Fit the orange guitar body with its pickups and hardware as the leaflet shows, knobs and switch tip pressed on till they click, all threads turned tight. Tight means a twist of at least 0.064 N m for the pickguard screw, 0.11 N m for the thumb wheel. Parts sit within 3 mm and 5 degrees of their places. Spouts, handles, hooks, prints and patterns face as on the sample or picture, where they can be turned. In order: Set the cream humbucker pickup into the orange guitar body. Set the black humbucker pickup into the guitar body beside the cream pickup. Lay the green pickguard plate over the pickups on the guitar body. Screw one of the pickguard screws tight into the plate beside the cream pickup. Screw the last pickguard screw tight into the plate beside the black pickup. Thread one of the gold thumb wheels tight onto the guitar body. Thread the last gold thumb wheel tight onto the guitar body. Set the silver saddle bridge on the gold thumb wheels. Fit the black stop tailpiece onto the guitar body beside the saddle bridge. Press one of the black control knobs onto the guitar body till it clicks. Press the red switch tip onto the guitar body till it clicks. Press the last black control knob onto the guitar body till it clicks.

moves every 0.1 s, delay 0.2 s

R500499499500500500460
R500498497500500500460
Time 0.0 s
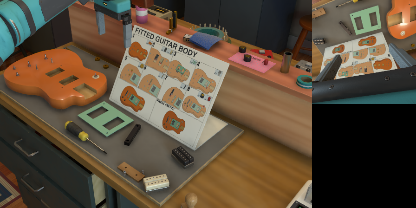C536 R469630511500600500431500572110

R502497494500500500460
R505496485500501500468
R509497475
R514500462500503500500
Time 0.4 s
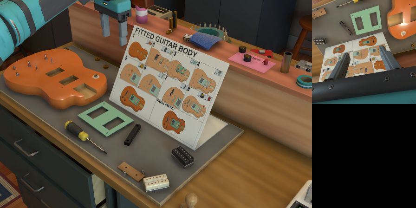C536 R470629510500600500431500572057

R518504452500505500500
R521512447500507500500
R522520446500508500500
R521528449500508500500
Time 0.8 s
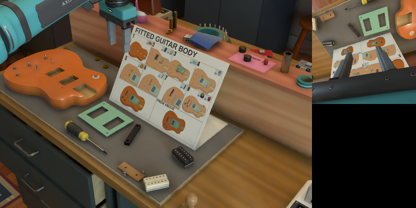C536 R475630497500600500434500575054

R520533451500509499500
R519537454500509499500
R518539455500510499500
R517540455500510500500
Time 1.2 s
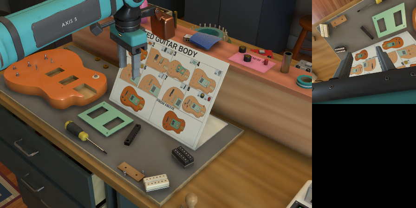C536 R483641479500600500442500582054

R517540455500510500500
R516540455499510500500
R516540456499510499500
R516541456499510499500
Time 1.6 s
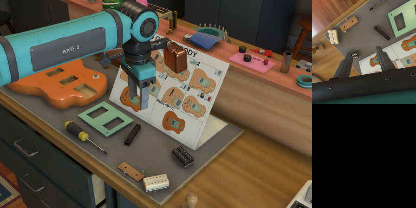C536 R489655463499600501453499588054

R516541456500509499500
R515542457500509500500
R515543458500508500500
R513541463499507499500
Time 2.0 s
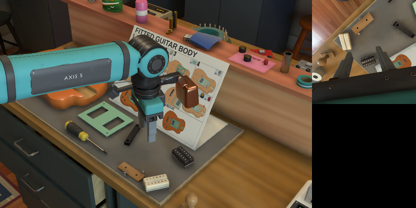C536 R495670448500600501464499593054

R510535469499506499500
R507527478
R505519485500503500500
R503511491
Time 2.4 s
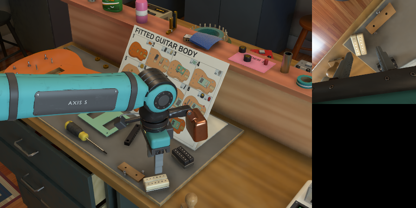C536 R499685435500600500472500596054

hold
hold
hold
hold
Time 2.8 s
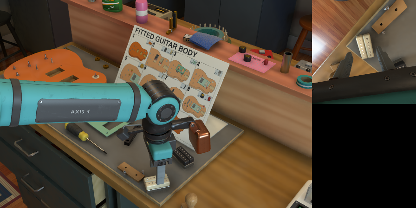C536 R501689432500600500474499597054

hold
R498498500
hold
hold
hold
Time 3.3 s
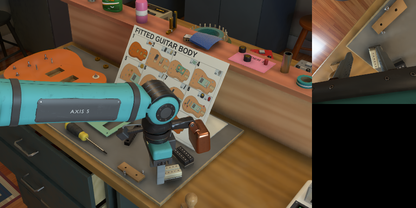C536 R500689432500600500474500597054

R501497502
R504496505
R510494511500499500500
R515495516
R517498519
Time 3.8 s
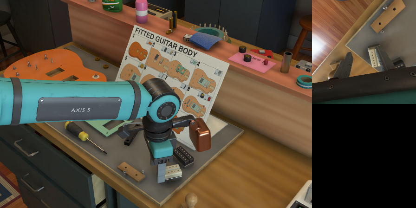C536 R501688433500600500474500597054

R516502518500499499500
R512503515
R509502511
R504501507
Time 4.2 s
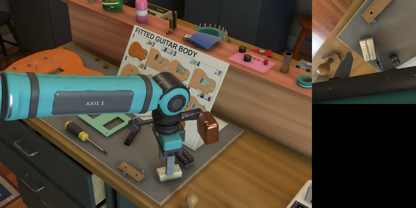C536 R507688440500600500473500596054

R501500503
hold
hold
hold
R500501500
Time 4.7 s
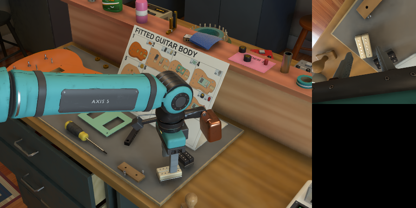C536 R509689442500600500473500596054

R500507500
R500513500
R499517500
R499518500
R499515500
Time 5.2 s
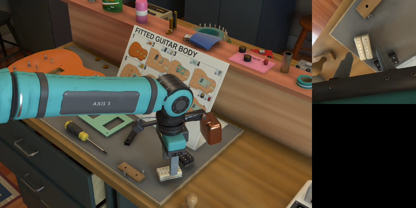C536 R510692442500600500473500596054

R499511500
hold
hold
R499499500
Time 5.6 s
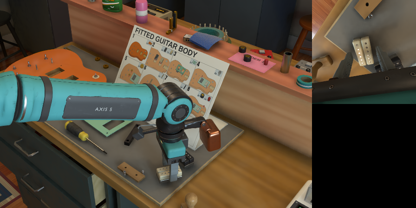C536 R509697442500600500473500596054

hold
hold
R499499500500500500468
hold
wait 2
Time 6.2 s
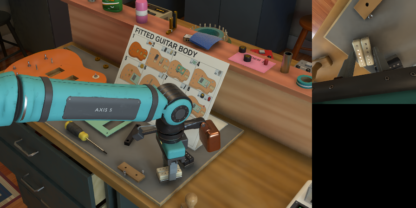C536 R509698442500600500473500596035

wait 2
R499496500
R499492500
R496488503
R491487510500499500500
R481487522500497500500
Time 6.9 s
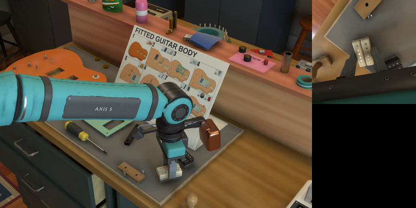C536 R509696442500600500473500596035

R471486535500496500500
R463486545500494500500
R459486549501494500500
R458488551501493501500
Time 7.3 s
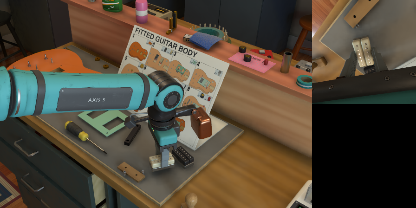C536 R503692451500600500469500595035

R458489551501493501500
R459490551501492500500
R458491551501492500500
R458492551500491500500
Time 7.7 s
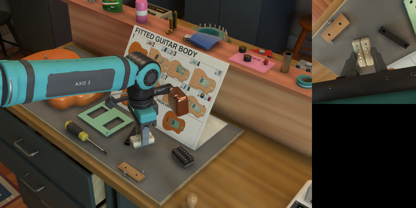C536 R488688469500600500461500592035

R458493551500491501500
R458494551500491501500
R458494551501491501500
R458495551501491500500
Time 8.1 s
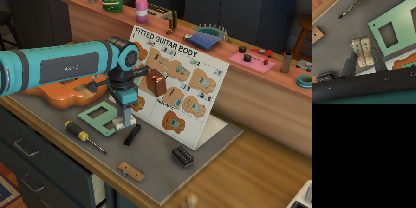C536 R474686487501600499451501587035

R458495551501491500500
R458495551501492500500
R458496551501492501500
R458497551500492501500
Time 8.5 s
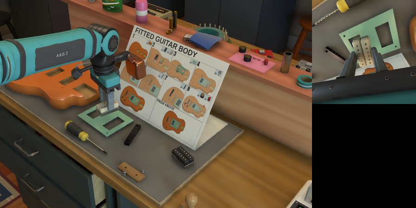C536 R459684506501600500442501581035

R457497551500491501500
R457498551500492500500
R457497551501492500500
R458498550501493500500
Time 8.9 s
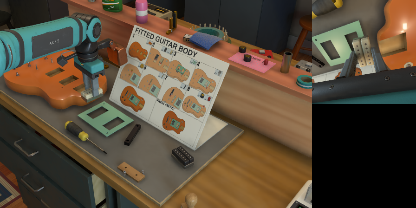C536 R444684524500600500434501575035

R458499550501493501500
R461500545501495501500
R466500539501496501500
R473499529
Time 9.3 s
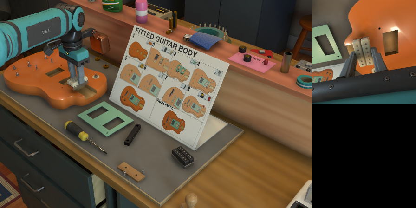C536 R429684542501600500428500569035

R480499520500499500500
R488499512
hold
hold
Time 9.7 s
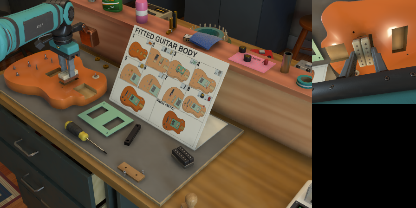C536 R420684553500600500426500567035

hold
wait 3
R501498498
hold
hold
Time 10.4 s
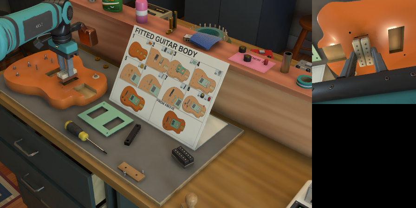C536 R419684554500600500426500567035

R500498498
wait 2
R500500499
R501502500
R501504500
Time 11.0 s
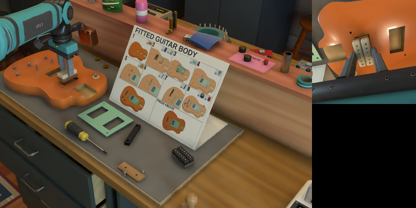C536 R420684553500600500426500567035

R501505499
R500505499
R500505498
R500505499
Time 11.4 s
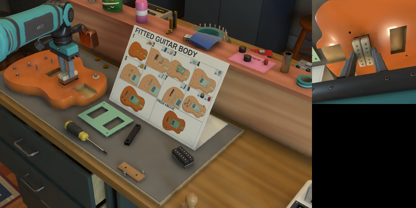C536 R420686554500600500426500567035

R500505498
R500506499
R500506499
R500505499
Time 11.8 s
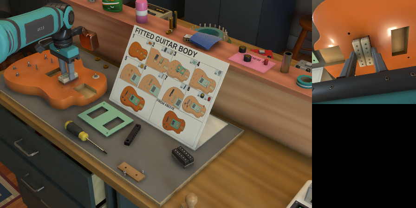C536 R420689554500600500426500567035

R500505498
R500503498
hold
R500499499
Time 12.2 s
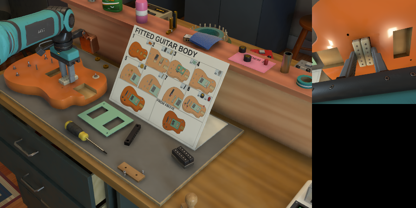C536 R420691554500600500426500567035

R500499499500500500500
hold
R500499499500500500519
hold
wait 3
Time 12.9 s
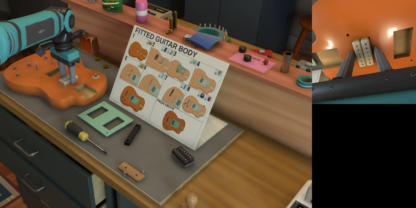C536 R420692554500600500426500567053

R500495498
R500489498
R502486496
R506488493500498500500
R516490482500495500500
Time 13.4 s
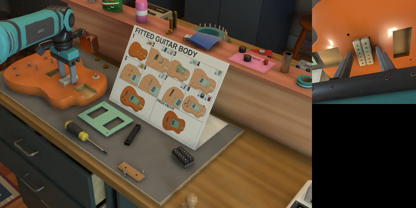C536 R420690554500600500426500567054

R528490469500491500500
R538489458501487500500
R543491453501485500500
R544494452500483500500
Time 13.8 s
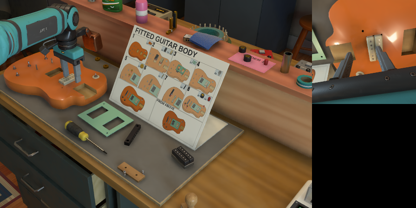C536 R427686547500600500421500562054

R544496451500482500500
R543498450499481500500
R542499450500480500500
R542501450500480499500
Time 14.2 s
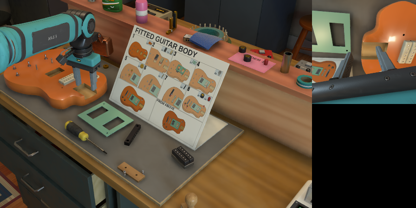C536 R442685530500600501410499544054

R543501450500479499500
R543502450499479499500
R544502451499479500500
R544502452500479500500
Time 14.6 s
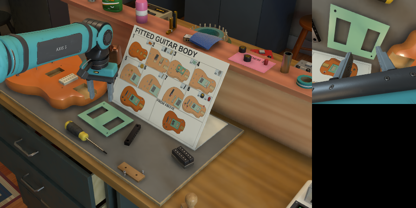C536 R457685512500600501402500520054

R545503453500479500500
R546502454500479499500
R548502455499479499500
R549502456499479499500
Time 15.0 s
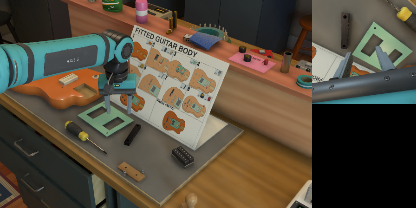C536 R473687496499600501400499494054

R549502457500480499500
R550501459500481500500
R550501460500482500500
R552501461499483499500
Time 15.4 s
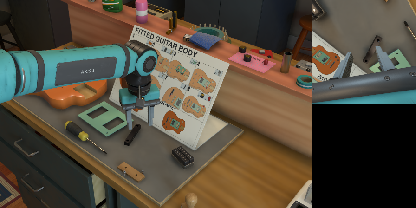C536 R490688480500600501405500469054

R552501461499484499500
R548500465499487499500
R541500470499491500500
R531500478
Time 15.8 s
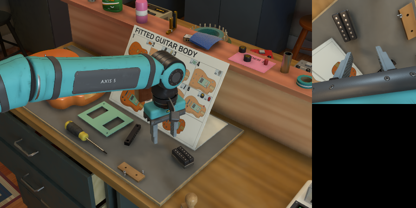C536 R508688466500600501414500449054

R522499485500498499500
R513500491
hold
hold
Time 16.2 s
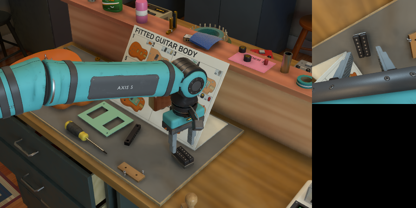C536 R519689459499600500417500444054

hold
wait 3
R498498501
hold
R498498501
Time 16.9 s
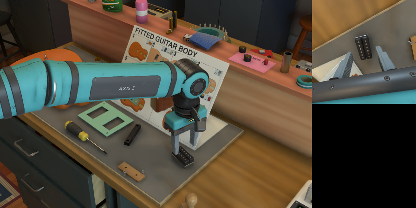C536 R520689458500600500417500444054

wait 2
R499499500
R498499501
R498500501
R498505501
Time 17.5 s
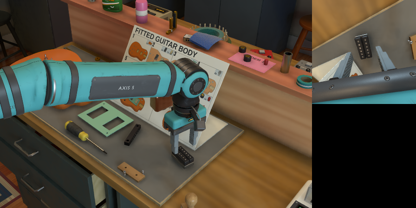C536 R520689458500600500417500444054

R498510501
R498516500
R499518500
R499516500
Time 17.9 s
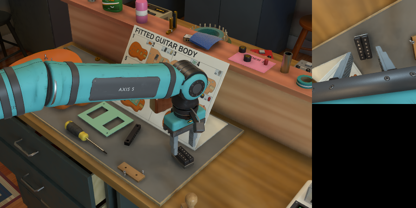C536 R520691459500600500417500444054

R499512500
hold
hold
hold
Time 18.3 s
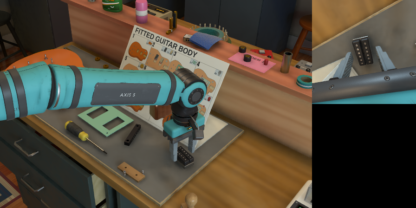C536 R519697459500600500417500444054

hold
R499499500500500500468
hold
hold
hold
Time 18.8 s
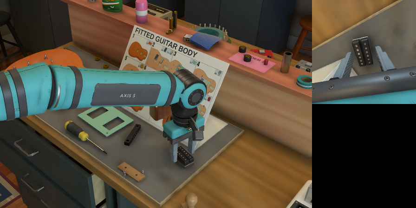C536 R519697459500600500417500444043

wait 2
R500496500
R499492500
R496487502
R491485506
R482482515500501500500
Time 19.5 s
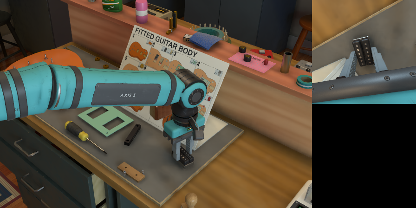C536 R520697459500600500417500444035

R471479526500504500500
R461477535500507500500
R455479541500510500500
R453482543500512500500
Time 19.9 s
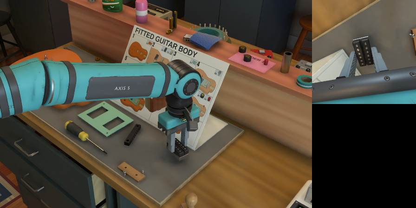C536 R514691464500600500416500446035

R453485543500514500500
R452487543501515500500
R452489543501516500500
R452491544501517500500
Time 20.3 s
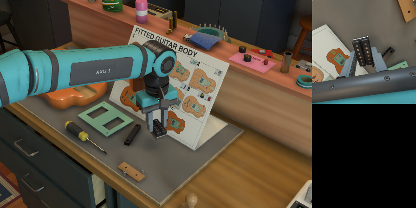C536 R499685479501600499409500458035

R452493544501517501500
R452494544501518501500
R452495544500518501500
R451496544500519500500
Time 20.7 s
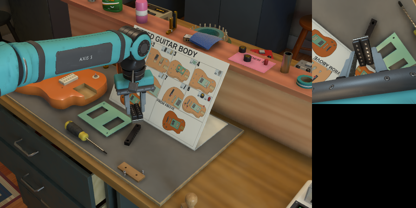C536 R482682494501600500403501477035

R451497545500519500500
R451497544501519500500
R452497544501519500500
R453498544501519500500
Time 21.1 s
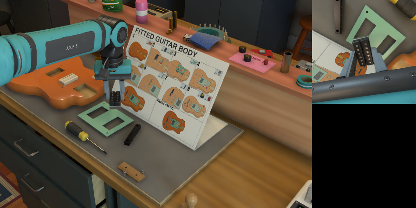C536 R465681510501600499400501500035

R453499544501518501500
R452499544501518501500
R452499543501518501500
R452500543500518500500
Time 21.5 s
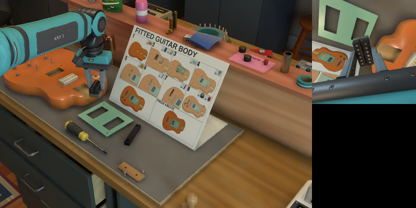C536 R448680526501600500403501523035

R453500543500517500500
R453501544500516500500
R453502543501516501500
R453503543501515501500
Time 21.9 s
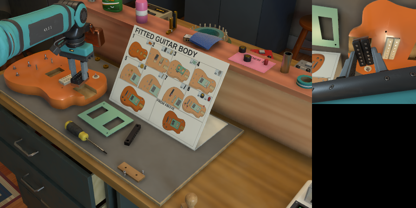C536 R431681542501600500410501543035

R453504542501514500500
R457505538500512500500
R464506531500509500500
R475504522500506501500
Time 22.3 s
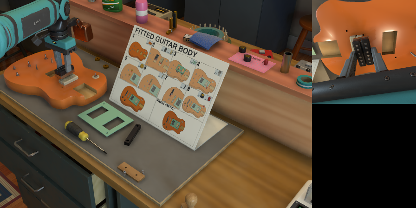C536 R415682558500600500420500560035

R486503512
R493501505501502500500
hold
hold
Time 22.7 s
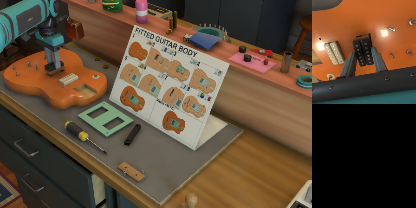C536 R405684568500600499425500567035

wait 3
R501498498
hold
R501498498
hold
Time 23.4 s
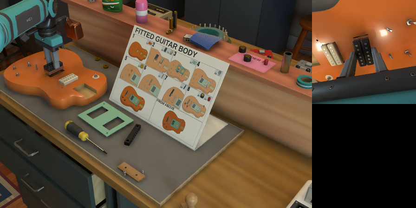C536 R404685568500600500426500567035

hold
R500499498
R501501498500500501500
R501503499
R501505499
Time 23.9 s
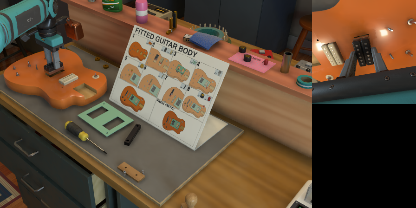C536 R404685568500600500426500567035

R500506499
R500505498
R500504498500500500500
R500505499
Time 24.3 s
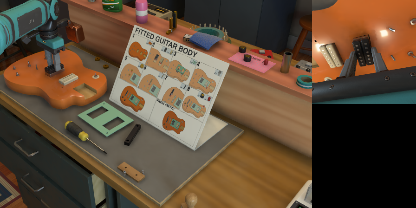C536 R404687568500600500426500567035

R500505499
R500505499
R500505498
R500504498
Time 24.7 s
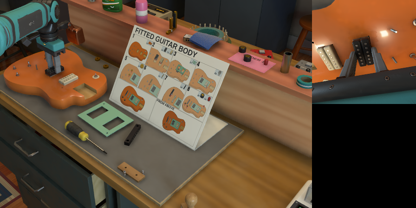C536 R404690568500600500426500567035

hold
hold
R501500499500500500531
hold
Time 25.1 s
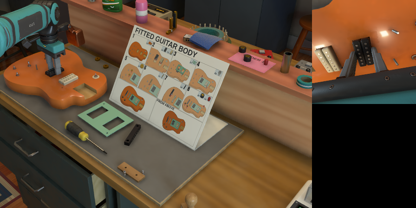C536 R404691568500600500426500567035

hold
hold
R499498498
R499493498
R500488498
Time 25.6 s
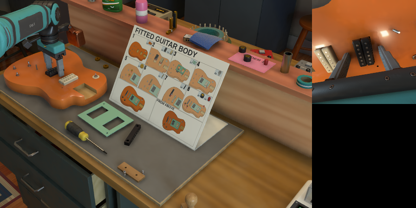C536 R405692568500600500426500567066

R502487497
R505490493
R515492480
R526492465
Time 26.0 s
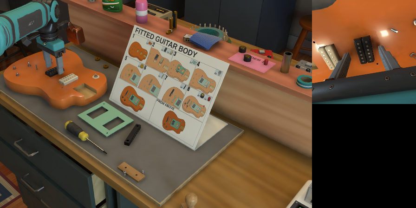C536 R405689568500600500426500567066

R536492453500501500500
R540492448
R541495447
R541497447500501500500
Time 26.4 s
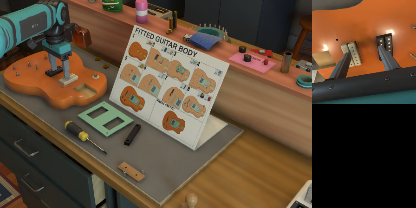C536 R414686556499600500426500568066

R541500447
R541502447500502499500
R540504447
R540506447
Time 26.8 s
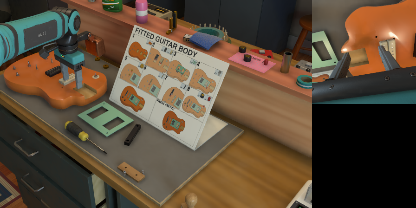C536 R429686537499600500427499569066

R540508448499501500500
R540510449
R535510454
R529509461500501499500
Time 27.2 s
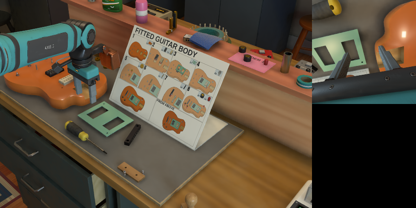C536 R443689519499600500428499570066

R521507471
R515505480
R509503489
R504501495
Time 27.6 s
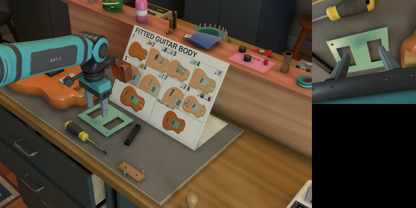C536 R453692506500600500429500571066

hold
hold
hold
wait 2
R499499499
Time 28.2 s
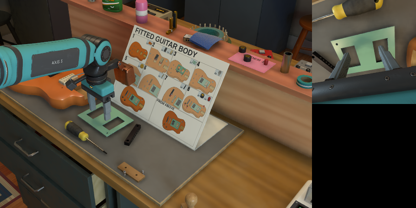C536 R454693504500600500429500571066

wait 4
R499501500
R499509500
R499517500
R500518499
R500514499
hold
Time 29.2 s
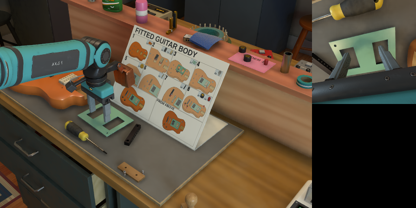C536 R454696504500600500429500571066

hold
hold
hold
R500499499500500500468
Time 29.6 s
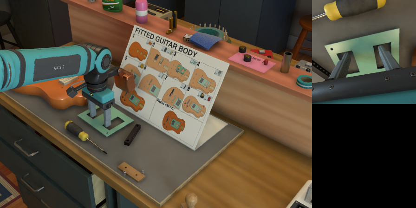C536 R454700504500600500429500571066

hold
hold
hold
hold
hold
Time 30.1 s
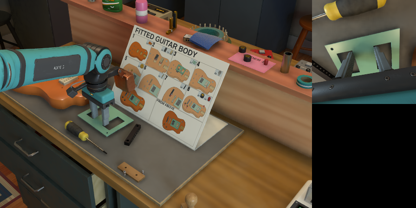C536 R454700504500600500429500571046

R499497499
R499492499
R499486500
R498482502
R494479507
R489477513
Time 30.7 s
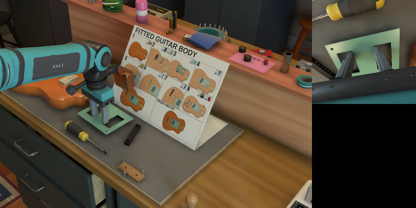C536 R454698504500600500429500571046

R481476521500499500500
R474478530
R467482537500499500500
R462487542
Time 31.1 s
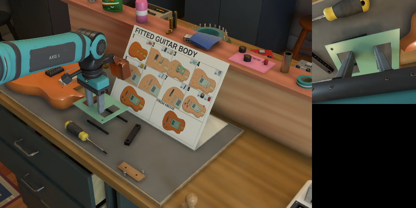C536 R449690510500600500429500570046

R459490545500498501500
R458494546
R458496546
R458498546501499500500
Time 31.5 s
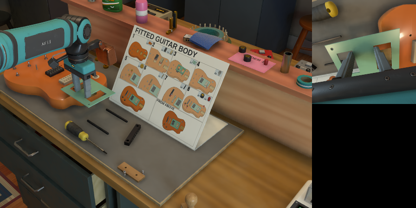C536 R436686525500600499428501569046

R458499546
R458500546501499500500
R461500542500499501500
R467500536500499501500
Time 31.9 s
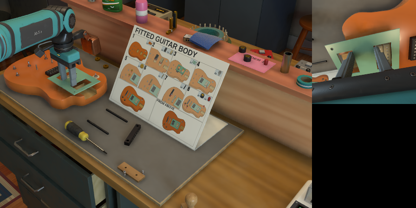C536 R422685542500600499427501568046

R475500527
R482500519
R489499511
hold
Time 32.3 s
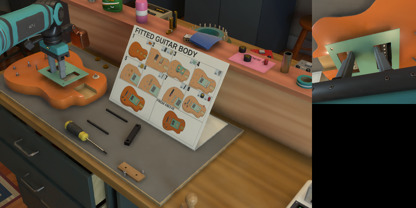C536 R410686555500600499426501567046

hold
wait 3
R499499499
R500501498501499500500
R500503498
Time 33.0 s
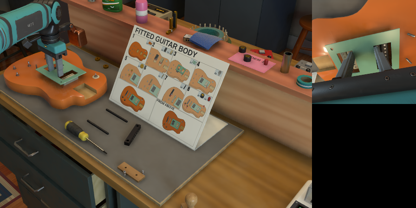C536 R408686557500600499426500567046

R501504498
R500505499
R500505499
hold
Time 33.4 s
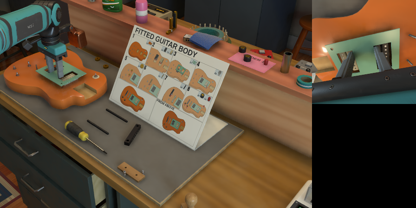C536 R408688557499600500426500567046

hold
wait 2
R500499499500500500510
R500499499500500500508
hold
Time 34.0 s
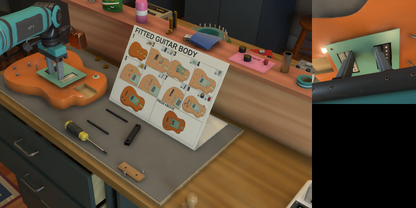C536 R408689557500600500426500567046

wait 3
R500496498
R501493496
R507491488500497500500
R514491477500493500500
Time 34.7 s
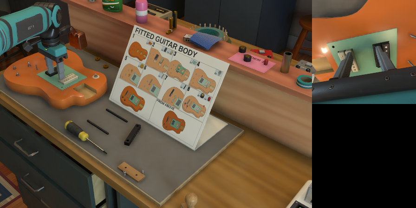C536 R408689557500600500426500567054

R523491462500487500500
R530491450501482500500
R534492444501479500500
R535494443500478500500
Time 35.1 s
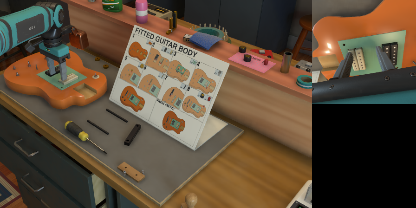C536 R413687551500600499421500561054

R533496446500477499500
R532497448500477499500
R531498449500476499500
R530499451500476500500
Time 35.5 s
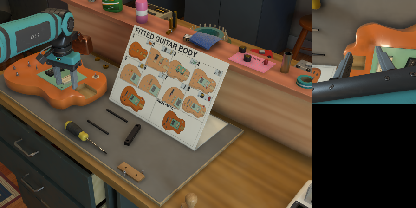C536 R425685531499600500407499538054

R530501452500476500500
R529501453500477500500
R529502453499477499500
R529503454499477499500
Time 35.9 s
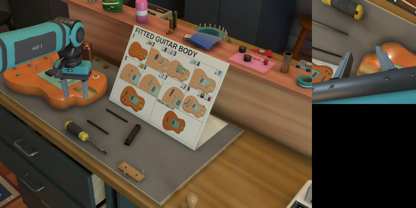C536 R435685514500600500400500509054

R529504454500477500500
R528505454500477500500
R528504454500477500500
R528505453500476499500
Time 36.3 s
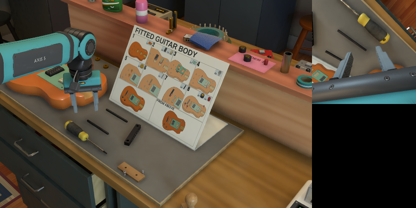C536 R446686498500600500402500481054

R530505452500476499500
R530505451500476499500
R531505449499477500500
R532505448499477500500
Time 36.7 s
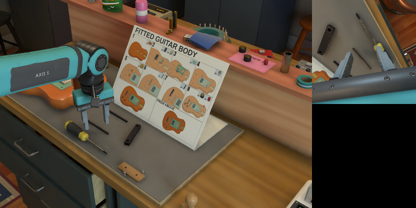C536 R456688481500600501412500453054

R533505445499477500500
R533504444500478499500
R530502449500482499500
R524502458499486499500
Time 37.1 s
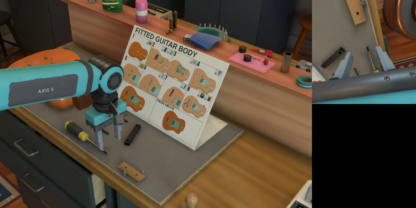C536 R467691463499600500429500430054

R518501470499490499500
R512501479499493499500
R506500488
R502499495
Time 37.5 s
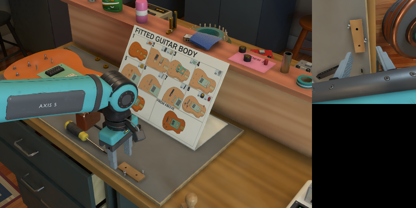C536 R476692447500600501444500417054

hold
hold
hold
R499499499500500500462
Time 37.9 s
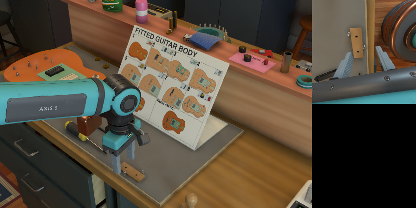C536 R478692444500600500447500415054

R499500498
R500503498
R500508498
R500513499
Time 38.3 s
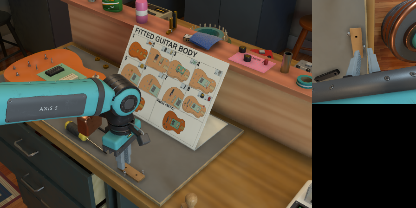C536 R478692444500600500447500415016

R499516499
R499514500
R499510500
hold
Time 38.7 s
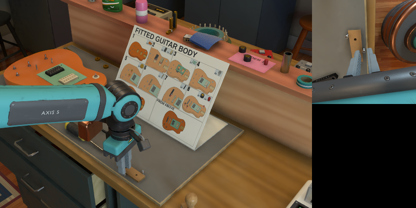C536 R478697444500600500447500415016

hold
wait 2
R499499499500500500484
hold
hold
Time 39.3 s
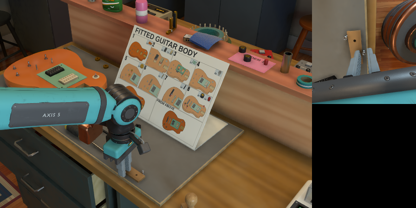C536 R478699444500600500447500415016

hold
R500499500
hold
R500496500
R499490500
R498485502
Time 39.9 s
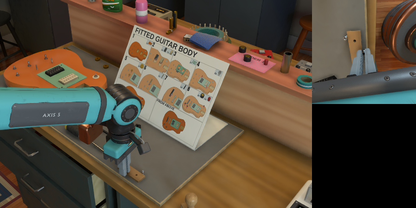C536 R478699444500600500447500415006

R495484506500498500500
R490483516500494500500
R482482531500489500500
R475481543500485500500
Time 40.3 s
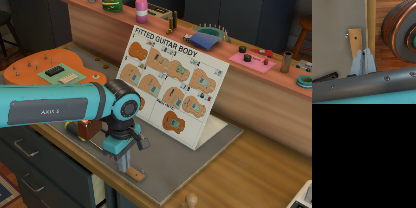C536 R478695445500600500447500415006

R470483550500482500500
R468485552501480500500
R468488552501479501500
R468490550501479501500
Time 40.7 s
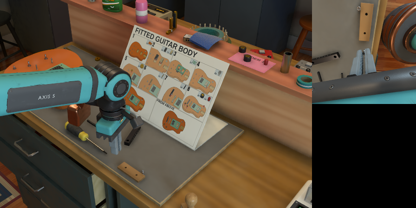C536 R470689458501600499461500408006

R468492549501478501500
R468492547501478500500
R469494546500478500500
R469494546500478500500
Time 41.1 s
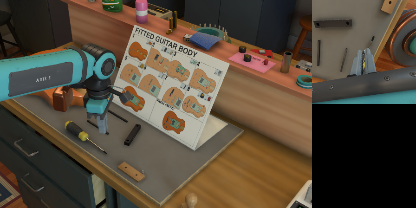C536 R459686476500600500486500401006

R469496545500478501500
R469496545501478501500
R469497544501478501500
R468497545501478500500
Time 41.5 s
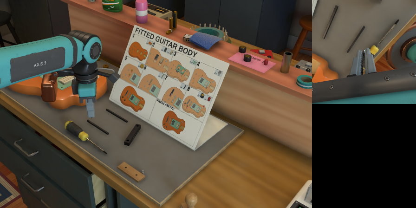C536 R449684493501600500514499401006

R467497545500478500500
R467497547500479500500
R466498548500479500500
R465499550501479501500
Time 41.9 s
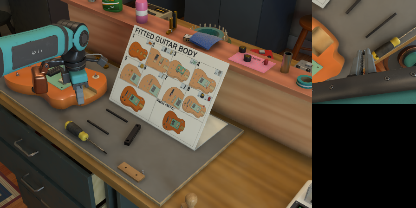C536 R438683509501600500540500408006

R465499550501480501500
R468499547501482501500
R473500540501485500500
R479500531501489500500
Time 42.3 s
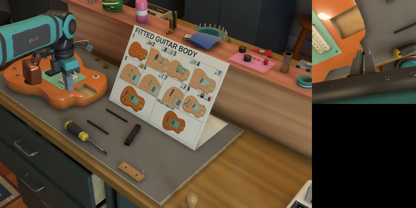C536 R425683527500600500562500421006

R485500521501493500500
R491500513
hold
hold
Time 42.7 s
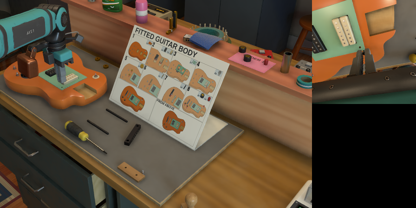C536 R417683540500600500573500432006

hold
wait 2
R500500499
R500502499
R500504499
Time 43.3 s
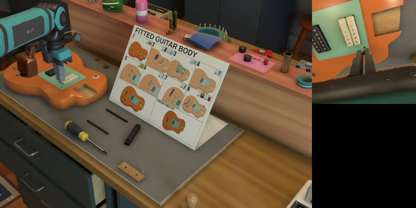C536 R416683541500600501574500432006

R501505499
R501506498
R500506498
R500506498
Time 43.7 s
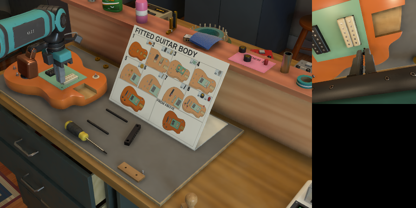C536 R416685541500600501574500432006

R500505499
R500505499
R500505499
R500505499
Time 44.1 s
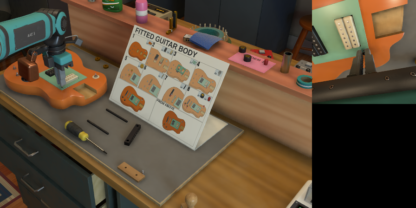C536 R416688541500600501574500432006

R500504499
hold
hold
hold
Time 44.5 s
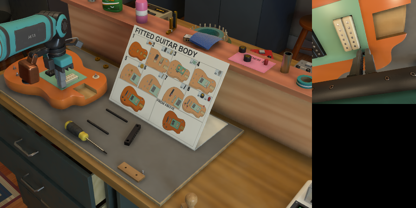C536 R416690541500600501574500432006

hold
hold
hold
hold
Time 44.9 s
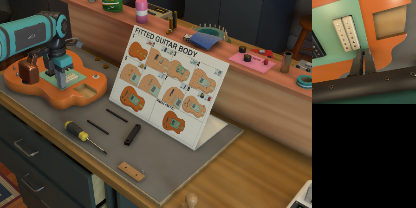C536 R416690541500600501574500432006

hold
R500498498500522500500
R500498498500543500500
R500498499500559500500
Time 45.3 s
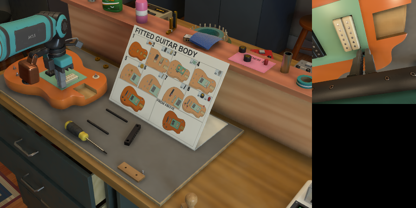C536 R416690541500600501573500432006

R500498499500562500500
R500498499501563501500
R500498499501563501500
R500498499501564500500
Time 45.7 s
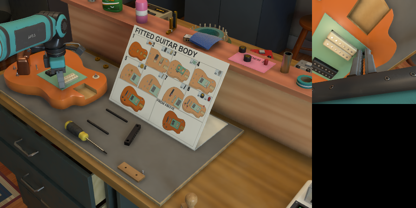C536 R416690541501600500513500401006

R500498499501564500500
R500498499501563500500
R500498499501563500500
R500498499501563500500
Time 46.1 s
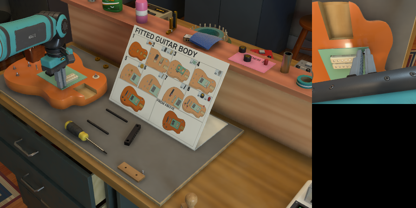C536 R416690541500600500439500421006

R500498499501563499500
R500498499501563499500
R500498499500563500500
R500498499500564500500
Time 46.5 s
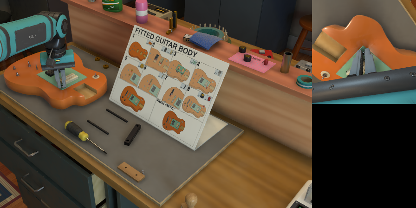C536 R416690541500600500401500487006

R500498499500564500500
R500498499501563499500
R500498499501563499500
R500498499500563500500
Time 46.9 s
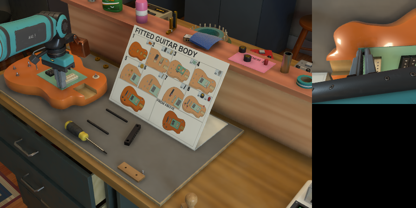C536 R416690541500600500421500561006

R500498499500563500500
R501498499500563500500
R501498499500563500500
R501498499500564500500
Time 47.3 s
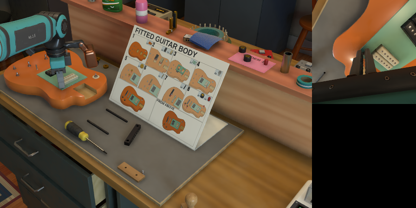C536 R416690541500600500486500599006

R501498499500564500500
R500498499500563500500
R500498499500563500500
R500498499500563500500
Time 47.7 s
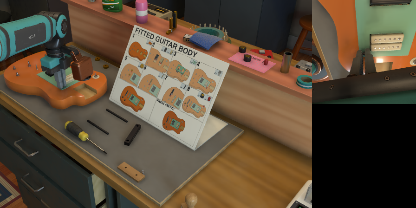C536 R416690541500600500560500580006

R500498499500560500500
R500498498500542500500
hold
R500498498500506500500
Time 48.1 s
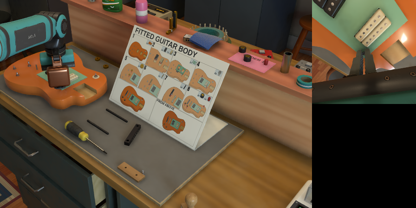C536 R416690541501600500599499517006

hold
hold
R500498498500500500510
R500498498500500500509
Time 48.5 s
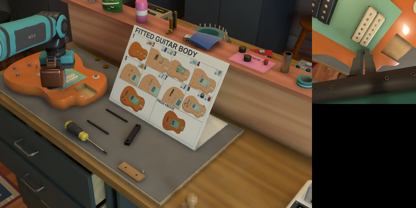C536 R416690541500600500600500506006

hold
hold
R500498499
R500493499
R500490499500496501500
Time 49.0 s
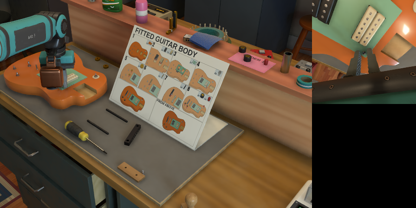C536 R416690541500600500600500506015

R500490499500477501500
R500494499500456500500
R500497499500441500500
R499498498500436500500
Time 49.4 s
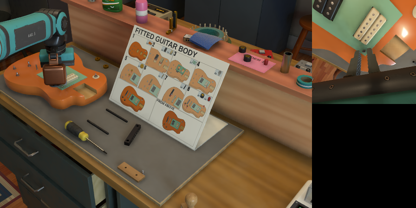C536 R416688541500600500598500521015

R500499498500435500500
R500499498501435500500
R500499499501435500500
R500498499501435500500
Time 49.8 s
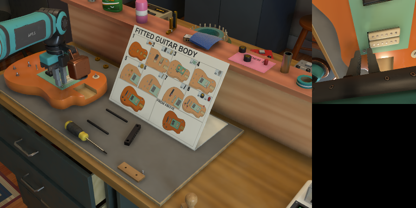C536 R416688541500600500555501584015

R500498499500435500500
R500498499500435500500
R500499499501435500500
R500499498501435500500
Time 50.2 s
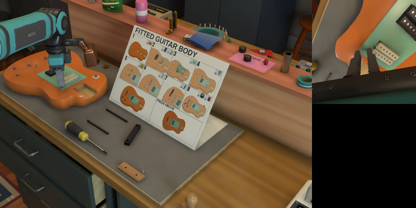C536 R416688541500600499478500597015

R500498498501435500500
R500498498501436500500
R500498499501436500500
R500499499500435500500
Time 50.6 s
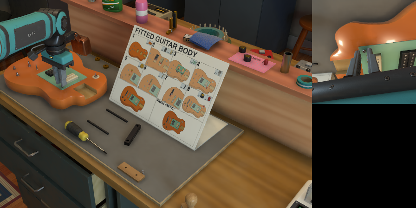C536 R416688541500600500414500551015

R500499499500435500500
R500499499500435500500
R500498499500435501500
R500498498500435501500
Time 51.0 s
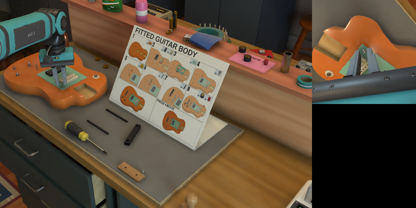C536 R416688541500600500403500475015

R500498499500435500500
R500499499500435500500
R500499499500435500500
R500499499500435500500
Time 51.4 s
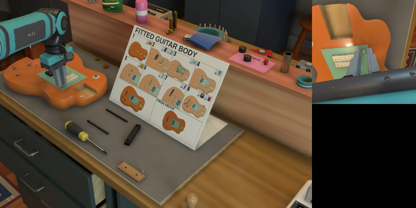C536 R416688541500600500451500413015

R500498499500435500500
R500498499500435500500
R500498499500435500500
R500500498500438500500
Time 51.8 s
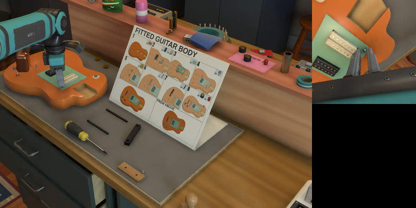C536 R416688541500600500529500404015

R500504498500451500500
R500507499500467500500
R500506499500483500500
R500503499
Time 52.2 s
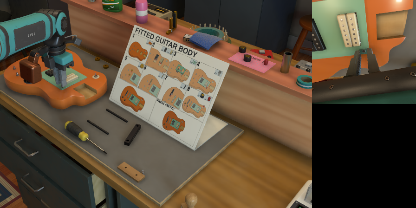C536 R416689541500600500584500445015

hold
hold
R500499499500500500485
hold
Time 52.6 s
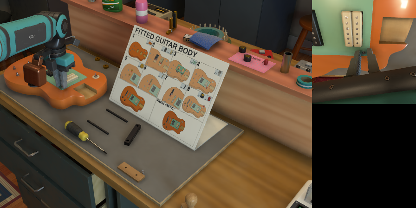C536 R416690541500600500589500454015

hold
hold
R500499499500504500500
R500499499500523500500
R500499499500544500500
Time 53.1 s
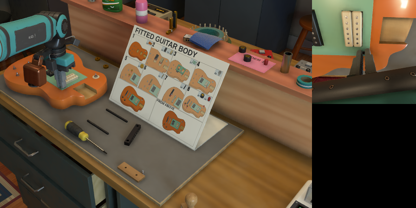C536 R416690541500600500589500454006

R500499499500560500500
R500499499500565500500
R500498499500566500500
R500498498500566500500
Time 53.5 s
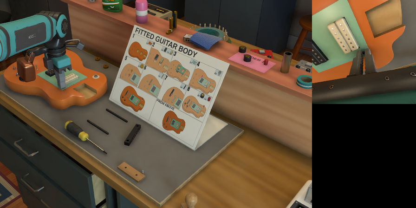C536 R416690541500600500553500415006

R500498498500566500500
R500498498500567500500
R500498498500567500500
R500498498500566500500
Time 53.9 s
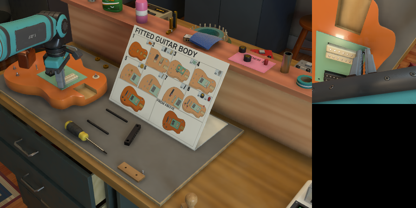C536 R416690541500600500474500403006

R500498498500566500500
R500498498500566500500
R500498498500567500500
R500498498500567500500
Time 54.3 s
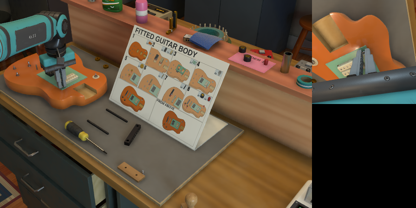C536 R416690541500600500412500453006

R500498498500566500500
R500498498499566500500
R500498498499566500500
R499498498499567500500
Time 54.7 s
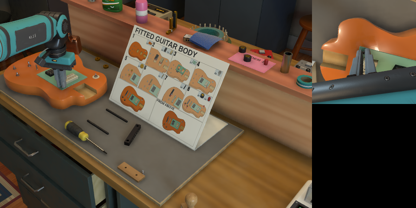C536 R416690541500600501405499532006

R499498498500566499500
R499498498500566500500
R499498498500566500500
R499498498499567501500
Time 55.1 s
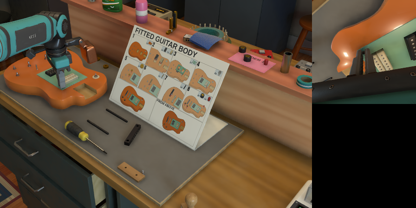C536 R416690541500600500459500591006

R499498498499567500500
R499498498499566500500
R499498498500566500500
R499498498500566501500
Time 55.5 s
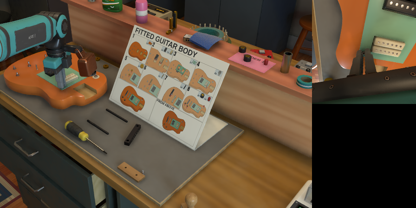C536 R416690541500600500539500592006

R499498498500567501500
R499498499500563501500
R499498499500544501500
hold
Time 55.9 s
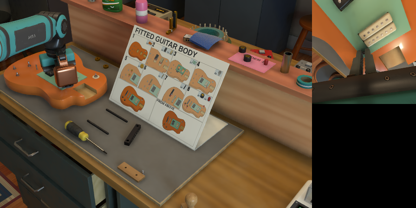C536 R416690541500600500594499534006

hold
hold
hold
R500498499500500500510
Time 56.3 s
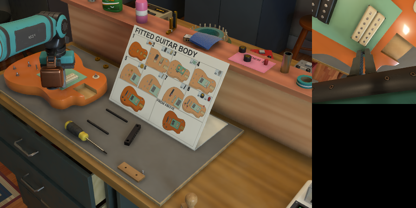C536 R416690541500600500600500506006

R500498499500500500509
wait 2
R500496498
R500492498
R500490499500488500500
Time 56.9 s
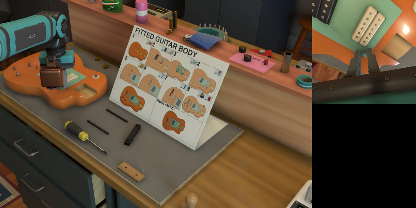C536 R416690541500600500600500506015

R500493499500466500500
R500496499500447500500
R500498499500438500500
R499498499500436500500
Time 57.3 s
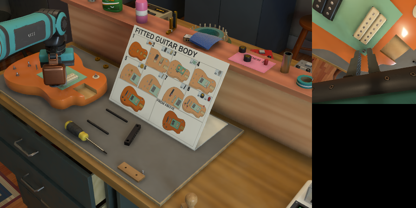C536 R416688541500600500598500521015

R499498499500435500500
R500498498500435500500
R500498498500435500500
R500499498501435500500
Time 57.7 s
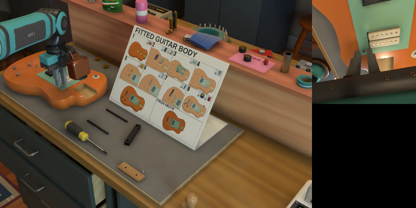C536 R416688541500600500555500584015

R500499499501435500500
R500499499501435500500
R500498499500435500500
R500498499500435500500
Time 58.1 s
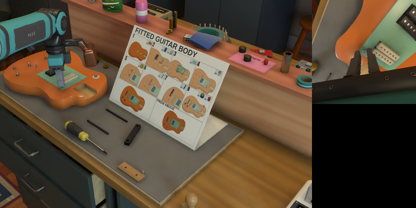C536 R416688541500600500478500598015

R500498499500435501500
R500499498500435501500
R500499498500435501500
R500499499501435500500
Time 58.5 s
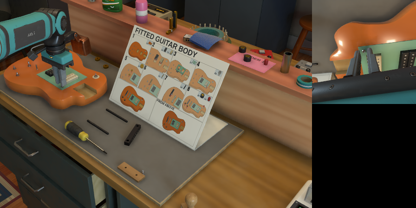C536 R416688541500600499414500552015

R500498499501435500500
R500498499501435500500
R500498499500435501500
R500499499500435501500
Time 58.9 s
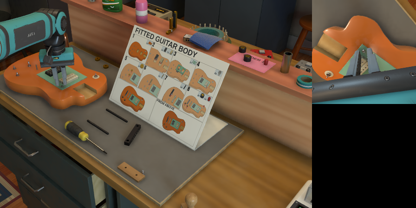C536 R416688541500600500403500474015

R500499499500435500500
R500499498500435500500
R500498498500435500500
R500498499500435500500
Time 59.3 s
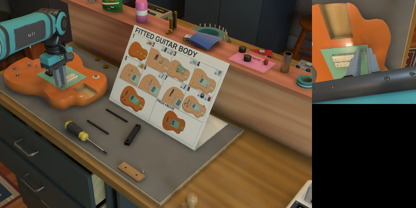C536 R416688541500600500451500413015

R500498499500435500500
R500499499500435500500
R500499499500435500500
R500501499500444500500
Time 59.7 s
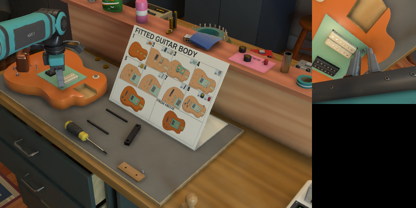C536 R416688541500600500529500404015

R500506499500459500500
R500507499499476500500
R500505499499489500500
R500501499500496500500
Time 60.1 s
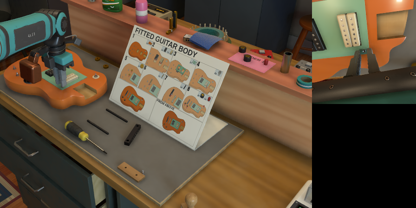C536 R416689541500600500584500445015

R500499498
hold
hold
hold
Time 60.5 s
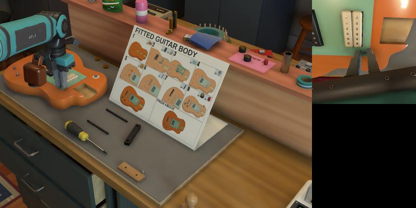C536 R416690541500600500589500454015

R500499499500500500485
hold
hold
hold
R500499499500504500500
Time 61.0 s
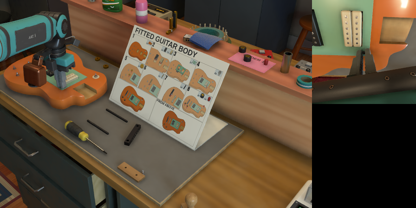C536 R416690541500600500589500454006

R500499499500523500500
R500499499500544500500
R500499499500560500500
R500499499500565500500
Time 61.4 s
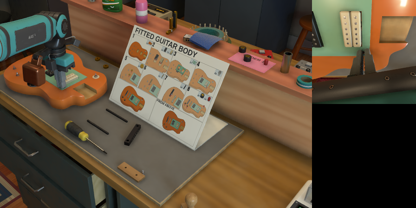C536 R416690541500600500585500447005

R500499499500566500500
R500499499500566499500
R500498499500566499500
R500498499500566499500
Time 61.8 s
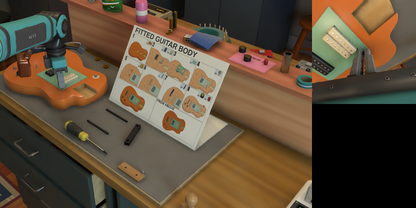C536 R416690541499600499525500403005

R500498499501566500500
R500498498501566500500
R500498498500565500500
R500498498500565500500
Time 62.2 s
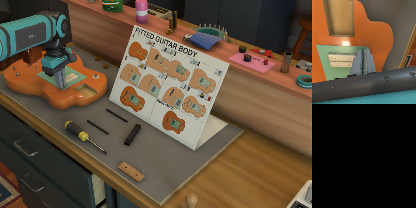C536 R416690541500600499447499415005

R500498498500566500500
R500498498500566499500
R500498498499566499500
R500498498499566500500
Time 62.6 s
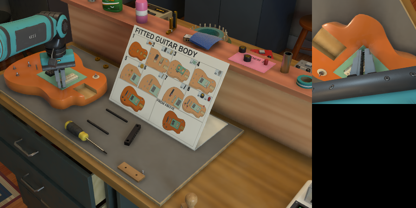C536 R416690541499600500402499480005

R500498497500566500500
R500498497500566500500
R500498497500566500500
R499498498499566500500
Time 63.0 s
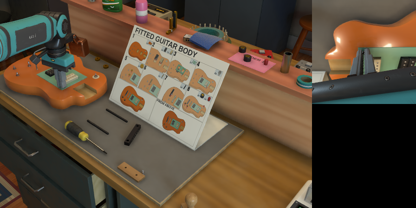C536 R416690541500600500419500558005

R499498498499566500500
R499498498499566500500
R499498498499566500500
R499498498499566500500
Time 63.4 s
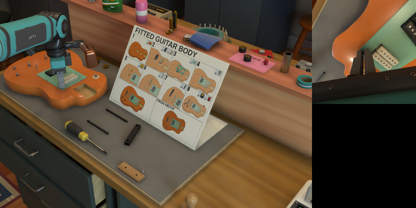C536 R416690541500600500486500599005

R499498498500566500500
R499498498500566500500
R499498499500566501500
R499498499500562501500
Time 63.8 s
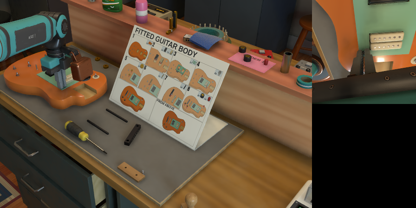C536 R416690541500600500563500578005

R499498499500543501500
R499498499500522500500
hold
hold
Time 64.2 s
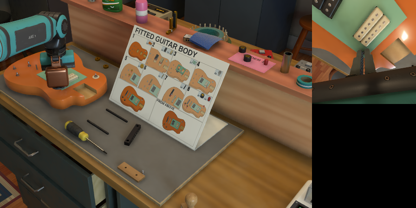C536 R416690541500600500599500515005

hold
R499498499500499500510
hold
hold
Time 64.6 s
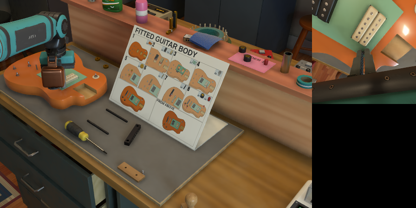C536 R416690541500600499600500509005

hold
R501498499
R500494499
R500490499501496500500
R500491499501478500500
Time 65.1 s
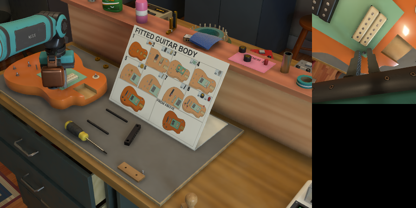C536 R416690541500600499599500510015

R500494499501457500500
R500498499500442500500
R500499499500436500500
R500499498500435500500
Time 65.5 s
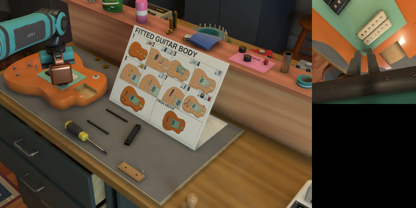C536 R416688541500600500591500541015

R500498498500435500500
R500498498500435500500
R500498499500435500500
R500499499501435500500
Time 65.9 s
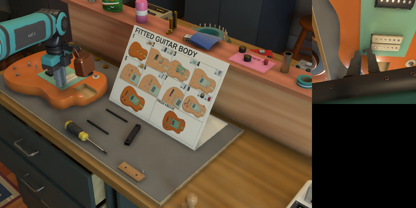C536 R416688541500600500534500594015

R500499499501435500500
R500498498501435500500
R500498499500435500500
R500498499500435500500
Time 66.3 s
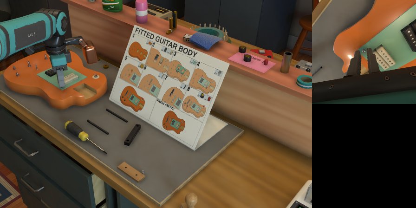C536 R416688541500600500456500590015

R500499499500436500500
R500499498501436500500
R500498498501435501500
R500498499500435501500
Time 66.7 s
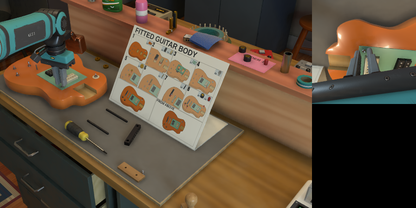C536 R416688541500600500405500531015

R500498499500435500500
R500499499500435500500
R500499498500435500500
R500499499500436500500
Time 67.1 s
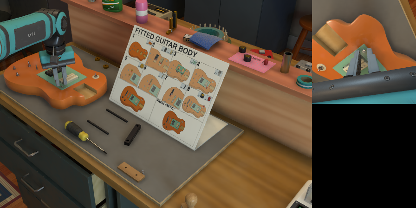C536 R416688541500600500412500453015

R500499499500436500500
R500498499500435501500
R500498499500435501500
R500498499500435500500
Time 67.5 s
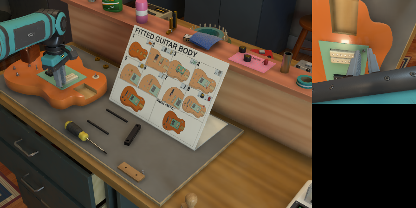C536 R416688541500600500472500404015

R500500499500438500500
R500503499500451500500
R500507499500467500500
R500507499500483500500
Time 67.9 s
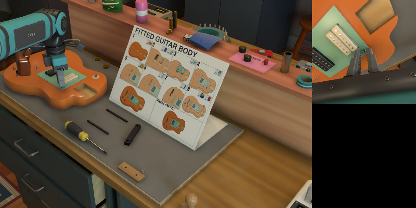C536 R416688541500600500548500412015

hold
hold
hold
R500498498500500500485
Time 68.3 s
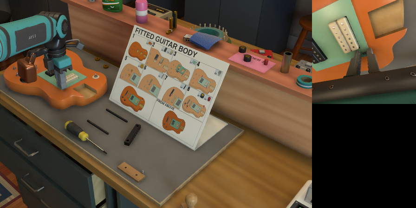C536 R416691541500600500566500424015

hold
hold
hold
R500498499500504500500
R500498499500522500500
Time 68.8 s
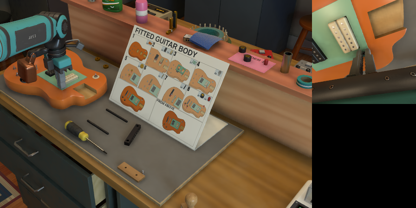C536 R416691541500600500566500425007

R500498499500542500500
R500498499500556500500
R500498499500561500500
R500498499500562500500
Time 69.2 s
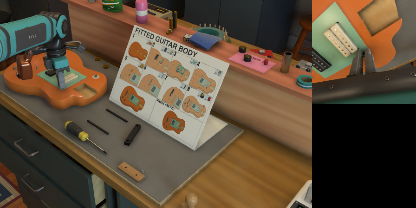C536 R416691541500600500538500408007

R500498499500562500500
R500498499500562500500
R500498498500562500500
R500498498500562499500
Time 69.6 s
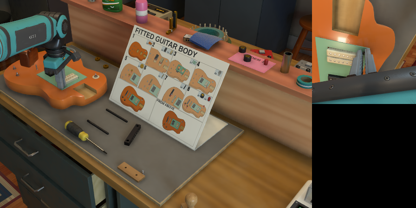C536 R416691541500600500464499407007

R500498498500562499500
R500498498500563499500
R500498498500563500500
R500498498500563500500
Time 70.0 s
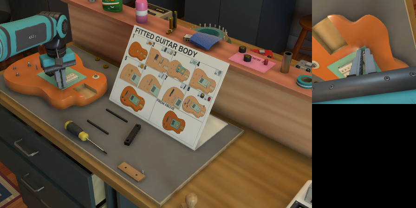C536 R416691541500600500409499458007

R500498498500562499500
R500498498500562499500
R500498498500562499500
R500498498500562500500
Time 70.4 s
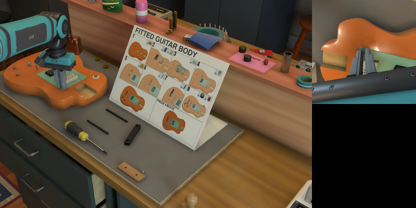C536 R416691541499600500406499533007

R500498498500562500500
R500498498499562500500
R500498498499563500500
R500498499499563500500
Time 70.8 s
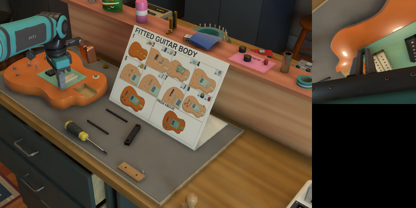C536 R416691541500600501455499589007

R500498499499563500500
R500498499499562500500
R500498499500562500500
R500498499500562500500
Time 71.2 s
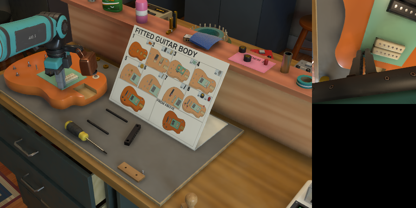C536 R416691541500600500531500595007

R500498499500559500500
R500498499500541500500
R500498499500521500500
hold
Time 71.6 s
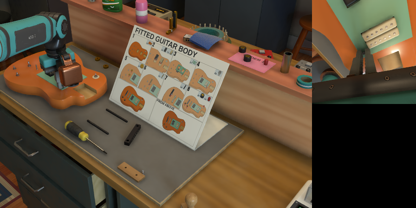C536 R416691541500600500587500550007

hold
hold
R500498499500500500510
R500498499500500500509
hold
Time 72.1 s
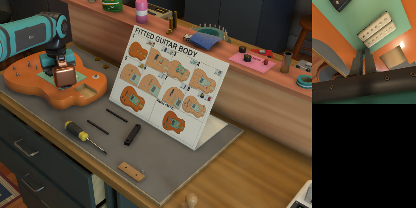C536 R416691541500600500591500540007

hold
R500498498
R500494498
R500490498500496500500
R500490499500477500500
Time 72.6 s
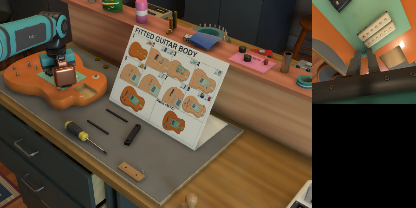C536 R416691541500600500591500540016

R500494499500456500500
R500497499500441501500
R499499499501436501500
R500499499501434500500
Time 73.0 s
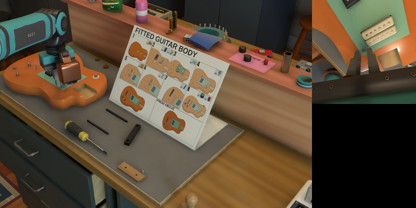C536 R416688541500600500579500561016

R500498498501434500500
R500498498501434500500
R500498499500434500500
R500499499501434500500
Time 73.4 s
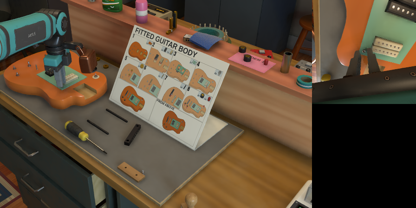C536 R416688541500600500512500599016

R500499499501434500500
R500498498501434500500
R500498498501434500500
R500498499500435500500
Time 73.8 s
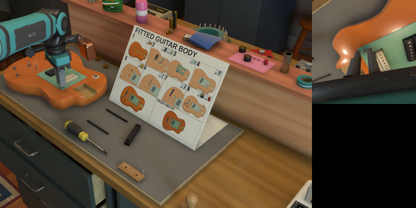C536 R416688541500600500436500577016

R500499499500435500500
R500499499500434500500
R500499498501434500500
R500498498501434500500
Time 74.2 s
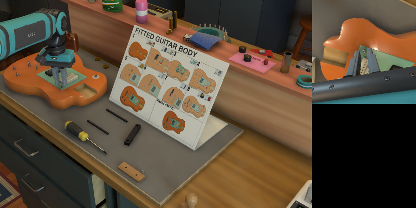C536 R416688541500600500400500506016

R500498499500434501500
R500498499500434500500
R500499499500434500500
R500499499500435500500
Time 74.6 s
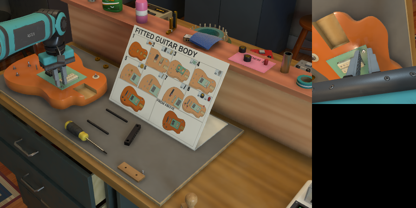C536 R416688541500600500427500432016

R500499499500435500500
R500499499500434500500
R500499499500437500500
R500503499500450500500
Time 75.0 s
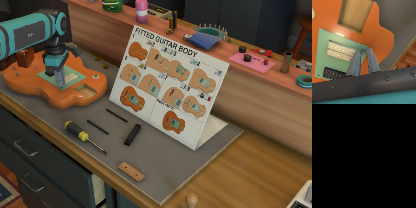C536 R416688541500600500499500400016

R500507499500466500500
R500507499500483500500
hold
hold
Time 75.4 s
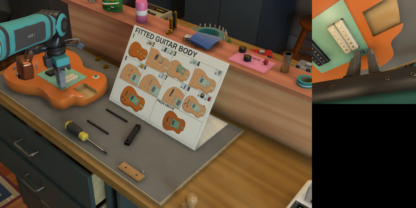C536 R416689541500600500560501420016

hold
R500498498500500500484
hold
hold
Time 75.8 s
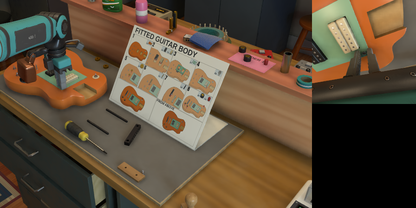C536 R416691541500600500564500423016

hold
R500499499500504500500
R500499499500522500500
R500499499500542500500
R500499498500557500500
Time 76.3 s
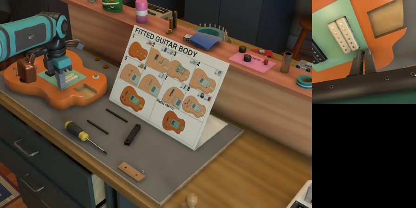C536 R416691541500600500564500423006

R500499498500563500500
R500499498500564500500
R500499498500564500500
R500498498500564500500
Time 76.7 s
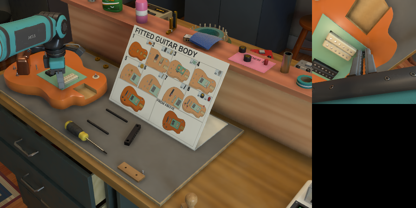C536 R416691541500600500510500400007

R500498498500564500500
R500498498500564500500
R500498498500564500500
R500498498501564500500
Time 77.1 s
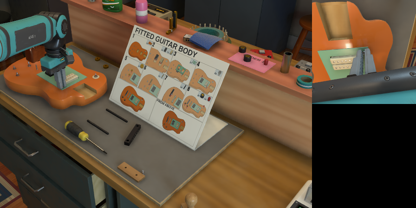C536 R416691541500600500436500423006

R500498498500565500500
R500498499500564500500
R500498499500564500500
R500498499500564499500
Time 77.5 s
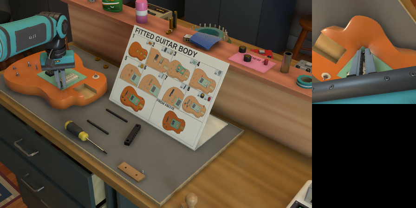C536 R416691541500600500400500490007

R500498499500564499500
R500498499500564499500
R500498499500564500500
R500498498500564500500
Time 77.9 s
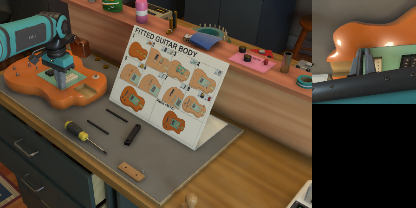C536 R416691541500600500423500564006

R500498498500564500500
R500498498499564500500
R501498498499564500500
R501498498499564500500
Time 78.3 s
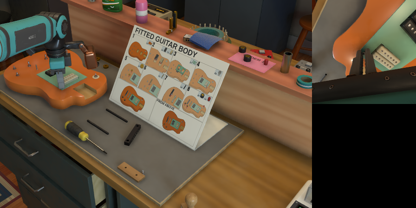C536 R416691541500600501490499600007

R500498498499564500500
R500498498499564500500
R499498498499561500500
R499499498500542500500
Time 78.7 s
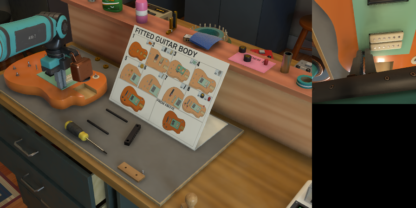C536 R416691541500600501563500577006

R500498499500522501500
hold
hold
hold
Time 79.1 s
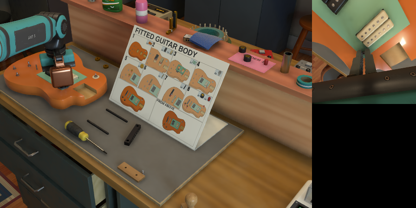C536 R416691541500600500595500532006

R500499499500515500500
R500499499500527500500
R500499499500525500500
hold
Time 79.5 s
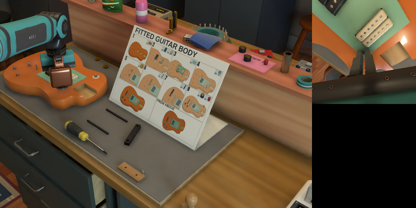C536 R416691541499600500596501527007

R500498498500504500500
hold
hold
R500498498500501500510
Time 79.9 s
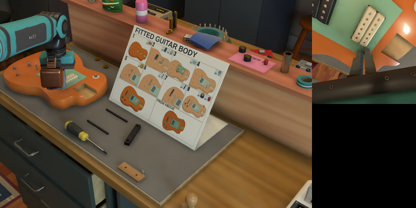C536 R416691541500600500600500505006

R500498498500500500509
hold
R500499499
R500498499
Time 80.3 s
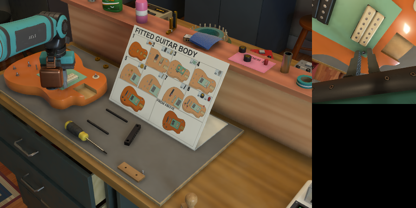C536 R416690541500600500600500505015

R500493499
R500488498
R505488492500498500500
R512491483500495500500
R523494469500490500500
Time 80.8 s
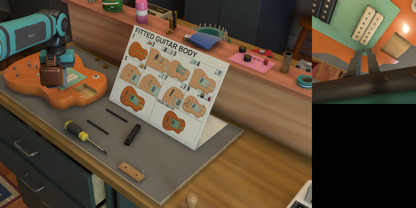C536 R416688541500600500600500505015

R532495457500486500500
R538496449500482500500
R539497447500480500500
R539498448500478499500
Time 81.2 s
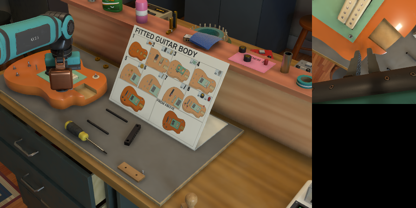C536 R425687530499600500598501518015

R538499449500477499500
R537500451500477499500
R536501452500477499500
R535501454500478499500
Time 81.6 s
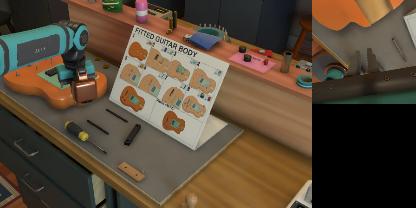C536 R438687512499600500590501544015

R535502454500478499500
R534502455500478499500
R534502455500477499500
R534502455499477499500
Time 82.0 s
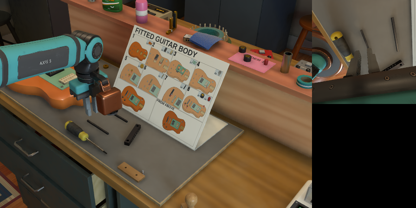C536 R451687496500600500575500567015

R535503455499477500500
R536503454499477500500
R536503453500477499500
R537503451500478499500
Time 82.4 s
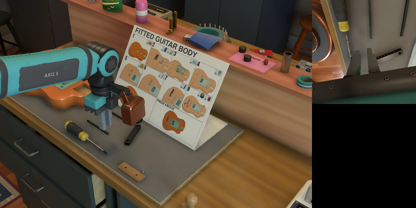C536 R463689480499600500553500585015

R538503450500478499500
R539503448500479499500
R539503449500480499500
R534502454500483499500
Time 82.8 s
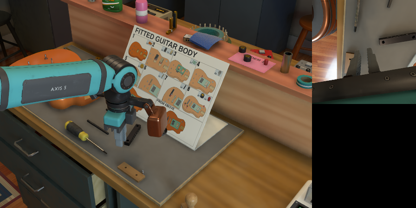C536 R476690463499600500528500596015

R529501462499487499500
R521500472499491499500
R514500481499494499500
R507500490
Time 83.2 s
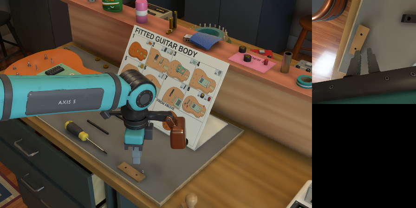C536 R488691447500600500508500600015

hold
hold
R500499499500500500500
hold
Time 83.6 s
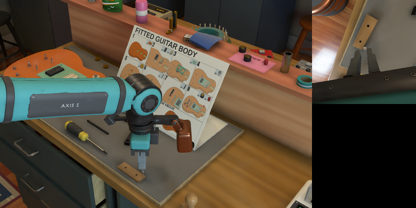C536 R491692444500600500504500600015

hold
R499499500
R499500501
R499504501
R500508501
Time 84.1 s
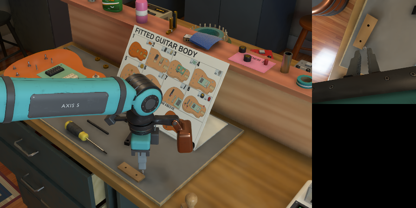C536 R491692444500600500504500600015

R500513500
R499516500
R499514499
R499510499
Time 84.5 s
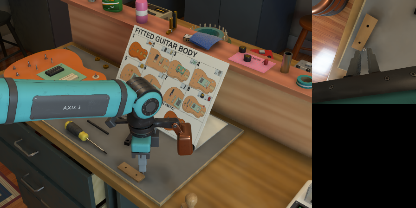C536 R491695444500600500504500600015

R499505499
R499502500
hold
hold
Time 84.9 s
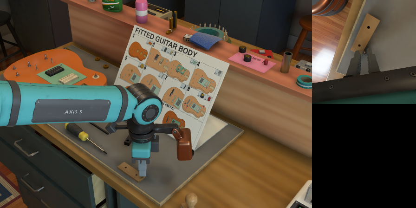C536 R491699444500600500504500600015

hold
R500499500500499500485
hold
hold
R499499499
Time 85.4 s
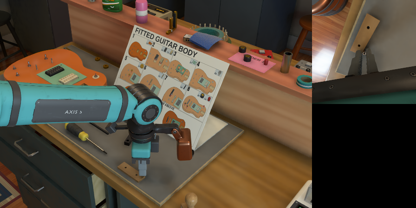C536 R491699444500600500504500600007

hold
hold
R499495500
R499488500
R498484502
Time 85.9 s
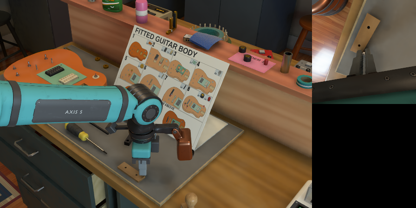C536 R491699444500600500503500600007

R495484507500498500500
R488485519500494500500
R478484536500489500500
R470484549500484500500
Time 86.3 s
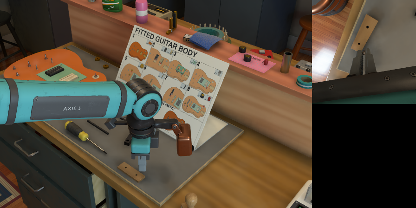C536 R490695445500600500503500600007

R466484556501481500500
R465487557501479500500
R464489557501478501500
R464491557501478501500
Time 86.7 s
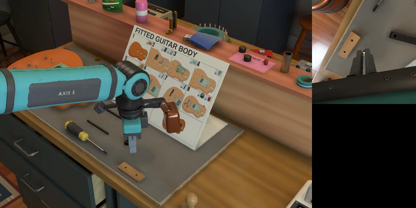C536 R482690460501600499486501599007

R465492556501477501500
R466493555501477500500
R467494553501476500500
R467494552501476500500
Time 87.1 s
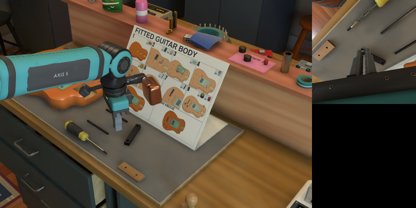C536 R470686480500600500460501592007

R467495550500476501500
R468495550500477501500
R468496549500477501500
R468496549501477501500
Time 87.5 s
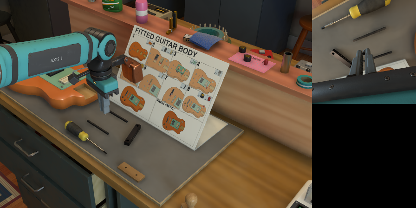C536 R458685499501600500435501576007

R468497549501476500500
R468497550501476500500
R468497550501476500500
R468497550501477501500
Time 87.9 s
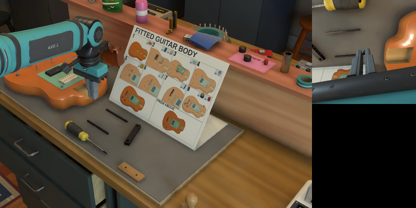C536 R447684517500600500416501554007

R468497550500477501500
R467498552500477501500
R466498553500476500500
R465498554501477500500
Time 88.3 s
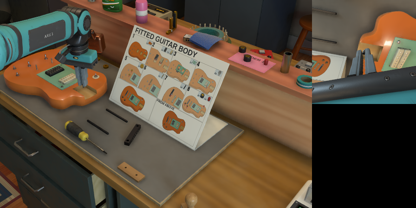C536 R436683535501600500404501528007

R464498555501477500500
R464498556501478501500
R464499556500479501500
R467500552500482501500
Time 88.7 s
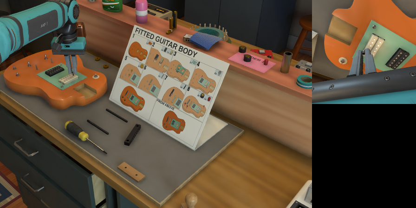C536 R424683555501600500400501499007

R471500544501486500500
R478500533501490500500
R484499523501493500500
R490500514
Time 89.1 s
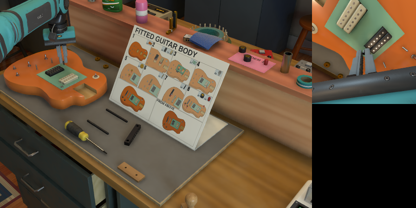C536 R412683574500600499403500476007

R495499506500498500500
hold
hold
hold
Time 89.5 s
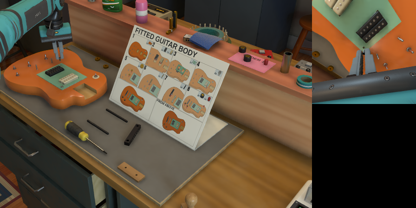C536 R407683581501600500405501470007

R500499499
R501501499
R502503499500500501500
R502505499
R501505499
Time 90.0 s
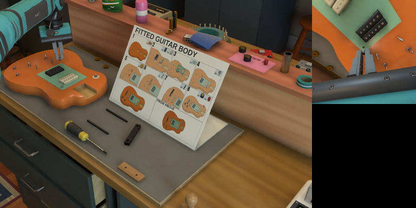C536 R407684581501600500405501470007

R500505499
R499505499
R500505499
R500505499
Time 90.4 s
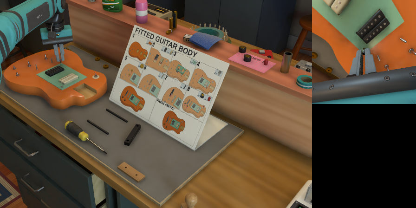C536 R408686581500600500405500470007

R500505498
R500506498
R500506499
R500503499
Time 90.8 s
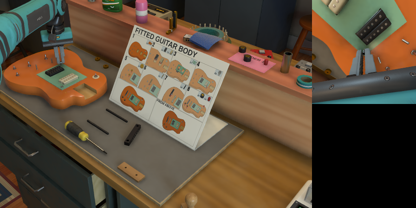C536 R408689581500600500405500470007

hold
hold
hold
hold
hold
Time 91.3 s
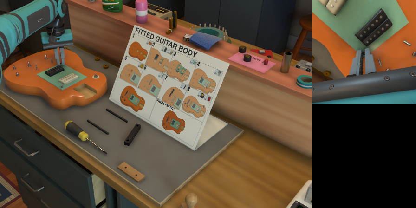C536 R408690581500600500405500470007

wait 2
R500498499501523500500
R500498499501546500500
R500498499500563500500
R500498499500566500500
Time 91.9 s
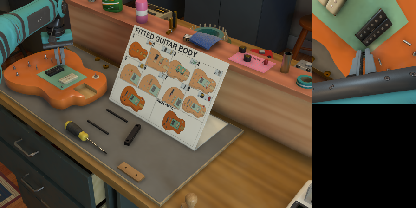C536 R408690581500600500403500475007

R500498499500566499500
R500498499500566499500
R500498499500567500500
R500498499500567500500
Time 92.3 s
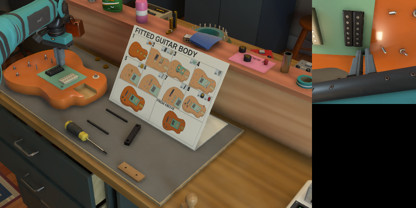C536 R408690581499600500414499551007

R500498499500567500500
R500498499500567500500
R500498499499567500500
R500498499499567500500
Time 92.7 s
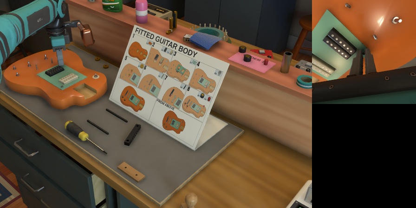C536 R408690581500600501480499598007

R500498499499567500500
R500498499500567500500
R500498499500567500500
R500498499500563501500
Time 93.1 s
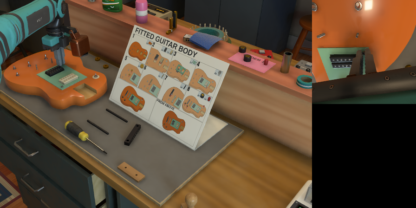C536 R408690581500600500558500581007

R500498499500544501500
hold
R500498499500506500500
hold
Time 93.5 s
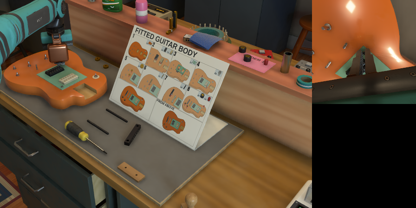C536 R408690581500600500598500520007

hold
R500498499500500500510
R500498499500500500509
hold
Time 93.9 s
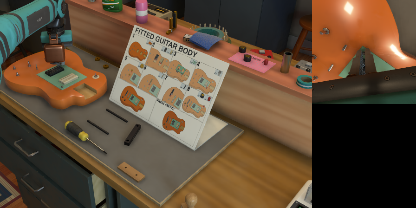C536 R408690581500600500599500515007

hold
R500497499
R500493499
R499489498501496500500
R499490498501478500500
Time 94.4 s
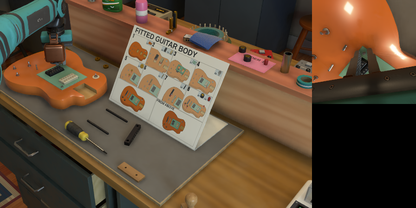C536 R408690581500600500599500515016

R499494498500457500500
R500498499500441500500
R500499499500436499500
R500498498500435499500
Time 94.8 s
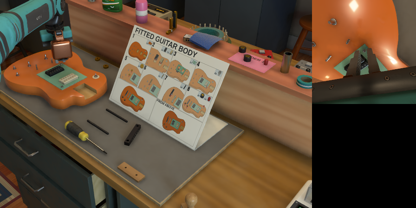C536 R408688581500600500589500545016

R500498498500435499500
R500499499500435500500
R500499499500435500500
R500498499500435500500
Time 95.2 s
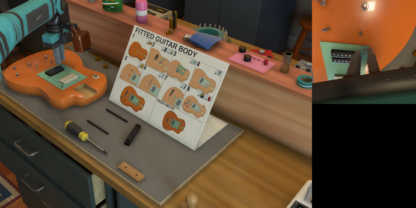C536 R408688581500600500529500596016

R500498498501435500500
R500498499501435500500
R500498498501435500500
R500498499500435500500
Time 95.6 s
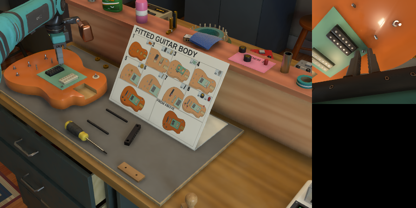C536 R408688581500600500452500588016

R500498499500435500500
R500498499500435500500
R500499498500435500500
R500498498500435500500
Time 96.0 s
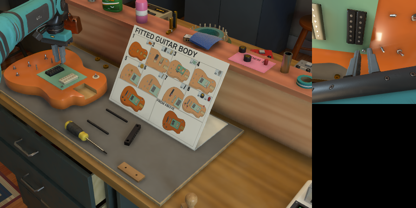C536 R408688581500600500403500526016

R500498499500435500500
R500498499500435500500
R500499499500435500500
R500499499500435500500
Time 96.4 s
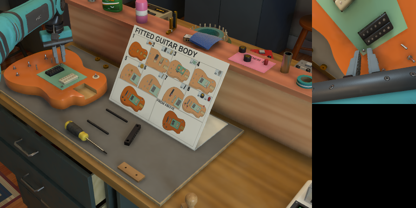C536 R408688581501600500414501448016

R500498499500435500500
R500498499500435500500
R500498498500435500500
R500498499499435500500
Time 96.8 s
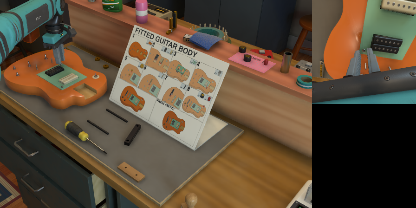C536 R408688581501600501478501403016

R500498499499435500500
R500499499500435500500
R500500498500438500500
R500503498500451500500
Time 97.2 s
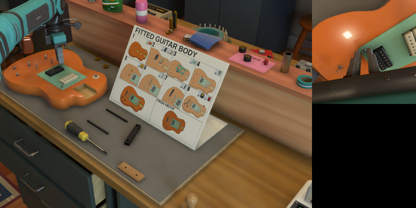C536 R408688581500600500555500416016

R500507499500467500500
R500507499500483500500
R500503499
hold
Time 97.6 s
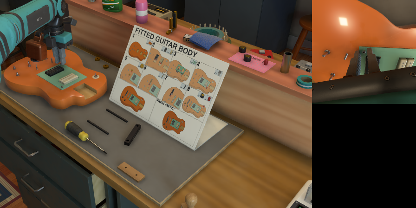C536 R408690581500600500591500459016

hold
R500498499500500500484
hold
hold
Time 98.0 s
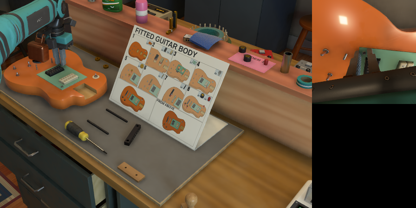C536 R408690581500600500592500461015

hold
R500498499500504500500
R500498499500523500500
R500498499500545500500
R500498499500560500500
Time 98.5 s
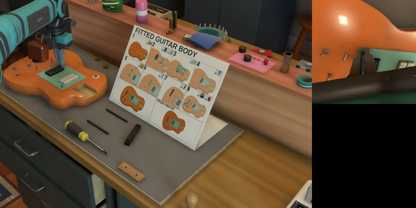C536 R408690581500600500591500459007

R500498499500565500500
R500498499500566500500
R500498499500566500500
R500498499501566500500
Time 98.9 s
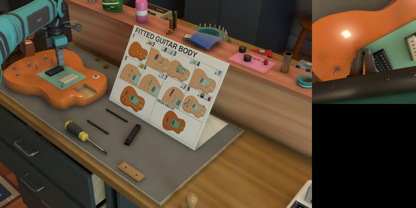C536 R408690581500600500542500409007

R500498499501567500500
R500498499501567500500
R500498499501566500500
R500498499501566500500
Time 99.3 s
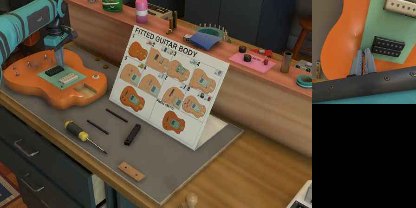C536 R408690581500600500462500407007

R500498499500566500500
R500498499500567500500
R500498499500567500500
R500498499500566499500
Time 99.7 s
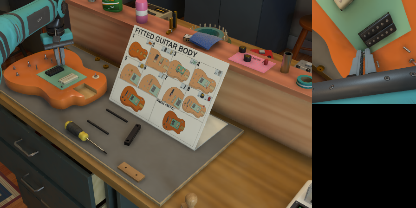C536 R408690581500600500407500464007

R500498499500566499500
R500498499500566499500
R500498499500566500500
R500498499500566500500
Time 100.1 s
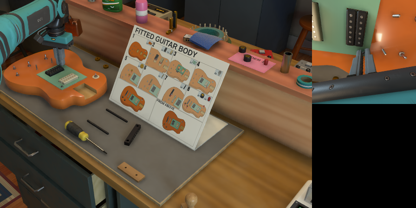C536 R408690581500600500410500544007

R500498499500567500500
R500498499500567499500
R500498499500566499500
R500498499500566500500
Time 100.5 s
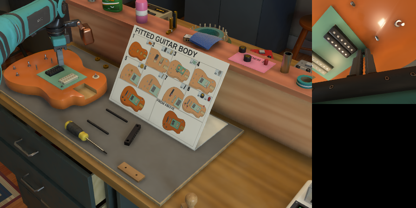C536 R408690581500600500471500596007

R499498499500566500500
R500497499500567500500
R500497499500566500500
R500497499500566500500
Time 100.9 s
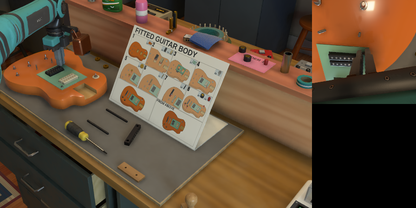C536 R408690581500600500550500587007

R500497499500563500500
R500497499500544500500
R500497499501522500500
hold
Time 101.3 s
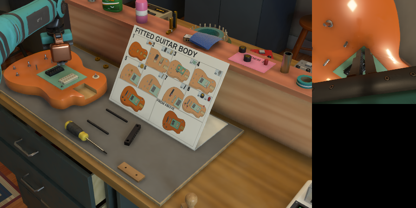C536 R408690581500600500597500525007

hold
hold
R500497499500500500510
R500497499500500500509
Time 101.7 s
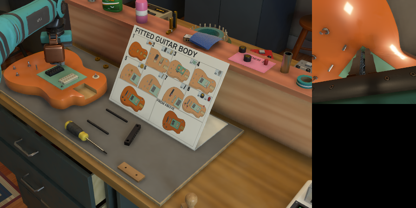C536 R408690581500600500599500515007

hold
hold
hold
R499494498
R499490498500496501500
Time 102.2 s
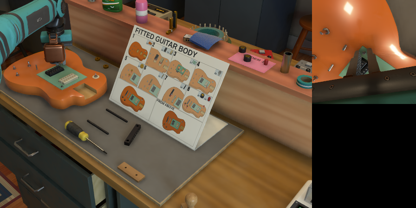C536 R408690581500600500599500515016

R499490498500478501500
R500494499500457500500
R500498499500441500500
R500498499500436500500
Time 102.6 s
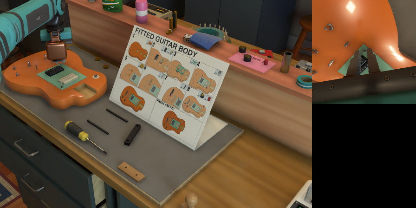C536 R407688581500600500596500529016

R500498498500435500500
R500498498501435500500
R500499498501435500500
R500498499501435500500
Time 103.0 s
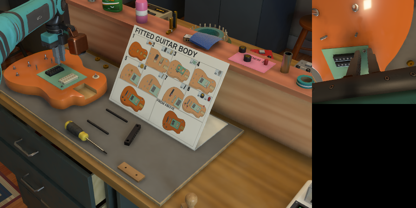C536 R408688581500600499548501588016

R500498499500435500500
R500498499500435500500
R500499498501435500500
R500499498501435500500
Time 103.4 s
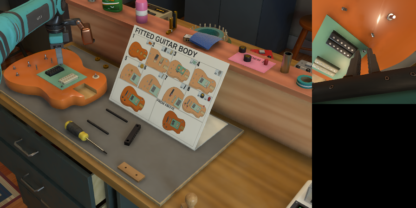C536 R408688581500600499470500595016

R500498498501435500500
R500498499500435500500
R500498499500435500500
R500498499500435500500
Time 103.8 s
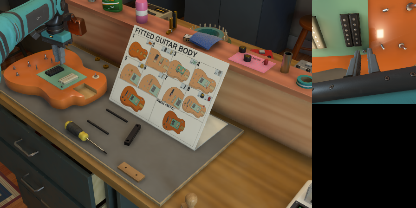C536 R408688581500600500411500545016

R500498499501435501500
R500498499500435501500
R500499499500435501500
R500499499500435500500
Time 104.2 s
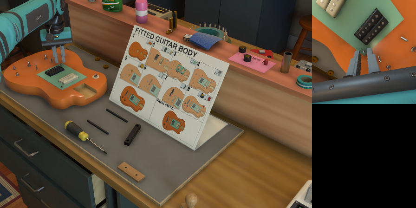C536 R408688581500600500406500467016

R500498499501435500500
R500498498500435500500
R500498498500435500500
R500499499500435500500
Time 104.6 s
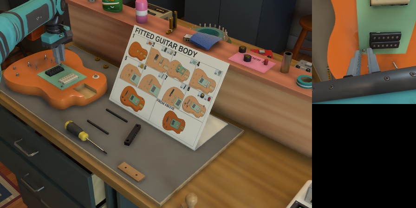C536 R408688581500600500459500409016

R500498499500435500500
R500498499500435500500
R500498499500435500500
R500499499500438500500
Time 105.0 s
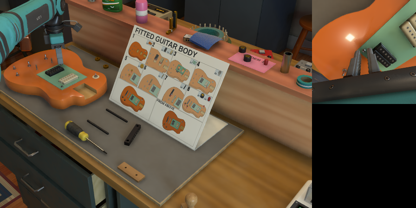C536 R408688581500600500537500407016

R500503499500451500500
R500507499500467500500
R500507499500483500500
hold
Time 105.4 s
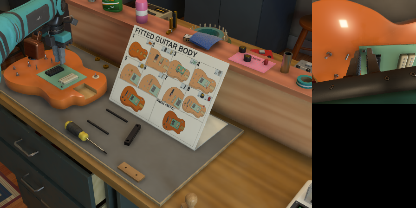C536 R408688581500600500588501453016

hold
hold
R500498498500500500484
hold
hold
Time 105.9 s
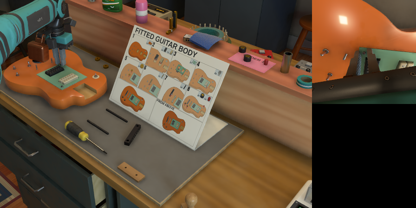C536 R408690581500600500592500462016

hold
R500498499500504500500
R500498499500523500500
R500498499500545500500
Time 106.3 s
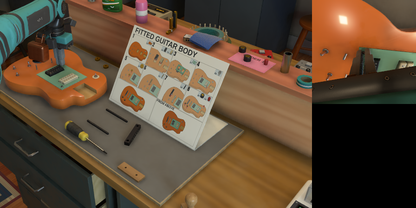C536 R408690581500600500592501461007

R500498499500560500500
R500498498500565500500
R500498498500566500500
R500498498500566500500
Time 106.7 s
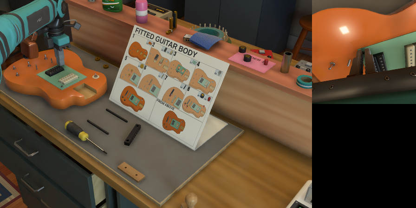C536 R408690581500600500560500420007

R500498498500566500500
R500498498500567500500
R500498498500567500500
R500498498500566500500
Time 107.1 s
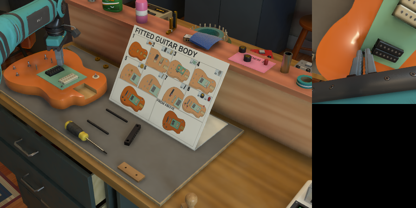C536 R408690581500600500482500402007

R500498498500566500500
R500498498500566500500
R500498498500567500500
R500498498500567500500
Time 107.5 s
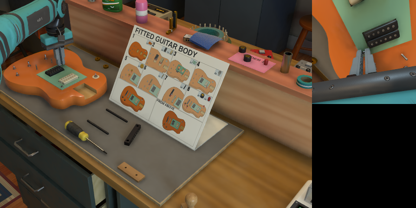C536 R408690581500600500416500446006

R500498498500566500500
R500498498499566500500
R500498498499566500500
R500498498499566500500
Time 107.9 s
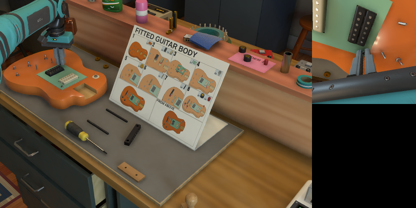C536 R408690581499600501403499525007

R500498498500566499500
R500498498499567499500
R499498498499567500500
R499498498499566500500
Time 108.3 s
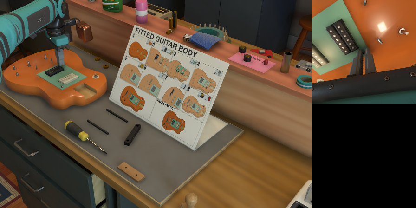C536 R408690581500600501452499588007

R499498498499566500500
R499498498500566500500
R499498498500567500500
R500498498500566501500
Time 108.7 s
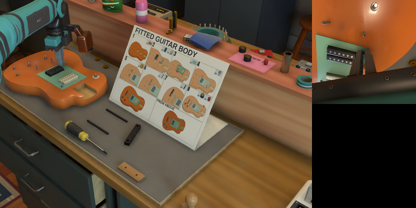C536 R408690581500600500531500595007

R500498498500566501500
R500498498500563501500
R499498498499544501500
R499498498499522501500
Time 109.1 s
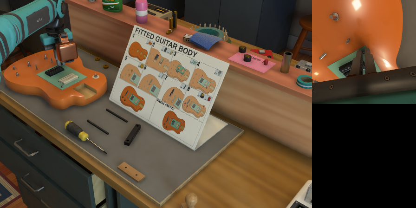C536 R408690581500600501591499542006

hold
hold
hold
R500498499500500500500
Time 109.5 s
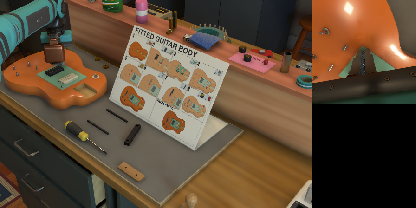C536 R408690581500600500599500514006

hold
hold
hold
R500498499500500500510
R500498499500500500509
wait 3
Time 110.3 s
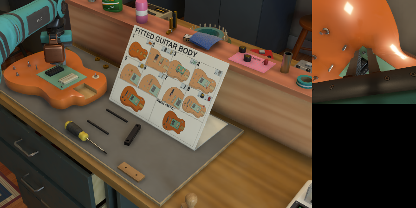C536 R408690581500600500599500514016

R500495498
R500490498500498500500
R500489498500482500500
R500493499500461500500
R499497499500444500500
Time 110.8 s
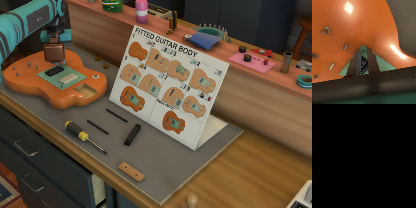C536 R408689581500600500599500516015

R499499499500438500500
R499498498500437500500
R500498498500437500500
R500498499500437500500
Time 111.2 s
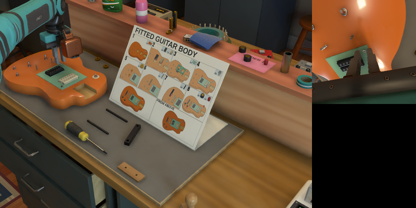C536 R408688581500600500569500573015

R500499499501436500500
R500499499501436500500
R500498498501437500500
R500498498500437500500
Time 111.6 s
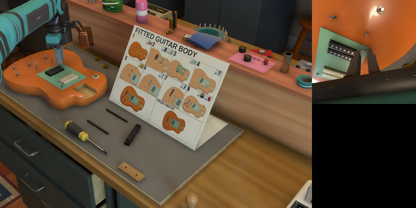C536 R408688581500600500497500600015

R500498499500437500500
R500498499500436500500
R500498499500437500500
R500498498500437501500
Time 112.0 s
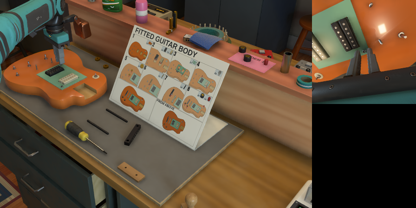C536 R408688581500600499428501569015

R500499498500437501500
R500499499500436501500
R500498499501436500500
R500498499501437500500
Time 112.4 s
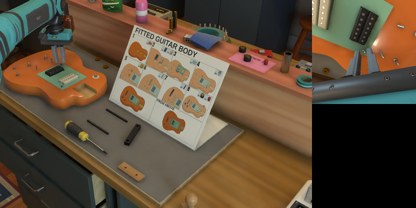C536 R408688581500600499400500498015

R500498498500437500500
R500498499500437500500
R500499499500437501500
R500498499500437501500
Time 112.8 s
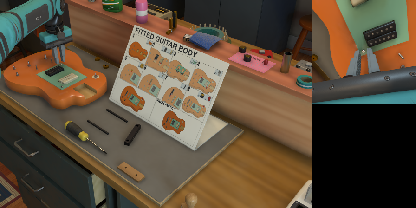C536 R407688581501600500431500428015

R501498499500437500500
R500498499500436500500
R500498499500436500500
R500499498499437500500
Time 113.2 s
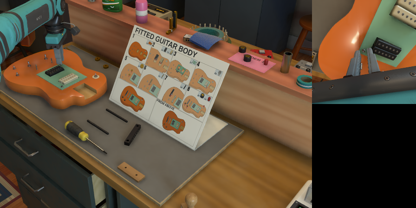C536 R408688581500600500501500400015

R500499499500438500500
R500503499500449500500
R500506499500464500500
R500507498500480500500
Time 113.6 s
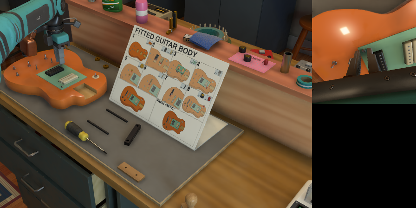C536 R408688581500600500571500429015

hold
hold
R500498499
hold
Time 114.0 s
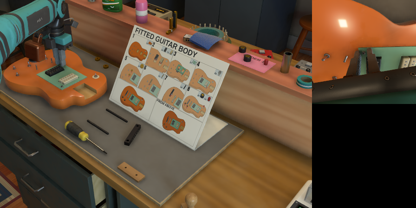C536 R408690581500600500586500449015

R500498499500500500484
hold
hold
hold
R500498499500502500500
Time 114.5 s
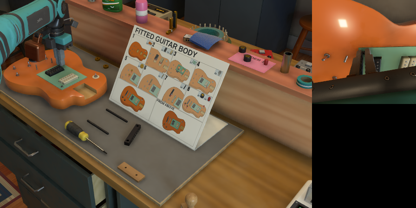C536 R408690581500600500586500449006

R500498499500519500500
R500498499500541499500
R500498499500558499500
R500498498500564500500
R500498498500565500500
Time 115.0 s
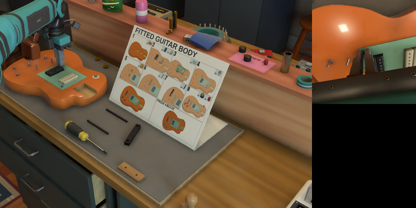C536 R408690581500600500567500426006

R500498498501566500500
R500498498501566500500
R500498498501567500500
R500498498500566500500
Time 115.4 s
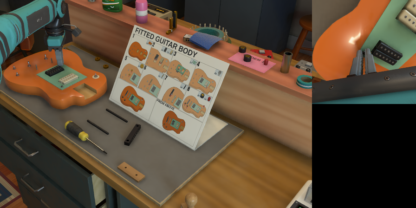C536 R408690581500600500493500400006

R500498498500566500500
R500498498500566500500
R500498498500567500500
R500498498500567500500
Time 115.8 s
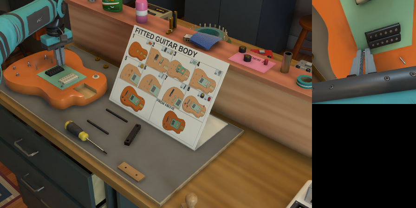C536 R408690581500600500422500437006

R500498498500566500500
R500498498500566500500
R500498498500566500500
R500498498500566500500
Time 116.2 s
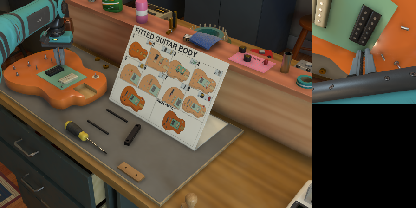C536 R408690581500600500401500514006

R499498498500566500500
R499498498499566500500
R499498498499567500500
R499498498499567500500
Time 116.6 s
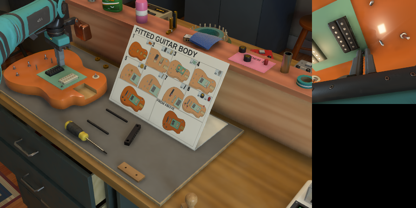C536 R408691581500600501442499582006

R499498498500566500500
R499498498500566500500
R499498498500566500500
R499498498500566500500
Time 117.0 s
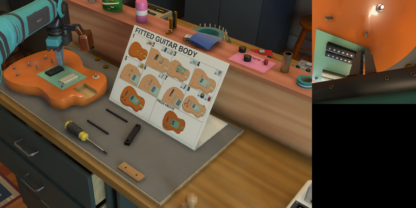C536 R408691581500600500520500598006

R499498498500565501500
R499498498500548501500
R499498498500526501500
hold
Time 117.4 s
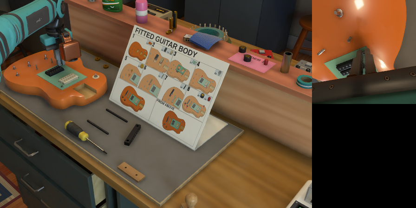C536 R408691581501600500585499553006

hold
hold
R500498499500500500500
hold
hold
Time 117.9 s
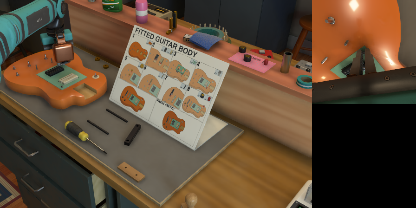C536 R408691581500600500591499541006

hold
R500498499500500500510
R500498499500500500509
hold
R500496499
R499491499500499500500
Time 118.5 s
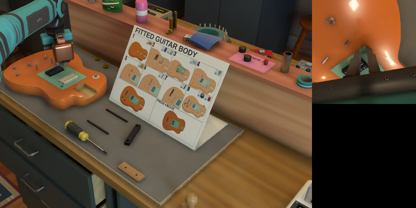C536 R408690581501600500591499541016

R499490499499485501500
R499492499500463501500
R500496499500445501500
R500498498500437500500
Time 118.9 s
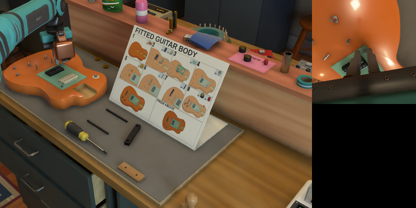C536 R407688581500600500587500549015

R500498498500435500500
R500499498500434500500
R500498499501434500500
R500498499501434500500
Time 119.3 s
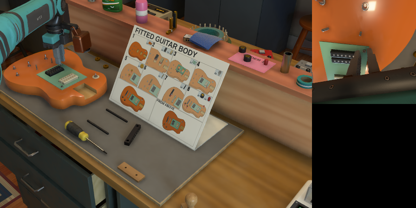C536 R408688581500600499529501596015

R500498499501434500500
R500498498500434500500
R500498498500434501500
R500498498500434501500
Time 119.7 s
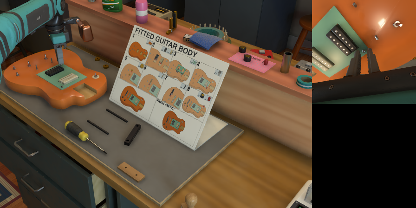C536 R408688581500600499450501587015

R500499499501434501500
R500499499501434500500
R500498499501434500500
R500498499500434500500
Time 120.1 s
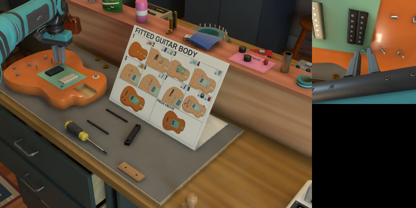C536 R408688581500600499403500523015

R500498499500434501500
R500499499500434501500
R500498498500434501500
R500498498500434500500
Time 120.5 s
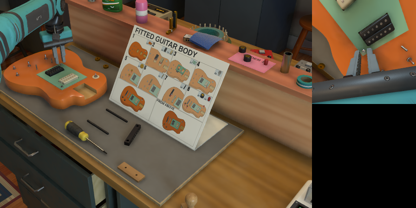C536 R408688581500600500417500445015

R500498499500434500500
R500499499500434500500
R500499499500434500500
R500498499500434500500
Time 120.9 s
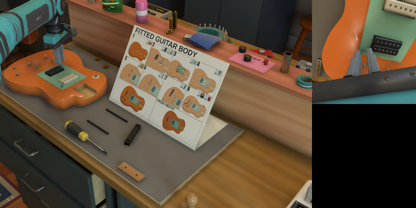C536 R408688581500600500483500401015

R500501499500444500500
R500506499499460500500
R500507499499477500500
R500504499
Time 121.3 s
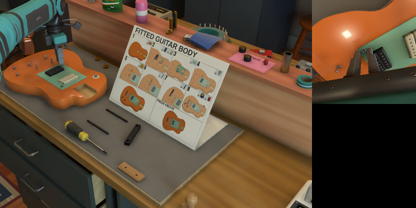C536 R408689581500600500555500417015

hold
hold
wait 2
R500499498500500500485
hold
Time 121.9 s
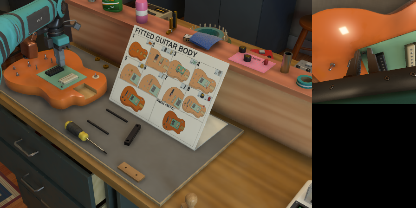C536 R408691581500600499566499425015

hold
hold
R500498499500505500500
R500498499500523500500
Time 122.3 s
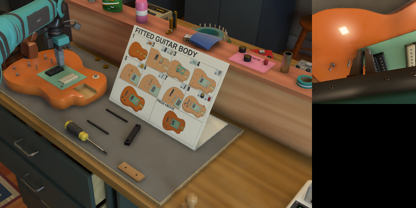C536 R408691581500600499566499425006

R500498499500543500500
R500498499501557500500
R500498499501562500500
R500498498501562500500
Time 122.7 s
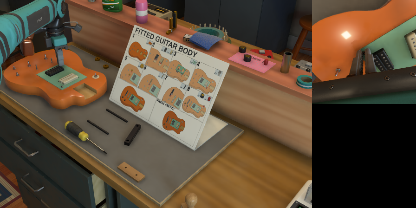C536 R408691581500600499538499408007

R500498498501562500500
R500498498500562500500
R500498498500563499500
R500498498500563499500
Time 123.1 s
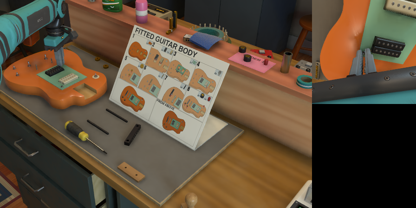C536 R408691581500600500463499407007

R500498498500562499500
R500498498500562500500
R500498498500562500500
R500498498500563499500
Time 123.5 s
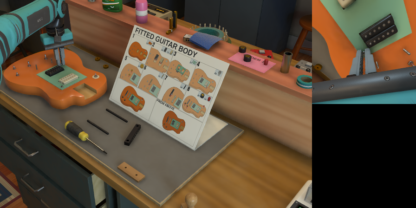C536 R408691581500600499409500459007

R500498499500563499500
R500498499500563499500
R500498499500563499500
R500498499500563499500
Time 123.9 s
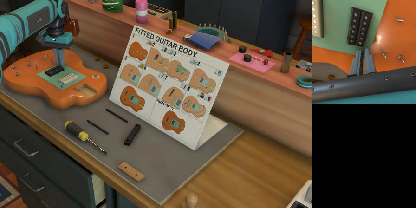C536 R408691581500600499406500534007

R500498499500563499500
R500498499500563500500
R500498498500563500500
R500498498500563500500
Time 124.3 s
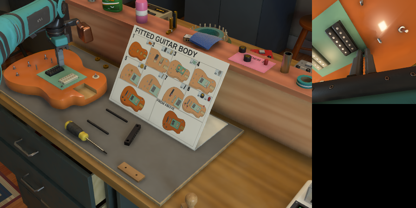C536 R408691581500600500456500590007

R499498498499563500500
R500498498499563500500
R500498498499563500500
R500498498499562500500
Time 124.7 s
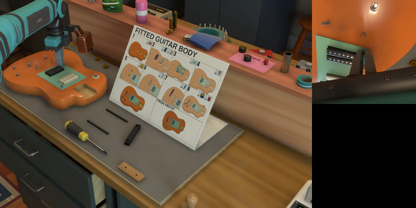C536 R408691581500600500531500595006

R500498498499558500500
R499498498499539500500
R499498499500519500500
hold
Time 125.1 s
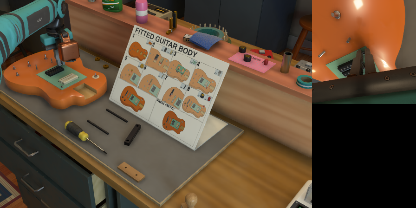C536 R408691581500600500587500550006

hold
hold
R500498499500500500510
R500498499500500500509
hold
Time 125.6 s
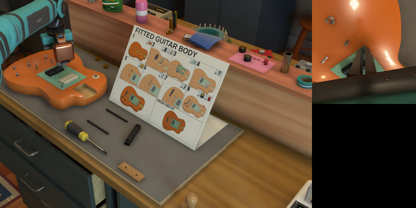C536 R408691581500600500591500541006

hold
R500497499
R500494499
R500490499501495501500
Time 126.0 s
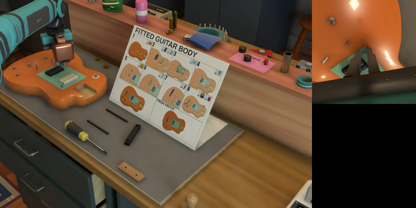C536 R408691581500600499591500541015

R500491498501475501500
R500494498501454500500
R500498499500440500500
R499499499500435500500
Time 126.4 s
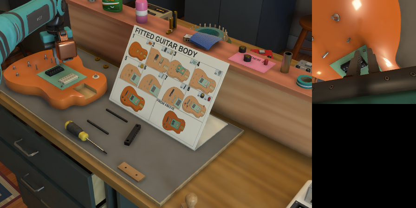C536 R408688581499600500583500556015

R500499499500434500500
R500498498501434500500
R500498498501434500500
R500498498501434500500
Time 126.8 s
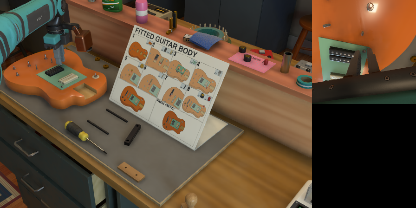C536 R408688581500600499519501598015

R500498499501434500500
R500498499501434500500
R500498499501434500500
R500499499500434500500
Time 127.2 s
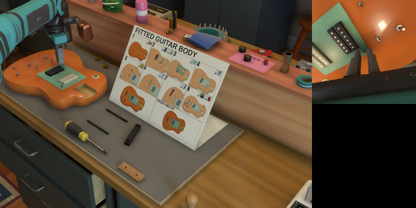C536 R408688581500600500441500581015

R500498499500434500500
R500499499500434500500
R500498498501434500500
R500498498501434501500
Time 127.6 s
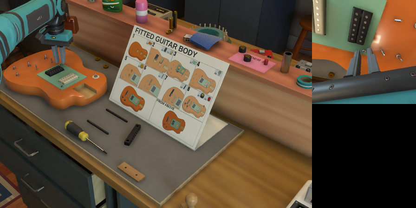C536 R408688581500600500401500513015

R500498498500434501500
R500499499500434500500
R500499499500434500500
R500498499500434500500
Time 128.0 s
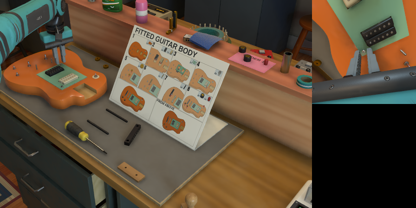C536 R408688581500600500423500436015

R500498499500434500500
R500498499500434500500
R500498499500434500500
R500499499500438500500
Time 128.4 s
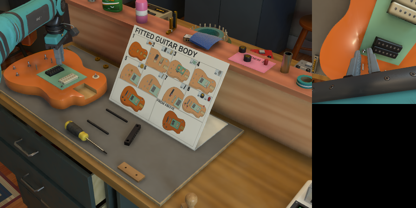C536 R408688581500600500493500400015

R500504499500452500500
R500508499500468500500
R500506499500484500500
hold
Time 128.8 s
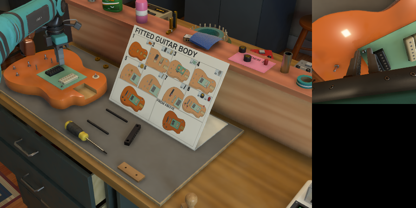C536 R408689581500600500559500419015

R500499498
hold
hold
R500498499500500500485
hold
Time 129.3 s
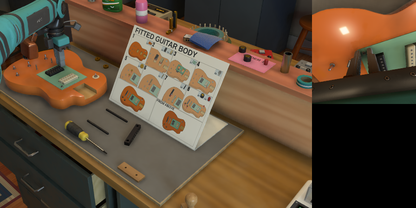C536 R408691581500600500566500425015

hold
hold
R499499499500505500500
R500499499500523500500
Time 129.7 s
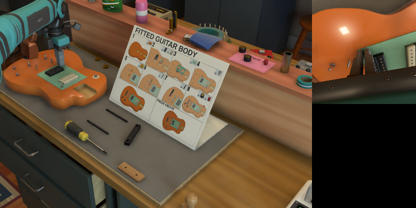C536 R408691581500600500566500425006

R499499499500543500500
R500499499500557500500
R500499499501562500500
R500498499501563500500
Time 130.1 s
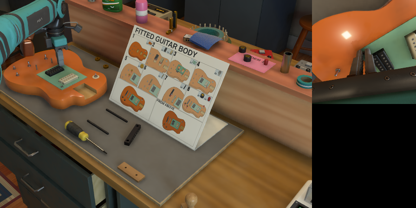C536 R408691581500600499539499408006

R499498498501563500500
R500498499500562500500
R500498498500562500500
R500498498500562500500
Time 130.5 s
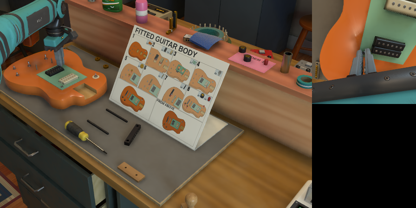C536 R407691581500600500464500407006

R500498498501558500500
R500498499501540500500
hold
hold
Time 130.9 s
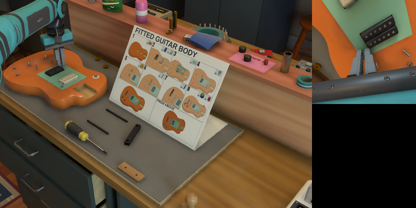C536 R408691581500600500411500454006

hold
R499498499500500500510
R499498499500500500509
hold
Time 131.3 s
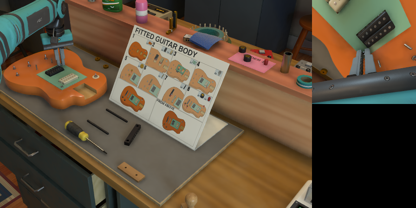C536 R408691581500600500407500463006

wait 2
R501495498
R501489498
R503487501500498500500
R507489506500494500500
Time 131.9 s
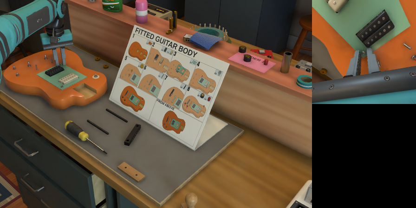C536 R407691581500600500407500463015

R514493511500489500500
R519495514500484500500
R522494515500481500500
R522495515500479500500
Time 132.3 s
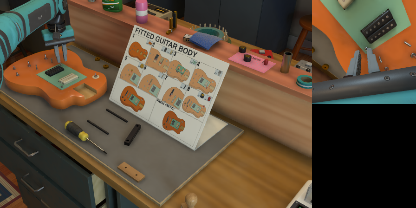C536 R410687583500600500410500457015

R521496514500478500500
R521497513500478500500
R521501512500479500500
R521503511500479500500
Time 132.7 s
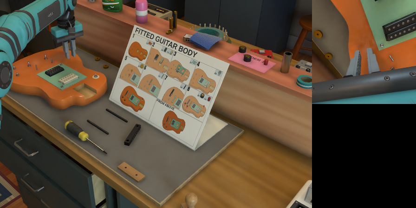C536 R417686588500600500423500436015

R520506511500479500500
R519507511500479500500
R520507511501479500500
R521509512501479500500
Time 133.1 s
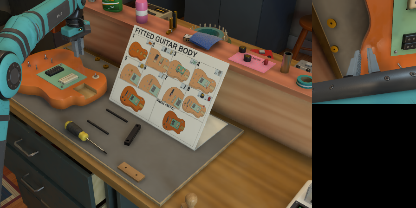C536 R425687593500600500443499418015

R520509511500480500500
R518509510500483500500
R514508508500487500500
R511505506500492500500
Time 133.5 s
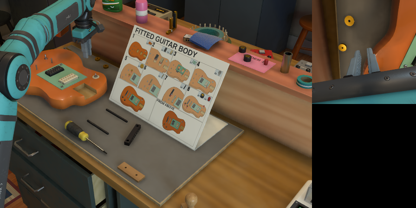C536 R432691597500600500466500406015

R507503503500495500500
hold
hold
hold
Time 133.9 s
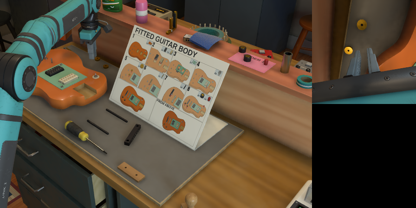C536 R436694600499600499478499402015

hold
R500498499500500500540
R500498499500500500540
R500498499500500500540
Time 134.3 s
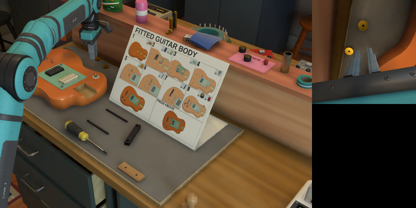C536 R437694600500600500479499402015

R500498498501500500540
R500498498501500500540
R500498498500500500527
hold
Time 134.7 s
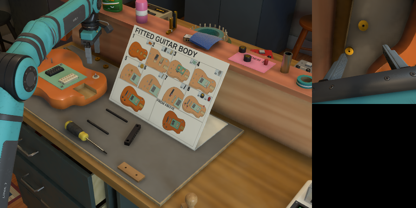C536 R437694600500600500479500402094

hold
hold
hold
hold
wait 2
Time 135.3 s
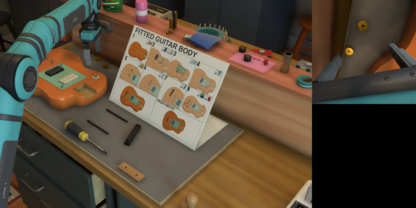C536 R437694600500600499479499402110

R499502499
R499508499
R499514499501500500500
R500516499
R500514499
R500510499
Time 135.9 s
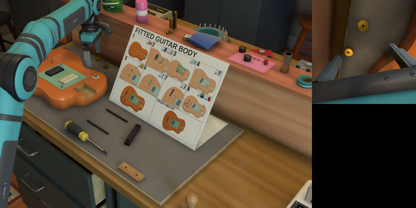C536 R436697600500600500479500402110

R500506499
hold
hold
hold
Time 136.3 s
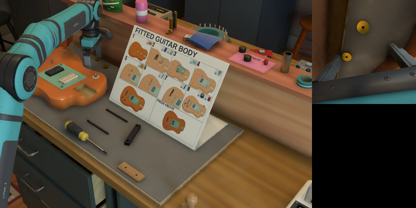C536 R436702600500600500479500402110

hold
hold
R500498498
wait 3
R500498499500500500460
R500498499500500500460
R500498499500500500460
R500498498500500500460
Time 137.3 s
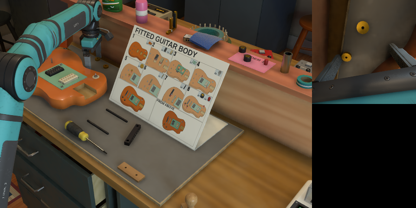C536 R437702600500600500479500402103

R500498498500500500464
hold
R500498499
hold
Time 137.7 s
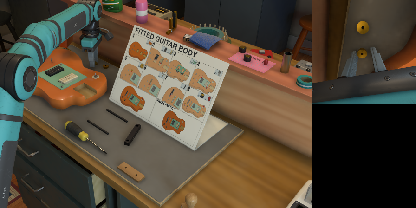C536 R437702600500600500479500402027

hold
hold
R500498499500500500482
hold
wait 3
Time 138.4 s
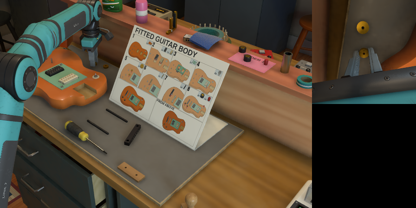C536 R437702600500600500479500402021

hold
R500497499
R500493498
R499486498501499500500
R496478496501496500500
R492472494500491500500
R485468490500486500500
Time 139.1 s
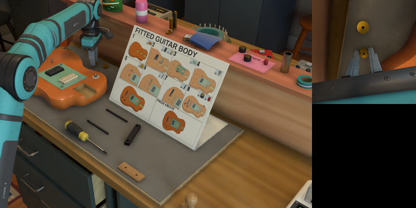C536 R437700600500600500479500402021

R480466488500481500500
R474468485500479500500
R470473485500477500500
R467481486500477500500
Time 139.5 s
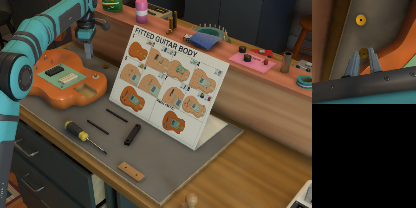C536 R432690598500600500494500400021

R465486486500477500500
R464491486499478500500
R462495486499478500500
R461498486500478500500
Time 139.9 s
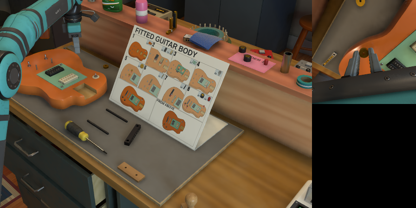C536 R421683593500600500522500403021

R460500486500478500500
R463500486500481500500
R468501487500485501500
R478501491500490501500
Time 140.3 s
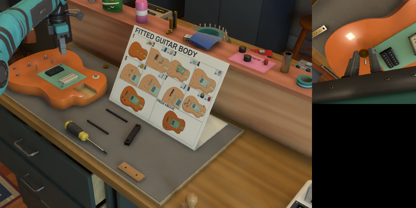C536 R407682589500600500548500412021

R486501493500494501500
hold
hold
hold
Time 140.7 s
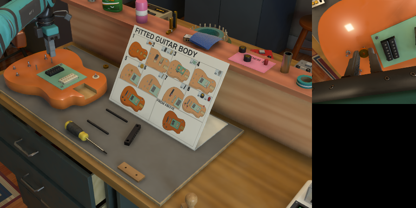C536 R398683586500600500561500420021

R500498499
R500499499
R500502499
R500504499
R500505499
R500505499
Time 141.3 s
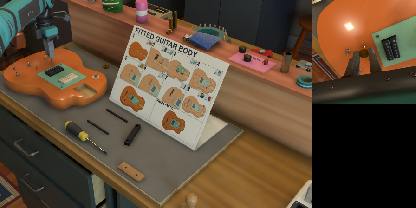C536 R398684585499600500561500421021

R500505499
R500505499
R500505499
R500505498
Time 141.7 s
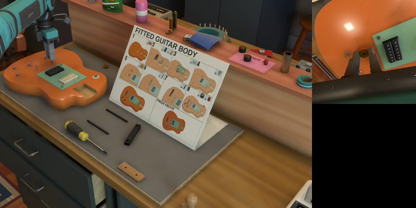C536 R398686586499600500561500421021

R500505498
R500505499
R500506499
R500506499
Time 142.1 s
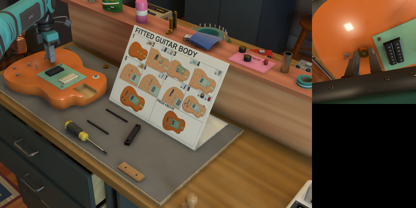C536 R398689585499600500561500421021

hold
hold
R500498499
hold
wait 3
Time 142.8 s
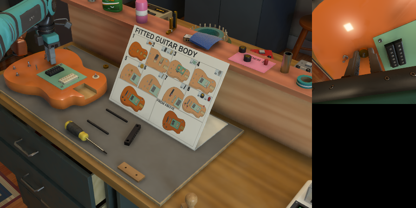C536 R398691585499600499561500421021

hold
R500498499500500500510
R500498499500500500509
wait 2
R500498498501493500500
R500498498501481500500
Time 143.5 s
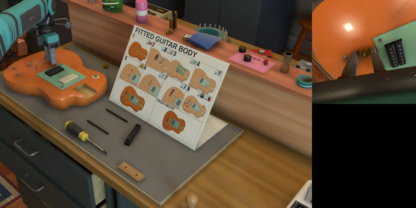C536 R398691586499600499561500421030

R500498498500471500500
R500499499500466500500
R500499499500467500500
R500499499501472499500
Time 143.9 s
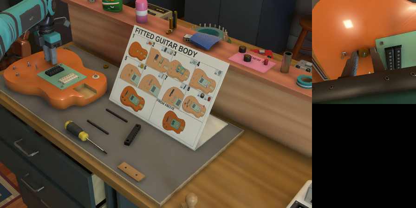C536 R398690585499600500578500437030

R500498499501481499500
R500499499
R500499499500497500500
hold
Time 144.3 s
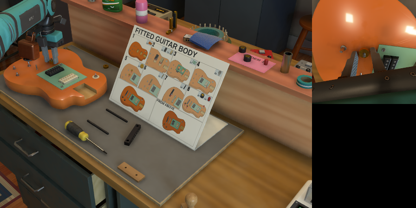C536 R398691585500600500594500465030

hold
R500498499500500500486
hold
hold
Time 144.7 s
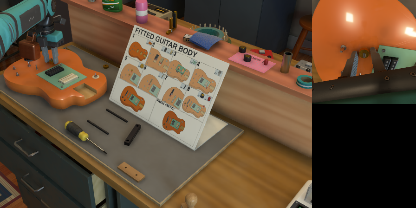C536 R398691586500600500594500466026

hold
R500498499500504500493
R500498499500523500504
R500498499500544500500
R500498499500560500500
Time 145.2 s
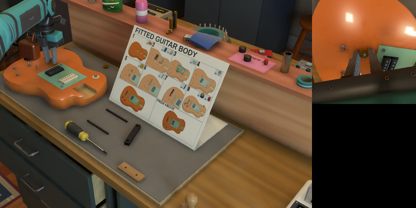C536 R398691585500600500593500463021

R500498499500565500500
R500498498500566500500
R500498498500566500500
R500498498500566500500
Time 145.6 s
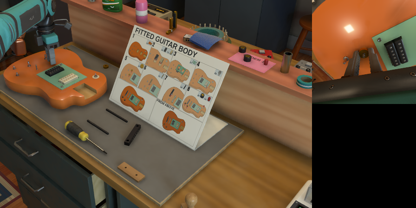C536 R398691586500600500546500411021

R500498498500566500500
R500498498500567500500
R500498498500567500500
R500498498500567500500
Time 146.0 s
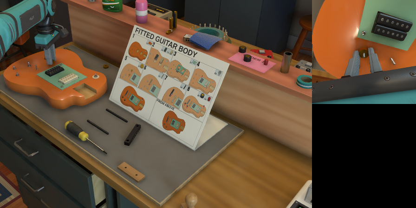C536 R398691586500600500467500405021

R500498498500566500500
R500498497500566500500
R500498497500566500500
R500498497500566500500
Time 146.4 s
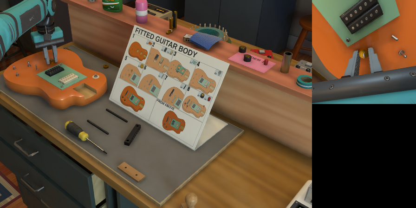C536 R398691586500600500408500460021

R500498497500566500500
R500498498500566500500
R500498498500567500500
R500498498500567500500
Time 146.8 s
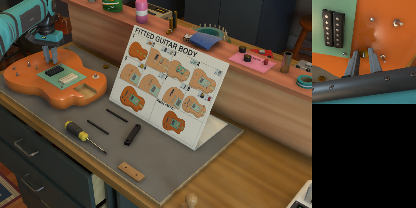C536 R398691586500600501408500539021

R500498498500567500500
R499498498500566500500
R499498498500566500500
R499498498500566501500
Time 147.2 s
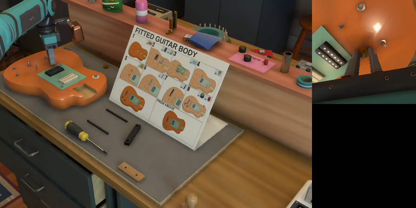C536 R398691586500600500466500594021

R499498498500566501500
R499497498500566500500
R500497498500566500500
R500497498500567500500
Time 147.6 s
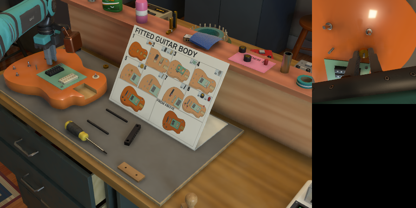C536 R398691586500600500546500589021

R500497499500563500500
R500497499500544500500
hold
hold
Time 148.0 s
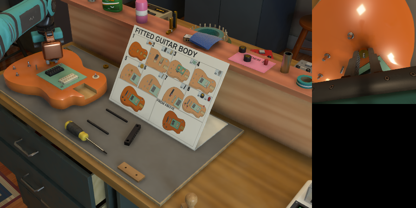C536 R398691585500600500595500530021

hold
hold
R500497499500500500510
R500497499500500500508
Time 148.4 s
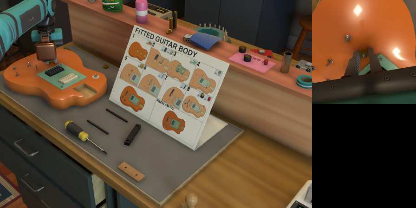C536 R398691585500600500598500520021

hold
hold
R500499498501488500500
R500499498501467500500
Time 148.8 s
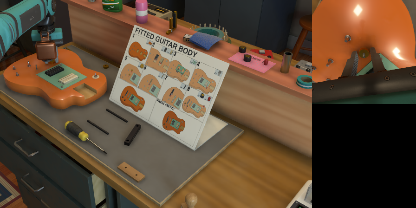C536 R398691586500600500598500520029

R500498498500448500500
R500498499500438500500
R500499499500436500500
R500499499500435500500
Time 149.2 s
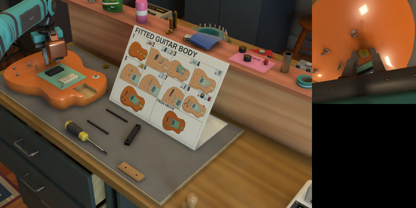C536 R398691585500600500581500558029

R499498499500435500500
R499498499501435500500
R500498499501435500500
R500498498501435500500
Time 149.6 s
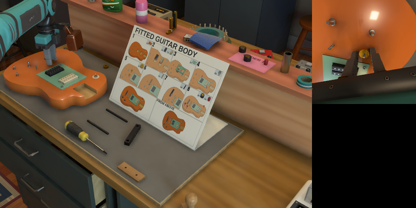C536 R398691586500600499515501599029

R500498498500435500500
R500498499500435500500
R500498499500435500500
R500499499501435500500
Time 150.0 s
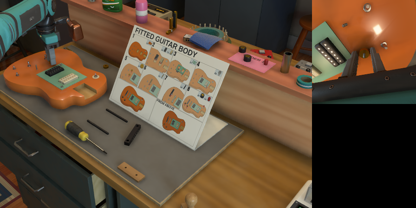C536 R398691585500600500439500579029

R500499498501435500500
R500498498501435500500
R500498499500435500500
R500498499500435500500
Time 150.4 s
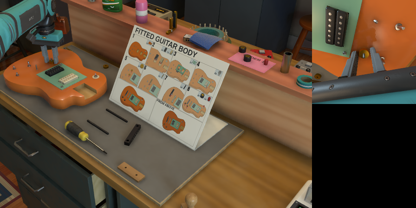C536 R398691585500600500401500511029

R500499499500435500500
R500498499500435500500
R500498499500435500500
R500498499500435500500
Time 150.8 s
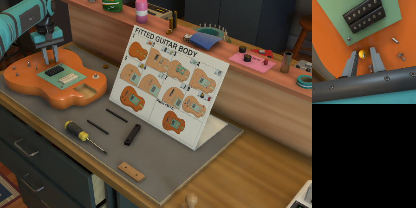C536 R398691585501600500423501436029

R500499499500435500500
R500498499499435500500
R500498499499435500500
R500498499499435500500
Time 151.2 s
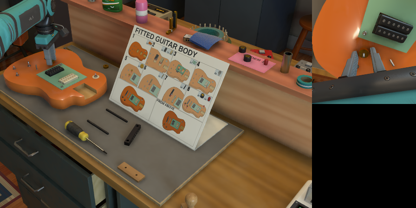C536 R398691585500600501493501400029

R500498498500435500500
R500498498500435500500
R500499498500444500500
R500499499500459500500
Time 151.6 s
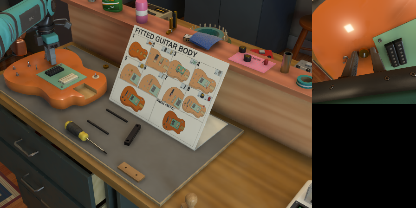C536 R398691585500600500567500425029

R500499499500476500500
R500498499500489500500
hold
hold
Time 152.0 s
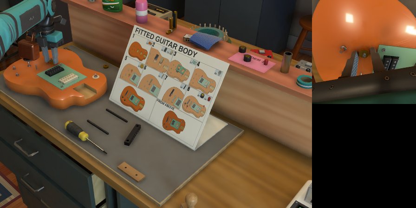C536 R398691585500600500594500465029

hold
R500499499500500500487
hold
hold
hold
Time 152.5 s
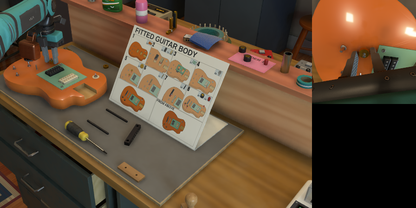C536 R398691585500600500594500466023

R500498499500512500500
R500498499500534500493
R500498499500554500504
R500498499500563500500
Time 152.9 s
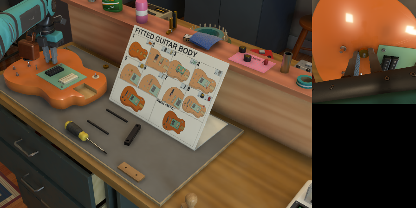C536 R398691585500600500591500459021

R500498499500566500500
R500498499500566500500
R500498498500566500500
R501498498500566500500
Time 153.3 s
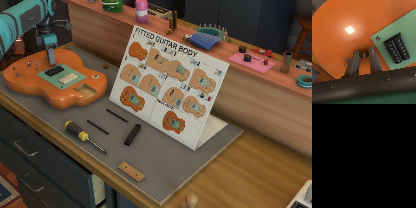C536 R398691586500600500537500407021

R501498498500567500500
R501498498500567500500
R500498498500566500500
R500498498500566500500
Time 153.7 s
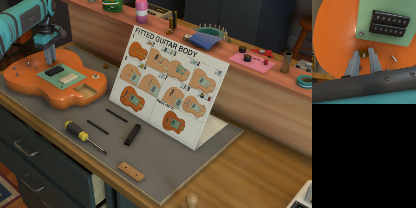C536 R398691586500600500457500409021

R500498498500566500500
R500498498500567500500
R500498498500567500500
R500498498500566500500
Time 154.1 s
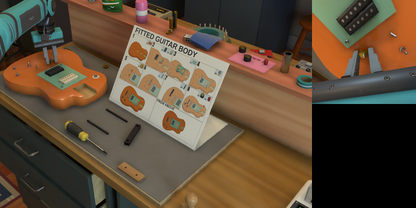C536 R398691586500600500405500469021

R500498498500566500500
R500498498500566500500
R500498498500566501500
R500498498500566501500
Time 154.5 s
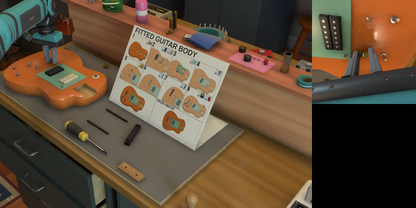C536 R398691586500600500413500549021

R500498498500567500500
R500498498500567500500
R500498498500566500500
R500498498500566500500
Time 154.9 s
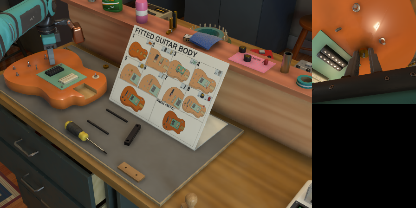C536 R398691586500600500476500597021

R499498498500566500500
R499498498500567500500
R499498498500566500500
R500498498500566500500
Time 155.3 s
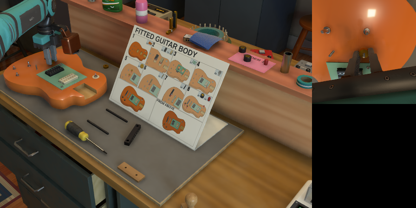C536 R398691586500600500554500584021

R500498499500554500500
R500498499500533500500
hold
hold
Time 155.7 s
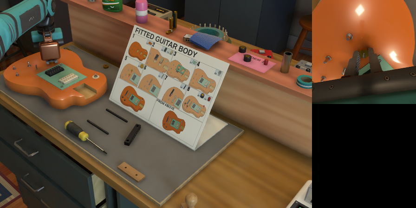C536 R398691585500600500597500525021

hold
hold
R500498499500500500510
R500498499500500500508
hold
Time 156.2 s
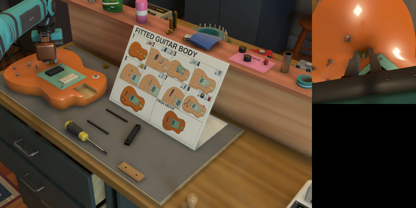C536 R398691585500600500598500519021

hold
R500498498500488500500
R500498498500467500500
R500498498500447500500
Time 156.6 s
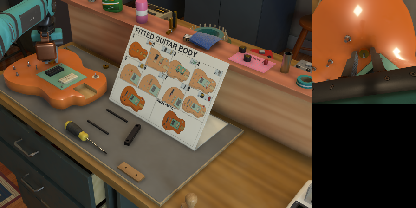C536 R398691586500600500598500519029

R500498499500438500500
R500498499501435500500
R500498499501435500500
R500498498501435500500
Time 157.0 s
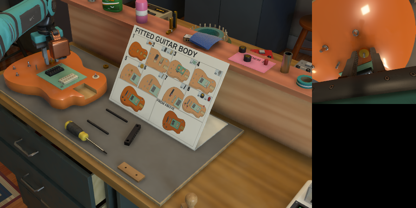C536 R398691585500600500575500566029

R500498499500435500500
R500499499500435500500
R500499499500435500500
R500498498501435500500
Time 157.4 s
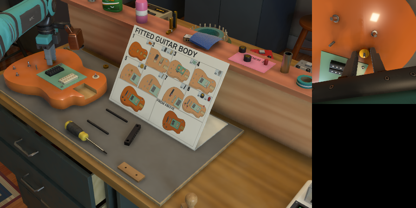C536 R398691585500600500505500600029

R500498498501435500500
R500498498501435500500
R500499499501435500500
R500498499501435500500
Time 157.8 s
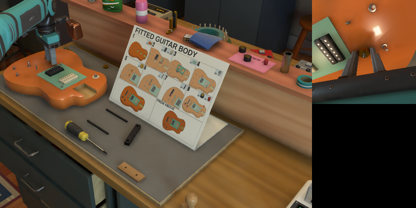C536 R398691585500600500431500573029

R500498499500435500500
R500498499500435500500
R500499499500435500500
R500498499500435500500
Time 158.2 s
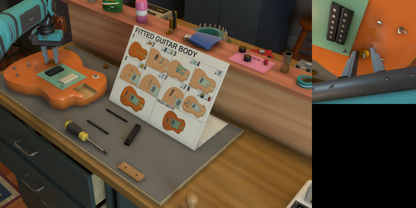C536 R398691585500600500400500501029

R500498498500435500500
R500498499500435500500
R500498499500435501500
R500498499500435501500
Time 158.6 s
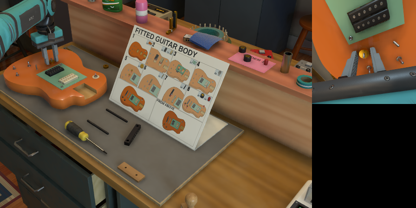C536 R398691585500600500430500429029

R500499499500436500500
R500499499500436500500
R500498499500435500500
R500498499500435500500
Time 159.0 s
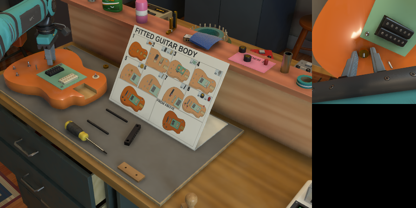C536 R398691585500600500502500400029

R500498498500435500500
R500499498500443500500
R500499499500458500500
R500499499500475500500
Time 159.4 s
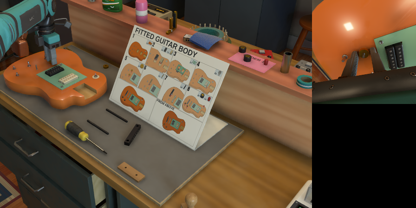C536 R398691585500600500573500432029

hold
hold
hold
hold
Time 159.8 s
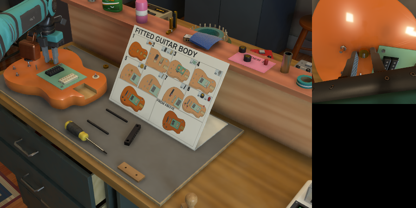C536 R398691585499600500594501466029

R500498499500500500487
hold
hold
hold
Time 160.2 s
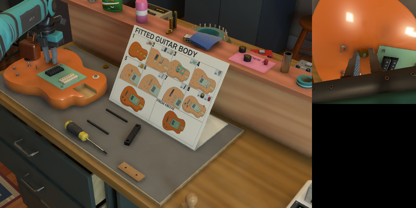C536 R398691585500600500594500466021

R500498499500513500493
R500498499500534500504
R500498499500553500500
R500498499500563500500
R500498499500566500500
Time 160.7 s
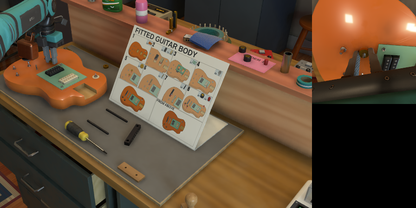C536 R398691585500600500588500452021

R500498498500567500500
R500498498500566500500
R500498498500566500500
R500498498500566500500
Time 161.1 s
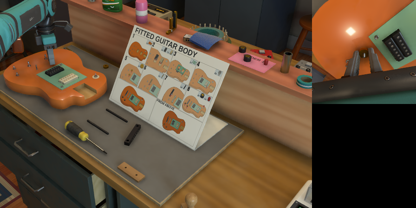C536 R398691586500600500527500404021

R500498498499567500500
R500498498499567500500
R500498498500566500500
R500498498500566500500
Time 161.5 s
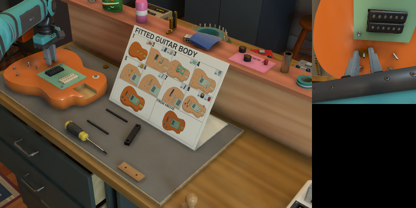C536 R398691586500600500449500414021

R500498498500566500500
R500498498500566500500
R500498498500566500500
R500498498500567500500
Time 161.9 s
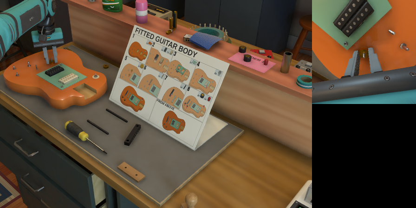C536 R398691586500600500402500479021

R500498498500567500500
R500498498500566500500
R500498498500566500500
R500498498500566500500
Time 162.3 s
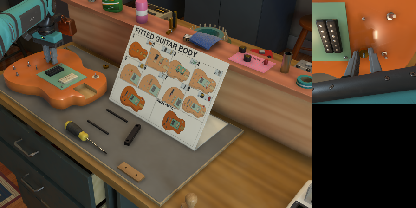C536 R398691586500600500418500557021

R500498498500567501500
R500498498500566501500
R500498498500566500500
R500498498499566500500
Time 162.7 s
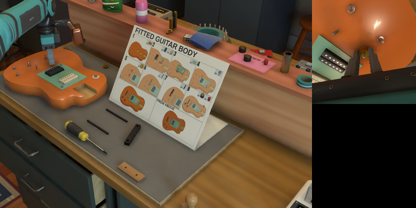C536 R398691586500600500486500599021

R500498498499567500500
R500498498500567500500
R500498498500566500500
R500498499499554500500
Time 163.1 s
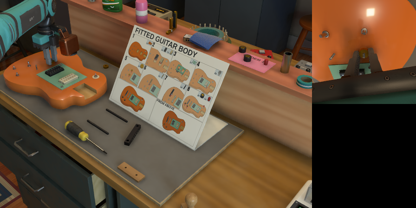C536 R398691586500600500563500578021

R500498499499532500500
R500498499500513500500
hold
hold
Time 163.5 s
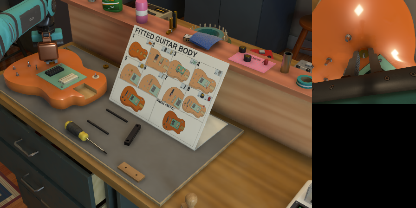C536 R398691585500600500598500522021

hold
R500498499500500500510
R500498499500500500508
hold
hold
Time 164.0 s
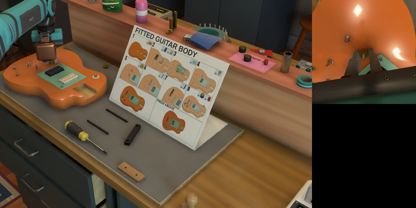C536 R398691585500600500598500519026

R500498498500488500500
R500498498500466500500
R500498498500447500500
R500498499500437501500
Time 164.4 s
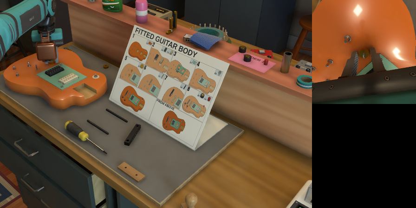C536 R398691586500600500597500523029

R500498499501435501500
R500499499501434500500
R500498498501434500500
R499498499501434500500
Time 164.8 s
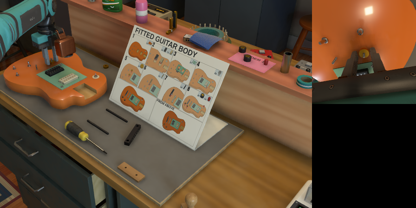C536 R398691586499600499560501580029

R500498499500434500500
R500499499501434500500
R500498498501434500500
R500498498501434500500
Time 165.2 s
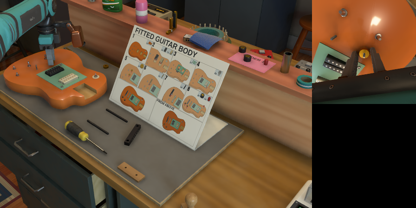C536 R398691586499600500483500599029

R500498499501434500500
R500499499500434500500
R500499499500434500500
R500498499500435500500
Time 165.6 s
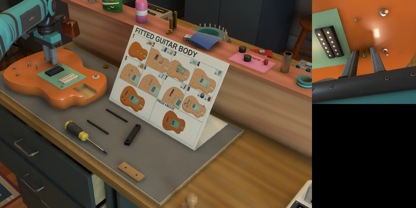C536 R398691585500600500416500555029

R500498498501435500500
R500498498501434501500
R500498498500434501500
R500498499500434500500
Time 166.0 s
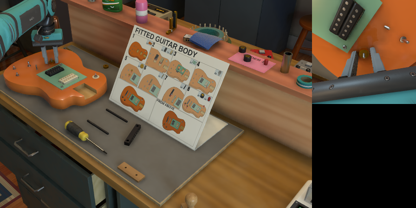C536 R398691586500600500403500477029

R500499500500434500500
R500498499500434500500
R500498499500434500500
R500498499500435500500
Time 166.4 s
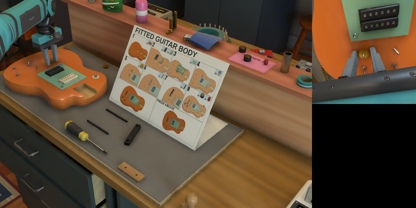C536 R398691585500600500450500414029

R500499499500443500500
R500499499500458500500
R500499499500475500500
hold
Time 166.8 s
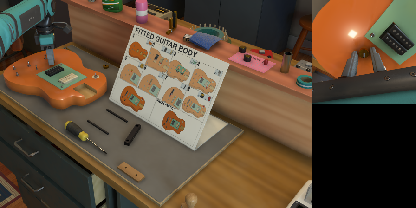C536 R398691585500600500526500403029

hold
hold
R500498498500500500500
hold
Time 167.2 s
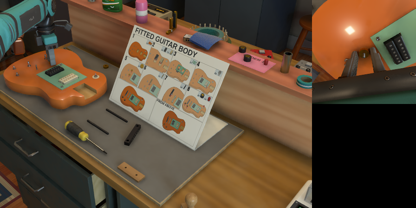C536 R398691585500600500547500412029

hold
R500499499500500500487
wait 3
R500498499500511500500
R500498499500531500494
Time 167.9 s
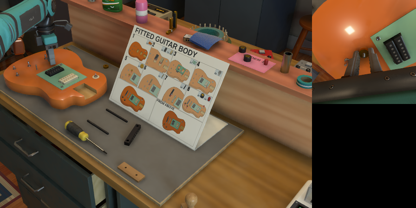C536 R398691585500600500547500412021

R500498499500549500500
R500498499500558500500
R500498499500561500500
R500498498500561500500
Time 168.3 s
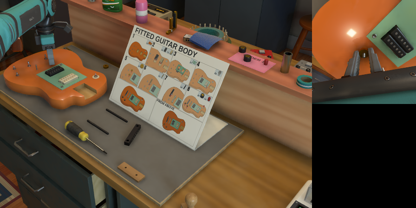C536 R398691586500600500518500402021

R500498498500561500500
R500498498500561500500
R500498498500561500500
R500498498500561500500
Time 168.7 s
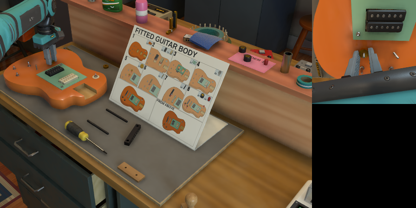C536 R398691586500600500446500416021

R500498498500561500500
R500498498500561500500
R500498498500561500500
R500498498500561500500
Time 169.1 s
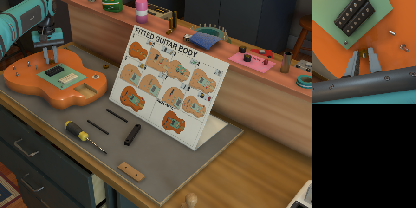C536 R398691586500600500403500476021

R500498498500561500500
R500498498499561500500
R500498499499551500500
R500498499500531500500
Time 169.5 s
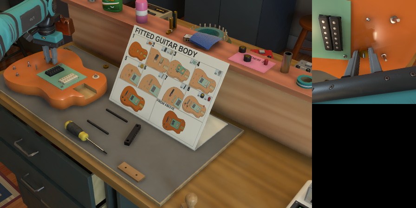C536 R398691585499600500412499548022

R500498499500513499500
hold
hold
hold
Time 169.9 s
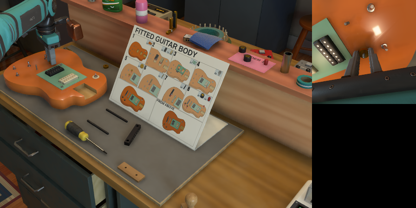C536 R398691586500600500442500581021

R500498499500501500519
hold
hold
R500499498
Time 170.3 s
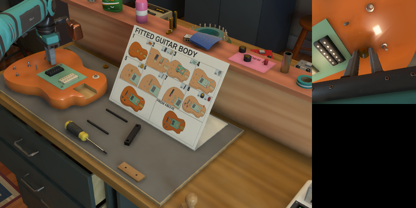C536 R398691586500600500442500582034

R500495498
R500488498
R501482499500497500500
R502478499500492500500
R506478500500487500500
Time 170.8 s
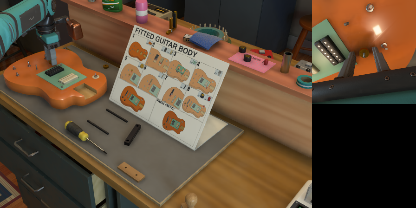C536 R398690585500600500443500582040

R511477501500482500500
R517480501500479500500
R521485501500477501500
R523491501500477501500
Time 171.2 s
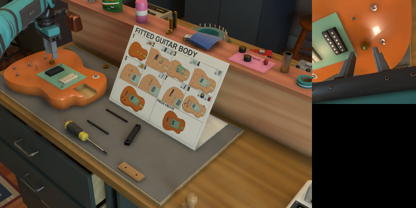C536 R400683586500600500432500573040

R523497501501477500500
R523501500501477500500
R521504500500477500500
R521505500500477500500
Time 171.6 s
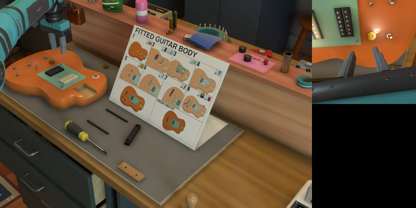C536 R407679587499600500414500551040

R521507501500477500500
R520507500501477500500
R519507500501477500500
R519507500500477500500
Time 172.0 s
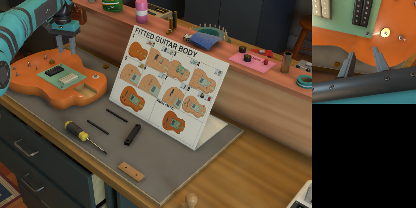C536 R415681587500600500403500525040

R520506500500477500500
R520507501500477500500
R520506501500477500500
R521506501500477500500
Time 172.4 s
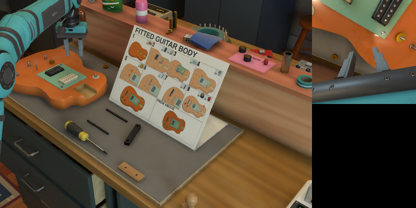C536 R422685588499600500400499496040

R522506501500477500500
R522506501501478500500
R522507501501478500500
R523507501500477500500
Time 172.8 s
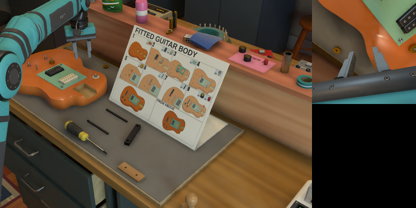C536 R429687588499600500405499468040

R524508501500477500500
R523508502500479500500
R522507501501482500500
R518506501500486500500
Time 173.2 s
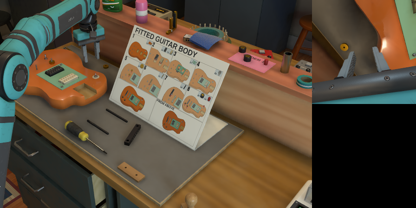C536 R437691589499600500418499443040

R513504500500490500500
R508502500500494499500
R504500499
hold
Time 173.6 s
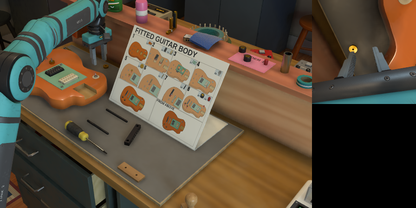C536 R444693590499600500431499428040

hold
R500499499500500500538
R500500499
R500505499
R500510499
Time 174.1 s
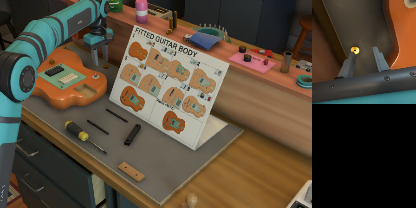C536 R445694590500600500432500426040

R500514499
R500515499
R500513499
R500509499
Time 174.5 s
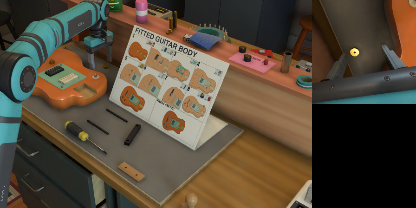C536 R445697590500600500432500426078

R500504499
hold
hold
hold
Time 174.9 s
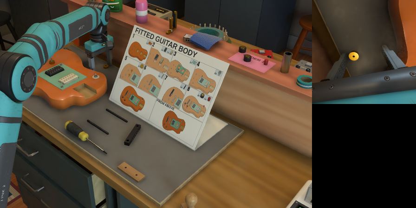C536 R445702590500600500432500426078

R500498499501500500460
R500499499500500500460
R500498498500500500461
hold
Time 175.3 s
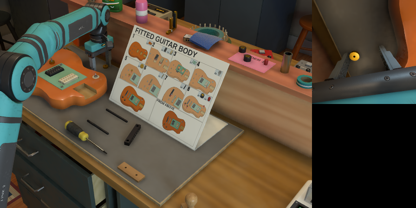C536 R445702590500600500432500426056

R500498499
hold
hold
hold
hold
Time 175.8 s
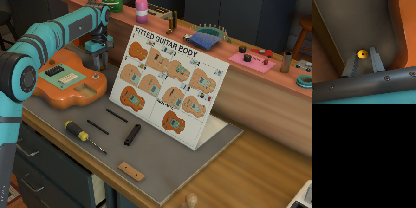C536 R445702590500600500432500426028

hold
R500498498500500500481
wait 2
R500498499
hold
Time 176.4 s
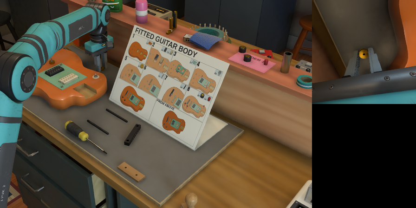C536 R445702590500600500432500426021

hold
R500496499
R500491499
R496485497501498500500
R490479495501495500500
R478473490500490500500
R466467485500484500500
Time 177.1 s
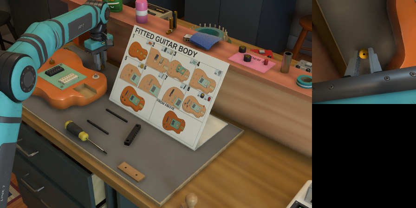C536 R445699590500600500433500425021

R456466482500480500500
R453467481500478500500
R451473481500477501500
R452478482499477501500
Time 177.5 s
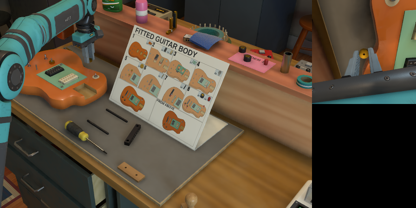C536 R433688585500600500449501414021

R450483482500477501500
R449490483500477500500
R446496484500477500500
R444502484500477500500
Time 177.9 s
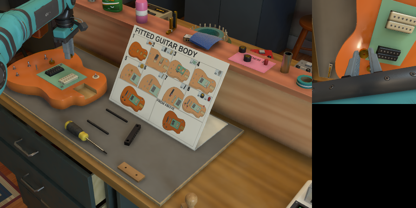C536 R415681579500600500476500403021

R446504486500479500500
R451504487500482501500
R461502490500487501500
R472501492500492501500
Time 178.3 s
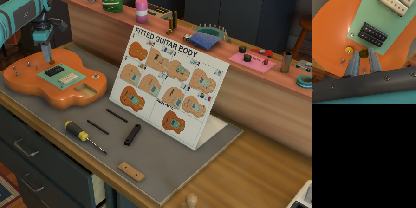C536 R396682575501600500503500400021

R483500495500495500500
R492500497
hold
hold
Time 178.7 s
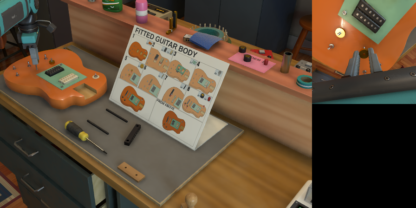C536 R386683573500600500514500401021

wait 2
R500500499
R500503499
R500505499
R500505499
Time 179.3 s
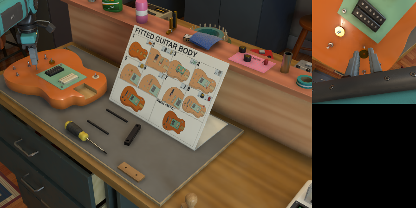C536 R386684572500600500514500401021

R500505499
R500505499
R500506499
R500506499
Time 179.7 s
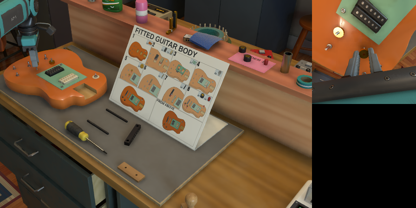C536 R386686573500600500514500401021

R500505499
R500505499
R500505499
R500505499
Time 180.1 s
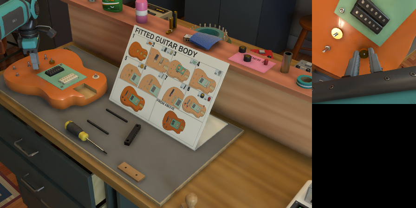C536 R386689573500600500514500401021

R500504498
R500502498
hold
R500498499
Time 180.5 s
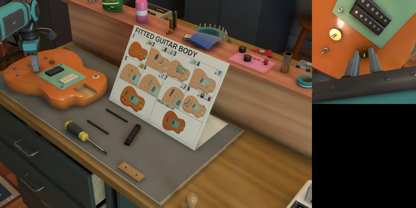C536 R386691573500600500514500401021

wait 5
R500498499500521501504
R500498499500543501500
R500498499500558500500
R500498499500561500500
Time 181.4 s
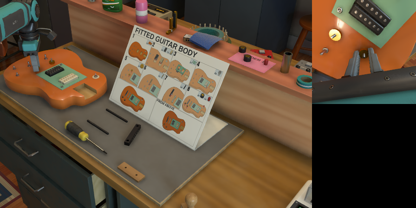C536 R386691573500600500508500400021

R500498499500562500500
R500498499500562500500
R500498499500562500500
R500498499500562500500
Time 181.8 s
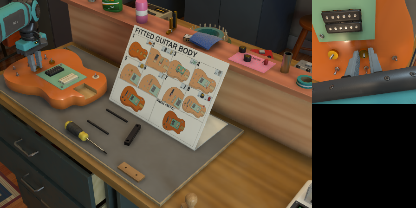C536 R386691573500600500440500420021

R500498499500562500500
R500498499500562500500
R500498498500562500500
R500498498500562500500
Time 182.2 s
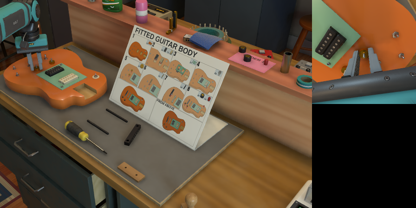C536 R386691573499600500401499485021

R500498499500562500500
R500498499499562500500
R500498499499562500500
R500498499500562500500
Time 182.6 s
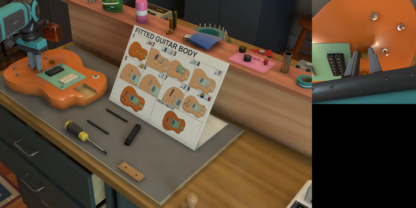C536 R386691573500600500418499558021

R500498499500562500500
R500498499500562500500
R500498499499562500500
R500498499499562500500
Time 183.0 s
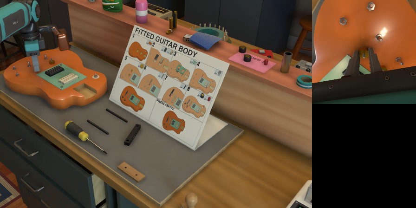C536 R386691573500600500481500598021

R500498499500562500500
R500498499500562500500
R500498499500562500500
R500498499500559500500
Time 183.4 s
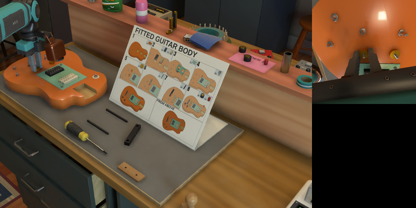C536 R386691573500600500554500584021

R500498499500541501500
hold
hold
R500498499500501500500
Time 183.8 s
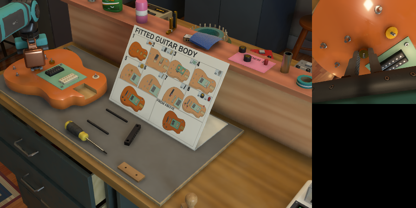C536 R386691573500600500596500529021

hold
hold
R500498499500500500510
R500498499500500500509
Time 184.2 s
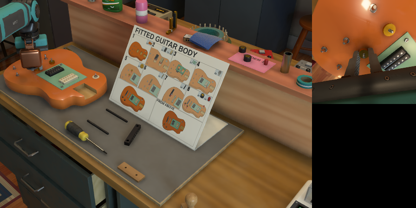C536 R386691573500600500597500524021

hold
hold
R500498498500496500500
R500498498500477500500
R500498499500456500500
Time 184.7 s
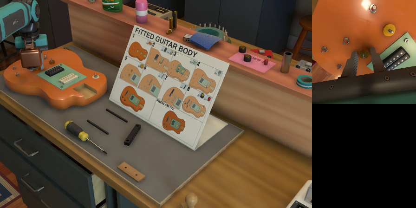C536 R386691573500600500597500524030

R500498499500441500500
R500499499500436500500
R500499499500435500500
R500498499501435500500
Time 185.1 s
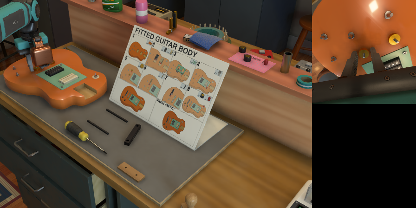C536 R386691573500600500578500562030

R500498499501435500500
R500498498501435500500
R500499498500435500500
R500499499500435500500
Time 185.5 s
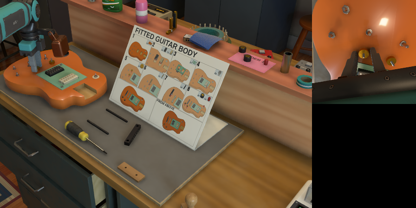C536 R386691573500600500509500600030

R500498499501435500500
R500498499501435500500
R500498498501435500500
R500498498500435500500
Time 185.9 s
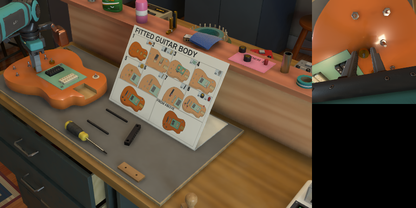C536 R386691573500600500435500576030

R500498499500435500500
R500498499500435501500
R500499499500435501500
R500499499500435501500
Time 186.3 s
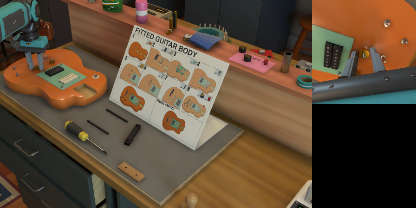C536 R386691573500600500400500506030

R500498499501435500500
R500498499501435500500
R500498498500435500500
R500499498500435500500
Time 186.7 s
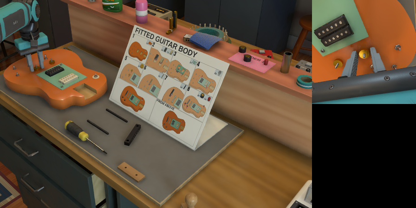C536 R386691573500600500427500432030

R500499499500435500500
R500498499500435500500
R500498499500435500500
R500498499500435500500
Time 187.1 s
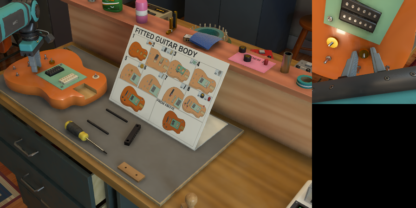C536 R386691573500600500498500400030

R500499499500436500500
R500498498500438500500
R500498498500451500500
R500498498500466500500
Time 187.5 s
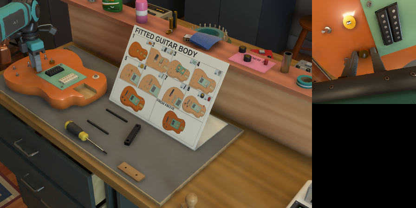C536 R386691573500600500570501429030

R499498498500483500500
hold
hold
R500499499
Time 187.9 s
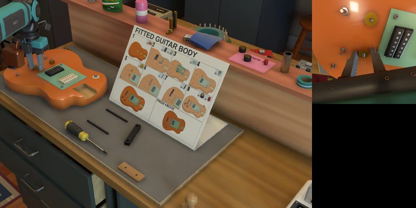C536 R386691572499600500595501470030

hold
hold
hold
R500498499500500500487
hold
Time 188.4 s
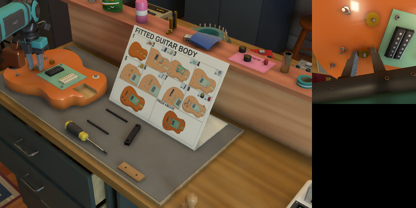C536 R386691572499600500596501471030

hold
hold
R500498499500512500494
R500498499500534500500
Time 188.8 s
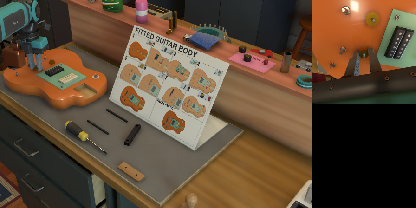C536 R386691572499600500596501471021

R500498499500553500500
R500498499500563500500
R500498499500566500500
R500498499499566500500
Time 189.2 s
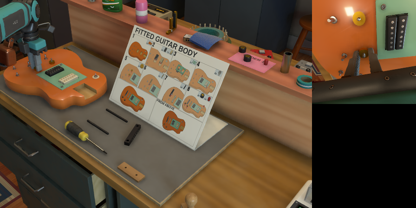C536 R386691572499600500575501434021

R500498498499566500500
R501498498500566500500
R501498498500567500500
R501498498500567500500
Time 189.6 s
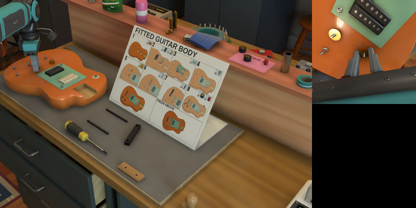C536 R386691573499600500503500400021

R500498498499566500500
R500498498499566500500
R500498498499566500500
R500498497500567500500
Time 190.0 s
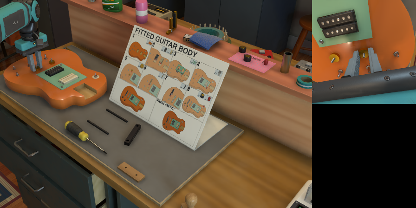C536 R386691573499600500429500430021

R500498497500567500500
R500498497499566500500
R500498498499566500500
R500498498499566500500
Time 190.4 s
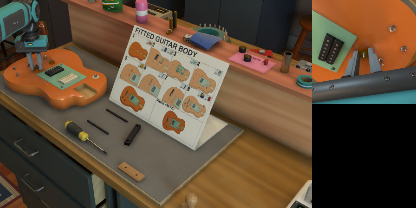C536 R386691573499600501400499505021

R500498498499566500500
R500498498499566500500
R500498498499567500500
R499498498499567500500
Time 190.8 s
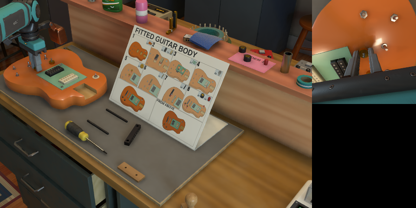C536 R386691573499600500435499576021

R499498498499566500500
R499498498499566500500
R499498498499566500500
R499498499499567500500
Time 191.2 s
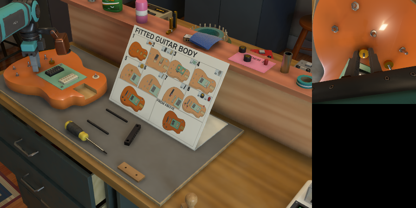C536 R386691572500600501511499599021

R499498499499566501500
R499497499500566501500
R499497499500554501500
R500497499500533501500
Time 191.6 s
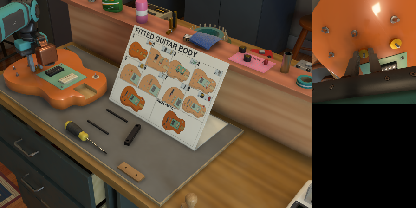C536 R386691572500600500580500560021

hold
hold
hold
hold
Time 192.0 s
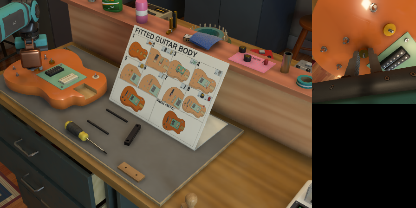C536 R386691572500600500597500525021

R499497499500500500510
R499497499500500500509
hold
R500499499
R501499499500488501500
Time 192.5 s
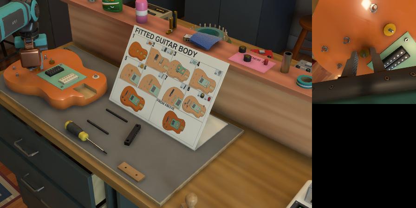C536 R386691572500600500597500525030

R500499499500466500500
R500499499500447500500
R499499499501438500500
R500498499501436500500
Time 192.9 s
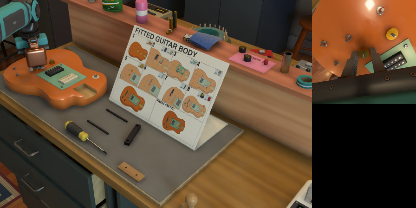C536 R386691572500600500588500547030

R500498498501435500500
R500498498500435500500
R500499498500435500500
R500499499500435500500
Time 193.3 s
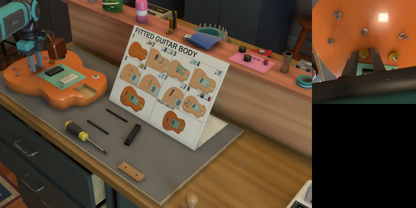C536 R386691572500600500529500596030

R500498499501435500500
R500498499501435500500
R500498499501435500500
R500498499501435500500
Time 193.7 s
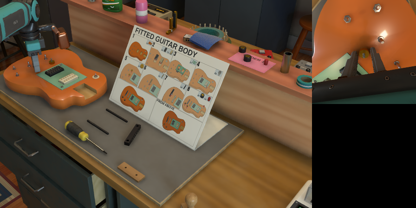C536 R386691573500600500451500587030

R500498499501435500500
R500498498500435500500
R500499498500435500500
R500499499500435500500
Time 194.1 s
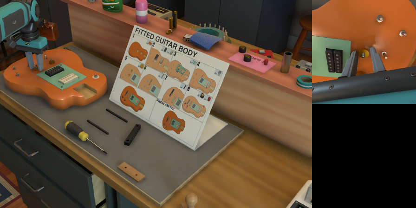C536 R386691573500600500403500525030

R500499499500435501500
R500498499500435501500
R500498499500435501500
R500498499500435500500
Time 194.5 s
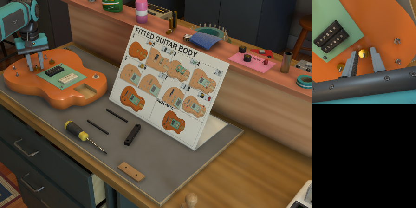C536 R386691572500600500415500448030

R500498498500435500500
R500499498500435500500
R500498499500435501500
R500498499500435500500
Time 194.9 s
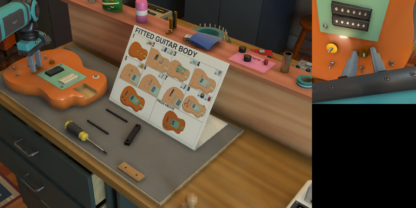C536 R386691572500600500478500402030

R500498499500435500500
R500499499500435500500
R500499499500436500500
R500499499500444500500
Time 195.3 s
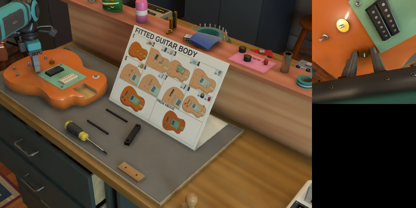C536 R386691572500600500555500417030

R500498499500459500500
R500498499500475500500
hold
hold
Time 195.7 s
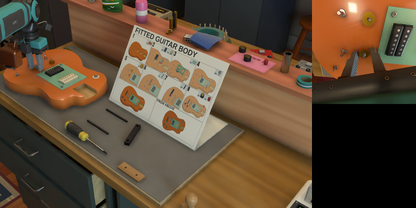C536 R386691573500600500594500466030

hold
hold
R500499498500500500487
hold
hold
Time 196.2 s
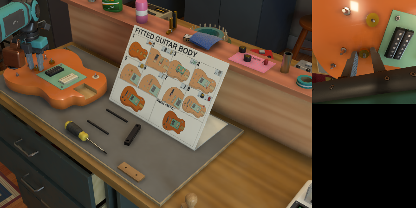C536 R386691573500600500596500471030

hold
R500498499500512500500
R500498499500534500494
R500498499500554500500
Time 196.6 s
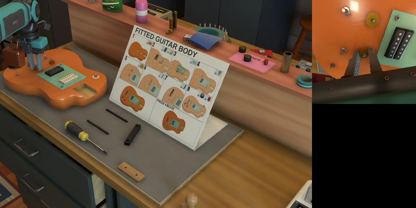C536 R386691573500600500596500471021

R500498499500563500500
R500498499500566500500
R500498499500566500500
R500498499500566500500
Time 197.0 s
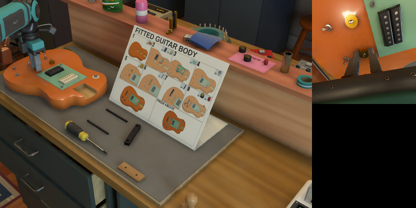C536 R386691573500600500560500420021

R500498499500566500500
R500498499500566500500
R500498499500567500500
R500498499500567500500
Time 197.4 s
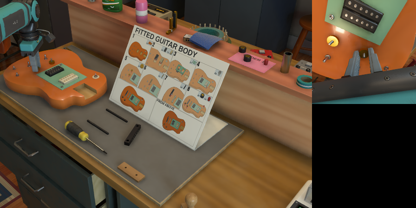C536 R386691573500600500483500402021

R500498499500566500500
R500498499500566500500
R500498499500566500500
R500498499500567500500
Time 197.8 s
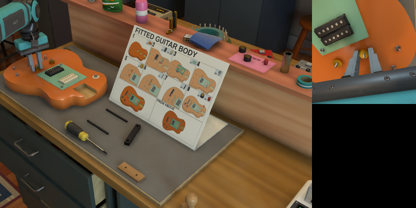C536 R386691573500600500416500446021

R500498499500566500500
R500498499500566500500
R500498499500566500500
R500498499500567499500
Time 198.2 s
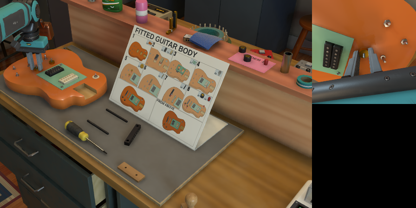C536 R386691573499600500403500524021

R500498499500567499500
R500498499500566500500
R500498499500566500500
R500498499500566500500
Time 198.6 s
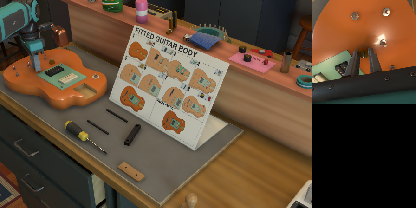C536 R386691573500600500452500588021

R500498499499567500500
R500498499499566500500
R500498499500566500500
R500498499500566500500
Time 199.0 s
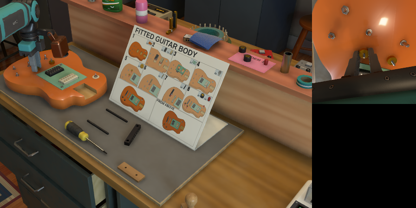C536 R386691573500600500531500595021

R500498499500567500500
R500498499500554500500
R500498499500532500500
R500498499500513500500
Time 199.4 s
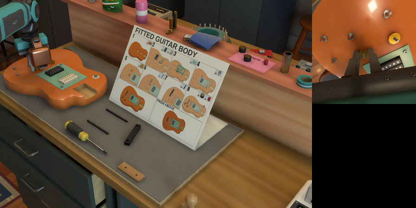C536 R386691573500600500590500543021

hold
hold
hold
R500498499500500500510
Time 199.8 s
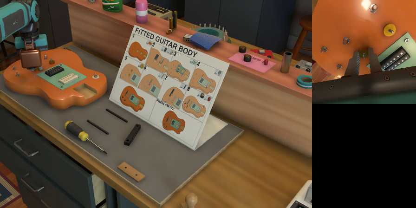C536 R386691573500600500597500525021

R500498499500500500509
hold
hold
R500498498500488500500
R500498498500467500500
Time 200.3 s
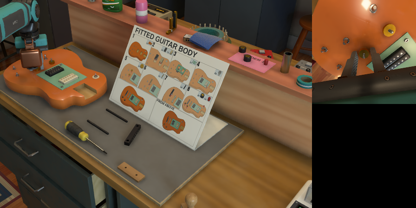C536 R386691573500600500597500525030

R500498499500449500500
R500498499500440500500
R500499499500438500500
R500499499501437500500
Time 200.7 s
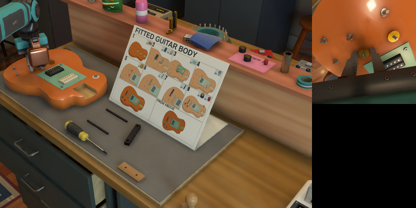C536 R386691572500600500584500554030

R500498499501437500500
R500498498501437500500
R500498498500437500500
R500499498500437500500
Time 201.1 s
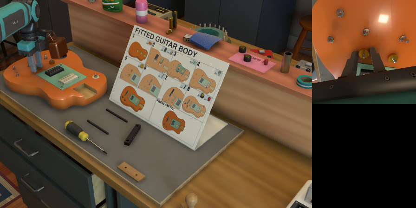C536 R386691573500600500523500597030

R500498499500437500500
R500498499501437500500
R500498499501437500500
R500499499501437500500
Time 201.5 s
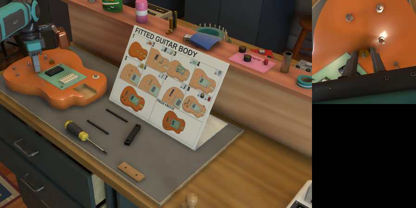C536 R386691572500600499448500585030

R500499499500437500500
R500498499500437500500
R500498498500437500500
R500498498500437501500
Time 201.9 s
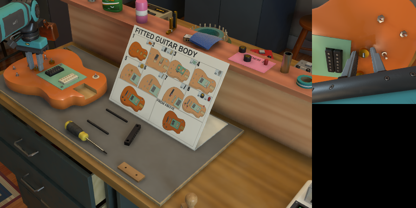C536 R386691573500600500403500524030

R500498498500437501500
R500498499500437500500
R500499499500437500500
R500499499500437500500
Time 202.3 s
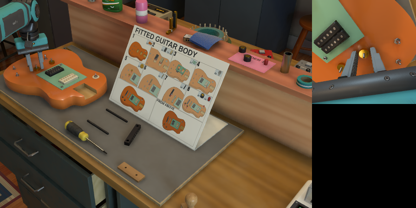C536 R386691572500600500414500449030

R500499499500445500500
R500499499500460500500
R500499498500476500500
hold
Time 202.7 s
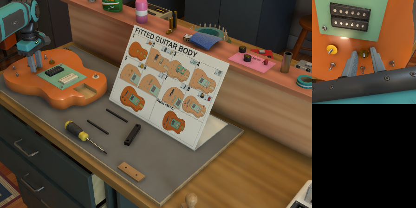C536 R386691573500600500473500404030

hold
R500498499
hold
hold
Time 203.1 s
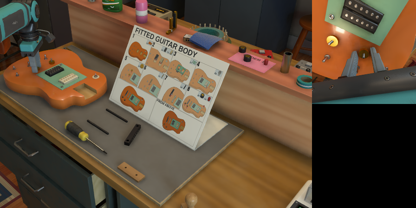C536 R386691572500600500494500400030

R500498499500500500487
hold
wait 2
R500498498500511500493
R500498498500531500504
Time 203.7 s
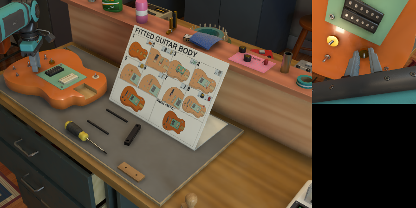C536 R386691572500600500494500400021

R500498499500549500500
R500498499500558500500
R500498499500561500500
R500498499500561500500
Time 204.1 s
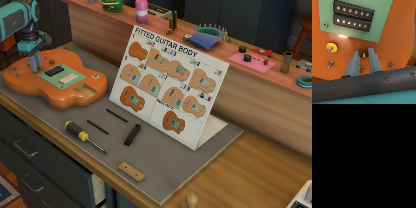C536 R386691572500600500464500407021

R500498499500561500500
R500498499500561500500
R500498499500561500500
R500498499500561500500
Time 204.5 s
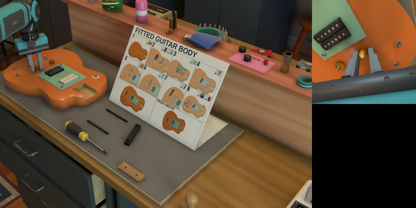C536 R386691572500600500410500456021

R500498499500561500500
R500498499500561500500
R500498499500561499500
R500498499500561499500
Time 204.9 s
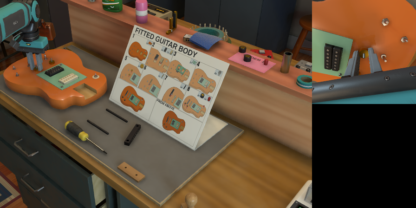C536 R386691572500600500405500530021

R500498499500562499500
R500498499500562500500
R500498499500561500500
R500498498500561500500
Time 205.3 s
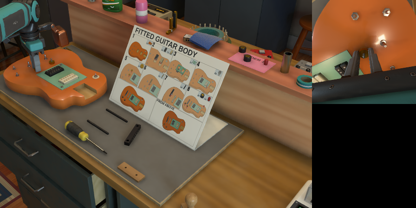C536 R386691572500600500451500587021

R500498498500561500500
R500498498500561500500
R500498498499561500500
R500498498499561500500
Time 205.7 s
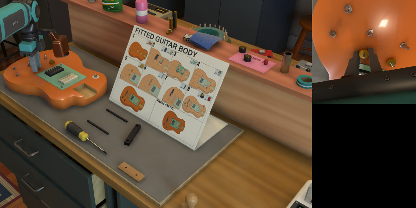C536 R386691573500600500524500597021

R500498499499551500500
R500498499500531500500
hold
hold
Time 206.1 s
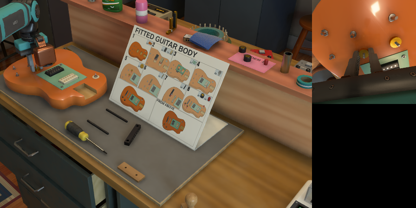C536 R386691572500600500582500557021

hold
R500498499500501500500
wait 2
R500498498500501500510
hold
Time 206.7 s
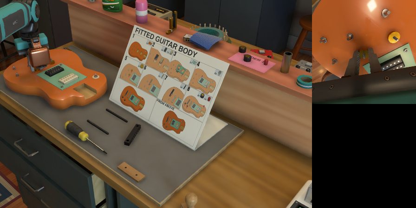C536 R386691572500600500588500548021

hold
hold
R500495499
R500489499
R500485500
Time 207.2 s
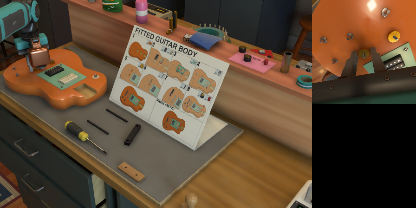C536 R386691572500600500588500548031

R500485501
R502486507500498500500
R504487516500497500500
R508488529500495500500
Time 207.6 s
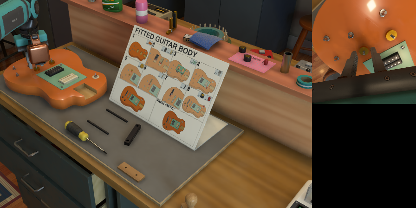C536 R386687573500600500588500547031

R512490543500493500500
R516495552501491500500
R519500557501490500500
R521503557501489500500
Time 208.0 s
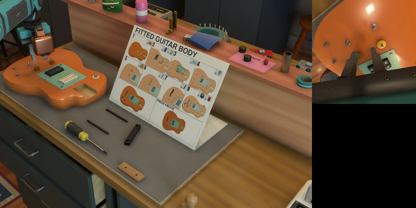C536 R389683582500600500585500552031

R522506557500489500500
R523510556500489500500
R525513555501490500500
R525514549501491500500
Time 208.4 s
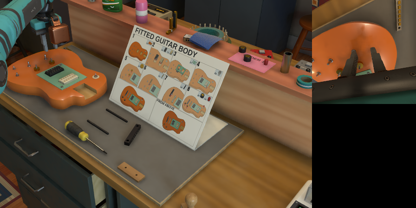C536 R396684602500600500578500563031

R522513539501494500500
R517511528501496500500
R511508518
R507504510
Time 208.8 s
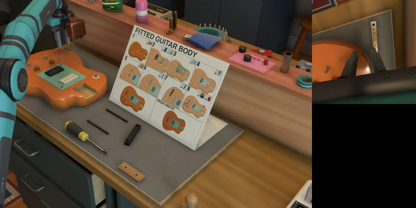C536 R404690620500600499570501571031

hold
R501499501
hold
hold
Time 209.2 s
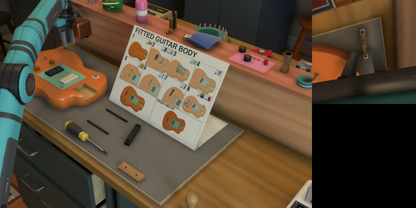C536 R407692626500600500569500572031

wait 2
R500498499500502500500
R500498500500504500500
R499499500500506500500
R498501501500506500500
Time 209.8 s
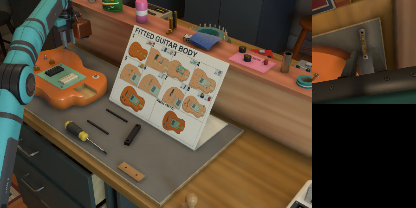C536 R407692626500600500570500572031

R498508500500506500500
R498515500500505500500
R499518500
R499517499
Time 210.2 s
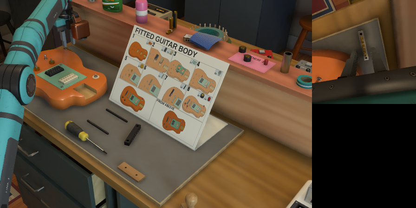C536 R407693627500600500574500567031

R500513499
R500509498
hold
hold
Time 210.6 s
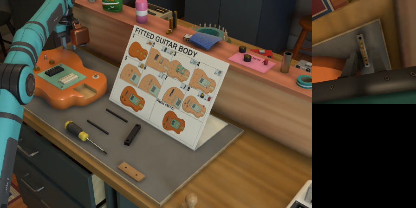C536 R407700627500600500576500565031

hold
hold
R500498499500500500469
hold
hold
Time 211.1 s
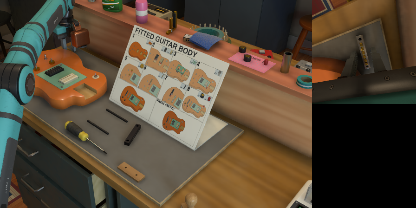C536 R407701627500600500576500565031

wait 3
R500495498
R500490498
R500484497500497500500
R499480496500493500500
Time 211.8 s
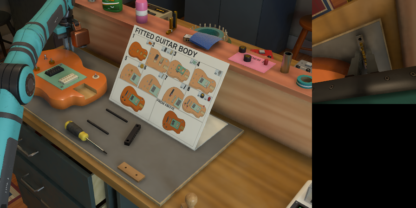C536 R407701627500600500576500565012

R498477493500487500500
R496475488500483500500
R495476483500480500500
R494479480500479500500
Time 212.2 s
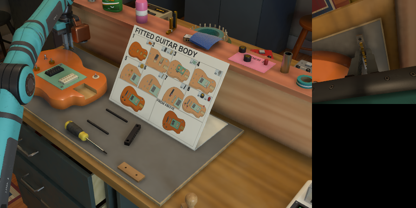C536 R407696626500600500571500570012

R493484478500478500500
R492487478500478500500
R492489478500478500500
R492490478501478500500
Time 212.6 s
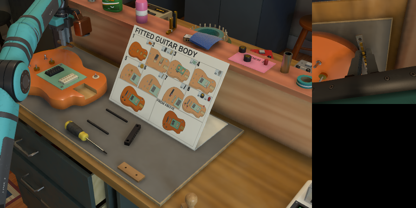C536 R405689620500600499551501586012

R492492478501478500500
R492492478500478500500
R492493478500478500500
R492494479500479500500
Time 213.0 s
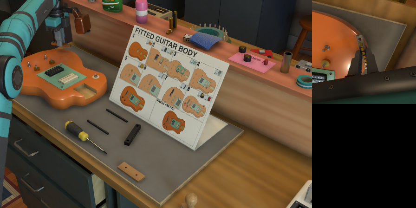C536 R402686613500600500526500597012

R492494478500479500500
R493494478500479500500
R493494478500478500500
R493495478500478500500
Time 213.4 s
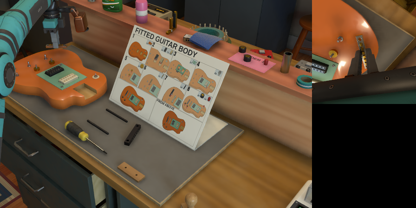C536 R399684606500600500499500600012

R492495477500478500500
R492496477500478500500
R493495476500478500500
R493496475500478500500
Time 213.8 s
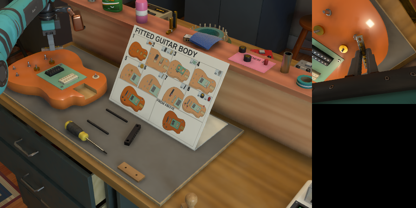C536 R396683598500600499472501596012

R494497474500479500500
R494498473500479500500
R495498473500480500500
R496498475500482500500
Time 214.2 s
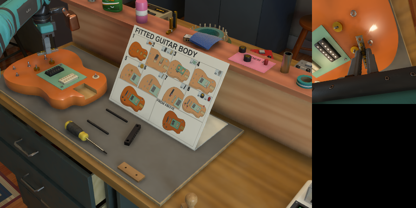C536 R394683590500600499447501585012

R498499479500487500500
R499499484500491500500
R499499489500494500500
hold
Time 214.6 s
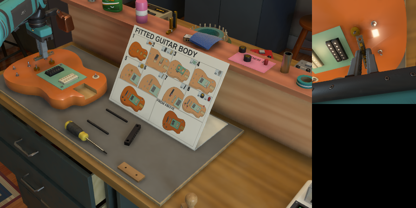C536 R392683581501600500429501571012

R500498497
hold
hold
hold
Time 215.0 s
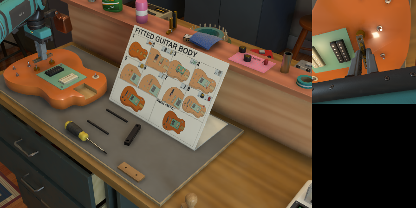C536 R392683579501600499426501567012

hold
R500501498501500501500
R500503498
R500505499
R500505499
R500505499
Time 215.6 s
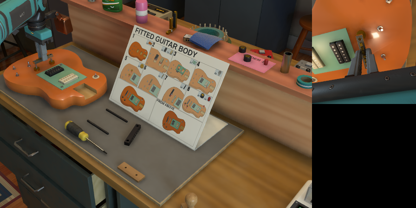C536 R392684579500600500426500567012

R500505499
R500505499
R500506499
R500505498
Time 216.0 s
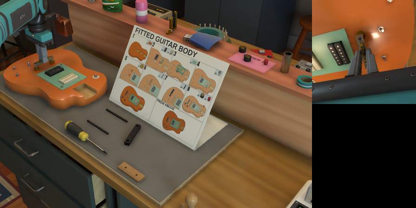C536 R392686579500600500426500567012

R500505498
R500503499
R500502499
hold
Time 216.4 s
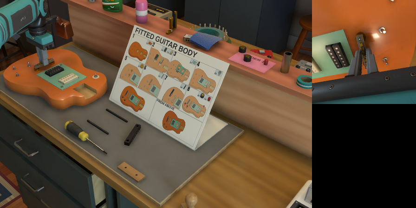C536 R392689579500600500426500567012

hold
R500498499
hold
hold
hold
R500498498500500500523
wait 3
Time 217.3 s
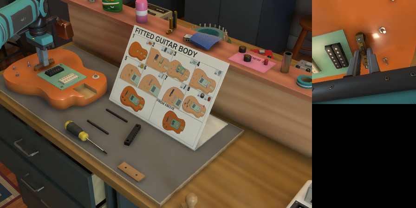C536 R392689579500600500426500567027

R500497499
R500492499
R501488498
R503488495
R509490489
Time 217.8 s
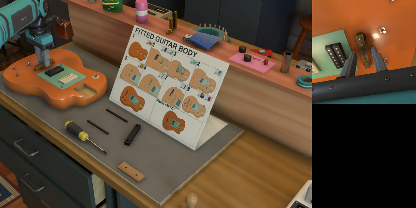C536 R392689579500600500426500567035

R522491476501499500500
R534491463501497499500
R542492453501496499500
R544495450501496499500
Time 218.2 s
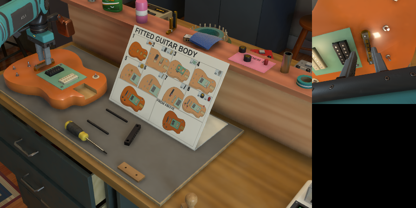C536 R395685576500600500426500567035

R544499449500495499500
R544501448500494499500
R544502448501494499500
R545503448501494499500
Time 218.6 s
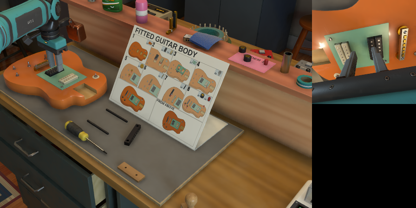C536 R410684559501600502422499563035

R544503448501494499500
R544504448501494499500
R544504449501494499500
R544505449501493499500
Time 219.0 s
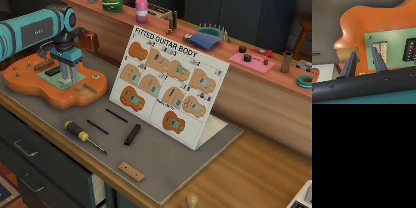C536 R426685541501600503418499557035

R545505449501493499500
R545505449501493499500
R545504449501494499500
R545505450500494499500
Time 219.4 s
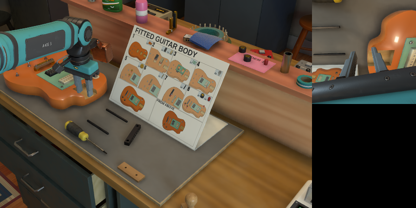C536 R442688523501600504413499550035

R546504450500494499500
R546505450500494499500
R546504450501495499500
R544504452501495499500
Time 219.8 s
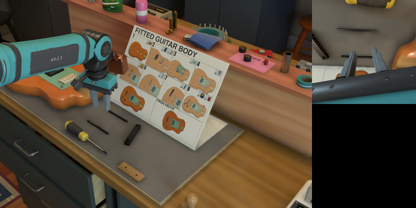C536 R458690505501600505410499543035

R539504459
R531503467500497499500
R522502476
R514501484
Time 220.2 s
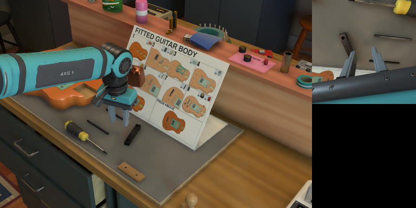C536 R473692488501600507407499538035

R507500491500499499500
hold
R500499499
hold
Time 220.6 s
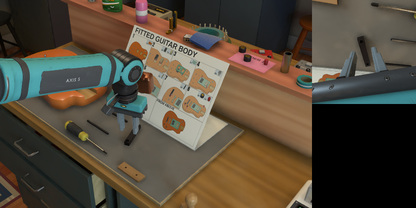C536 R480693482502600507407499536035

hold
hold
hold
R499499500
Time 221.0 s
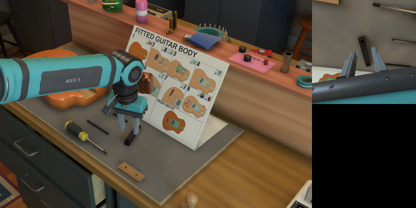C536 R480693482502600507406500535035

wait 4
R500501500
R500506500
R500513500
R499517500
R499518499
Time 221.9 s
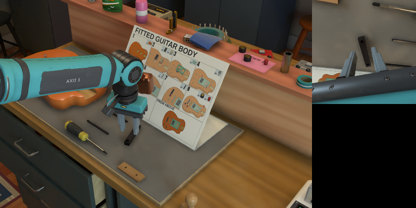C536 R480693482502600507406500535035

R499515499
R500511499
hold
hold
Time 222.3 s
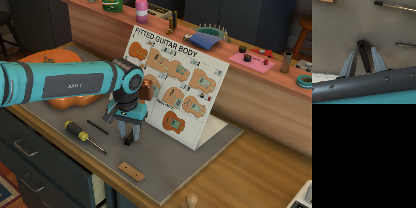C536 R480700482502600507406500535035

hold
hold
R499499500499500500472
hold
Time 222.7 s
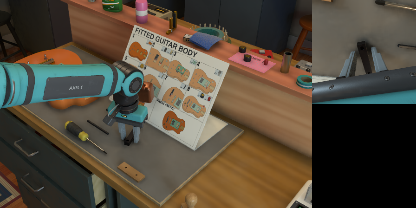C536 R480701482502600507406500535035

hold
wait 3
R499497499
R499492499
R497487502
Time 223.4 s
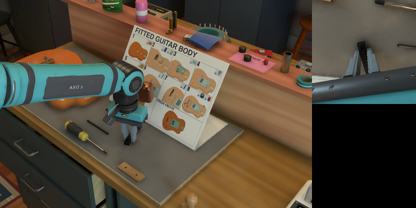C536 R480701482502600506407500535016

R492484507
R482481516501501500500
R471478528501502500500
R461476537501503500500
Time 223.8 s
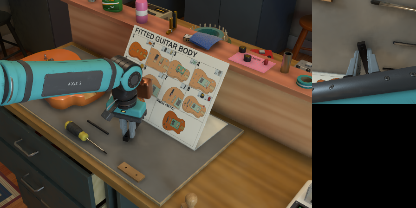C536 R478697484502600506406500535016

R456478543500504500500
R454482544500504500500
R453485545500505500500
R453488546501505500500
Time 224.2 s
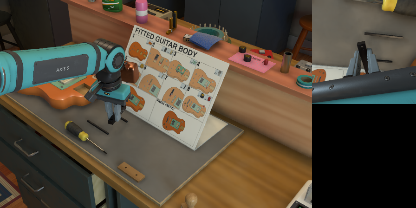C536 R465690497503600506408500539016

R452489546501505501500
R452491546501505501500
R452492546501506501500
R453494546500506500500
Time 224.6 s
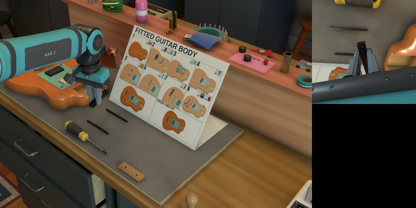C536 R449686513504600506410501544016

R453494547500506500500
R453495547500506500500
R452496546501506501500
R453497546501506501500
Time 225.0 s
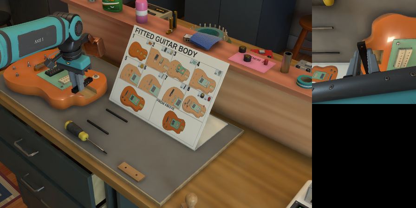C536 R432684530504600505414501551016

R453497546501506501500
R453497546501506500500
R453497546501505500500
R453498545501505500500
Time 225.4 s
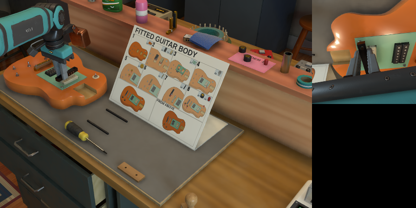C536 R415683547504600505418500557016

R453499546500505501500
R453499546500505501500
R453499546500505501500
R456500542501504500500
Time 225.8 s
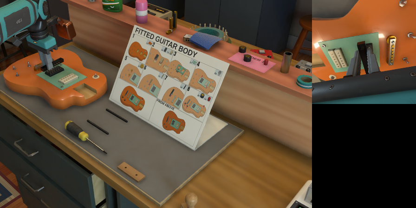C536 R398683564505600505422500562016

R462501536501503500500
R471501527501502500500
R481500518
R489499510
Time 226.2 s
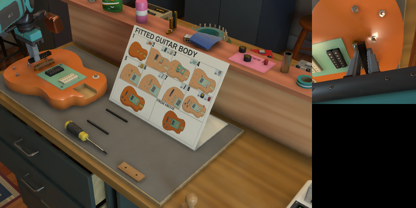C536 R384684579505600505425500566016

R495499504500501500500
hold
hold
hold
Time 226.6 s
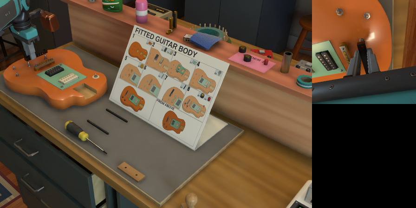C536 R380684583505600505426500567016

hold
hold
R501498498
R501498497
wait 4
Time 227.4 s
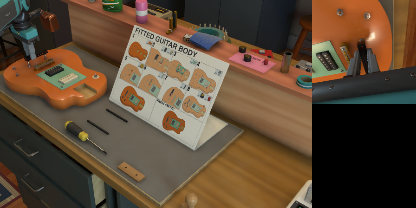C536 R380684583505600505426500567016

R500500499
R501502499500499501500
R501504499
R501505499
R500505499
R500505499
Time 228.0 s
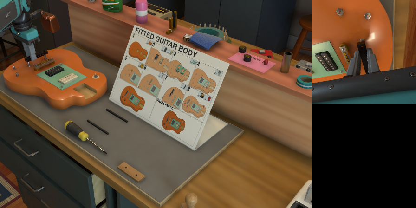C536 R380685583504600505425500567016

R500506499
R500505499
R500505499
R500505498
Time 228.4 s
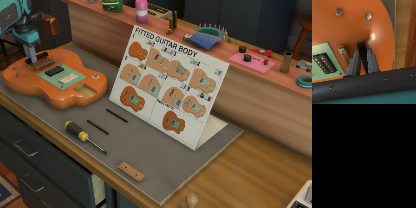C536 R380688583504600505425500567016

R500504498
hold
R500499499
hold
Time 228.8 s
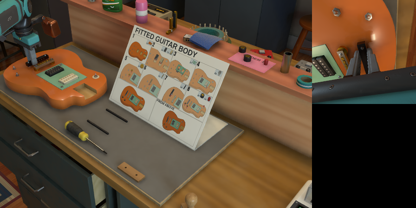C536 R380690583504600505425500567016

hold
R500499499501500500522
hold
hold
hold
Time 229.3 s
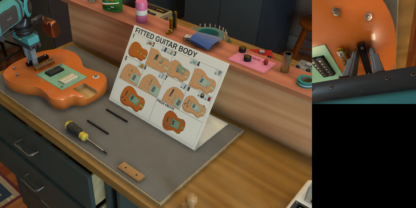C536 R380691583504600506425500567036

hold
R500495498
R500489498
R504481498
R509475497
R518467495
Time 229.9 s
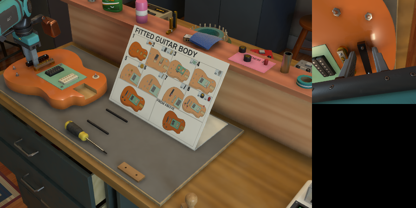C536 R380689583504600506425499567038

R528458493500500499500
R538452491501500499500
R544452488501500499500
R549455487501500499500
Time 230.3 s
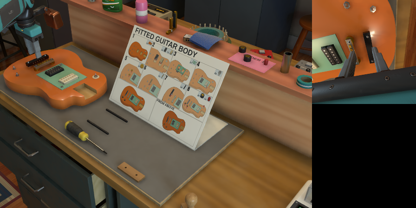C536 R385679582505600506425499567038

R551458486501500499500
R554461485501500498500
R556463483
R557466482501500498500
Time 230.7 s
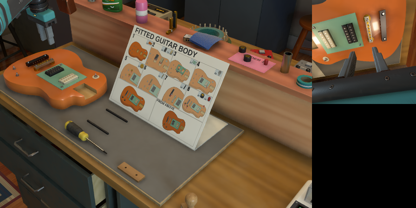C536 R402663578505600507425499566038

R558469482
R559472482502500499500
R560474481
R555477481501500498500
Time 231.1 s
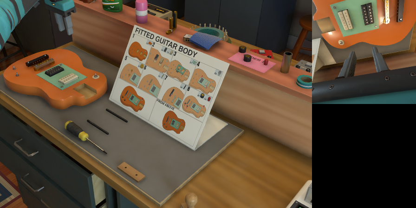C536 R422651572507599508425500567038

R547481483501501498500
R536486487
R526491490
R516494494
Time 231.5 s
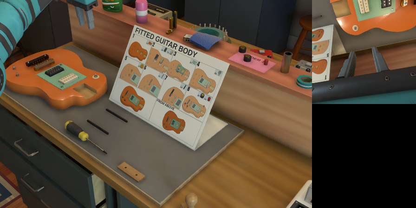C536 R442643566508599510425500567038

hold
hold
hold
R506497496
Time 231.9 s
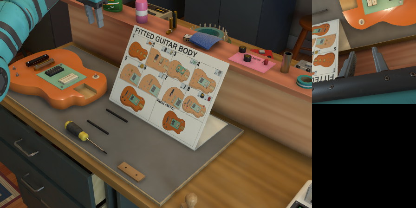C536 R449641564509599510426500567038

R513495493501499499500
R524493490
R532491487501500499500
R543489484501500499500
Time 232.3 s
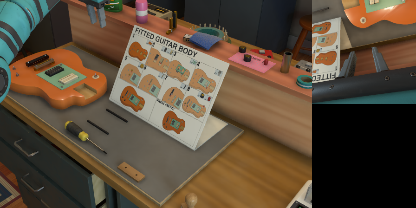C536 R452641563509599511426500567038

R552489480
R558489478502500499500
R559490477
R559491477502500498500
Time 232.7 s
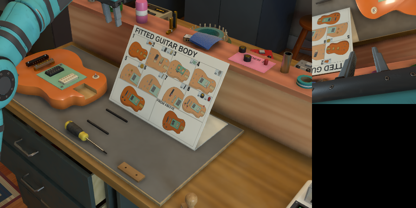C536 R467637557510599512425500567038

R559492477
R559494476501500498500
R559495476
R559497476501501499500
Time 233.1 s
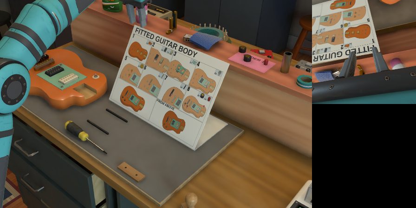C536 R488634550512598514425499567038

R559497476502501498500
R559499475
R559500475
R559501476501500499500
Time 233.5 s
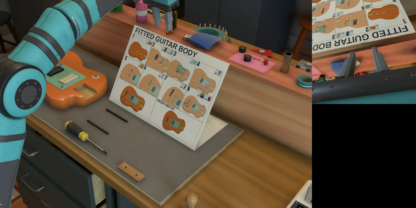C536 R509634542513598515426499567038

R559502477
R558503476501500498500
R558503476
R558505476501500498500
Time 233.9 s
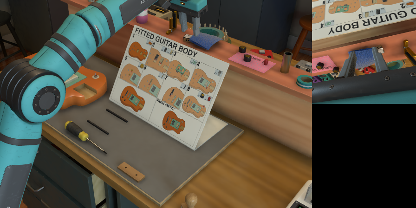C536 R530635533514598516426499567038

R558507476
R558509476501500499500
R556509477
R548510480
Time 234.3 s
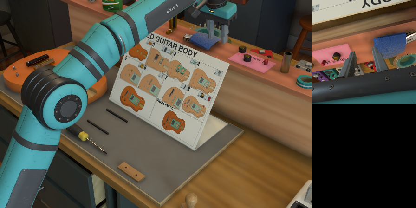C536 R551637525515597517426500567038

R539510484
R527507488
R518504491
R508502496
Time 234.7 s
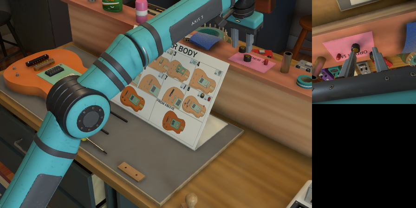C536 R568641518515597518426499567038

hold
hold
hold
R499499499
hold
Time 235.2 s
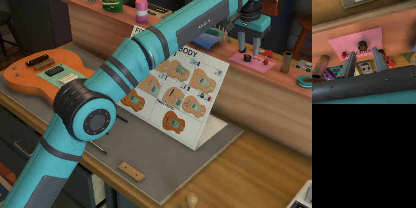C536 R572642517516597518426500567038

R498499498
R497499498
R497500497499500500500
R498503497498500501500
R498509498497500503500
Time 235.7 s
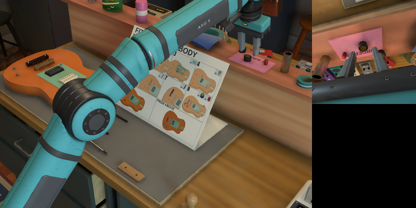C536 R572642516516597518426500567038

R498514499495500505500
R498514499495500505500
R499510499496500504500
R499505499
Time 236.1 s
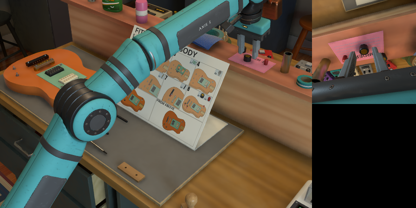C536 R571645516513598515426500567038

hold
R498499500499500500500
hold
hold
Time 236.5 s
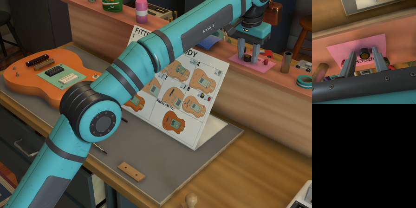C536 R571648515509599511426499567038

R499499500500500500472
hold
hold
hold
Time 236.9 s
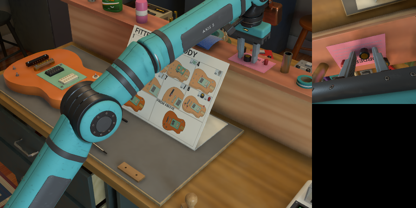C536 R571648516509599510426500567033

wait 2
R498498499
R498494499
R497489500
R492485501
R483484503
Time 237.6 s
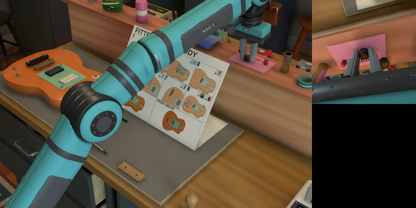C536 R571648515509599510426500567022

R466480506
R450476509
R439476510
R435480511
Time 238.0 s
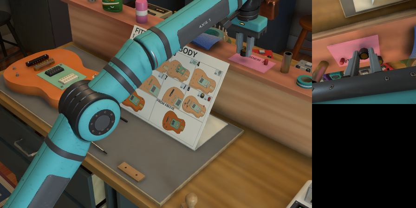C536 R566643517509599510426500567022

R434485512
R434488513
R433490512
R433493512
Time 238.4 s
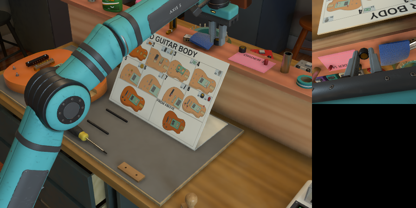C536 R545636521509599510426500567022

R433495513
R433498513
R433501513
R433504512
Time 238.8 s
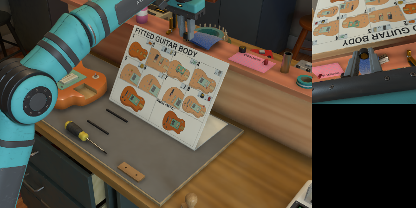C536 R521634526510599510426500567022

R434506512
R434508512
R434510512
R435513512
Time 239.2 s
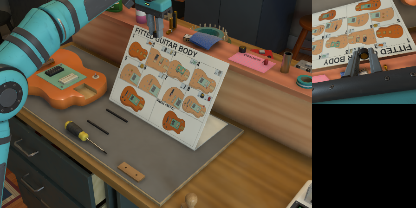C536 R498635531510599510426500567022

R435515512
R436516512
R436517512
R437517512
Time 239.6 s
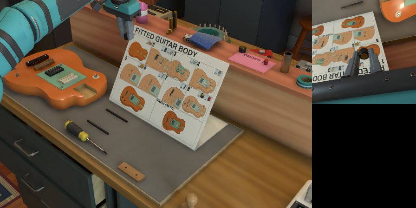C536 R474640536510599510426500567022

R437519512
R438519513
R438520513
R438521513
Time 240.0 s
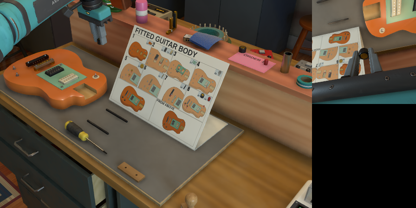C536 R452647541510599510426500567022

R438522513
R438522513
R439523513
R439523513
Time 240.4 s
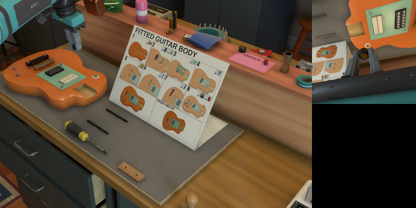C536 R430655546510599510426500567022

R439524513
R439524514
R440526514
R441527515
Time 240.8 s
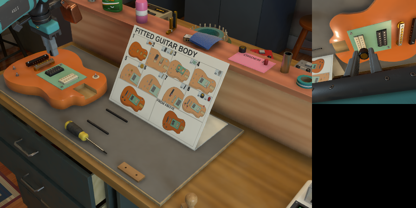C536 R408663551510599510426500567022

R442529514
R444530514
R452529512
R462525510
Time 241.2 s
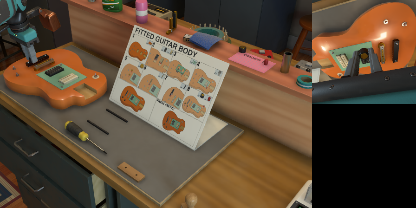C536 R387673557510599510426500567022

R474518506
R483512503
R491506501
hold
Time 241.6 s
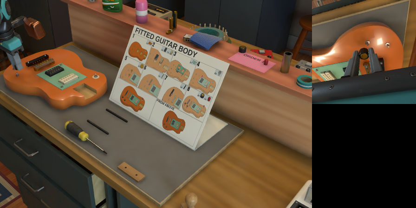C536 R372683561509599510426500567022

hold
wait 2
R500501499501500500500
R501503500
R501505499501500499500
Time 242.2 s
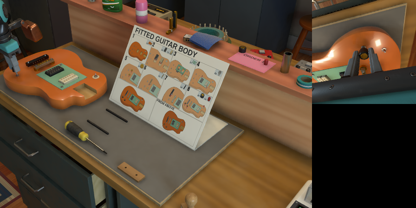C536 R370685562509599510426500567022

R501505499
R500505499
R500505499
R500505499
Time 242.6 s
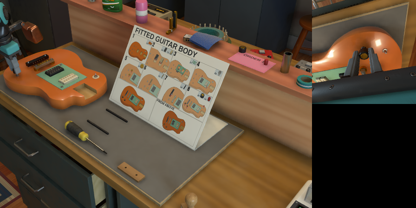C536 R370687562510599511426500567022

R500505499
R500505499
R500505498
hold
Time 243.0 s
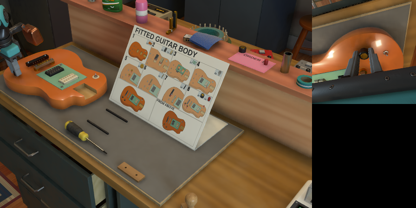C536 R370690562510599511426500567022

R500504499
hold
hold
R500506499
R500508499
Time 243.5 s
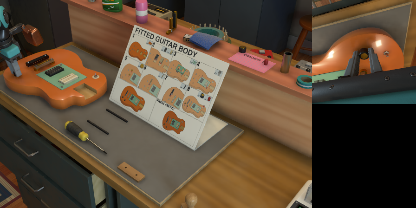C536 R370690562510599512426500567022

R500509499
R500510499
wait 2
R500508499
R500505499
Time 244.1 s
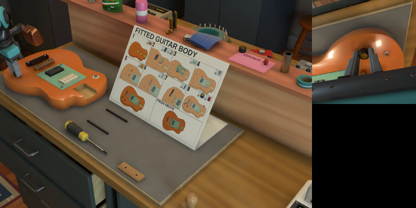C536 R370690562510599512426500567022

R500502499
R499500499
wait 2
R500498499
R500497499
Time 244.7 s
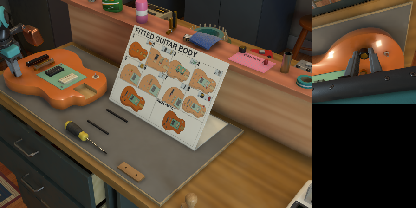C536 R370690562510599511426500567022

hold
hold
R499497499501500500510
R499497499501500500509
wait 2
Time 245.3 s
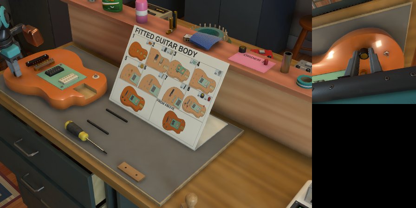C536 R370690562509599511426499567030

R501495498
R501489498
R503483498
R507479498
R516472496
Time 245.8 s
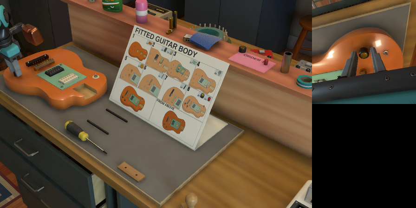C536 R370689562510599512426499567031

R528463494500501499500
R539457492501501499500
R546457491
R551460489501501499500
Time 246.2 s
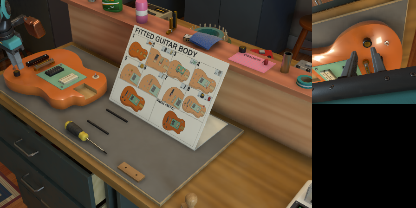C536 R375680561510599512426499567031

R553463488501502499500
R555467488
R557469487501502499500
R558471487
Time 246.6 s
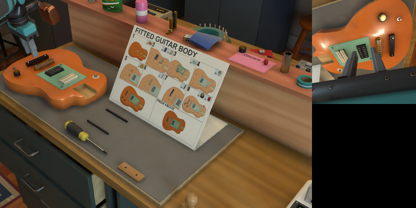C536 R392666558511599513427499568031

R559473486501501499500
R559476486501501498500
R560478485501502498500
R561479485501502498500
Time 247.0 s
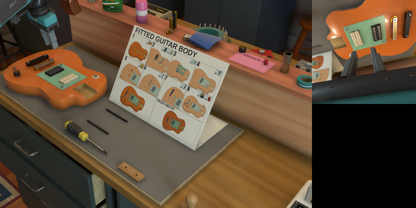C536 R413655554511598514428499570031

R561480484501502499500
R561482484501502499500
R561483484502502499500
R562483484502502498500
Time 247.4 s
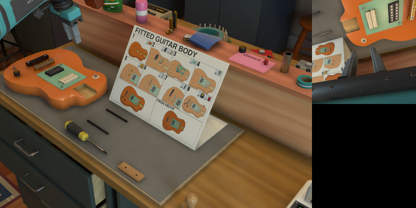C536 R434648549513598515430499571031

R562484483
R562485483501501498500
R562487482501502498500
R562487482
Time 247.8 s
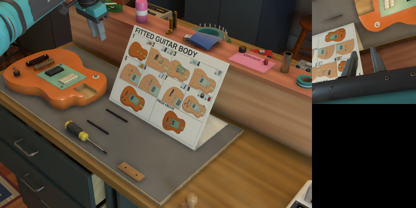C536 R456643543514598516431498573031

R562488482501502498500
R562489483501502498500
R562490482
R562490482501502499500
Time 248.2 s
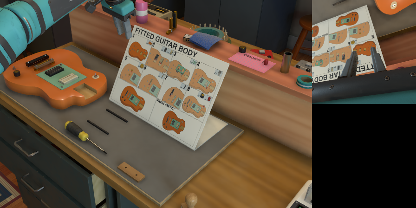C536 R478639537516597517433498574031

R563491482501502499500
R563492482502502498500
R563493482
R562494482501501498500
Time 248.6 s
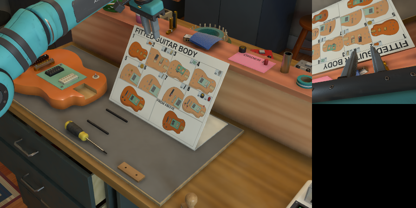C536 R500636531517597518434498575031

R562496482501502498500
R562497482
R562498482501502499500
R563499483501501499500
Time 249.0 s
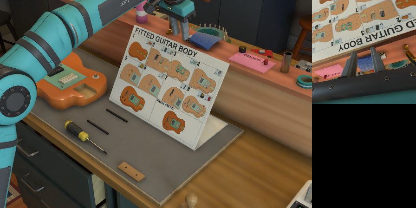C536 R523634525520596519435498576031

R563501483501501499500
R563502483501501498500
R562504483
R561506483500502499500
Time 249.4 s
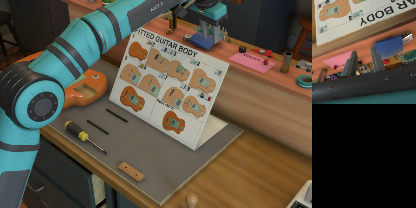C536 R545634519521596520437497577031

R561508483500502499500
R556509485
R548510487
R536508490
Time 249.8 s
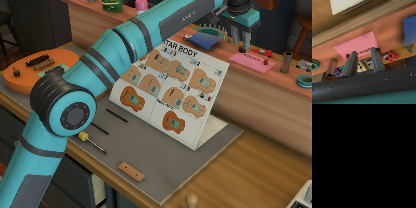C536 R568636513522596520438498579031

R524507493
R514504495
hold
hold
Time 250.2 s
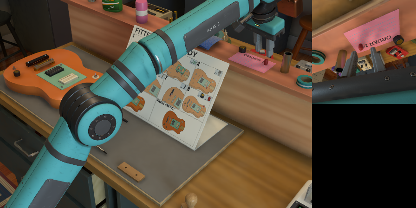C536 R583640509522595520438498579031

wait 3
R498498501
R497498502
hold
hold
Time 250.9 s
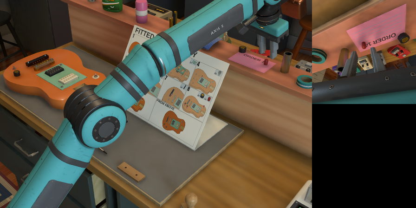C536 R584640509523595520438498579031

hold
R497499499501500500495
R497500499500500500500
R497504499499500501500
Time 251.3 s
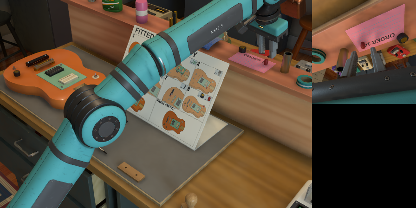C536 R584640509523595520438498579031

R498509500497500502500
R499515500496500504500
R499516500495500504500
R498514500496500504500
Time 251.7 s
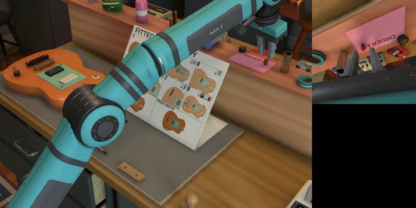C536 R584642509521596519438498579026

R498510500497500503500
hold
hold
hold
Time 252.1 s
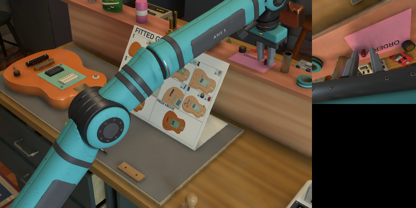C536 R584647509517598514439499579026

R498498500500500500474
hold
hold
hold
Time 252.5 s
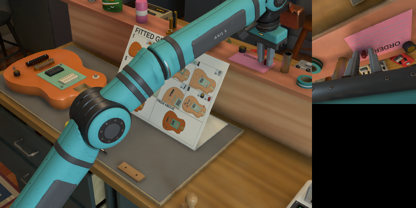C536 R584648509516598514439499579012

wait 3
R498494500
R497489500
R490486502
R479486506
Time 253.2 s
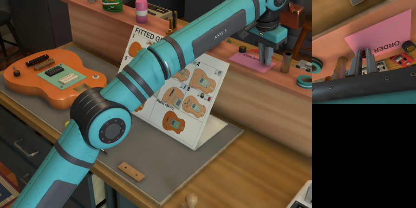C536 R584647509516598514439499579011

R462484512
R447482516
R438482519
R435484520
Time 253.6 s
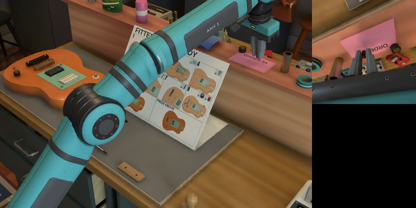C536 R576642512516598514439499579011

R435487521
R435489521500500500500
R435489521
R435489521
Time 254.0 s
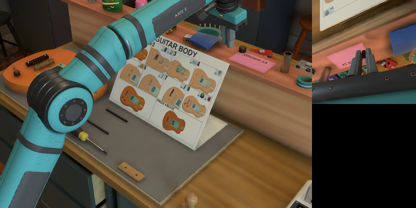C536 R553637519516598513439500579011

R435491521
R435492521
R435494521
R435495521
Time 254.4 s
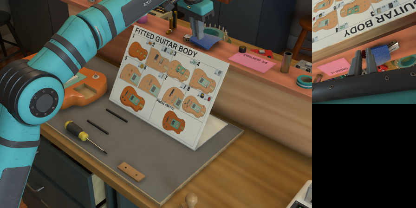C536 R530634527517598513439500579011

R435498521
R435501521
R436506522
R437509522
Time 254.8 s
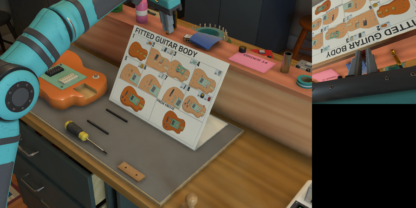C536 R507633535517598513439500579011

R438515521
R439520520
R441526520
R444531520
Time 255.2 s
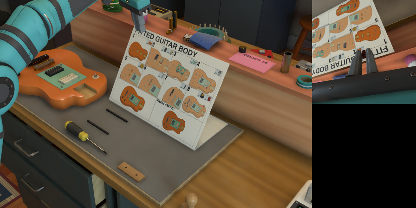C536 R485638544517598513439500579011

R447536519
R451540517
R454545516
R458548514
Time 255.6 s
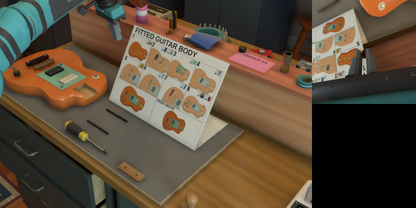C536 R465650551517598513439500579011

R462552513
R467554511
R473549509
R480541506
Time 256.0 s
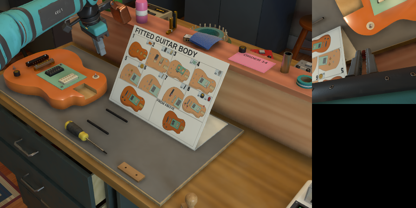C536 R451668557517598513439500579011

R487529504
R492520502
R496511501
hold
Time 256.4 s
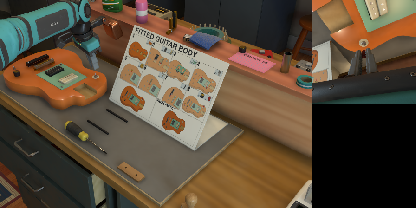C536 R444682559517598513439500579011

hold
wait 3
R501498498
R502498497
hold
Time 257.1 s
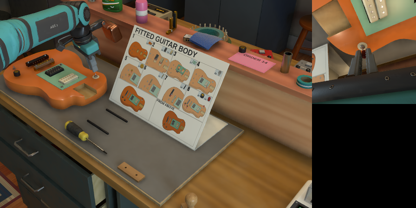C536 R443684560516598513439500579011

hold
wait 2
R501500499
R501502499
R501505499
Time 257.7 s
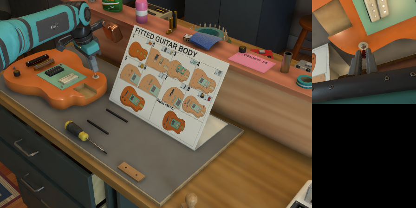C536 R444684559516598513439500579011

R501505499
R500505499
R500505499
R500505499
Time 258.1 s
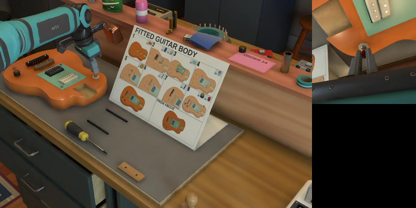C536 R444686560516598513439500579011

R500508499
R500510499
R500499499500500500500
hold
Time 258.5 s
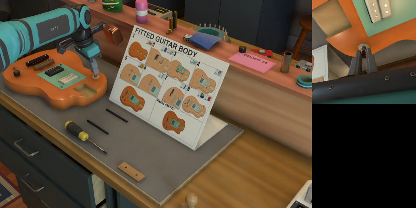C536 R444687560517598514439499579011

hold
hold
hold
hold
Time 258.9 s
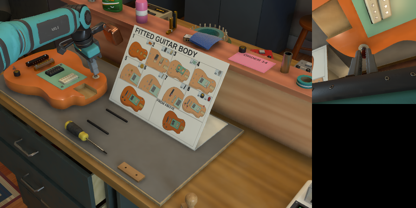C536 R444687560517598514439499579011

R500497498
R500496498
hold
hold
R500498499
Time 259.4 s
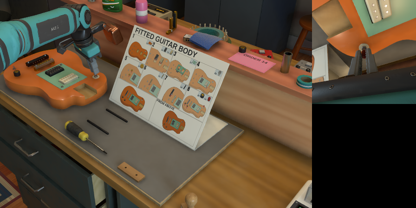C536 R444686559517598514439499579011

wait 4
R500500500
R500502500
R500504500
R500505499
R500507499500500500500
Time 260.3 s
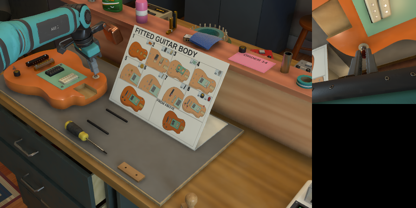C536 R444687560517598514439499579011

R501507499
R501506499
R500499499
hold
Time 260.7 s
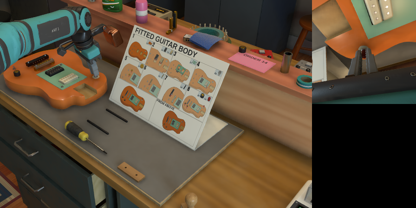C536 R444689560517598514439499579011

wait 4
R501500499
R501502499
R501504499
R501506499
R501508500
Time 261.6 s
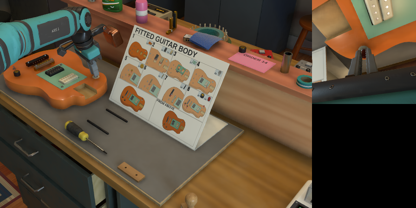C536 R444689560517598514439499579011

R501509500
hold
R501509500499500501500
hold
hold
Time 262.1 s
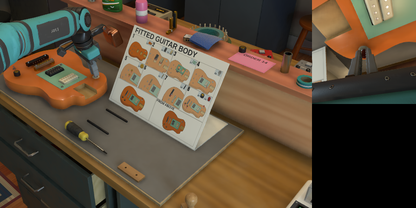C536 R444689560517597514439499579011

hold
R502512500
R502514500
R502516500
R502518500
R502519500
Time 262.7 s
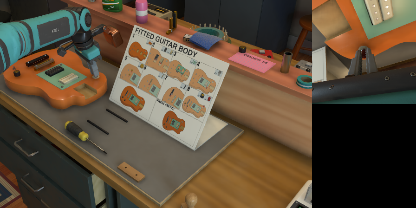C536 R444689560517598514439499579011

R502521501
R502521501
hold
hold
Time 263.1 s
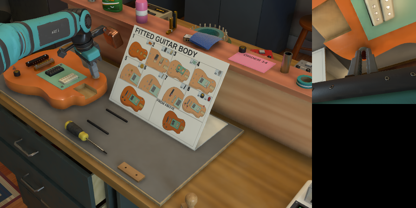C536 R444690560517598515439499579011

R501512500
R501508500
R501503499
R501500499
R501499499
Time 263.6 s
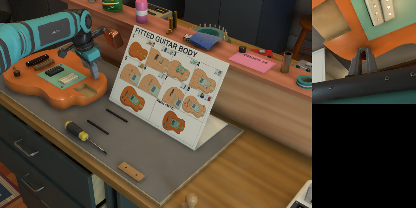C536 R444691560517598514439499579011

hold
hold
R500498499
R500497499
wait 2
R501497499501500500527
hold
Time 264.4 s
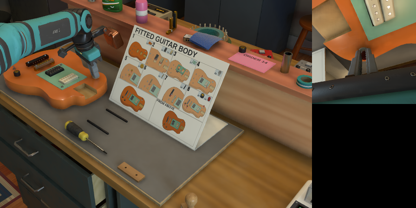C536 R444691560516598513439500579011

hold
hold
R499495499
R500489499
R501481498
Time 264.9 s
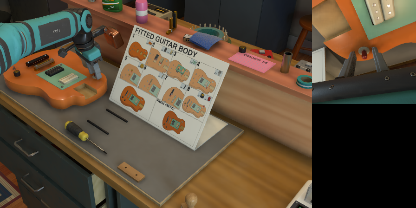C536 R444690560516598514439499579038

R505472496
R510462493
R516451491501500499500
R522445488502500498500
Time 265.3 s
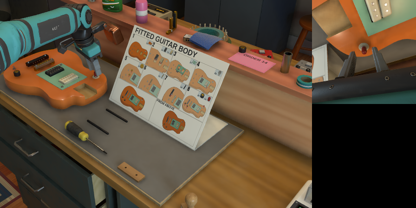C536 R445685560516598514439499579038

R528443486502500498500
R533444485502500498500
R538448484502500497500
R542452484502500497500
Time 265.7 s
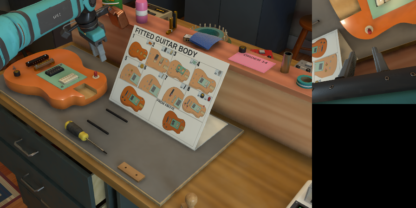C536 R452667556518597515439499579038

R546456483503501497500
R550460483503500497500
R553465482503500497500
R556469482502500497500
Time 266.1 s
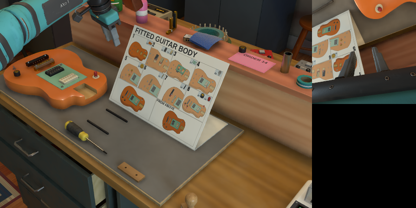C536 R466650551521596518439498579038

R558473482502500497500
R560477483503500497500
R561482483503500497500
R562486484503501497500
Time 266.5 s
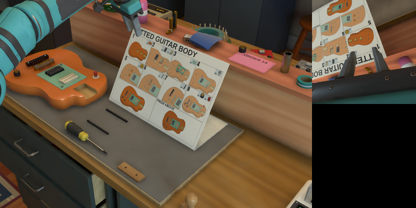C536 R486639545523595521438498579038

R563490484503501497500
R564492485503500496500
R564495485503500496500
R564498487
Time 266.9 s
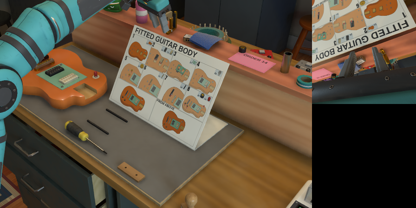C536 R507634540526593524439497579038

R564501487502500497500
R564504488502500497500
R563505489503500497500
R563507490503500497500
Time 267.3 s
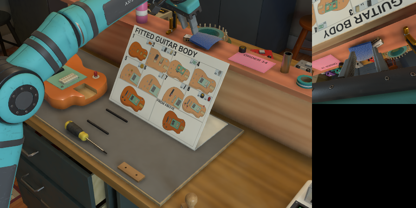C536 R530633535529592527438497579038

R563510491502500497500
R558512493
R549511495501500498500
R536509497
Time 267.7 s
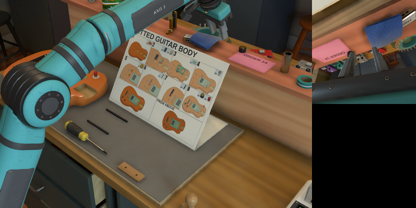C536 R553636531532590530438496579038

R525506497
R514504498501501499500
hold
hold
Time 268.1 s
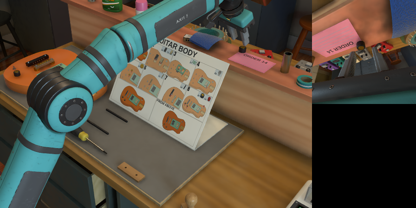C536 R568640530533589530438497578038

hold
R499499500
hold
hold
hold
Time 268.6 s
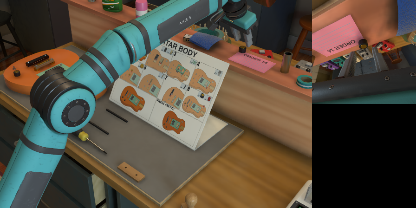C536 R570641530534589531439496579038

R498499500
hold
hold
R498498500
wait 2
R499499500500499500500
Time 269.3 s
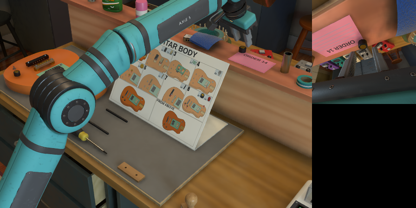C536 R570641530534589531439496579038

R499500500499499501500
R499505500496499503500
R499511500493500506500
R500515500491500508500
R499515500491500508500
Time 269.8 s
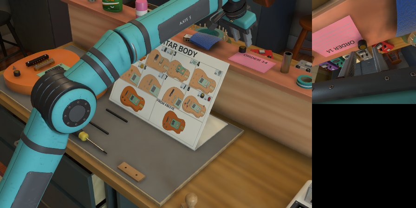C536 R570641530533590530438497578038

R499512499492500507500
R498508499494501505500
hold
hold
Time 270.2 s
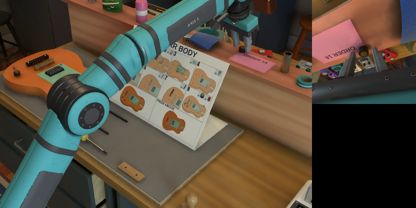C536 R570647530524595520438499579038

hold
R499499499500499500472
hold
hold
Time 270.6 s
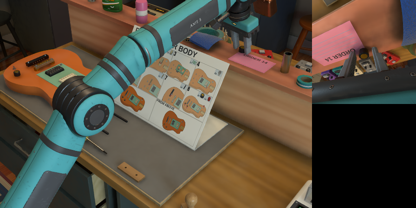C536 R570648530522596517439500579038

hold
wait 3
R498494500
R497489500
R493484500
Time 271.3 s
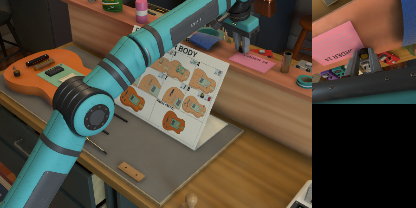C536 R570648530522596517438500579022

R486481501
R471476503
R457472506
R445472508
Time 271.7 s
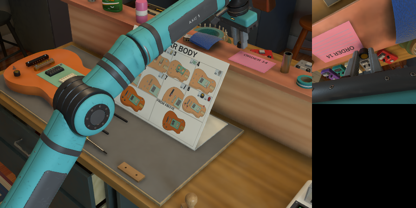C536 R567643531522596517438500579022

R440475509
R437481510
R436485511
R435489511
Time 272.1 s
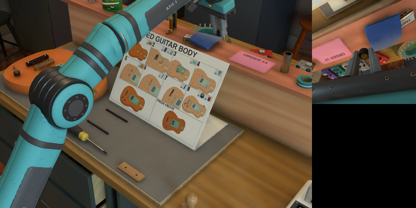C536 R549634534522596517438500579022

R434492511
R434496511
R434499511
R434501511
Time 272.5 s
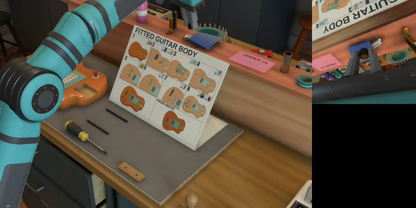C536 R526631538522596517438500579022

R435503511
R435506511
R436509512
R436511512
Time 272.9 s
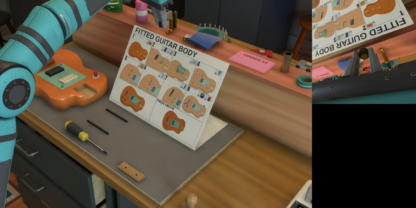C536 R502632543522596517438500579022

R436512512
R437514511
R437515511
R438517511
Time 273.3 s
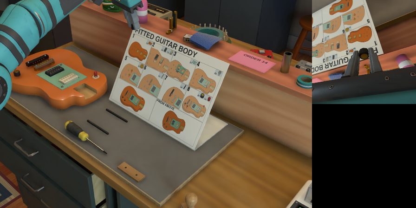C536 R480636548522596517438500579022

R438517511
R439518511
R439519511
R439520512
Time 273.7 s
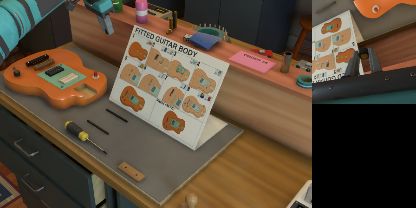C536 R458643552523596517438500579022

R439520511
R439520512
R439521512
R439522512
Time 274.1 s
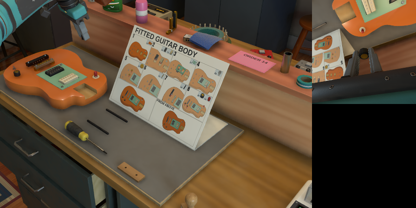C536 R436650557523596517438501579022

R440522512
R440522512
R440522513
R440523512
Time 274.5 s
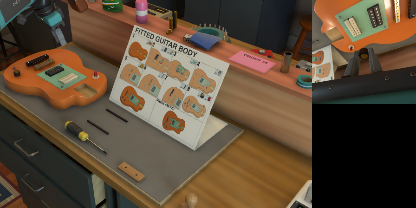C536 R414659562523596517438500579022

R441524512
R442525513
R442525513
R442527513
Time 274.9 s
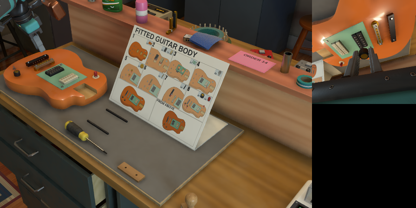C536 R393668567522596517438500579022

R444528512
R453527511
R463523509
R474517506
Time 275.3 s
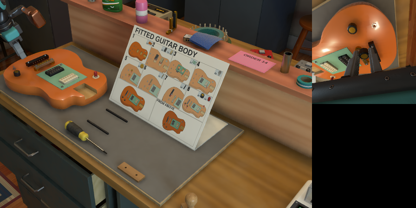C536 R373678572522596517438500579022

R483512503
R491506501
hold
hold
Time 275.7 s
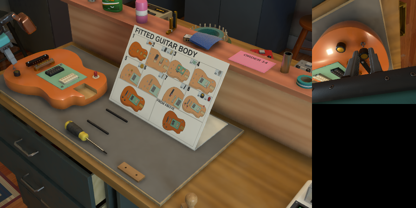C536 R364684575522596517438500579022

hold
hold
hold
R501498498
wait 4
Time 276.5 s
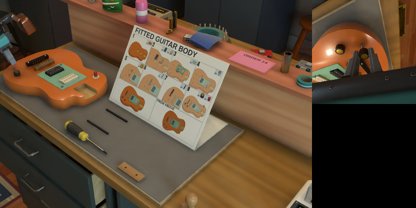C536 R364685575522596517438500579022

R501499498
R501501497
R501503497501500499500
R500505497
R500505498
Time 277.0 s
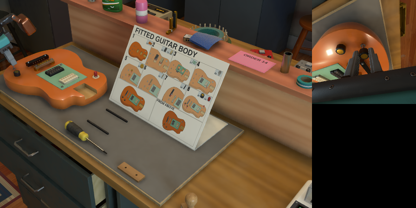C536 R364685574522596517438500579022

R500505498
R500505499
R500506499
R500507499
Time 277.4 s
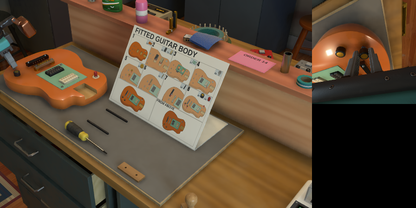C536 R364688574523596518438500579022

R500506499
R500505499
hold
R500504499
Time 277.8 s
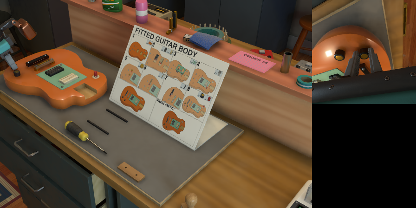C536 R364690574523596518438500579022

hold
R501503499499500500500
hold
hold
R501501499
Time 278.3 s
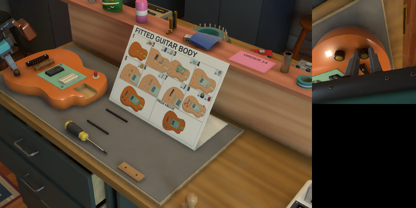C536 R364690574523596518438500579022

R501499499
hold
hold
R501498499
R501497499
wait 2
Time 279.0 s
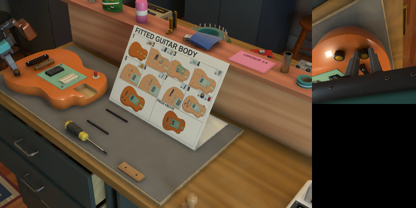C536 R364690574522596518438500579022

R500498499500500500500
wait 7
R500498499500500500518
hold
hold
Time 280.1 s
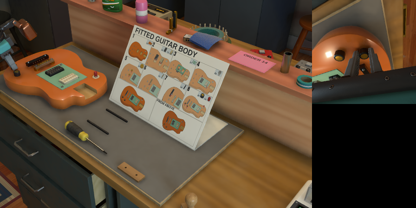C536 R364690574521596517438499579023

hold
R500497498
R500491498500500499500
R501483498
R501476497
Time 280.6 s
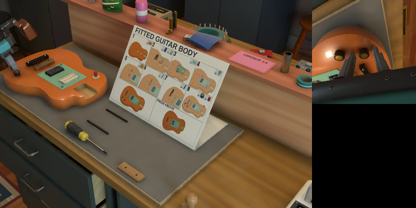C536 R364690574521596517438500579040

R501469493499500501500
R501459486496500505500
R499451478493500509500
R497445473491500512500
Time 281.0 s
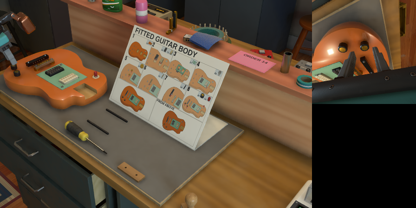C536 R364681573521596516438500579040

R493445471491500512500
R490446472491500512500
R488451475492500510500
R490466482494500507500
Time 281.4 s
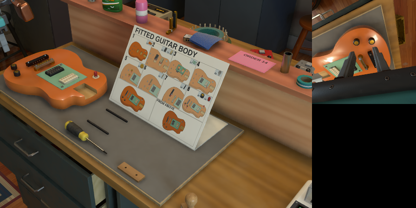C536 R363663564508599507439500579040

R494483489
hold
hold
hold
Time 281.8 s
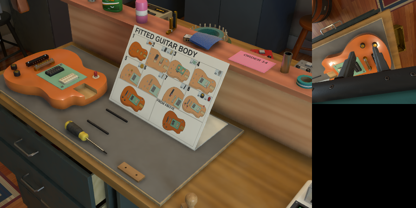C536 R360652559500600500439500579040

hold
hold
hold
hold
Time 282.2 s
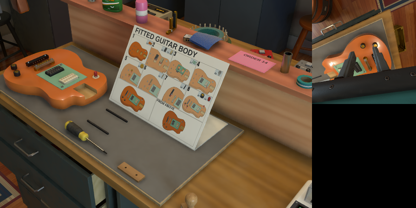C536 R360652558500600500439500579040

hold
hold
hold
hold
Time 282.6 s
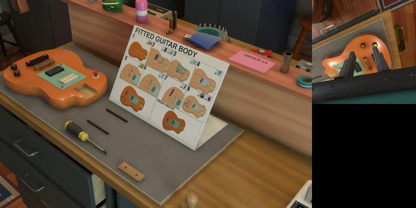C536 R360652558500600500439500579040

done
